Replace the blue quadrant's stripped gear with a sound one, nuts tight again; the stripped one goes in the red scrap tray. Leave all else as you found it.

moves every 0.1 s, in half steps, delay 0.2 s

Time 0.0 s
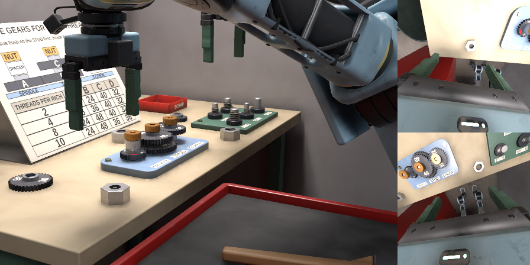C515 R514539540501600500557499582110e579496579 L465553453500600500557500582110e501494384

hold
B501500504
B505500515
B510501530
B514502544
B517502555
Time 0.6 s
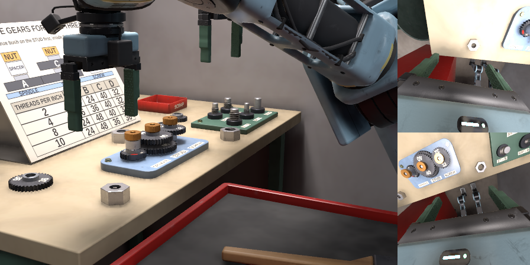C515 R512538538500600500554499584110e577496579 L465552449500600500554501584110e502494383

B520502564
B523502571
B524503574
B523503573
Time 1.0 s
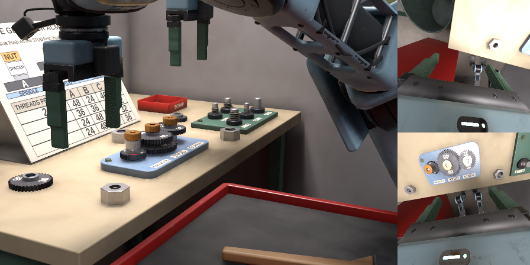C515 R494539523500600501539499592110e553496575 L463553427500600500539500592110e510494369

B521503569
B519503562
B516502552
B513501540
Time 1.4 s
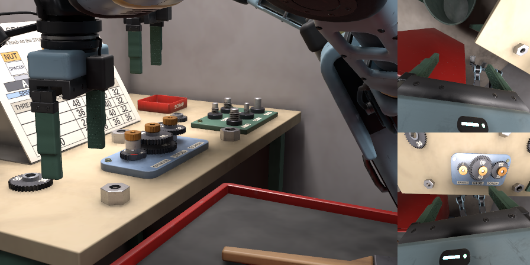C515 R474539497501600501516499599110e516496560 L466553397500600500516500599110e528494350

B509500527
B504500512
hold
hold
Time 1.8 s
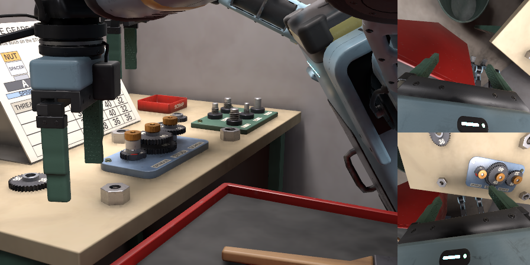C515 R468539487501600501508499600110e505496554 L469553386500600500508500600110e534494345

R500508506500540500492 B500500501
R498516514500582500484
R498518518498598499500
R500516519498598499492e511486518
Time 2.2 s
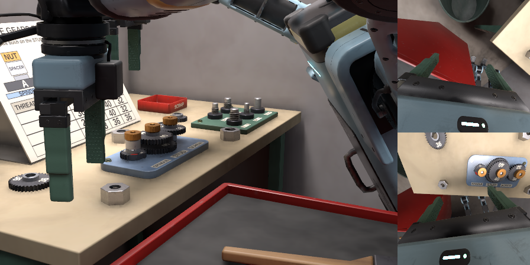C515 R468540488500600501527499596099e505495554 L470553386500600500508500600110e534494345

R500518519498600499500e512482514
R499518516500600500492e512486514
R499518516500598500500e510490514
R498518518500600500492e513484512
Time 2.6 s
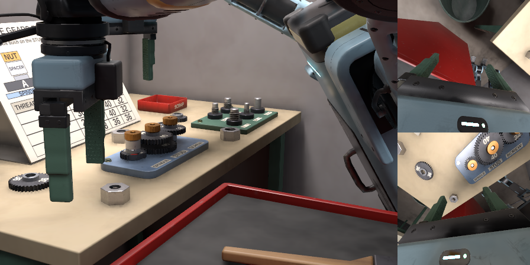C515 R468544492500600500585500553079e507493557 L470553386500600500508500600110e535494345

R500518519498600499500e513484512
R500516519498598499492e512486510
R498518518500598500500e512486508
R498518518500600500493e510488507
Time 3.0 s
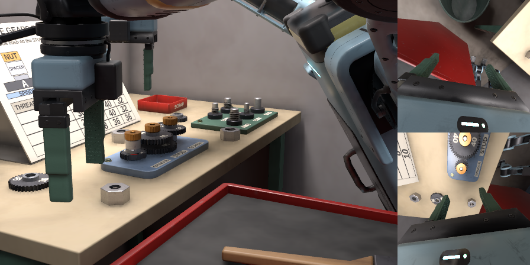C515 R468548495500600500598500482063e510490560 L470553386500600500508500600110e535494345

R499518516500600500500e502502513
R499520516499598497492
R498526518499598497500e499512516
R500530519500596500497e500512515
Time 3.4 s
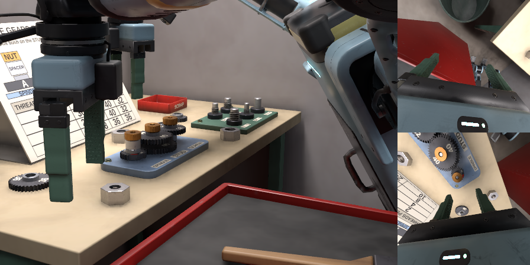C515 R468551499500600500561500421048e511488562 L470552386500600500508500600110e535494345

R500534513500572500500
R499534508500544500500
R499524504500520500500
hold
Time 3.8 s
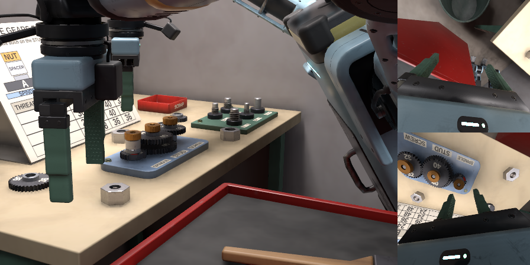C515 R467558502500600500506500400044e511490565 L470553386500600500508500600110e535494345

hold
R500500500500500500500
hold
R500500500
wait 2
R506516508
R512532514
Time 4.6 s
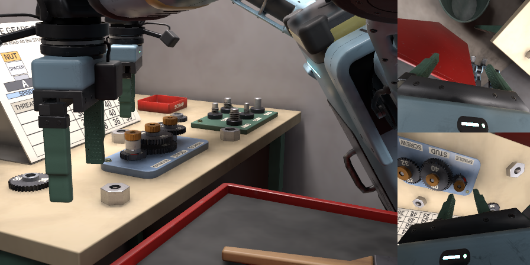C515 R467560503500600500500500400044e511491565 L470553386500600500508500600110e535494345

R512540516
R507538511
R503536505
R500530500
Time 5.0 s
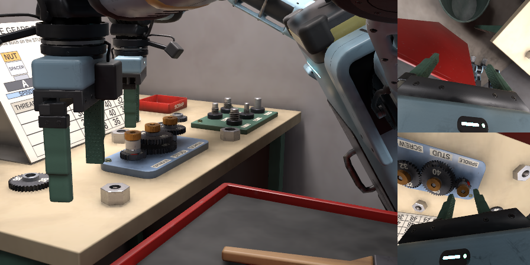C515 R469567505500600500501500400044e511493568 L470553386500600500508500600110e535494345

R500518500
R500506500
hold
R500500500500500500460
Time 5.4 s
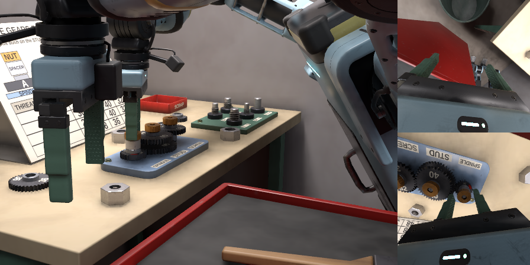C515 R470572506500600500501500400044e510496569 L470553386500600500508500600110e535494345

R500500500500500500460
R500500500500500500463
hold
hold
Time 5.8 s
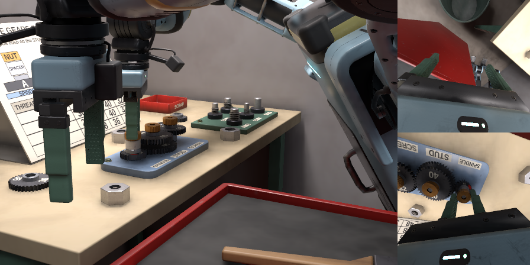C515 R469572505500600500501500400031e510496568 L470553386500600500508500600110e535494345

hold
R499500502502456501500e499502502
R499500502502412501500
R499500502502392501500
R499500502502390501500
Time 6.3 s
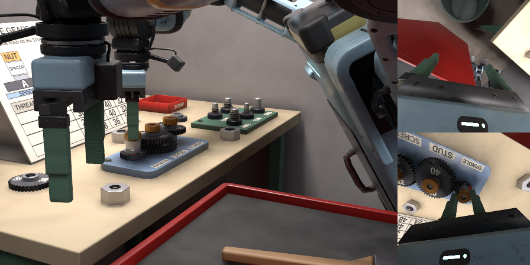C515 R469572505500600500521500402031e510496569 L470553386500600500508500600110e535494345

R500500500501390503500e496518507
R500500500501392503500
R500500500501392503500
R500500500501392503500e496514505
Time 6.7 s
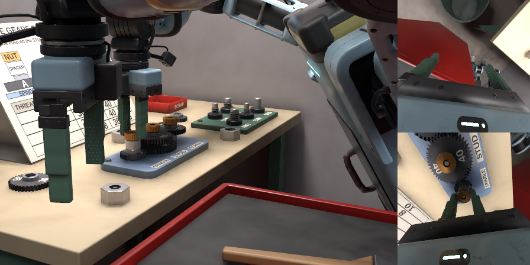C515 R469572506500600500585500448031e508501571 L470553386500600500508500600110e535494345

R502500501501390503500
R502500501501390503500
R502500501499392502500
R502500501499392502500e499510504
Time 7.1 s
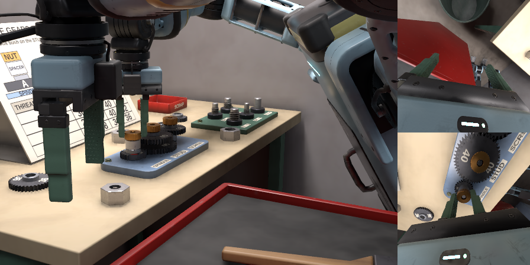C515 R469572506500600500597500525031e507505572 L469553386500600500508500600110e535494345

R502500501499390502500
R502500501499390502500
R504500501500392500500
R504500501500392500500e499510504
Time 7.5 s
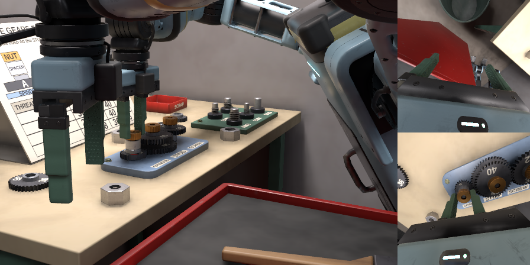C515 R469572505500600500540500592031e506509573 L470553386500600500508500600110e535494345

R504500501500392500500
R504500501501392503500
R504500501502392501500
R503500503502398501510e499508502
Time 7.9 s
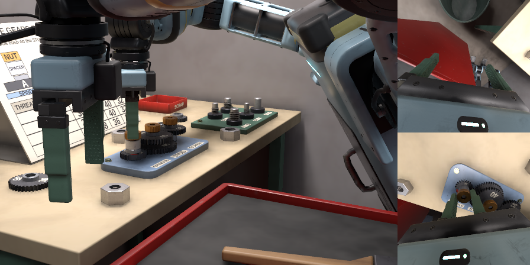C515 R469572505499600500463500593031e506512574 L469553386500600500508500600110e535494345

R503500503502436501508
R502498501500476500500
hold
hold
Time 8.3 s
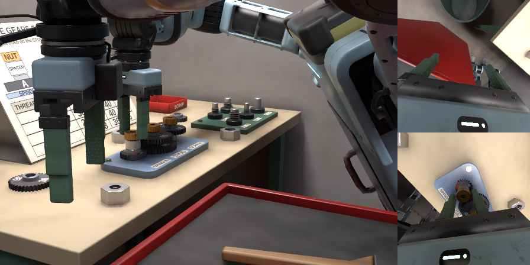C515 R470572506499600500424500565039e506514574 L470553386500600500508500600110e535495345

hold
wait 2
R500500500500544500500
R500500500501590498500
R500500500501606498500e501486496
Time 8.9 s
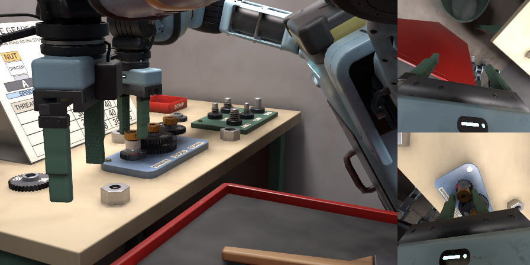C515 R470572506500600500423500564039e506514574 L470553386500600500508500600110e535494345

R500500500500608500500
R500500500498608499500
R500502500498608499500e504484499
R498498499500608500500
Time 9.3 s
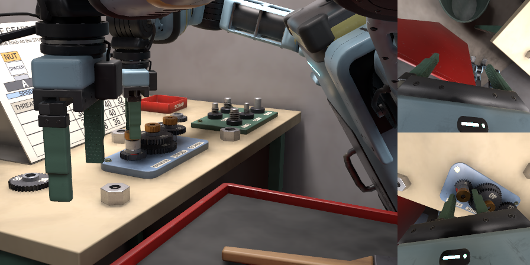C515 R469572506500600500484500599039e506511573 L470552386500600500508500600110e535494345

R501498498500608500500
R500500500498608499500
R499502502498608499500e505482497
R500500500500608500500
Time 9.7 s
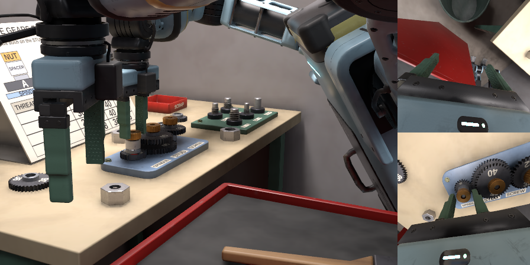C515 R470572505500600500568500573039e507508573 L470553386500600500508500600110e535494345

R501498498501608498500
R501500498498606499500
R500500500498608499500e506480495
R499500502500608500500
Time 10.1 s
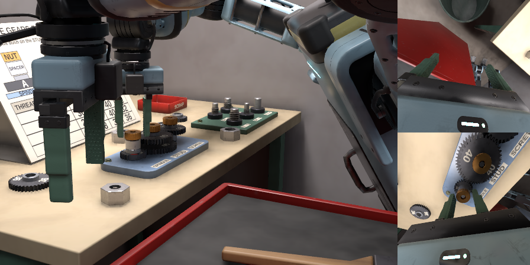C515 R469572505500600500599500513039e507505572 L470553386500600500508500600110e535494345

R500498500500608500500
R500500500498608499500e505478491
R500500500498608499500
R500500500501608498500
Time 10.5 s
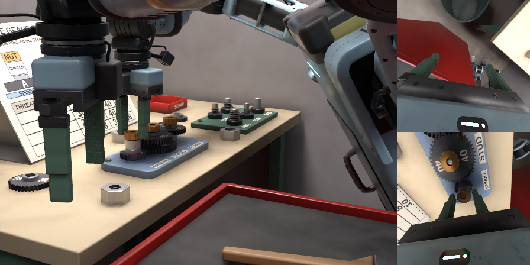C515 R470572505500600500572500430039e509500570 L470553386500600500508500600110e535494345

R500500500501608498500
R500500500500608500500e508474488
R500500500498608499500
R500500500498608499500
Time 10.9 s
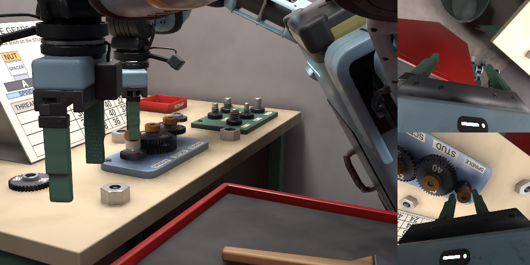C515 R469572505500600500510500401039e509497569 L470553386500600500508500600110e535494345

R500500500500606500500e508472482
R500500500500606500500
R500500500499604497500e502490492
R500500500499604497500
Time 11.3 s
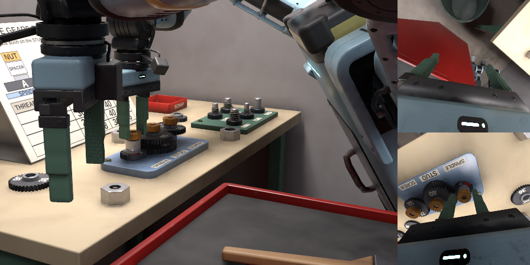C515 R469572506500600500436500423039e511491566 L470553386500600500508500600110e535494345

R500500500500602500500
R500500500500568500500
R500500500500526500500
R500500500500504500500
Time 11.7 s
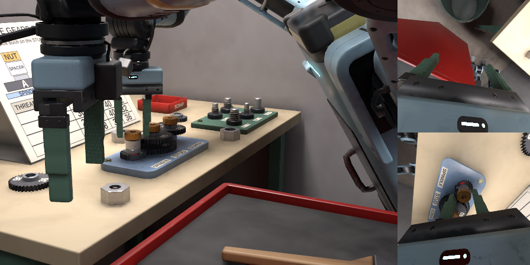C515 R469572506500600500401500489039e512487563 L470553386500600499508500600110e535494345

R500500500500500500461
hold
hold
hold
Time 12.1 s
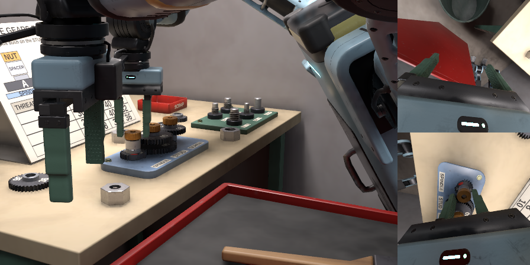C515 R469572506500600500400500501032e513486562 L470553386500600500508500600110e535494345

R503500499500494500500e496510505
R503500499500458500500e485544529
R503500499500418500500e479562540
R503500499500396500500
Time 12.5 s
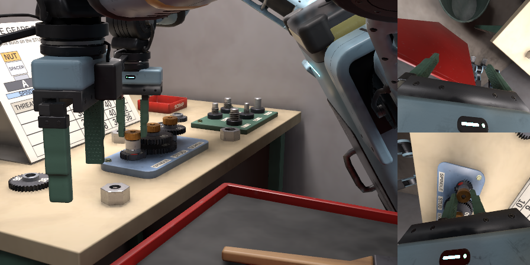C515 R469572506499600500400499500031e512487563 L470553386500600500508500600110e535494345

R503500499500390500500
R503500499500388500500
R503500499500388500500
R503500499500388500500e496518507
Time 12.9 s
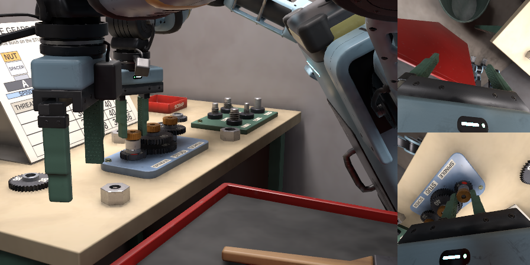C515 R469572505500600500422500437031e509497569 L469553386500600500508500600110e535494345

R504500499502388501500
R504500501501388503500
R504500501500388500500
R504500501500388500500e496516505
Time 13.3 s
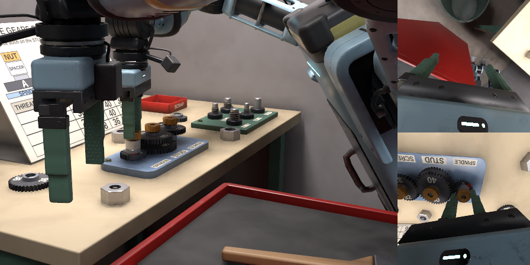C515 R469572505500600500493500400031e508502571 L470553386500600500508500600110e535494345

R504500501502390501500
R504500501502390501500
R504500501502388501500
R504500501502388501500
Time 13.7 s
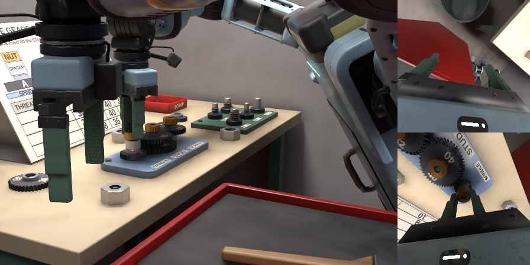C515 R469572505499600500567500426031e507506572 L469553386500600500508500600110e535494345

R502500501502388501500e497510501
R502500501502388501500
R501500503501390503500
R501500503501390503500
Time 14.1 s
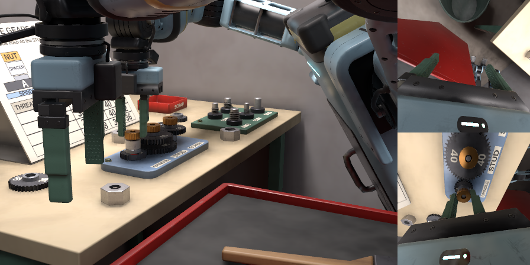C515 R469572505500600499600500498031e506510573 L469553386500600500508500600110e535494345

R501500503501390503500e499512504
R502500501499388502500
R502500501500388500500
R502500501500390500500e499508502
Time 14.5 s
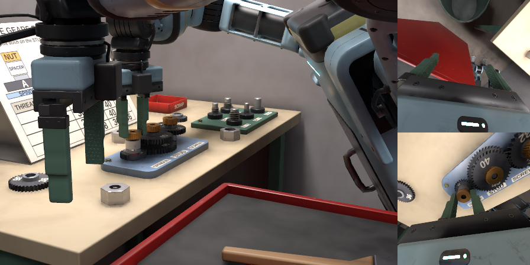C515 R469572505500600500571500571031e506512573 L470553386500600500508500600110e535494345

R502500501499390502500
R502500501499390502500
R502500501500390500500
R502500501502392501500e498506499
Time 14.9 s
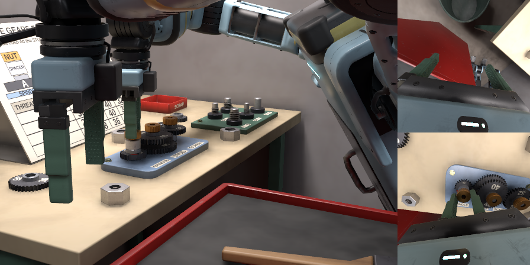C515 R469572505500600500486500599031e505516574 L470553386500600500508500600110e535495345

R502500501502396501510
R502500501500430500508
R500500500500472500500
hold
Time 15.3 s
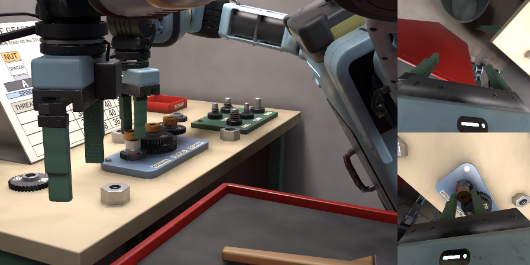C515 R469571505500600500426500568040e505517574 L469552386500600500508500600110e535494345

hold
hold
hold
hold
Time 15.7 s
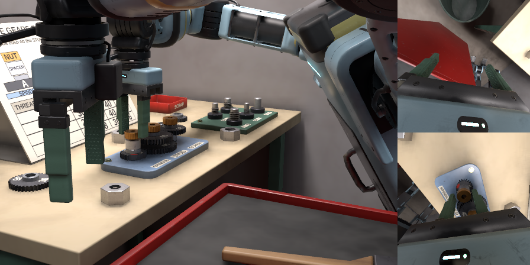C515 R470571505500600500418500558039e505518574 L470553386500600500508500600110e535494345

R500500500500546500500
R500500500500590500500e503486499
R500500500500608500500
R500500500500608500500
R501498498498608499500
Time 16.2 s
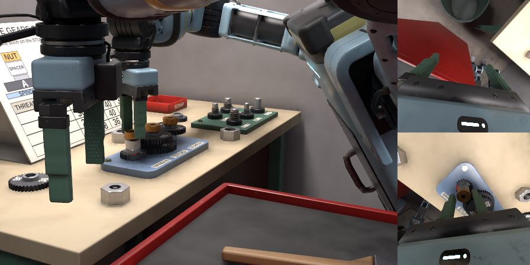C515 R469572506500600500449500586039e505516574 L470553386500600500508500600110e535494345

R500500500499610497500e503486499
R500500500499610497500
R500500500500610500500
R500502500500610500500
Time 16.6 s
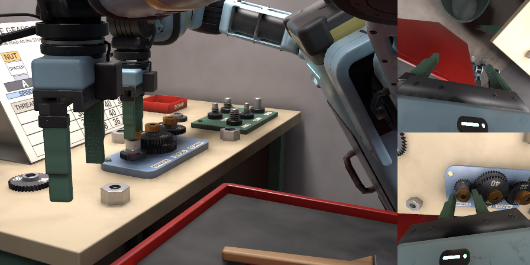C515 R469571505500600500537500593039e506513574 L470553386500600500508500600110e535494345

R500500500500608500500e503486499
R500500500498608499500
R500500500498610499500
R499502502500610500500e503484497
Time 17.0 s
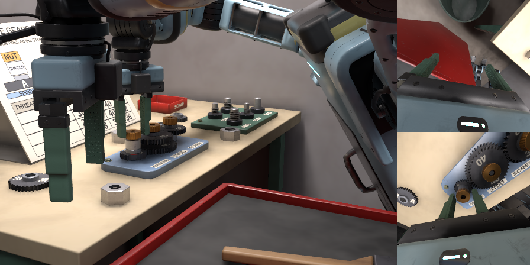C515 R470571505500600500588500547039e506512573 L470552386500600500508500600110e535494345

R500498500500608500500
R501498498498610499500
R500500500498610499500e504482495
R499502502501608498500
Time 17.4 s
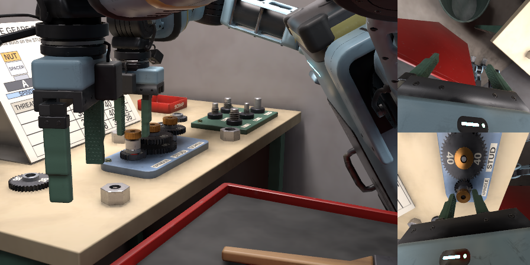C515 R470571505500600500595500468039e507508573 L470553386500600500508500600110e535494345

R500500500501608498500
R501498498500610500500
R500498500500610500500e506476494
R500500500498610499500
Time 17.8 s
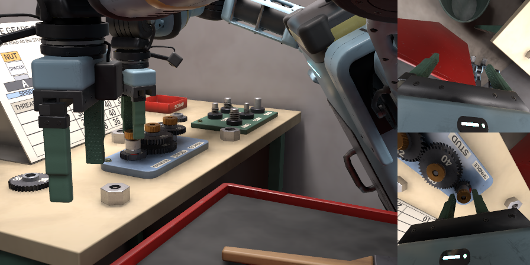C515 R469572505500600500542500409039e507505572 L470553386500600500508500600110e535494345

R500500500498608499500
R500502500500608500500
R500500500500610500500
R500500500501610498500e506474487
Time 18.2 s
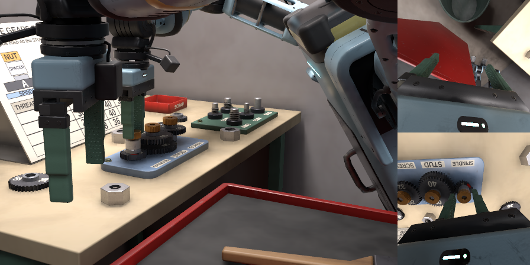C515 R470572505500600500464500407039e508501571 L470553386500600500508500600110e535494345

R500500500499608497500
R500500500500608500500
R500500500500602500500
R500498500500564500500
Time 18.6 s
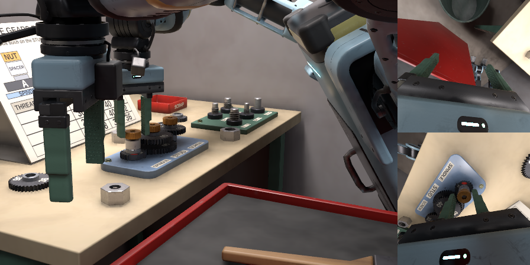C515 R470572505500600500408500462039e509496569 L470553386500600500508500600110e535494345

R498498499500524500500
hold
R500502500500500500461
hold
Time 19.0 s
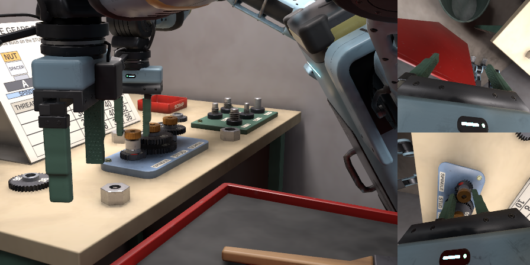C515 R469571505500600500400500500039e510493567 L470553386500600500508500600110e535494345

hold
R502500501
R502500501500492500500
R502500501500454500500
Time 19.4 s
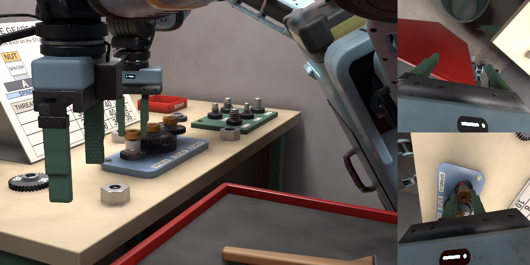C515 R469572505499600500400499500031e510493567 L470553386500600500508500600110e535494345

R502500501500414500500e495516509
R502500501500394500500
R502500501502390501500
R502500501502388501500
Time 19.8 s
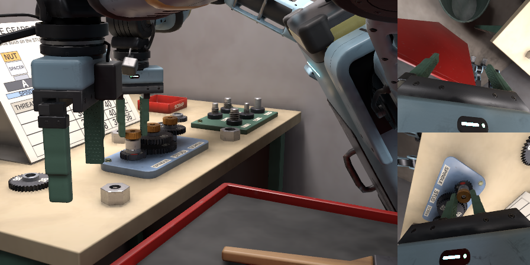C515 R469571505500600500413500451031e509496569 L470553386500600500508500600110e535494345

R502500501500388500500e495520509
R502500501500388500500
R502500501502390501500
R502500501500390500500
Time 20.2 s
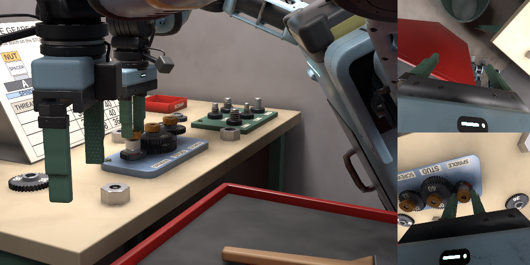C515 R469571505500600500467500406031e508500570 L470553386500600500508500600110e535494345

R502500501500390500500e496516505
R502500501502390501500
R503500499499390502500
R503500499499390502500
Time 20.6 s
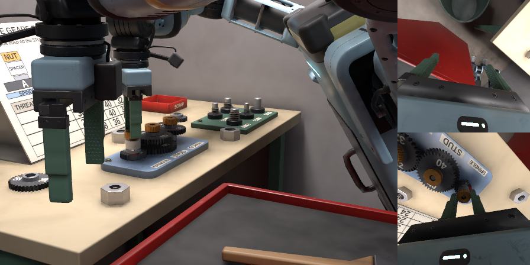C515 R469571505500600500554500416031e507505572 L470553386500600500508500600110e535494345

R503500499502390501500e497514503
R503500499502390501500
R503500499502390501500
R503500499499390502500e497512501
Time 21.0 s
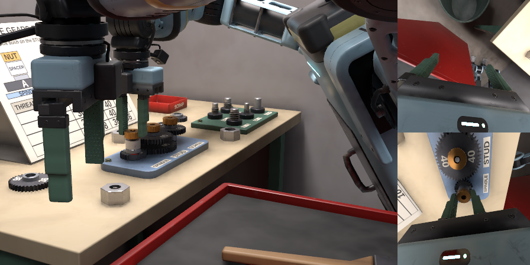C515 R469571505500600500596500472031e507508573 L469553386500600500508500600110e535494345

R503500499499390502500
R503500499499390502500
R503500499499390502500e497510501
R503500499499390502500
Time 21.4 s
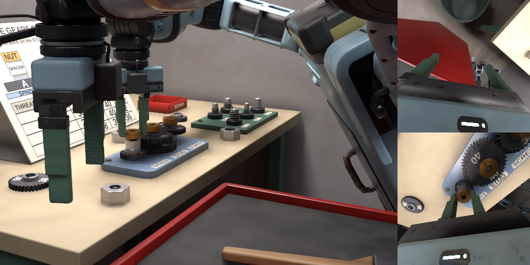C515 R469571505500600500587500550031e506511573 L469553386500600500508500600110e535494345

R503500499499390502500
R504500499500390500500
R504500499500390500500e499508502
R504500499500390500500
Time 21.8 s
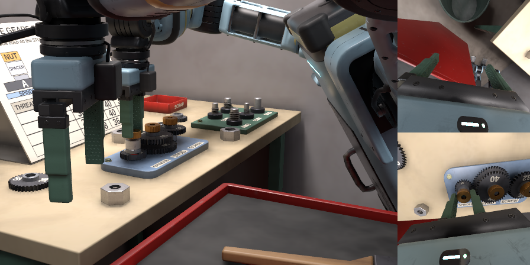C515 R469571505500600500514500599031e505515574 L469553386500600500508500600110e535494345

R504500499500390500500
R504500499500390500500
R504500499500398500510e499508502
R504500501500436500508
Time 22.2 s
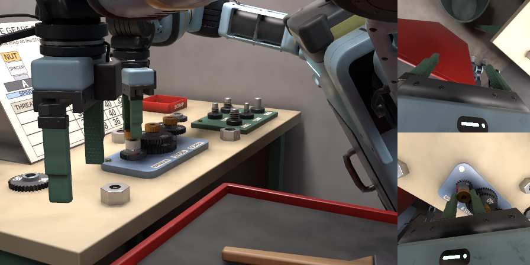C515 R469571505500600500446500584031e505516574 L469553386500600500508500600110e535494345

R502500501500476500500
hold
hold
hold
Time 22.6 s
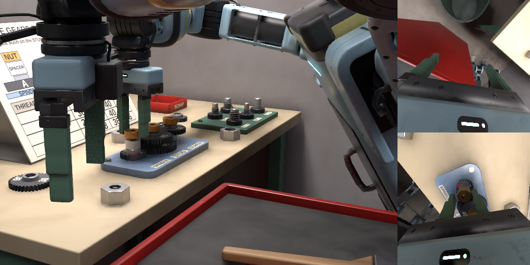C515 R470571505500600500418500557039e505518574 L470553386500600500508500600110e535494345

R500498500500544500500
R500500500500590500500
R500500500500608500500e503486499
R500500500500610500500
R500500500500610500500
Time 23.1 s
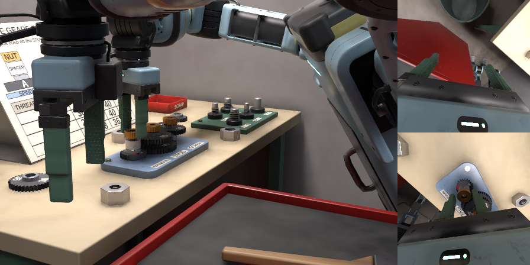C515 R470571505500600500440500580039e505517574 L470553386500600500508500600110e535494345

R500498500498610499500
R500500500498610499500e503486499
R500500500501608498500
R498500499501608498500
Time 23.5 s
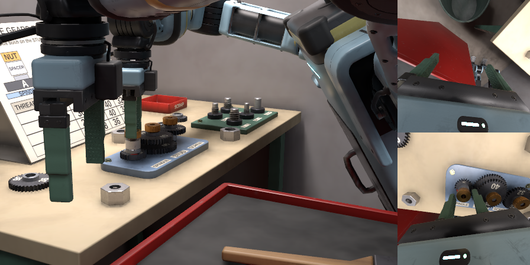C515 R470571505500600500517500599039e505515574 L470553386500600500508500600110e535494345

R500502500498610499500e503488499
R500500500498610499500
R500498500500610500500
R500500500500610500500e503484497
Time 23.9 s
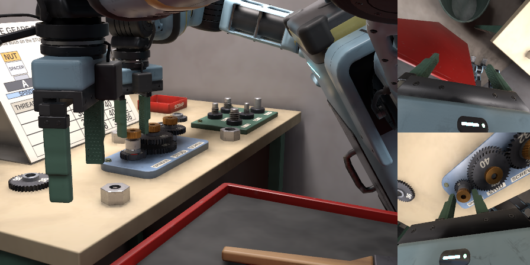C515 R470571505500600500588500547039e506511573 L470553386500600500508500600110e535494345

R500500500500608500500
R500500500498608499500
R500500500498610499500e505480497
R500500500500610500500
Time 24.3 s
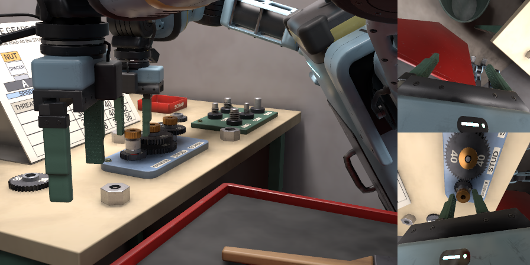C515 R470571505500600500595500469039e507508573 L470553386500600500508500600110e535494345

R501500498500610500500
R500502500499610497500
R498498499498610499500
R500500500500608500500e504480493
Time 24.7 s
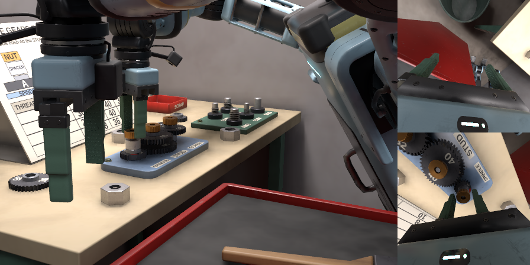C515 R470571505500600500552500414039e507505572 L470553386500600500508500600110e535494345

R502500501501608498500
R500500500500610500500e507476492
R500500500498610499500
R500498500498610499500
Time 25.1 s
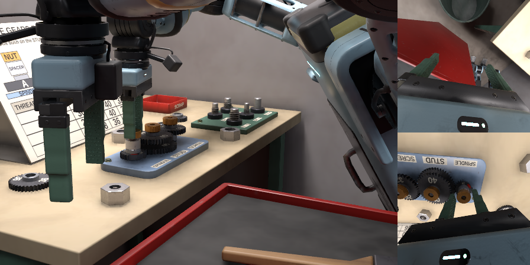C515 R470571505500600500464500407039e508500570 L470553386500600500508500600110e535494345

R500498500499610497500e506474487
R498500499501608498500
R498500499500602500500
R500502500500564500500
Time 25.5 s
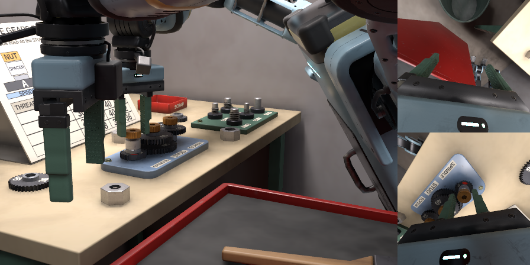C515 R470571505500600500412500453039e509497569 L470553386500600500508500600110e535494345

R500500500500524500500
hold
R500500500500500500461
hold
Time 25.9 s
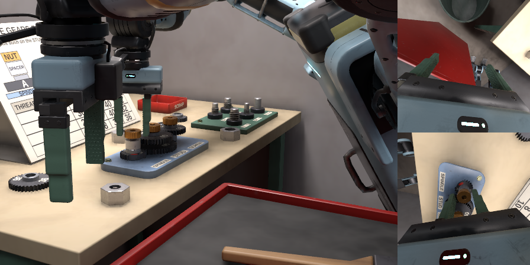C515 R469571505500600500400500500039e510493567 L470553386500600500508500600110e535494345

hold
R502500501
R502500501500492500500
R502500501500454500500
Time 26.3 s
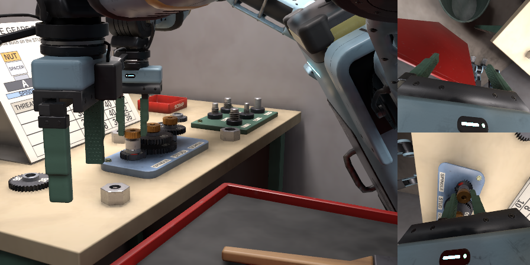C515 R469571505500600500400500500031e510493567 L470553386500600500508500600110e535494345

R502500501500414500500
R502500501500394500500
R502500501502390501500e495518509
R502500501502390501500
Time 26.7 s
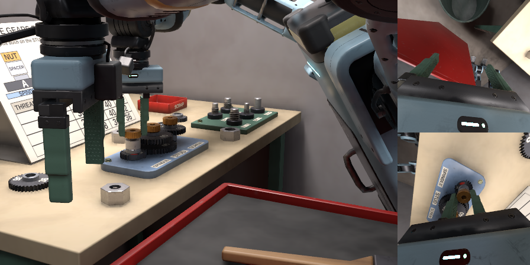C515 R469571505500600500405500469031e510496568 L470553386500600500508500600110e535494345

R500500500501390503500
R500500500500390500500
R500500500500390500500e496518507
R500500500499390502500
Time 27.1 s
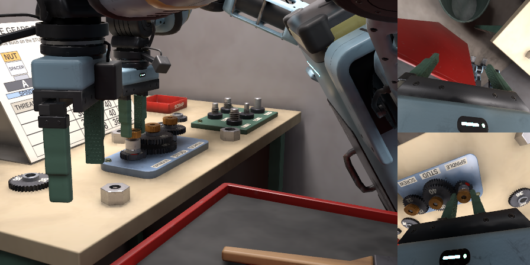C515 R469571505500600500457500410031e508501570 L470553386500600500508500600110e535494345

R501500498499390502500
R501500498502390501500
R501500498502390501500e497510501
R501500498499390502500
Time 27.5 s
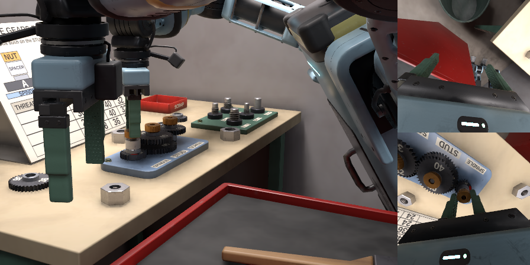C515 R469571505500600500536500407031e507505572 L470553386500600500508500600110e535494345

R501500498499390502500
R501500498499390502500
R501500496499390502500e497510501
R501500496501390503500
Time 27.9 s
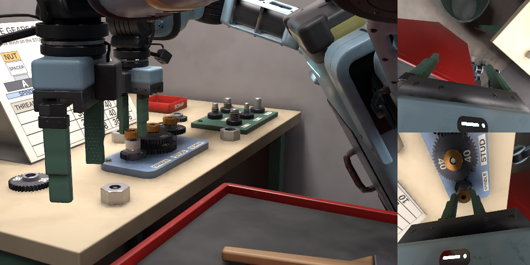C515 R469571506500600500596500472031e506510573 L470553386500600500508500600110e535494345

R503500497499390502500
R503500497499390502500
R503500497499390502500e499512504
R503500497500390500500
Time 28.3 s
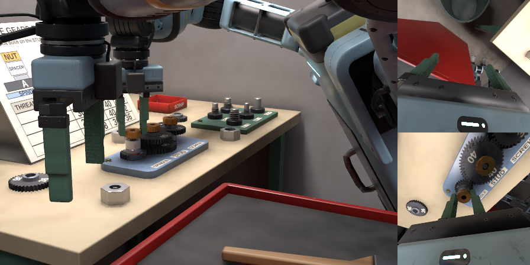C515 R469571506500600500587500550031e506512573 L469553386500600500508500600110e535494345

R503500497500390500500
R503500497500390500500e499508502
R504500499500390500500
R504500499500390500500
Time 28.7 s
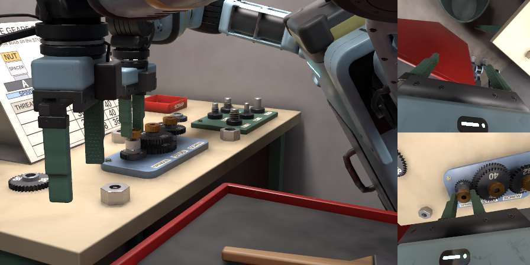C515 R469571505500600500533500594031e505514574 L470553386500600500508500600110e535494345

R504500499500390500500
R504500499500390500500e498506499
R504500499500398500510
R504500499500436500508
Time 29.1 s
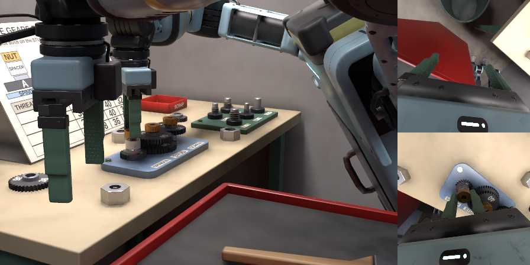C515 R469571505500600500454500589031e505517574 L469553386500600500508500600110e535495345

R502500501502476501500
hold
R498500499500500500500
hold
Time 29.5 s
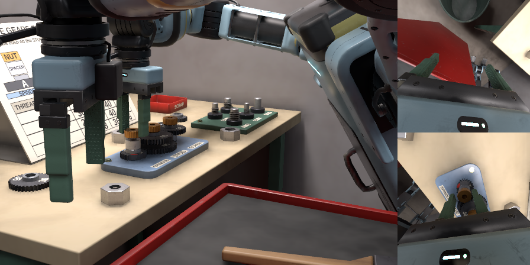C515 R470571505500600500418500557039e505518574 L470553386500600499508501600110e535494345

hold
hold
R500500500500546500500
R500500500500590500500
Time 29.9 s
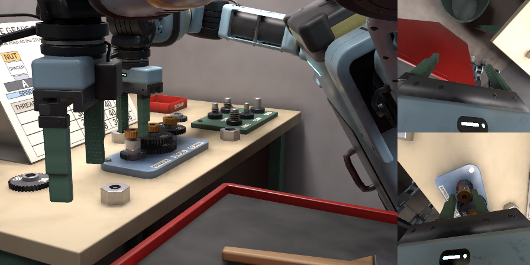C515 R469571505500600500418500557039e505518574 L470553386500600500508500600110e535494345

R500500500500608500500e503486499
R500500500498610499500
R500500500498610499500
R500498500498610499500
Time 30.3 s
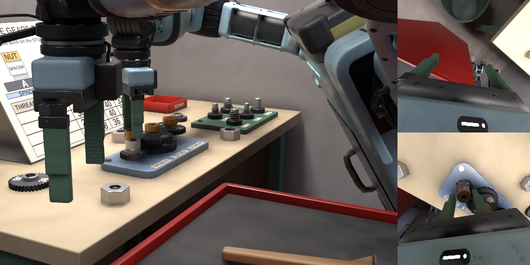C515 R469571505500600500467500594039e505516574 L470553386500600500508500600110e535494345

R500500500499608497500e503486499
R500500500501610498500
R500500500500610500500
R501500498498608499500e503486499
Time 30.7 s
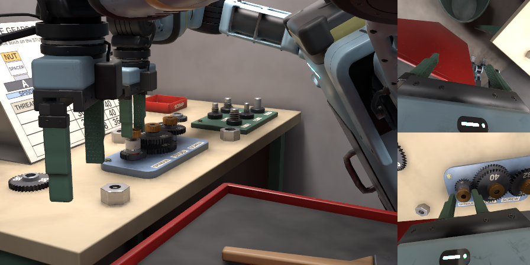C515 R469571505500600500545500589039e506514574 L470553386500600500508500600110e535494345

R500500500498608499500
R500500500500610500500
R500502500501610498500
R500500500498610499500e504480495
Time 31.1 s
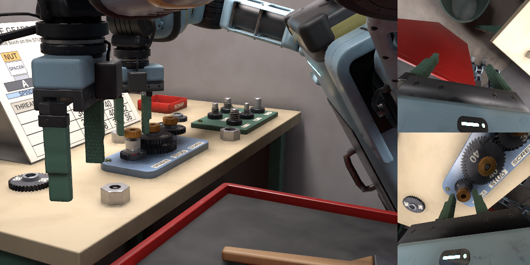C515 R469571505500600500596500529039e506511573 L470553386500600500508500600110e535494345

R499500502498610499500
R502498501500610500500
R500498500501610498500
R500500500498608499500
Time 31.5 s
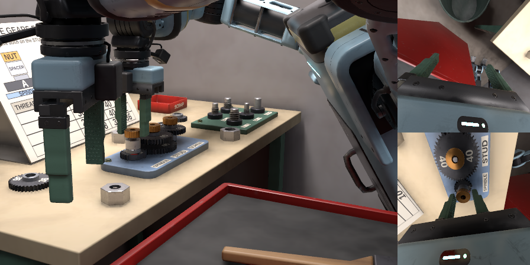C515 R469571505500600500587500450039e507508573 L470553386500600500508500600110e535494345

R500502500498608499500e504482495
R500500500501610498500
R498498499500610500500
R500500500500610500500e506478494
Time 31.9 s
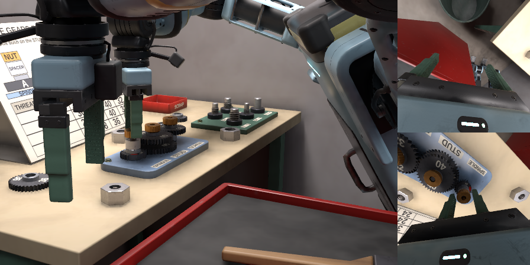C515 R469571505500600500514500401039e508503572 L470552386500600500508500600110e535494345

R500500500500610500500
R500500500499608497500
R500500500498608499500
R500500500500610500500e508472488
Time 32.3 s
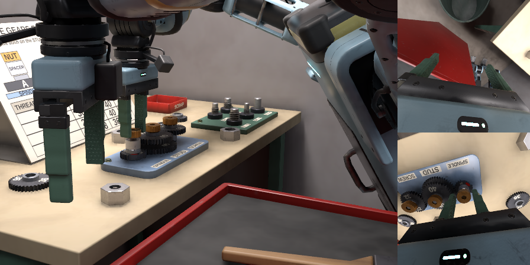C515 R469571505500600500446500416039e508500570 L470553386500600500508500600110e535494345

R501500498500610500500
R500500500499602497500
R500500500499564497500
R499500502500524500500
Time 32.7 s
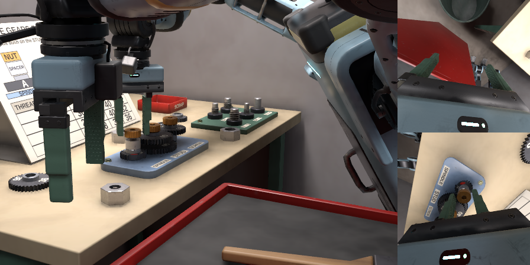C515 R470571505499600500402500481039e510495568 L470553386500600500508500600110e535494345

R500500500
R500500500500500500461
hold
hold
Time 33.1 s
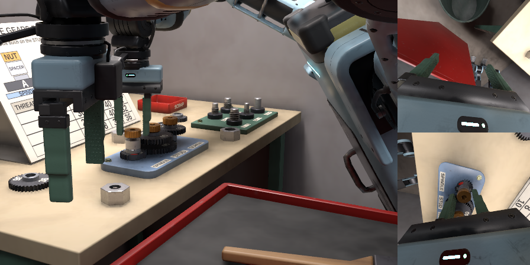C515 R469571505500600500400500500039e510494567 L470553386500600500508500600110e535494345

hold
R502500501500492500500
R503500499500454500500
R503500499500414500500
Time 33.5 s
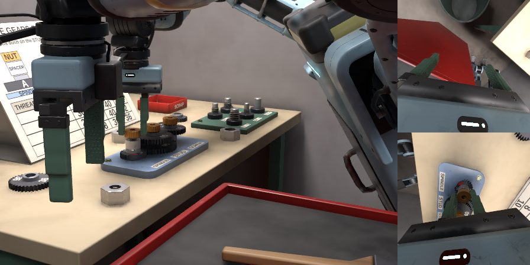C515 R469571505500600500400500500031e510494567 L470553386500600500508500600110e535494345

R503500499502394501500e493520508
R502500501502388501500
R500500500500388500500
R501500498500390500500e496518507
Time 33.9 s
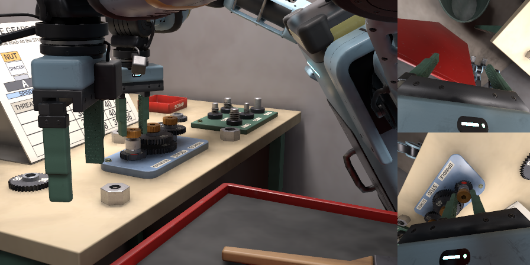C515 R469571505500600500418500442031e509497569 L469553386500600500508500600110e535494345

R501500498499390502500
R501500498499390502500
R501500498500390500500
R501500498500390500500e496516505
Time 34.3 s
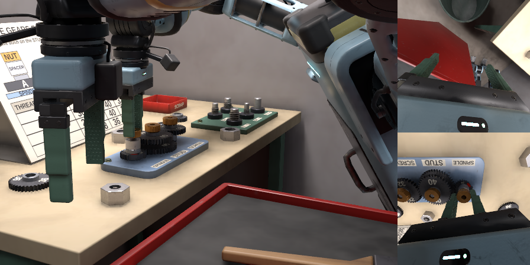C515 R469571505500600500486500401031e508501571 L470553386500600500508500600110e535494345

R501500498499390502500
R501500498499390502500
R501500498500390500500
R501500498500390500500e497514503
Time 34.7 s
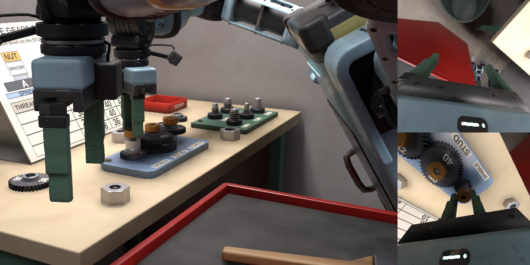C515 R469571505500600500562500422031e507506572 L470553386500600500508500600110e535494345

R501500498499390502500
R501500498499390502500
R501500498501390503500e497512501
R503500499501392503500
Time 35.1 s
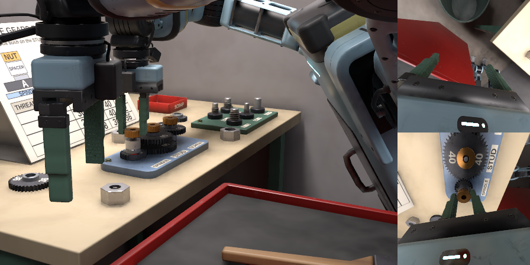C515 R469571505500600500600500502031e506510573 L470553386500600500508500600110e535494345

R503500499499390502500
R503500499499390502500e499512504
R503498499499390502500
R503498499500390500500
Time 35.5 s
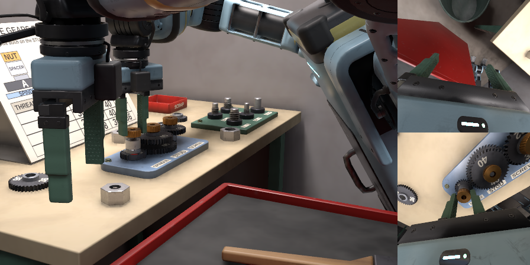C515 R469571505500600500575500566031e506512573 L469553386500600500508500600110e535494345

R503498499500390500500e499512504
R503496499500390500500
R503496499500390500500
R503496499500390500500e499508502
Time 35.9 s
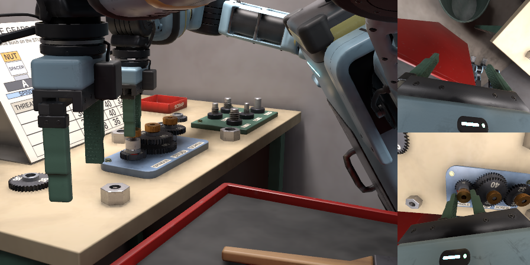C515 R469571505500600500493500600031e505515574 L469552386500600500508500600110e535494345

R503496499500390500500
R503498499500398500500
R502498501500436500500
R502498501500476500500
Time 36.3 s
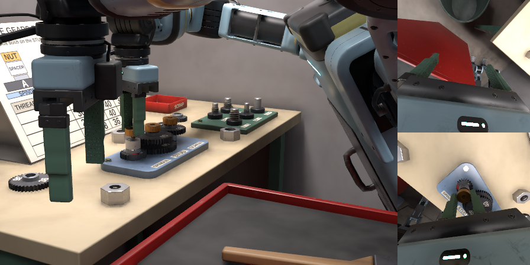C515 R469570505500600500430500572031e505517574 L470553386500600500508500600110e535494345

hold
R500500500
R498496499
R490474499500504500500e501478492
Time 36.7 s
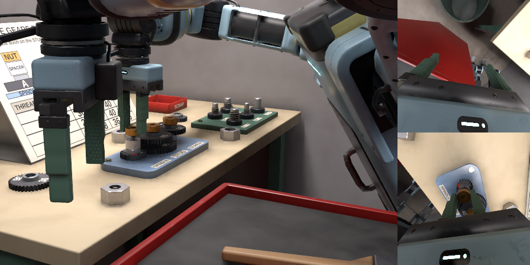C515 R470570505500600500418500557031e505518574 L470553386500600500508500600110e535494345

R478454497500508500500
R451460495500518500500
R425480493500528500500
R408500492500534500500
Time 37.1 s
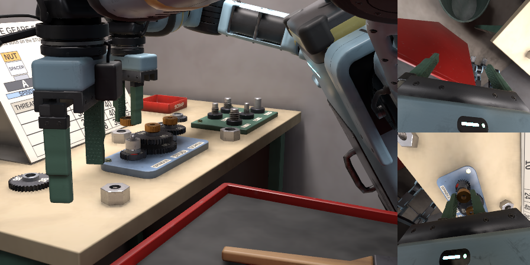C515 R466564505500600500420500560031e505515573 L470553386500600500508500600110e535494345

R406514491499534502500
R418542493499530502500
R439568495501524503500
R465584497501514503500
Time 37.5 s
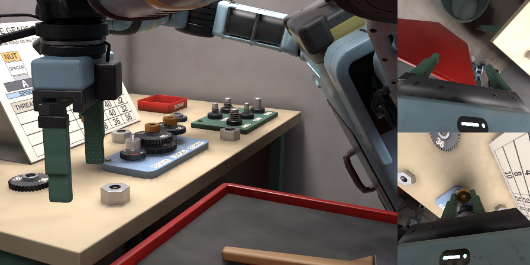C515 R446566503501600499439501579031e499517558 L470553386500600500508500600110e535494345

R486584498
R496572501
R499552502500500500500
R500526500
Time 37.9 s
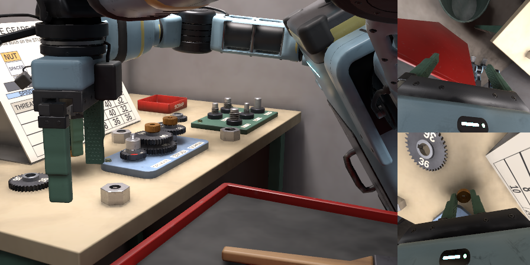C515 R441582503500600500444500583031e497524555 L470553386500600500508500600110e535494345

hold
hold
R500502500500500500511
hold
hold
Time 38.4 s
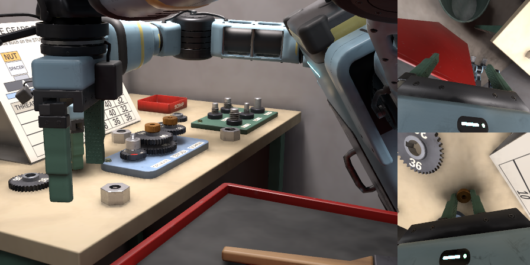C515 R441587503500600500444500583031e497527555 L470553386500600500508500600110e535494345

hold
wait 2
R500468500
R502436501
R509416499e508450507
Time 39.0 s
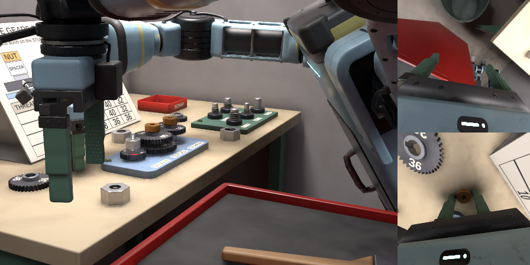C515 R441587503500600500444500583042e497528555 L470553386500600500508500600110e535494345

R521414500
R544422506
R567440507
R584466508
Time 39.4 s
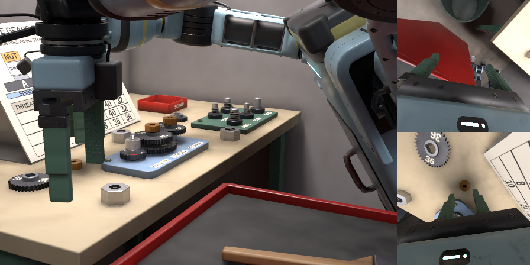C515 R443571503500600500444500583042e498518557 L470553386500600500508500600110e535494345

R592488508
R586510508
R572524506
R543542503e507516523
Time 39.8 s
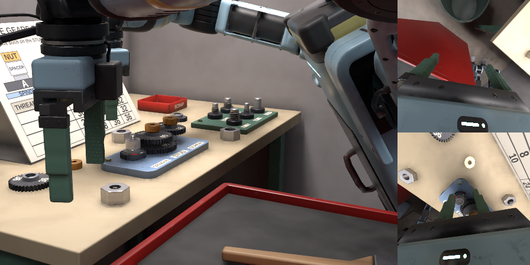C515 R459562504499600500444499583042e503514568 L470553386500600500508500600110e535494345

R518556502e501520511
R504556501
R500544500
R500524500
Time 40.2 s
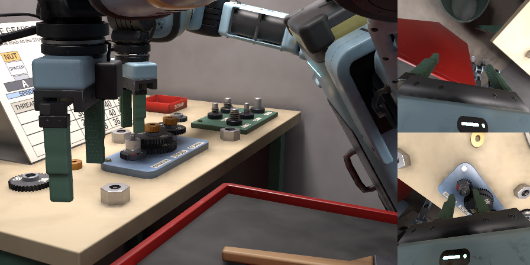C515 R469570505499600500444499583042e505516574 L470553386500600500508500600110e535494345

R500508500
hold
R500500500500500500460
R500500500500500500460
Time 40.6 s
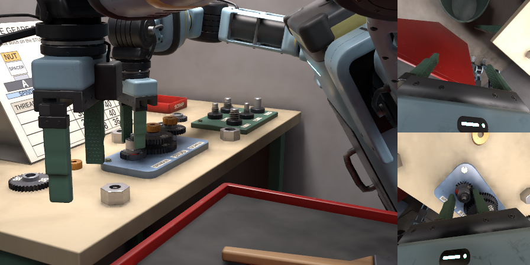C515 R469576505499600500444500583042e505519574 L470553386500600500508500600110e535494345

R500500500500500500461
hold
hold
hold
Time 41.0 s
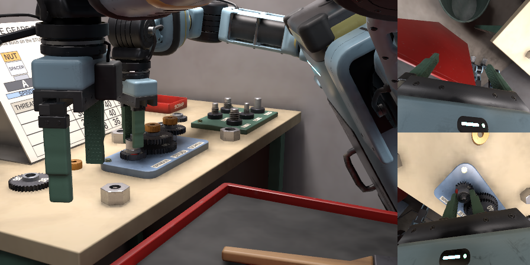C515 R469576505499600500444500583028e505520574 L470553386500600500508500600110e535494345

R501470498
R498440499
R485428508
R465438518
R436464530
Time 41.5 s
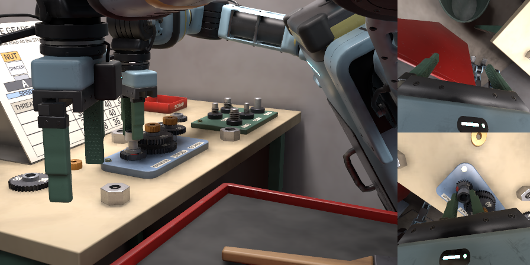C515 R469570505499600500444499583028e505517574 L469553386500600500508500600110e535494345

R414494540e493496483
R411530541
R422556534
R451582522
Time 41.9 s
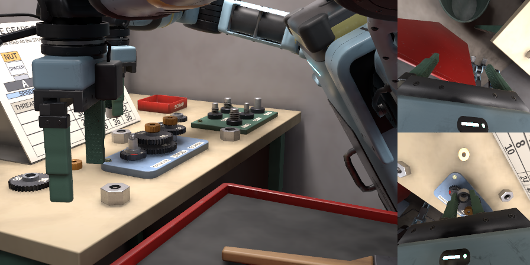C515 R457562511500600500444500583028e504514572 L470553386500600500508500600110e535494345

R477594512
R494584505
R498560499
R501532498
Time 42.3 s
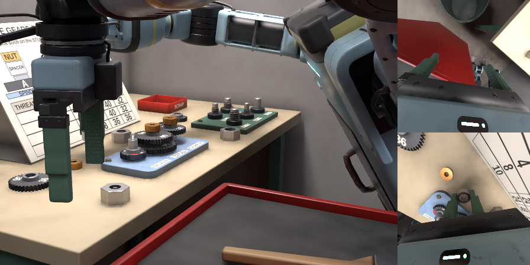C515 R446580517500600500444500583028e502524569 L470553386500600500508500600110e535494345

hold
hold
R500500500500500500514
hold
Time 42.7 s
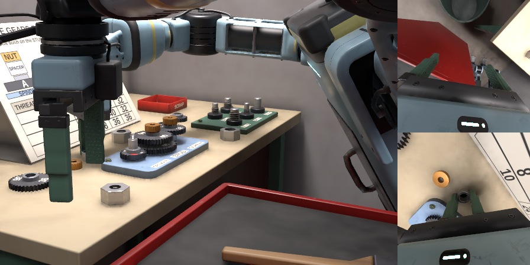C515 R446586516500600500444500583028e502526569 L470553386500600500508500600110e535494345

hold
hold
R500500500
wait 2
R500470500
R502436501
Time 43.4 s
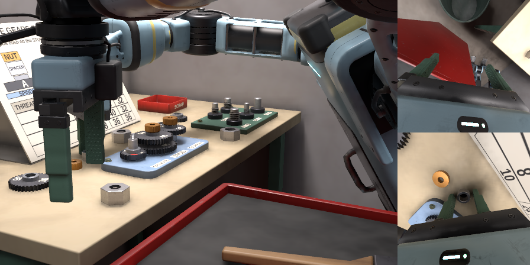C515 R446586516500600500444500583042e502526569 L470553386500600500508500600110e535494345

R509412497
R522410490
R545424478
R567446469e513462512
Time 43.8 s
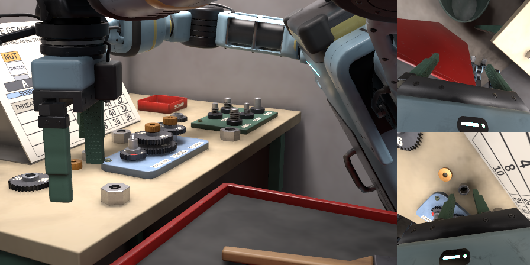C515 R447572516499600500444500583042e503519570 L470553386500600500508500600110e535494345

R581472463
R581496463
R566522471
R545544478499500497500
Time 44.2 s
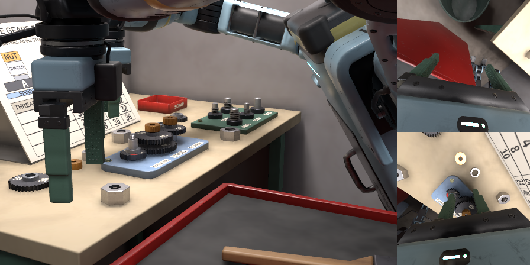C515 R459562510499600500444499583042e505513572 L470553386500600500508500600110e535494345

R523558488
R508560496
R500554500
R500546500
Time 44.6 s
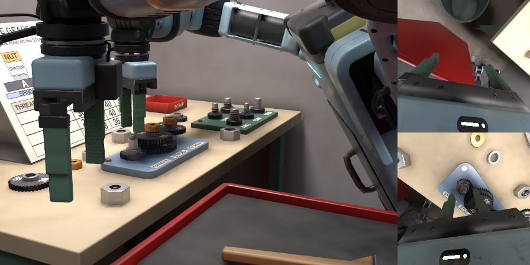C515 R469570505500600500444500583042e505517574 L470553386500600500508500600110e535494345

R500528500
hold
hold
R500500500500500500460
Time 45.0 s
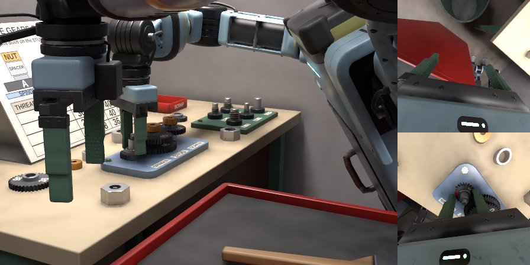C515 R469580505500600500444500583042e504522574 L470553386500600500508500600110e535494345

R500500500500500500460e501490498
R500500500500500500464e501490498
Re500498500
hold
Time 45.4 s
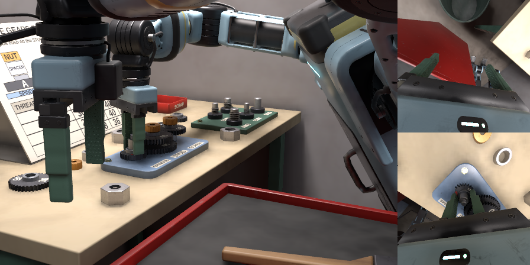C515 R469580505500600500444500583028e504521574 L470553386500600500508500600110e535494345

hold
hold
hold
hold
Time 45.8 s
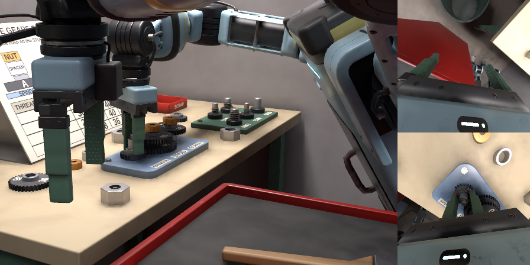C515 R469580505500600500444500583028e504521574 L470553386500600500508500600110e535494345

R501474498
R501450498
R501436498
R501436503
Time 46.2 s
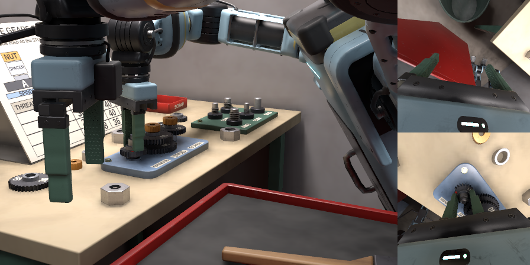C515 R469576505500600500444500583028e505520574 L469553386500600500508500600110e535494345

R501438515500504500500
R501444536500510500500
R502464566500516500500e531484548
R503486589500522500500e541494563
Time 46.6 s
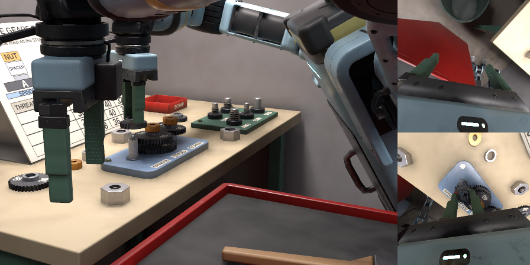C515 R470563507500600500445500584028e506514575 L470553386500600500508500600110e535494345

R503500602500526500500e547504569
R502500606500526500500e552508569
R504498606500526500500e553508563
R504500606501526498500e557508560
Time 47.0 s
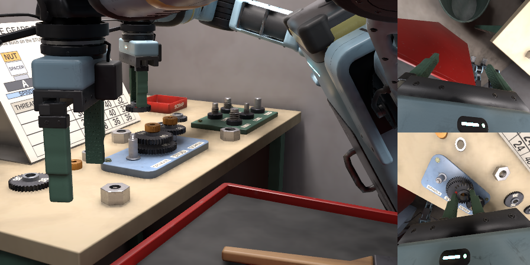C515 R470560527500600500460500592028e514513587 L470553386500600500508500600110e535494345

R504500608501526498500
R504498608502526501500
R504500606502526501500
R502500606500526500500
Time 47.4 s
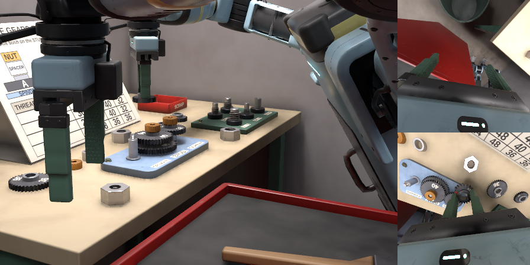C515 R471560550500600500479500598028e526515600 L470553386500600500508500600110e535494345

R502500606500526500500
R504498606500528500500e546504527
R504498606500528500500e547504525
R504498606500526500500e538508520
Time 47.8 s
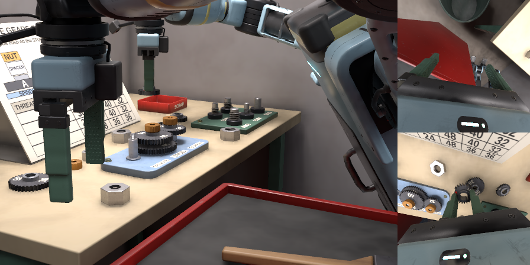C515 R472560573500600500498500600028e537519609 L470553386500600500508500600110e535494345

R504502606502526501500e531510516
R502500608502526501500e525508512
R502498606500526500500e518504508
R504498606500526500500e517498505
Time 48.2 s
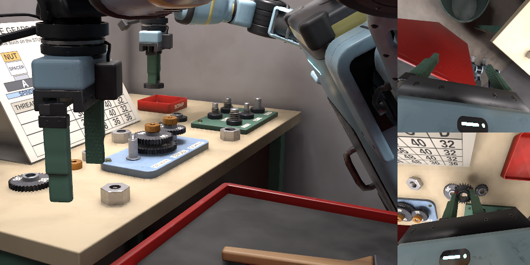C515 R473560599500600500521500598028e547520614 L470553386500600500508500600110e535494345

R504500606502526501500
R502498606502526501500
R504498606502528501500
R502502606502526501500
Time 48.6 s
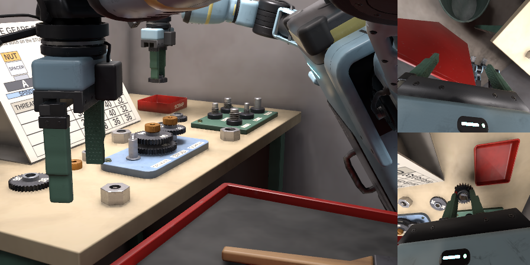C515 R474560619500600500537500593028e549520615 L470553386500600500508500600110e535495345

R502516593500522500500
R501532576500518500500
R500538546502512501500
R498536518
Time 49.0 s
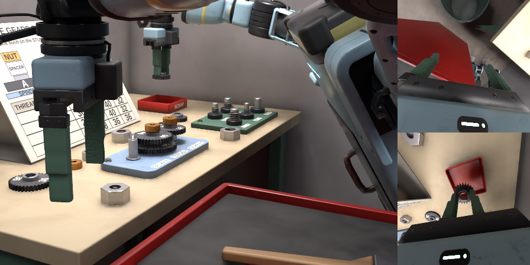C515 R475563640500600499553501585028e546521614 L470553386500600500508500600110e535494345

R499522502
R499508497500500500500
hold
hold
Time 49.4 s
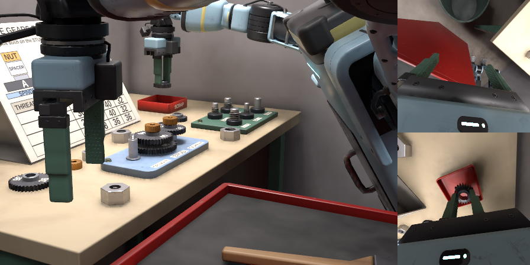C515 R475569644500600500556500583028e545523613 L470553386500600500508500600110e535494345

hold
R502516486
R506536475
R504550480
R502554492
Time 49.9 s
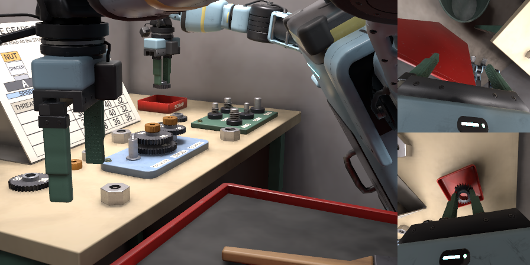C515 R475570643500600500557500582028e546524614 L470553386500600500508500600110e535494345

R499550497
R500538500
R500520500
hold
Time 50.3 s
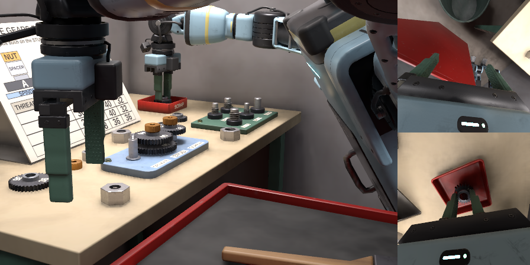C515 R475581640500600500556500583028e548528615 L470553386500600500508500600110e535494345

hold
hold
R500502500500500500514
hold
hold
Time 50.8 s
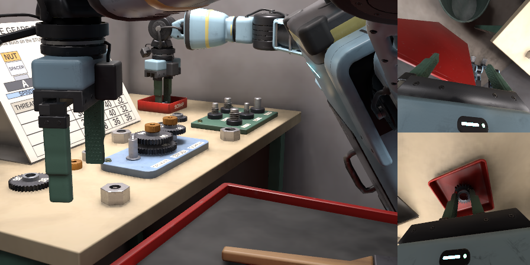C515 R475584640500600500556500583028e548528615 L470553386500600500508500600110e535494345

hold
hold
hold
R502470501
R502438501e500476500
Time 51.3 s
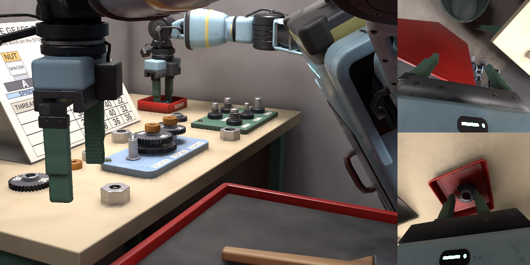C515 R475584640500600500556500583042e548528615 L470553386500600500508500600110e535494345

R502414492e501466496
R504408480
R513416460
R522432438500500500503
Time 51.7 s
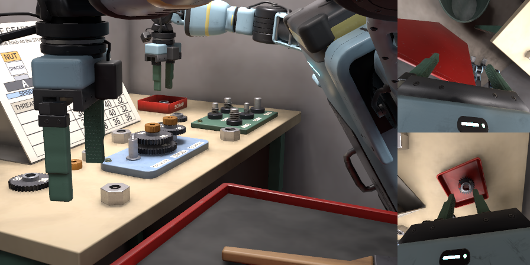C515 R476570639500600500557500582042e549524615 L470553386500600500508500600110e535494345

R527460421
R531482409
R530502405
R529518408498500499503
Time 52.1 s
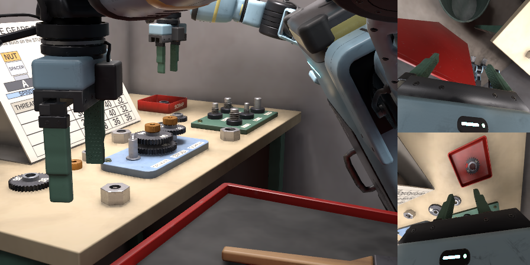C515 R480558625499600501557500582045e554521617 L470553386500600500508500600110e535494345

R524542426
R516560449
R508558473
R503544490
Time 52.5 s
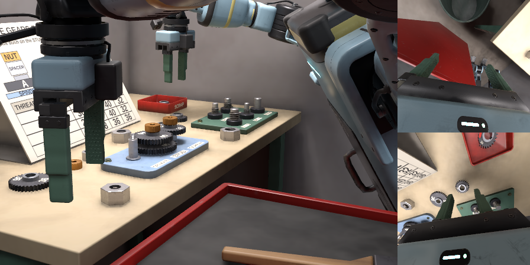C515 R486563608499600501557500582048e561524619 L470553386500600500508500600110e535494345

R501524498
hold
hold
hold
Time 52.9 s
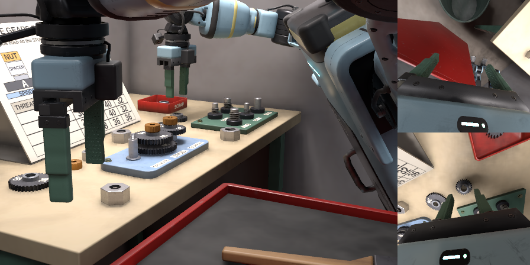C515 R487571606499600500557500582048e562526619 L470553386500600500508500600110e535494345

hold
R503522497500500500497
R504544495500500500496
R503550497
R503544499
R501540498
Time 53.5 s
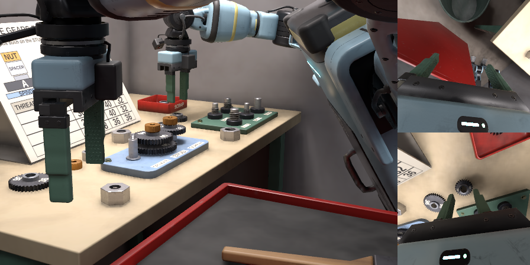C515 R487575605500600500557500582044e563527619 L470553386500600500508500600110e535494345

R501534498
R500518500
hold
R499502502500500500460
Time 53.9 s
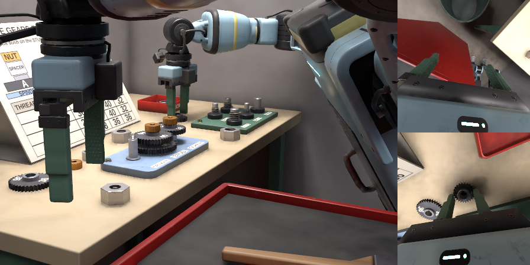C515 R487584605499600500557500583044e563529619 L470553386500600500508500600110e535494345

R500502500500500500460
R500502500500500500460e498492499 Le500500500
hold
hold
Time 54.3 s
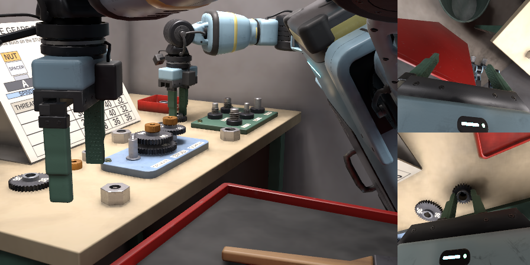C515 R487585605500600500557500582028e564529619 L470553386500600500508500600110e535494345

hold
R500472500
R500442500
R499424496
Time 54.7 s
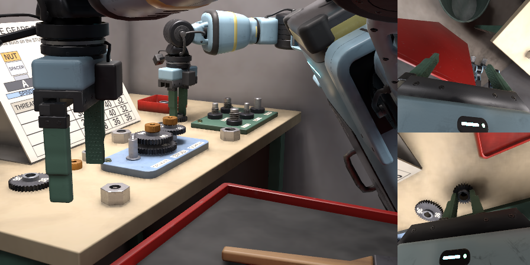C515 R487585605500600500557500582028e563528619 L470553386500600500508500600110e535494345

R498422487500502500500
R493424468498508499500
R487432448498514499500
R484452426501520498500
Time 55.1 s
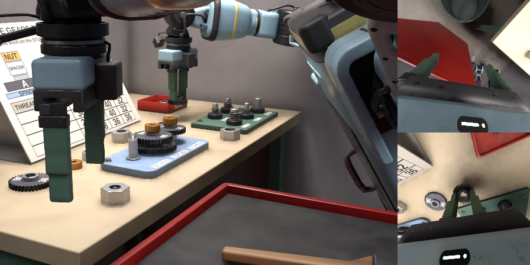C515 R487571604499600500557500582028e563526619 L470553386500600500508500600110e535494345

R481474406501524498500e450478484
R478490397500528500500e448474479
R477498394500530500500
R477500392498530499500
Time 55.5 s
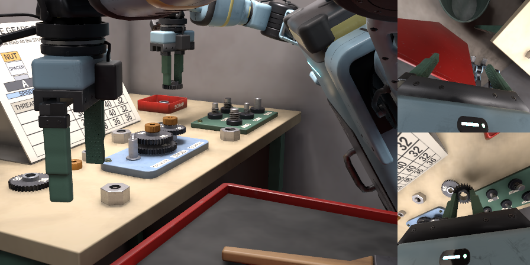C515 R484560589500600500568500573028e554522617 L470553386500600499508501600110e535494345

R476496392497528501500
R477500394498528499500
R477500394498528499500
R477500392500530500500e432476449
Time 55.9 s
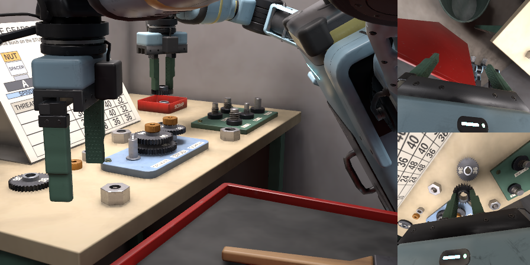C515 R479560566500600500582500557028e541517610 L470552386500600500508500600110e535495345

R477500392500530500500e431474440
R475498393500528500500e434480437
R477500394498528499500e436484431
R478498397497528501500e444484432
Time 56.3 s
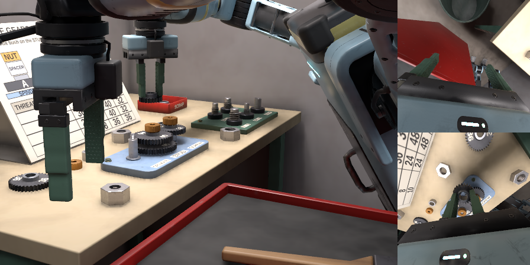C515 R473560540500600501593500536028e522512596 L470553386500600499508501600110e535494345

R481500406499526502500e450486432
R486510433500518500500e462496446
R491514462500510500500
R496512486
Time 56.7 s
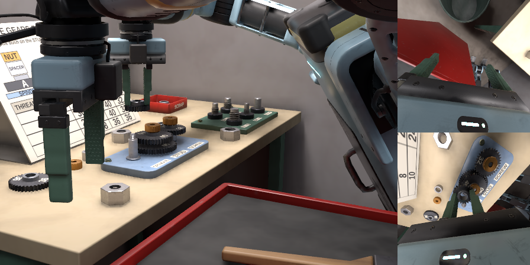C515 R469560519500600500599500517028e511509582 L470553386500600499508501600110e535494345

hold
hold
hold
hold
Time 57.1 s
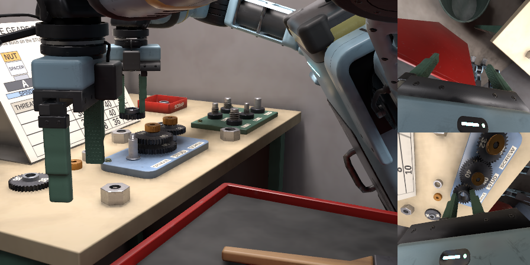C515 R468562516500600500599500514028e510510580 L470553386500600500508500600110e535494345

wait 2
R503506478500496500500
R508514456500492500500
R508520448500490500500
R508524456500490500500
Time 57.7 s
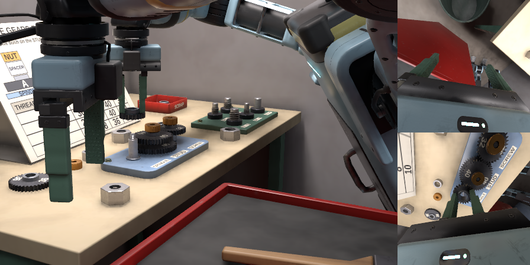C515 R468563514500600500599500515028e510510579 L470553386500600500508500600110e535494345

R503528476
R502532492
R500532500
R500530500
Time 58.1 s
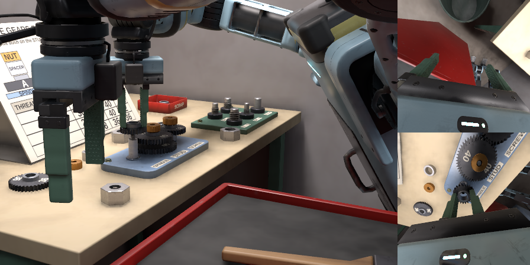C515 R469569505500600500598500522028e506513574 L470553386500600500508500600110e535494345

R502520501
hold
R502500501
hold
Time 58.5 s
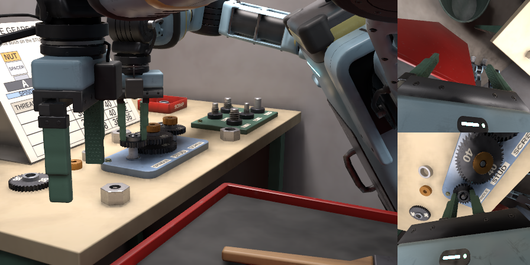C515 R469574505499600500598500521028e505515574 L469553386500600500508500600110e535494345

R502502501
R502512501
R503524499e498508499
R503530499e498508499
R503530499
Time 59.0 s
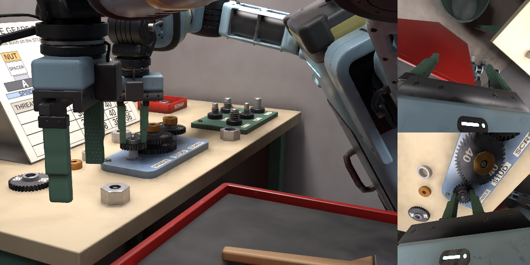C515 R469576505499600500598501521028e505516574 L470553386500600500508500600110e535494345

R503518499
hold
hold
R502506501500498500514
hold
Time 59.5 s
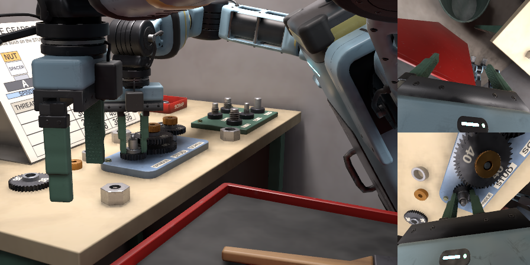C515 R469580505499600500598500521028e505518574 L470553386500600500508500600110e535494345

hold
hold
hold
hold
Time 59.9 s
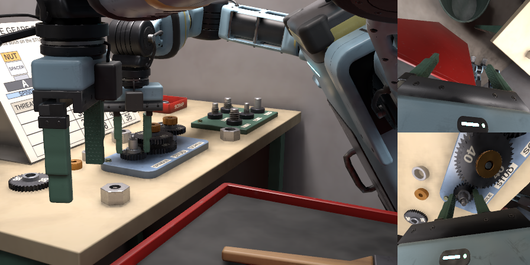C515 R469580505499600500598501522041e505518574 L470553386500600500508500600110e535494345

R504476499
R504444501501498498500
R495422503500486500500
R486426506500468500500
R473448512500440500500
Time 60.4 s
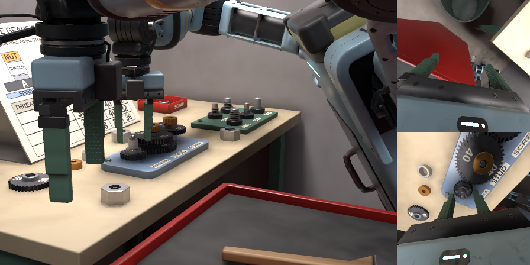C515 R470572505500600500597500524042e505515574 L470553386500600500508500600110e535494345

R463476518500416500500e497500495
R456494520500404500500e494506492
R456500520499400502500e494512494
R459500518501400503500e494514494
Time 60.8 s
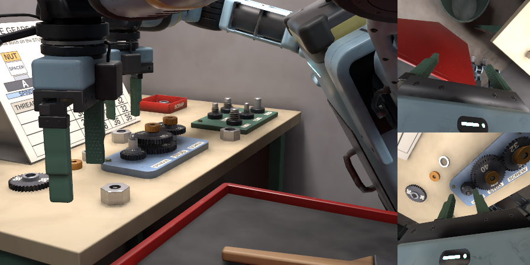C515 R463563508500600500574500567042e506512573 L470553386500600500508500600110e535494345

R459500518501400503500e494510492
R459504518502400501500
R459514518502402501500
R459526518499404502500
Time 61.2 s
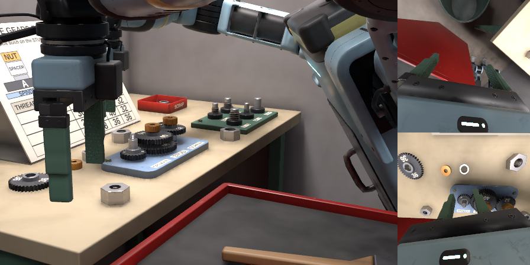C515 R454563512500600500510500599042e504514571 L470553386500600500508500600110e535494345

R463540518499414502500
R477546512502444501500
R491542503502474501500
R498524499
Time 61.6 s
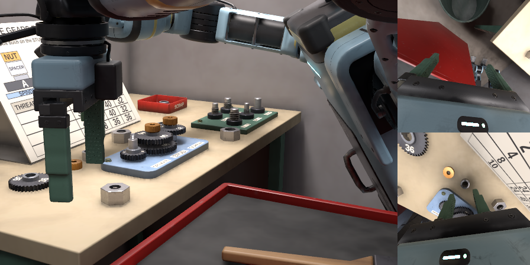C515 R446569516500600499448501585042e502519569 L470553386500600500508500600110e535494345

R500508500
hold
hold
hold
R500518500
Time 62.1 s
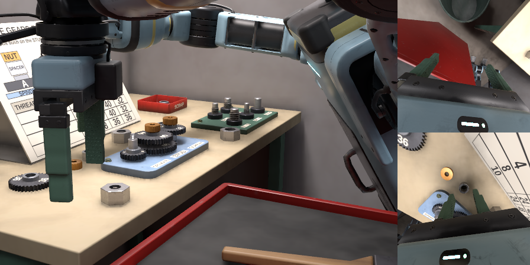C515 R446574516500600500443500582042e502522569 L470553386500600500508500600110e535494345

R499538502
R499544502
R500538500
R500534500
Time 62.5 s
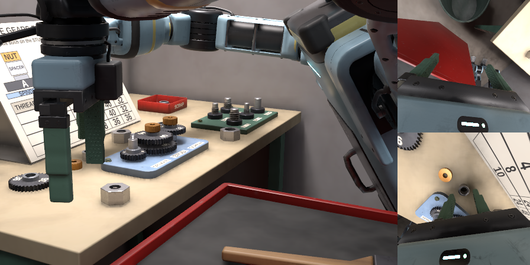C515 R446580516500600500443500582042e502526569 L470553386500600500508500600110e535494345

R500530500
R500518500
hold
hold
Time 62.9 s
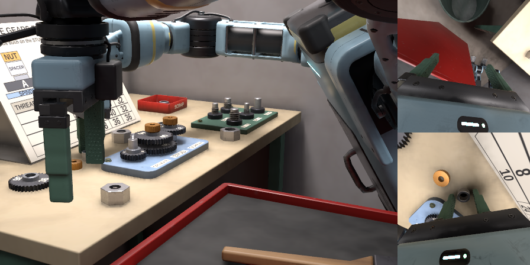C515 R446586516500600500443500582042e502529570 L470553386500600500508500600110e535494345

R500500500500500500460
R500500500500500500460
R500500500500500500460
hold
hold
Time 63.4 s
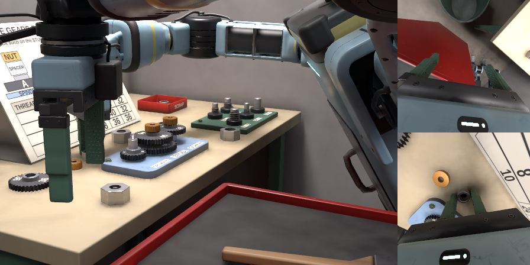C515 R446586516500600500443500582028e502529570 L470553386500600500508500600110e535494345

hold
R500470500e502478501
R502440501
R506422495
R514424490
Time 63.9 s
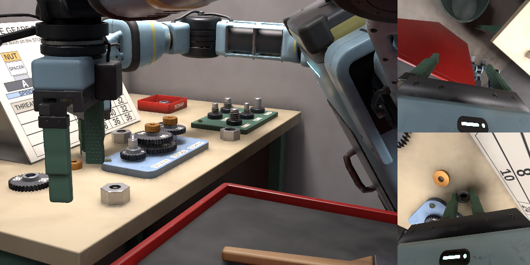C515 R445582516500600500443500582028e502525570 L469553386500600500508500600110e535494345

R534432473
R553448458
R567472446
R569492446
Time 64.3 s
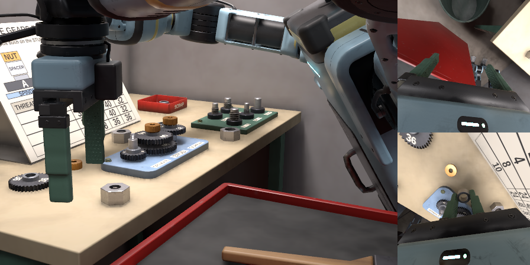C515 R449568514500600500443500582028e503519569 L470553386500600500508500600110e535494345

R551508459
R529518476
R514516490
hold
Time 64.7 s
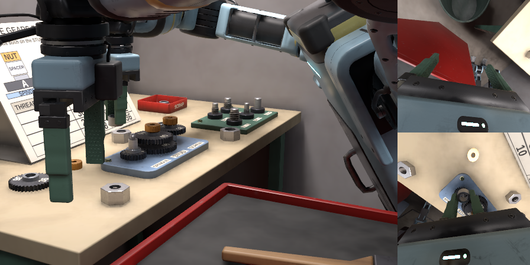C515 R462565503499600500443499582028e503517569 L470553386500600500508500600110e535494345

hold
hold
hold
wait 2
R497500501
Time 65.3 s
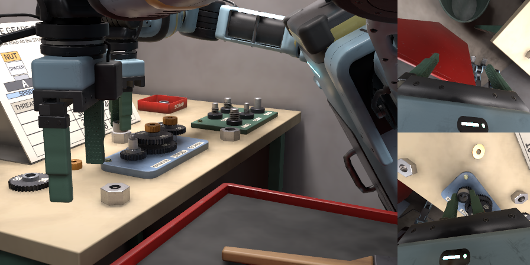C515 R464567502500600500443500582028e502518569 L470553386500600500508500600110e535494345

hold
hold
hold
R520502510e509492518
R535506522
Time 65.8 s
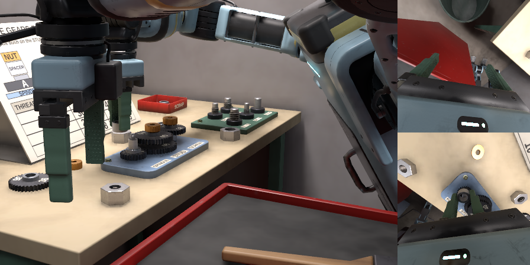C515 R464567502500600500443500582028e502518569 L470553386500600500508500600110e535494345

R529514520
R516526509
R504528501
R500530500
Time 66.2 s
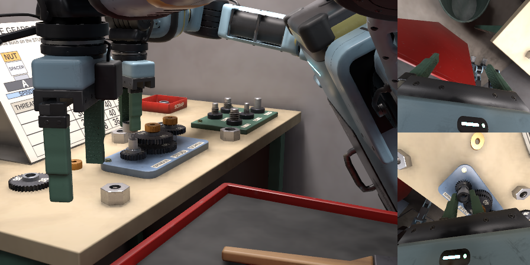C515 R469569506499600500443500582028e505519574 L470553386500600500508500600110e535494345

R500528500
R500526500
R500516500
hold
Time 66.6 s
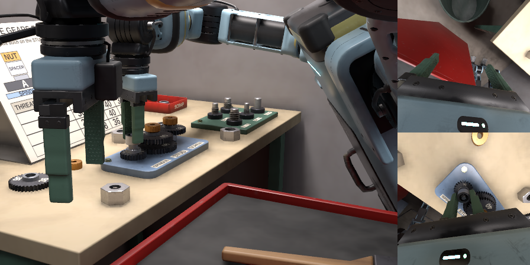C515 R469575505500600500443500582028e504521574 L470553386500600500508500600110e535494345

hold
R499504502500500500514
hold
R500502500
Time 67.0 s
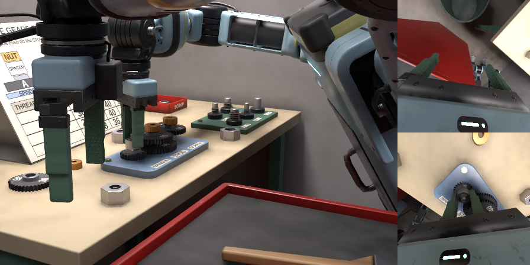C515 R469576505499600500443500582028e504522574 L470553386500600500508500600110e535494345

hold
hold
hold
R500470500
R498444499
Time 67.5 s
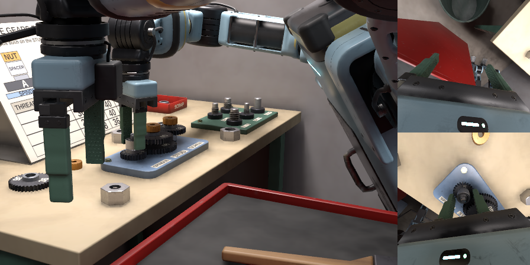C515 R469577506499600500443500582042e504522575 L470553386500600500508500600110e535494345

R486434498
R470444497
R443464495
R421486492500500500503
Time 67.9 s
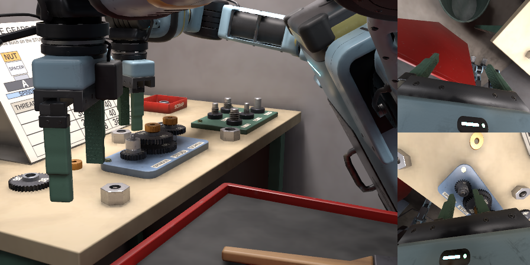C515 R466565505499600500443500582042e504517572 L470553386500600500508500600110e535494345

R408504492
R408514492500502500500
R425532493
R445550493
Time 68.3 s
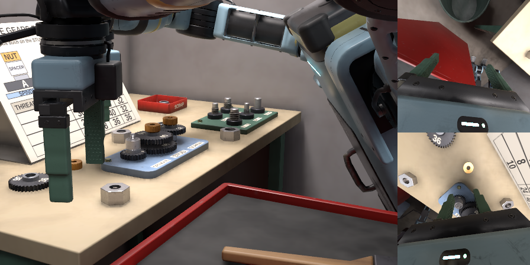C515 R448564503501600500443501582045e500517560 L470553386500600499508501600110e535494345

R470552497
R487540500e497510495
R497522501e498502499
R500506500
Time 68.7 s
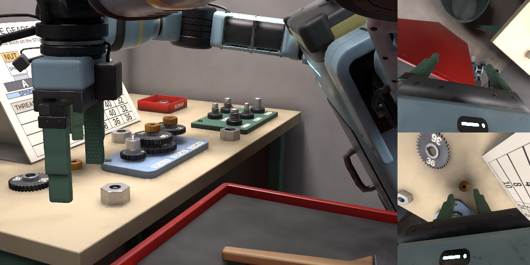C515 R441573503501600500444501583045e498522555 L470553386500600500508500600110e535494345

hold
hold
hold
R502520501
R503538499
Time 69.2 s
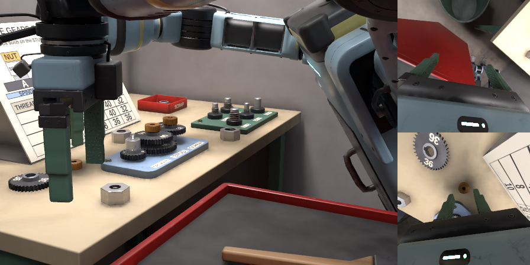C515 R441574503500600500444500583045e498522555 L470553386500600500508500600110e535494345

R502544501
R500538500
R500534500
R500528500
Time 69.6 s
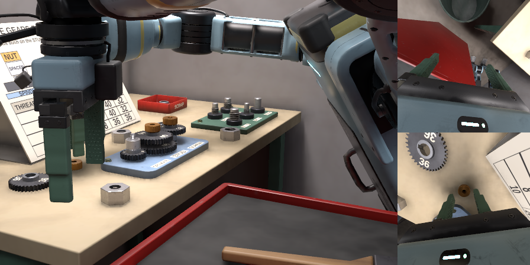C515 R441582503500600500444500583045e497526556 L470553386500600500508500600110e535494345

R500516500
R500506500
hold
R500500500500500500460
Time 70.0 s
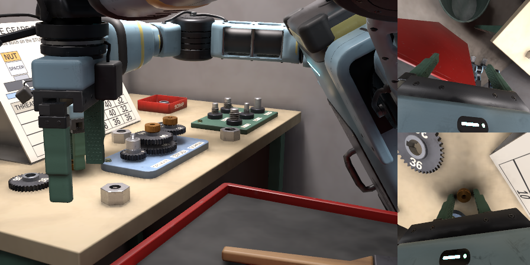C515 R441586503500600500444500583045e497528556 L470553386500600500508500600110e535494345

R500500500500500500460
R500500500500500500464
hold
hold
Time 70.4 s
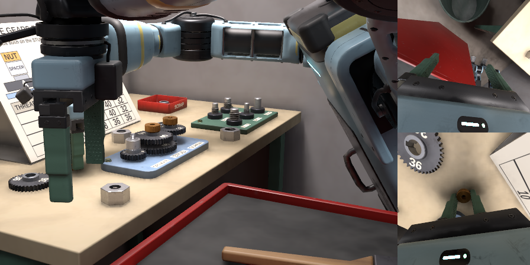C515 R441587503500600500444500583031e497528556 L470553386500600500508500600110e535494345

hold
R500470500
R502440501
R509420499500498500500
R520422498500492500500
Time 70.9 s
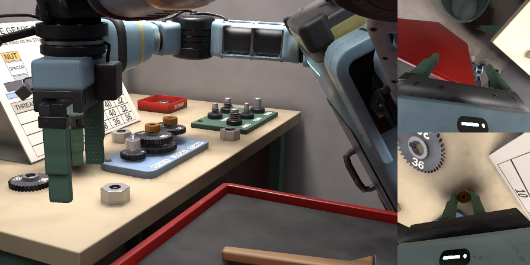C515 R441580503500600500444500583031e497525556 L469553386500600500508500600110e535494345

R544432495500480500500
R571448493500470500500
R588472492500464500500
R590492493501462498500
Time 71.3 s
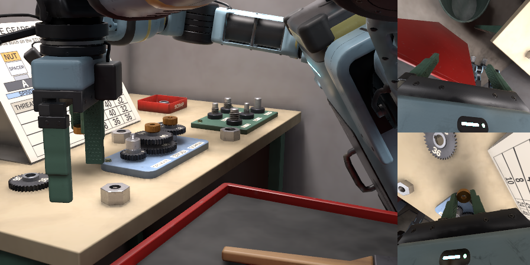C515 R448567502499600500435500576031e499519558 L470553386500600500508500600110e535494345

R569510493501470498500
R542520494501482498500e503504516
R518516497e505500506
hold
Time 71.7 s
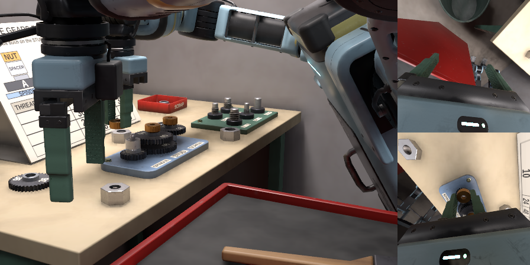C515 R464566500499600500419500559031e502518567 L470553386500600500508500600110e535494345

hold
hold
hold
R512502514
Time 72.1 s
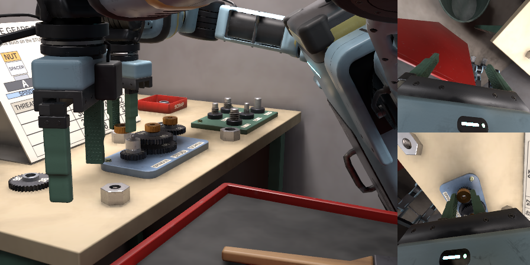C515 R465568500500600500418500558031e502518568 L470553386500600500508500600110e535494345

R524504529
R523508528
R514512515
R506516506
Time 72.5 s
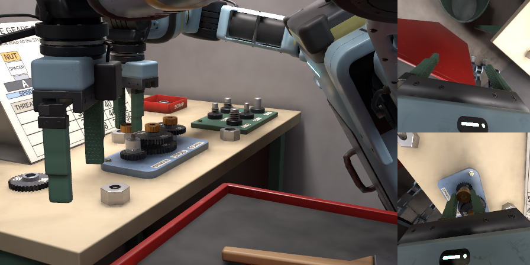C515 R468568504500600500419500558031e504518572 L470553386500600500508500600110e535494345

R502516501
R500510500
hold
hold
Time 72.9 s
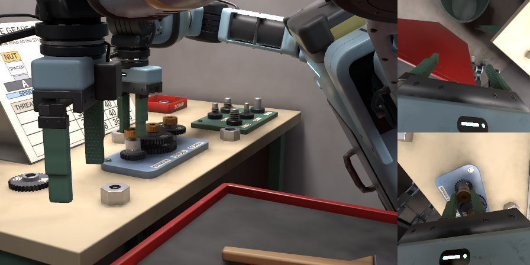C515 R469571505500600500419500558031e505520574 L470553386500600500508500600110e535494345

R502506501500546500500
R502506501501592498500
R500506500499610497500e499492497
R500506500499612497500
R500506500499614497500
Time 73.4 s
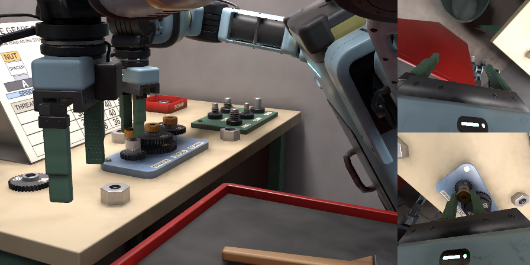C515 R469571505499600500441500581031e505520574 L470553386500600500508500600110e535494345

R501506498499614497500
R501506498498614499500e502492501
R500506500498614499500
R500506500498614499500
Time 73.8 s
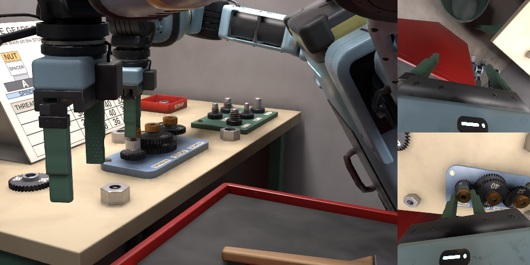C515 R469571505500600501520500598031e505518574 L470553386500600500508500600110e535494345

R500506500498614499500e503486499
R500506500498614499500
R500506500498612499500
R500506500498612499500
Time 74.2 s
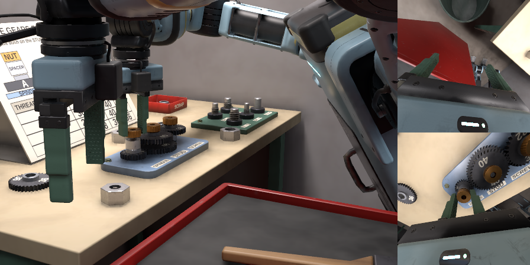C515 R469571505500600501586500551031e505515574 L470553386500600500508500600110e535494345

R500506500498614499500
R500506500498614499500e503486499
R500506500499614497500
R500506500499614497500
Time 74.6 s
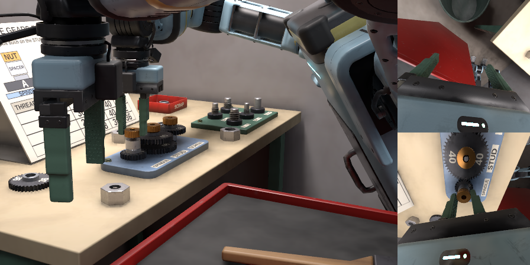C515 R469571505500600500596500472031e506513574 L470553386500600500508500600110e535494345

R500506500499614497500
R500506500499614497500e503486497
R500506500499614497500
R500506500499614497500
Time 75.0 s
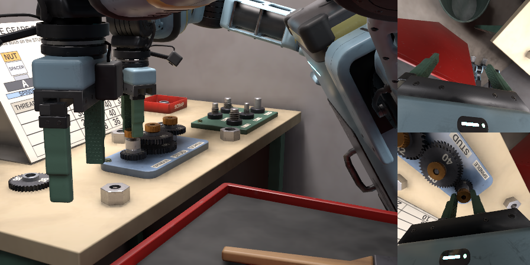C515 R469571505500600500544500410031e506510573 L470553386500600500508500600110e535494345

R500504500498614499500
R500504500498614499500e504482495
R498504499498614499500
R498504499498614499500
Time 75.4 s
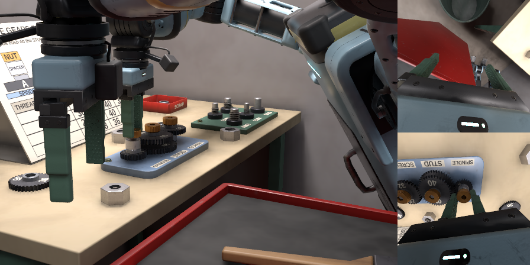C515 R469571505500600500463500407031e507507572 L470553386500600500508500600110e535494345

R498504499498614499500
R498504499498614499500e504480493
R498506499498606499510
R498506499500566500508
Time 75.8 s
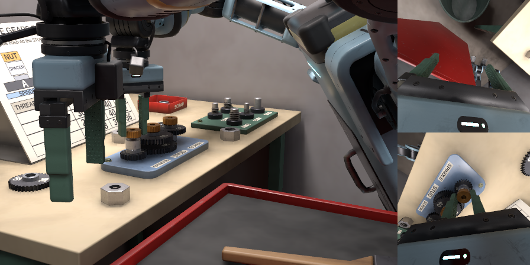C515 R469571505500600500403500475031e508502571 L470553386500600500508500600110e535494345

R498504499500526500500
hold
hold
hold
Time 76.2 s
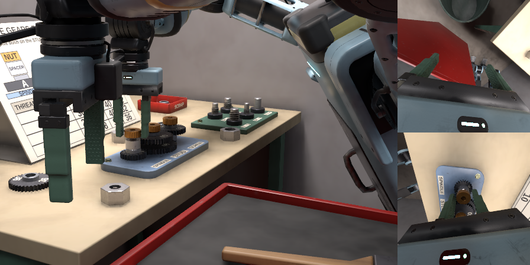C515 R469572505500600500401500514039e508500570 L470553386500600500508500600110e535494345

R500500500500454500500
R500500500500410500500
R500500500500392500500e496516505
R500500500502392501500
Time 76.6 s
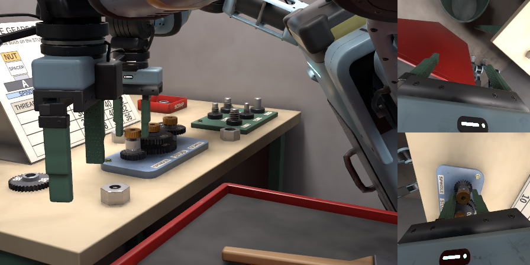C515 R469572505500600500400500502039e508501570 L470553386500600500508500600110e535494345

R500498500501392503500
R500500500499392502500
R502500501500390500500
R500500500502390501500e496514501
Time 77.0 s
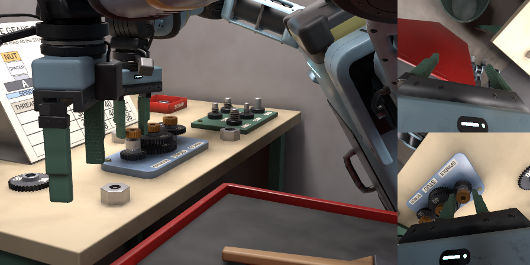C515 R469572505500600500429500430039e507505572 L470553386500600500508500600110e535494345

R500500500502392501500
R500500500500392500500
R500500500500392500500e499510504
R500500500500390500500
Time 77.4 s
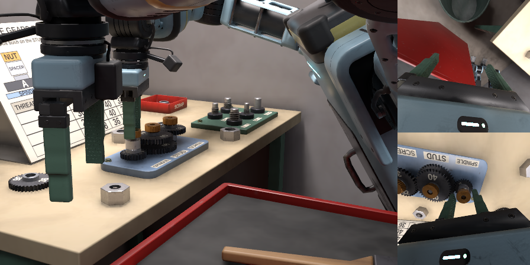C515 R469571505500600500501500400039e506509573 L470553386500600500508500600110e535494345

R500500500499390502500
R500500500499392502500
R500500500502392501500e499506502
R500500500502390501500
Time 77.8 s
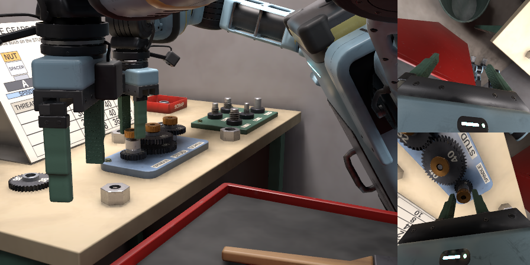C515 R469572505500600500573500432039e506512573 L470553386500600500508500600110e535494345

R500500500500390500500
R500500500500392500500
R498500499499392502500
R500500500502390501500e498508499
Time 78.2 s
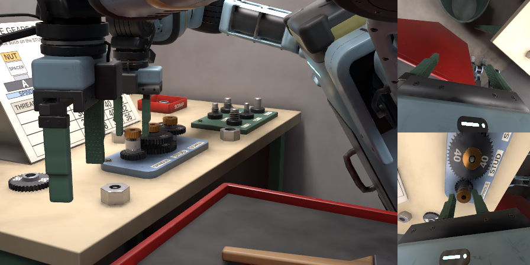C515 R469571505500600500600500505039e505514574 L470553386500600500508500600110e535494345

R500500500502390501500
R500500500500392500500
R500500500500392500500e499508502
R500498500500392500500
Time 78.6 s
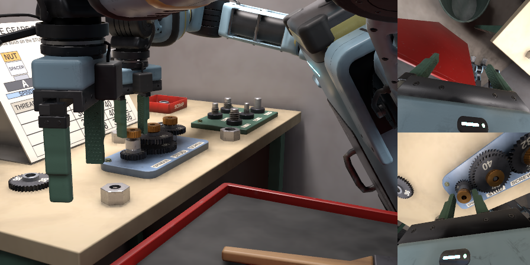C515 R469571505500600500565500576039e505517574 L470553386500600500508500600110e535494345

R500498500501392503500
R500502500501398503500e498506499
R500500500500436500500
R500500500501476498500
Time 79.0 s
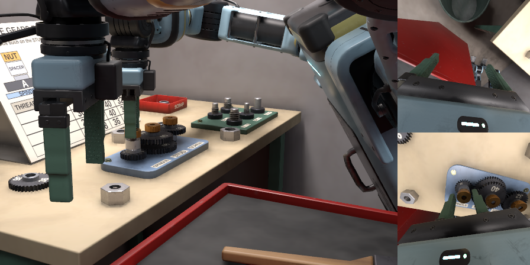C515 R469571505500600500491500600039e505519574 L470553386500600500508500600110e535494345

R500500500500496500500
R500500500500500500461
R500500500
hold
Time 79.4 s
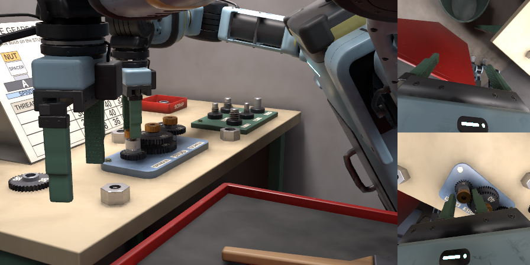C515 R469571505500600500462500593039e505519574 L470553386500600500508500600110e535494345

hold
R500500500500508500500
R500500500500546500500
R500500500500586500500
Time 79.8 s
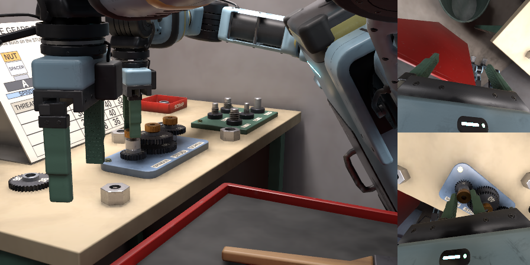C515 R469571505500600500463500593031e505519574 L470553386500600500508500600110e535494345

R500500500500606500500e503486499
R500500500498610499500
R501500498498610499500
R501500498498610499500
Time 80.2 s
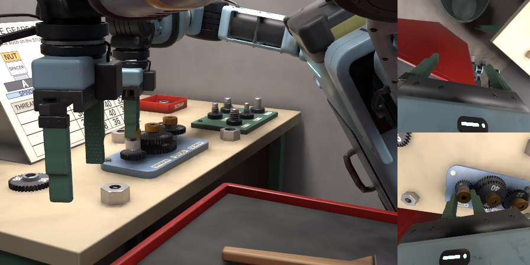C515 R469571505500600500514500599031e505518574 L470553386500600500508500600110e535494345

R501500498498610499500e503486499
R501500498498610499500
R501500498498612499500
R499500497498612499500
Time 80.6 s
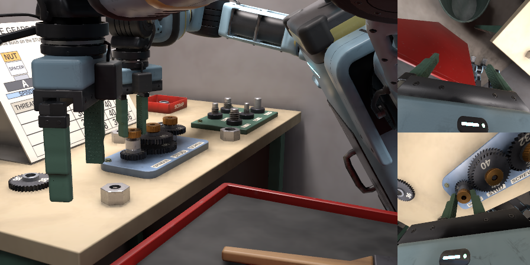C515 R469571506500600501587500549031e505515574 L470553386500600500508500600110e535495345

R499500497498610499500
R499500497498610499500e503486499
R499500497498610499500
R499500497498610499500
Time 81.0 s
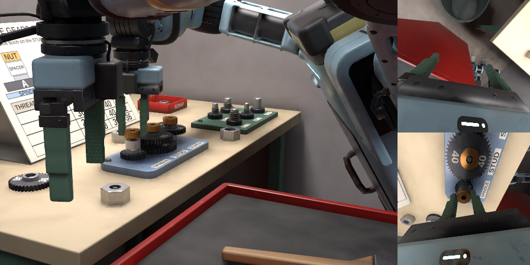C515 R469571506500600501598500480031e505514573 L470552386500600500508500600110e535495345

R499500497498610499500
R497500497497612501500e504484499
R496500499497612501500
R496500499497610501500
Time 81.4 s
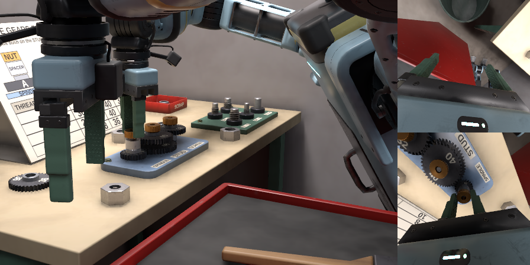C515 R469571505500600501552501415031e506511573 L470553386500600500508500600110e535494345

R496500499498610499500
R496500499497610501500e505480497
R496500499497610501500
R496500499497610501500
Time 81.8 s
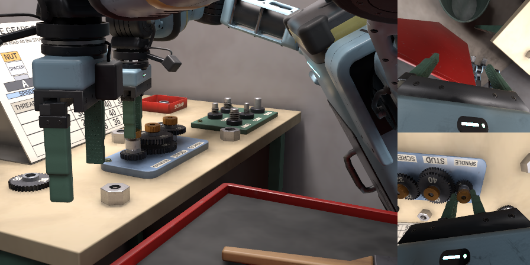C515 R469571505500600501474501404031e506508572 L470553386500600500508500600110e535494345

R498500499497612501500
R497500501497612501500e506480495
R497500501497610501500
R497500501500604500510
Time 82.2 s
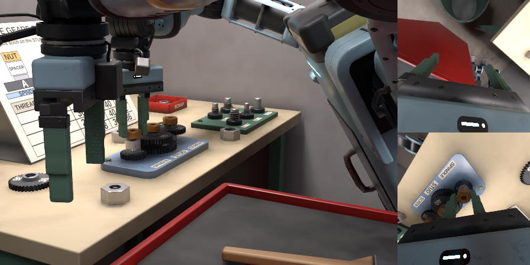C515 R469571505500600501412501453031e507504571 L470553386500600500508500600110e535494345

R497500501500566500508
hold
hold
hold
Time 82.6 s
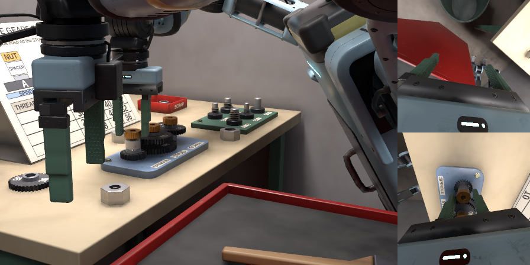C515 R469571505500600500402500520039e508500570 L470553386500600500508500600110e535494345

hold
R500500500500456500500
R500500500500410500500
R500500500499392502500e496516505
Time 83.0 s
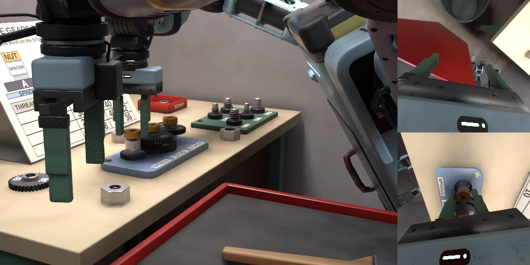C515 R469571505500600500402500518039e508500570 L470553386500600500508500600110e535494345

R500500500499390502500
R500500500501390503500
R500500500502390501500
R502502501502390501500e497512503
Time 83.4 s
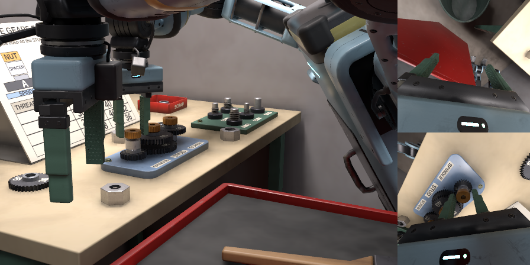C515 R469571505500600500418500442039e507504572 L470553386500600500508500600110e535494345

R500500500500390500500
R500500500500390500500
R500500500500390500500
R500500500501390503500e499510504
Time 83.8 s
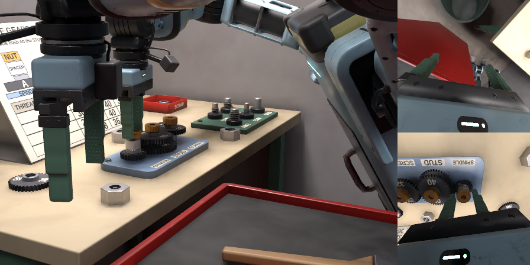C515 R469571505500600500486500401039e507507572 L470553386500600500508500600110e535494345

R500500500499390502500
R500500500500388500500
R500502500502390501500
R500500500502390501500e498508499
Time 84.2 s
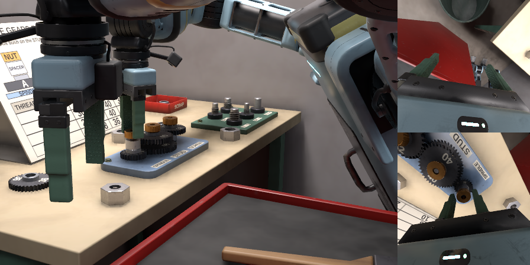C515 R469571505500600500563500422039e506511573 L470553386500600500508500600110e535494345

R500500500500390500500
R500500500500390500500
R500500500499390502500
R500500500499390502500e499506502
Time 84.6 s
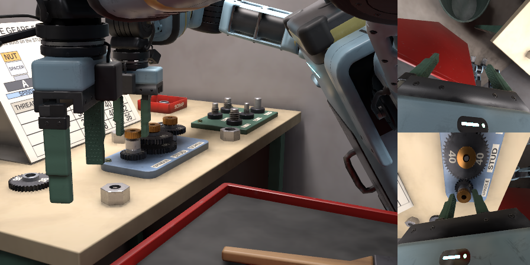C515 R469571505500600500600500492039e505514573 L470553386500600500508500600110e535495345

R500500500502390501500
R500500500502390501500
R500502500500390500500
R500500500500390500500e499510502
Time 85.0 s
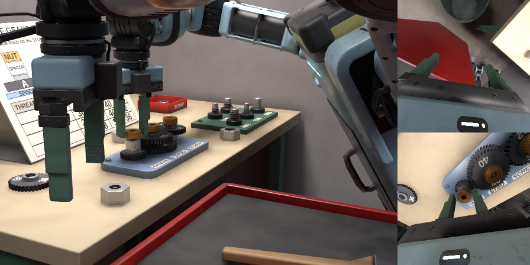C515 R469571505500600500567500574039e505517574 L470553386500600500508500600110e535494345

R500500500502390501500
R500500500502390501500
R500500500500396500500e498502499
R500500500500434500500
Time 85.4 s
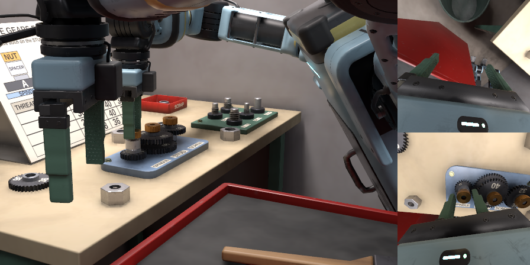C515 R469572505500600500502500600039e505518574 L470553386500600500508500600110e535494345

hold
R501500498500496500500
R500500500500500500461
R500500500
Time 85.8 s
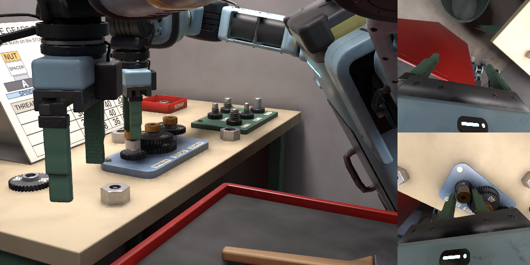C515 R469572505500600500463500593039e505519574 L470553386500600500508500600110e535494345

hold
hold
R500500500500508500500
R500500500500546500500
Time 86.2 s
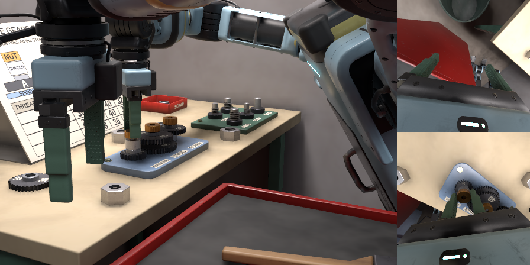C515 R469571505500600500463500593031e505519574 L470553386500600500508500600110e535494345

R500500500500586500500
R500500500498606499500
R500500500498610499500
R500500500498610499500e503484499
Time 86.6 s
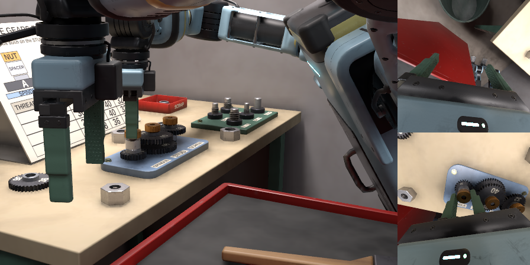C515 R469572505500600500505500600031e505519574 L470553386500600500508500600110e535494345

R501500498498610499500
R501500498498610499500
R501500498498610499500
R501500498498612499500
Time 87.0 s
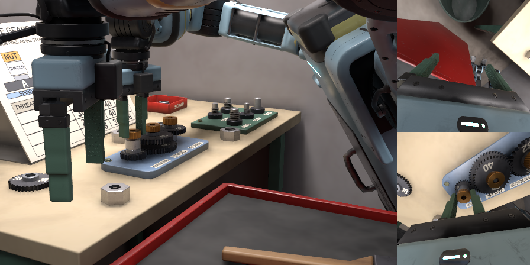C515 R469572506500600501576500565031e505516574 L470553386500600500508500600110e535494345

R501500498498612499500e503486499
R499500497498610499500
R499500497498610499500
R499500497498610499500
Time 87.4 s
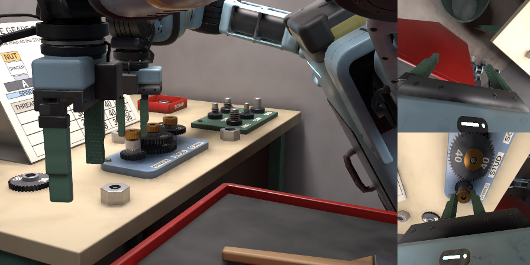C515 R469572506500600500598500479031e505513573 L470553386500600500508500600110e535494345

R499500497498610499500e503488499
R498500499498610499500
R498500499498612499500
R498500499498612499500e503484497
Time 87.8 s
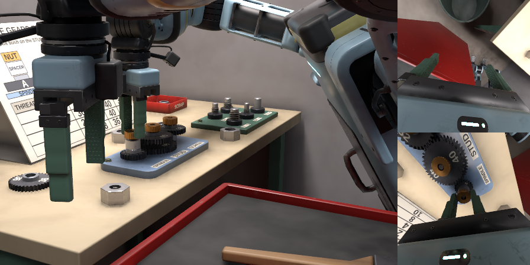C515 R469572505500600501560501420031e506512573 L470552386500600500508500600110e535494345

R498500499498610499500
R498500499498610499500
R498500499498610499500
R498500499498610499500e505482497
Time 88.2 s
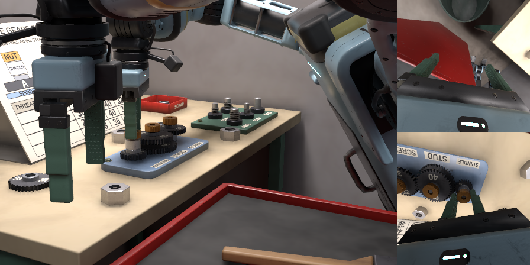C515 R469572505500600501483501402031e506508572 L470553386500600500508500600110e535494345

R498500499498612499500
R498500499497612501500
R497500501499610502500
R497500501500610500500e506476494
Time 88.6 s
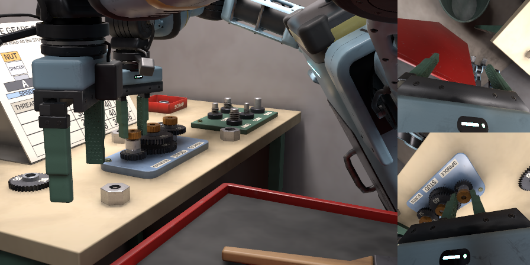C515 R469572505500600500411500454031e507504571 L470553386500600500508500600110e535494345

R497500501498604499510
R497500501500566500508
R499500502500524500500
hold
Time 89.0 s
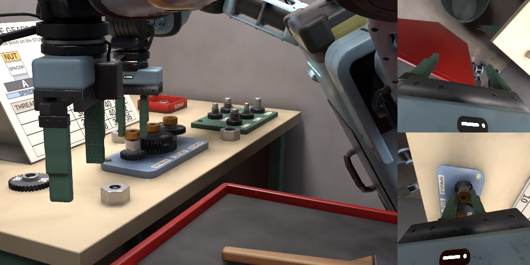C515 R469572505500600500402500518038e508501570 L470553386500600500508500600110e535494345

hold
hold
hold
R500500500500454500500
R500500500499410502500
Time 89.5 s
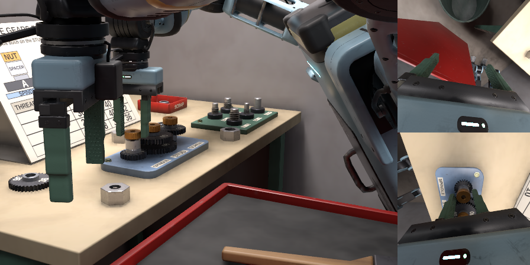C515 R469572505500600500403500522039e508501570 L470553386500600500508500600110e535494345

R500500500499392502500
R500502500502390501500e495516503
R498500499502388501500
R501500498502388501500
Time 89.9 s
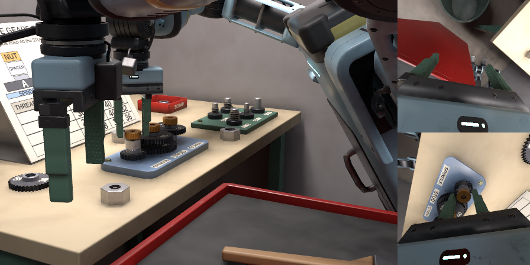C515 R469572506500600500412500452039e507505572 L470553386500600500508500600110e535494345

R500500500499390502500
R500500500499390502500e499510504
R500500500500390500500
R500500500502390501500
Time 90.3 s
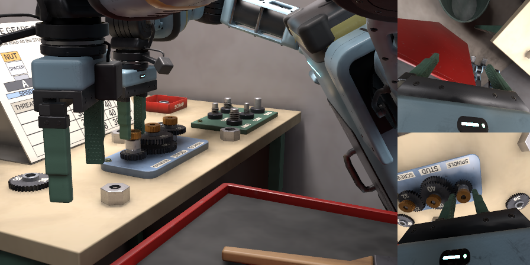C515 R469572505500600500466500406039e507508572 L470553386500600500508500600110e535494345

R500500500501390503500
R500500500499390502500
R500502500500390500500e497512501
R500500500502390501500
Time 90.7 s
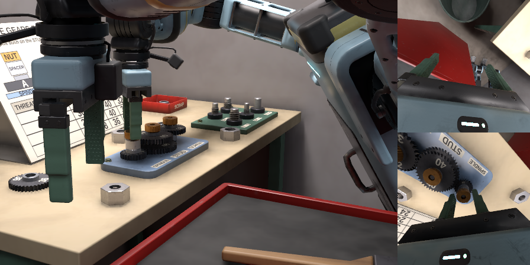C515 R469572505499600500545500411039e506511573 L470553386500600500508500600110e535494345

R500500500502390501500
R500500500500390500500
R500502500500390500500e499512504
R500500500500390500500
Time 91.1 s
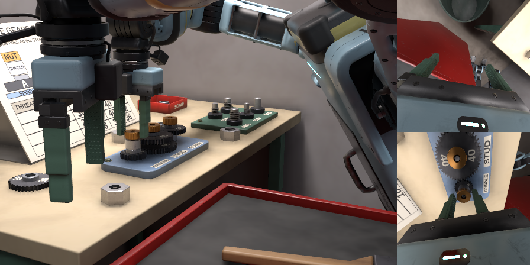C515 R469572505500600500598500482039e505515574 L470553386500600500508500600110e535494345

R502500501500388500500
R500502500500388500500e499510502
R500500500501390503500
R500500500501390503500
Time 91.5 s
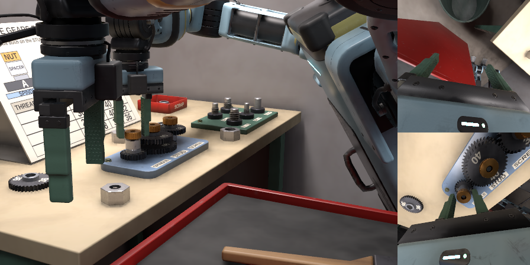C515 R469572505500600500580500560039e505517574 L470553386500600500508500600110e535494345

R500498500500390500500e498508499
R500500500500390500500
R500500500502390501500
R500502500502396501500e498502499
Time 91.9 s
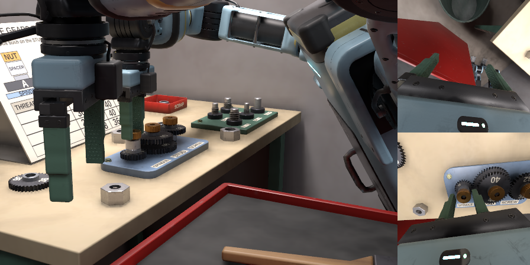C515 R469572505500600500522500598039e505518574 L470552386500600500508500600110e535494345

R501500498500434500500
hold
hold
R500500500500500500461
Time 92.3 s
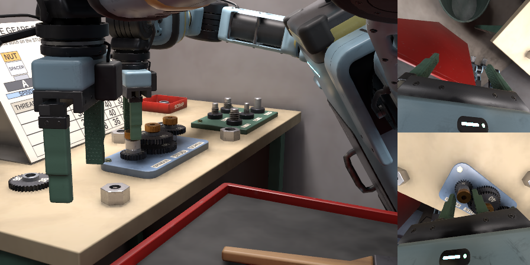C515 R469572505500600500463500593039e505519574 L470553386500600500508500600110e535494345

hold
hold
hold
R500500500500508500500
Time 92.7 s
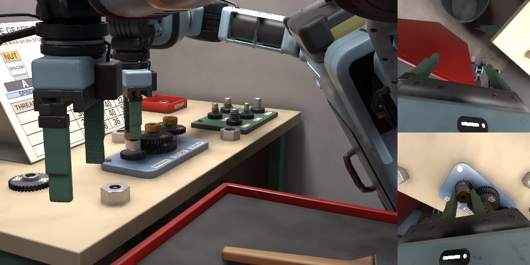C515 R469572505500600500463500593031e505519574 L470553386500600500508500600110e535494345

R500500500500546500500
R500500500500586500500
R500500500498606499500
R500500500498610499500
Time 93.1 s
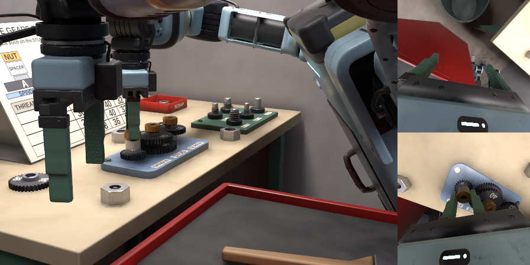C515 R469572505500600500485500599031e505519574 L470553386500600500508500600110e535494345

R500500500498610499500e501490498
R500500500498610499500
R500500500498610499500
R500500500498612499500e503486499
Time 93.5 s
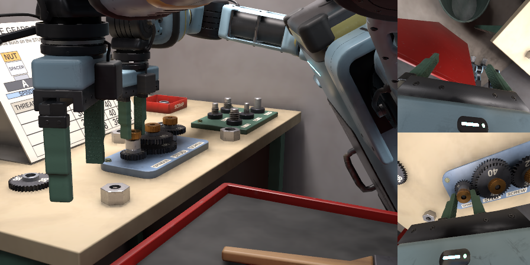C515 R469572505500600500561500579031e505518574 L470552386500600500508500600110e535494345

R500500500498610499500
R500500500498610499500
R500500500498610499500
R500500500498612499500e503486499
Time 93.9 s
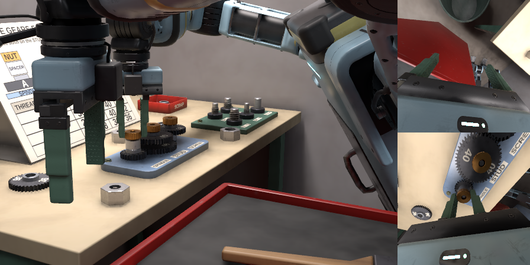C515 R469572505500600500600500510031e505515574 L470553386500600500508500600110e535494345

R500500500500610500500
R500500500501610498500
R500500500499612497500
R500500500498612499500e503482497
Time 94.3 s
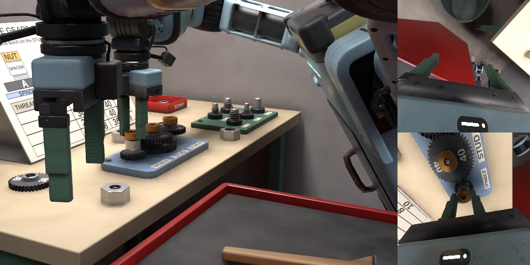C515 R469572505500600500575500434031e506513573 L470553386500600500508500600110e535494345

R500500500498610499500
R500500500498610499500
R500500500498610499500
R500500500498610499500
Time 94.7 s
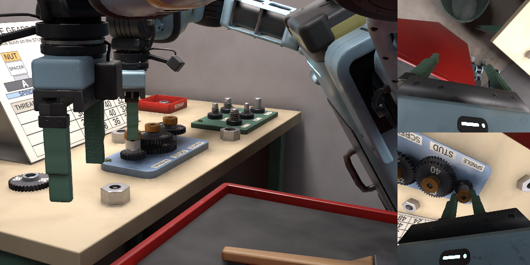C515 R469572505500600501503501400031e506509573 L470553386500600500508500600110e535494345

R500500500498610499500e505482497
R500500500498610499500
R500500500498612499500
R500500500498612499500
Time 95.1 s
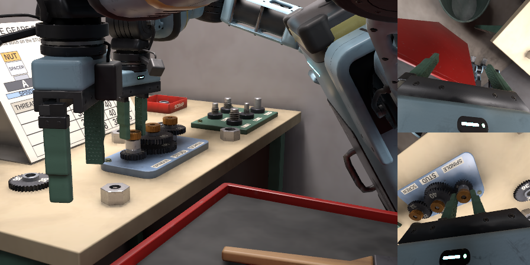C515 R469572505500600501430501429031e507507572 L470553386500600500508500600110e535494345

R500500500498610499500e506480495
R500500500498602499510
R500500500500566500508
R500500500500524500500
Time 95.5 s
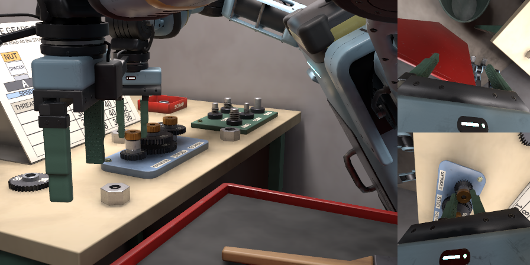C515 R469572505500600500400500502033e508503571 L470553386500600500508500600110e535494345

hold
hold
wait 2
R500500500500454500500
R500500500500410500500
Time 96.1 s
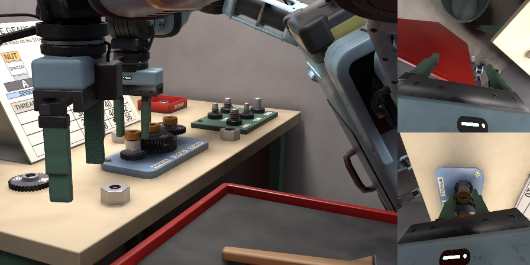C515 R469572505500600500402500522039e508501570 L470553386500600500508500600110e535494345

R500500500500392500500e496516505
R500500500499390502500
R500500500501390503500
R500502500502390501500
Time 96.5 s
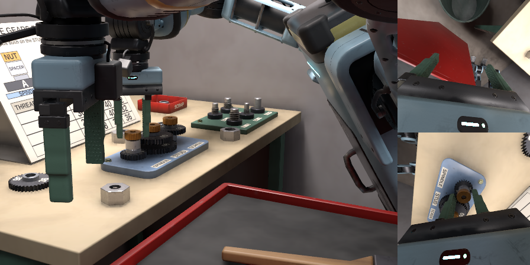C515 R469572505500600500405500470039e507504571 L470553386500600500508500600110e535494345

R500500500500390500500e497514503
R500500500500390500500
R500500500499388502500
R500502500499388502500
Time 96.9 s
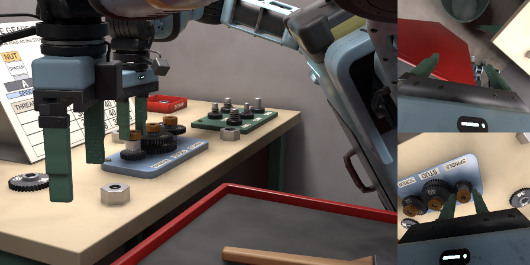C515 R469572505500600500457500410039e507508572 L470553386500600500508500600110e535494345

R500500500502390501500e497510501
R500500500502390501500
R500500500500390500500
R500502500500390500500e499514504
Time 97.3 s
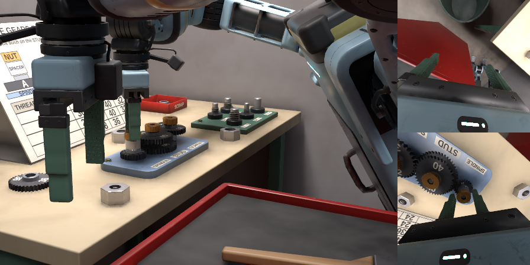C515 R469572505500600500536500407039e506511573 L470553386500600500508500600110e535494345

R500500500499390502500
R500498500499390502500
R500498500502388501500e499506502
R500500500502388501500
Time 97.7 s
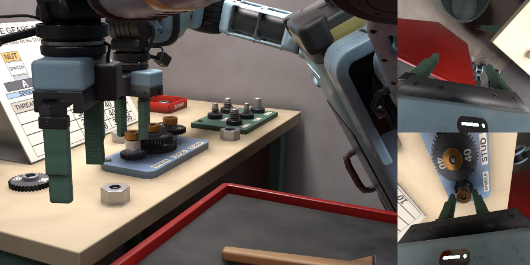C515 R469572505500600500593500462039e505514574 L470553386500600500508500600110e535495345

R500502500500390500500
R500502500500390500500
R500500500499390502500e498508499
R501500498502390501500
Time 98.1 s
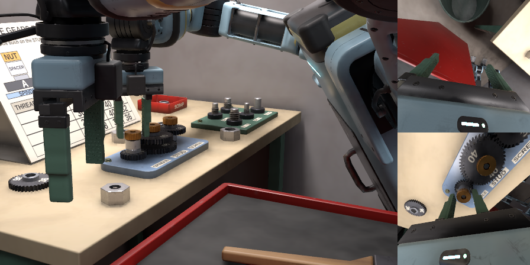C515 R469572505500600500591500542039e505517574 L470553386500600500508500600110e535494345

R500500500502390501500
R500500500500388500500e497506501
R499500502500390500500
R500500500500398500500
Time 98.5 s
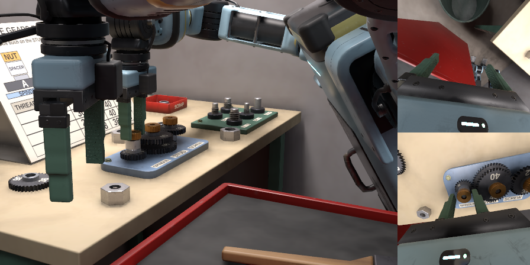C515 R469572505500600500531500595039e505519574 L470553386500600500508500600110e535494345

R500500500500436500500
R500500500500476500500
R500500500
R500500500500500500461
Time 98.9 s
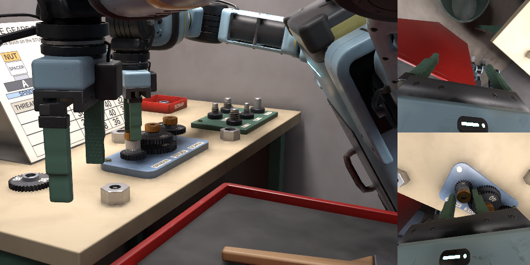C515 R469572505500600500464500593039e504520574 L470553386500600500508500600110e535494345

hold
hold
hold
R500500500500508500500
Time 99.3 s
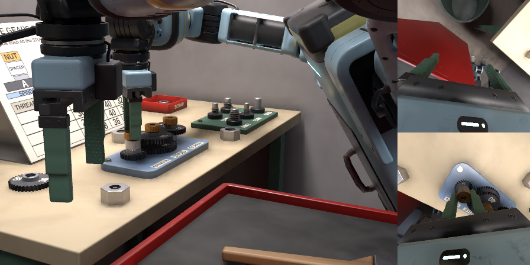C515 R469572505500600500463500593031e504520574 L470553386500600500508500600110e535494345

R500500500500546500500
R500500500500586500500e500488500
R500500500500606500500
R500500500500610500500
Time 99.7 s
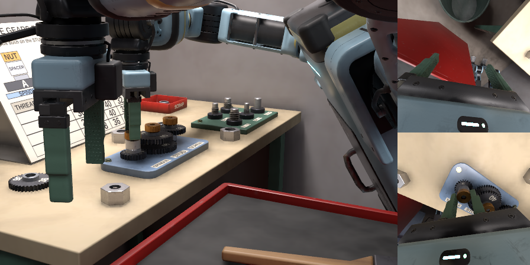C515 R469572505500600500476500597030e504520574 L470553386500600500508500600110e535494345

R500500500500610500500
R500500500498610499500e503484499
R500500500498610499500
R500500500498612499500
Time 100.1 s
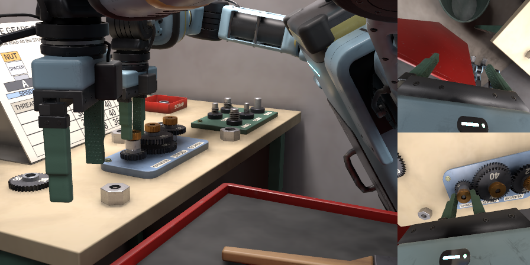C515 R469572505500600500552500585030e505518574 L470553386500600500508500600110e535494345

R500500500498610499500
R501500498498610499500
R501500498498610499500e503486499
R500500500498610499500
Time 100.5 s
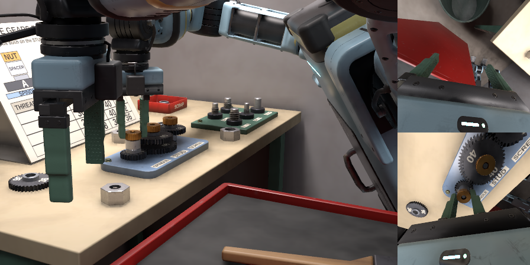C515 R469572505500600500599500510030e505515574 L470553386500600500508500600110e535494345

R500500500498612499500
R500500500499612497500
R500500500499610497500e501488496
R500500500498610499500
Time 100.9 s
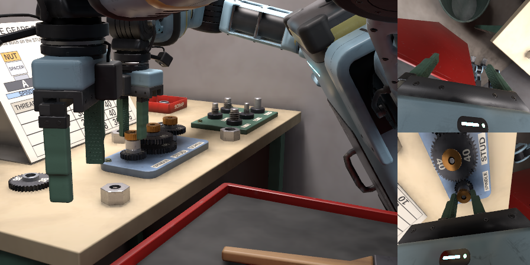C515 R469572505499600500582501442030e506513574 L470553386500600500508500600110e535494345

R500500500498612499500
R500500500498610499500e503484497
R500500500498610499500
R500500500498610499500
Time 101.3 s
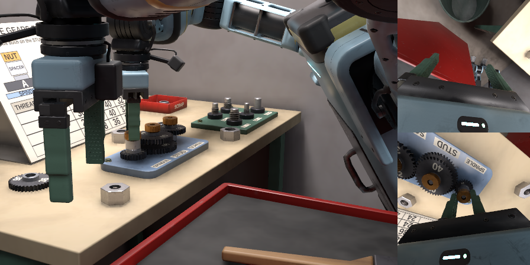C515 R469572505499600501514501401030e506511573 L470553386500600500508500600110e535494345

R500500500496612499500
R500500500498612499500e505480497
R498500499498614499500
R500498500498614499500
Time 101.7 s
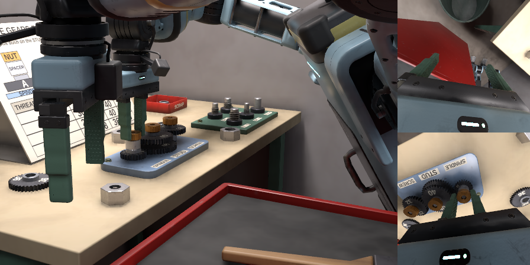C515 R469572505500600500438500421032e507508572 L470553386500600500508500600110e535494345

R500498500498614499500
R500500500500606500500
R500500500500568500500
R500500500500526500512
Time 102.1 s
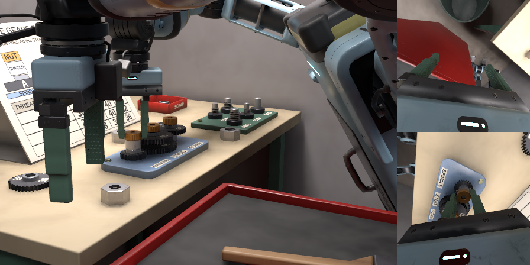C515 R469572505500600500400500491032e507504571 L470553386500600500508500600110e535494345

hold
hold
R500500500500502500500
hold
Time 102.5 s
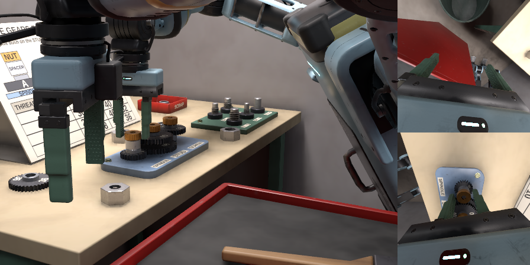C515 R469572505500600500402500520043e508503571 L470553386500600500508500600110e535494345

hold
R500472500e507482498
R499444502500498500509e513468498
R503424505500490500500
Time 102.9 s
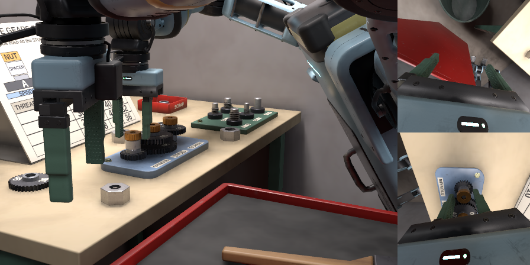C515 R469572505500600500402500521043e508503571 L470553386500600500508500600110e535494345

R503422511500480500522
R501432523500466500500
R502452534500454500523
R504474535500452500500
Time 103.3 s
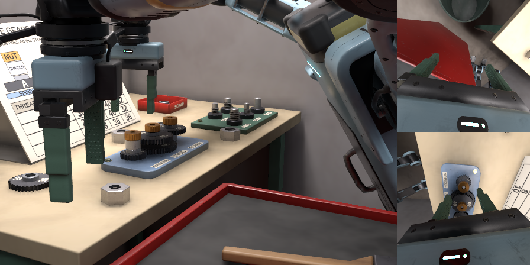C515 R469556507500600500401500511073e512495573 L470553386500600500508500600110e535494345

R504490528500460500500
R501500517502476501500
hold
R500500500
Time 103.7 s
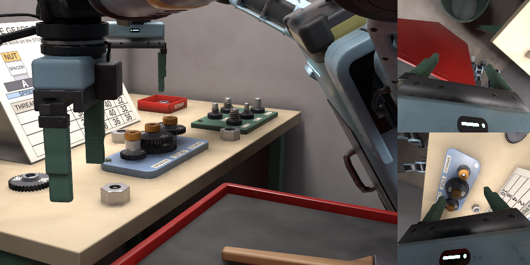C515 R470551513500600500402500482089e514496577 L470553386500600500508500600110e535494345

hold
hold
hold
hold
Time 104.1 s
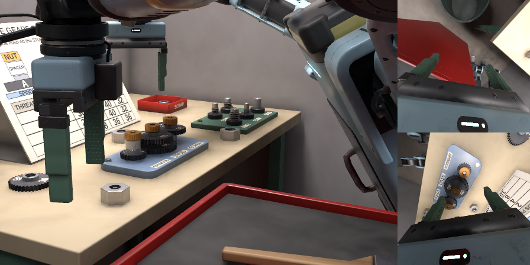C515 R470551514500600500402500478089e514496578 L470553386500600500508500600110e535494345

hold
hold
hold
hold
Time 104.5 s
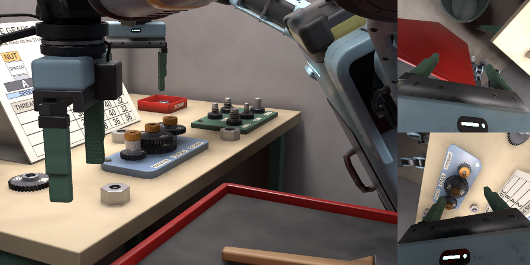C515 R470551514500600500402500478089e514496578 L470553386500600500508500600110e535494345

hold
hold
hold
hold
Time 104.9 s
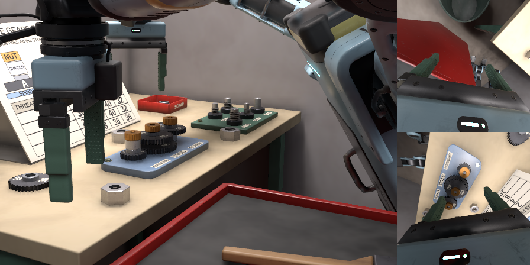C515 R470551514500600500402500478089e514496578 L470553386500600500508500600110e535494345

done
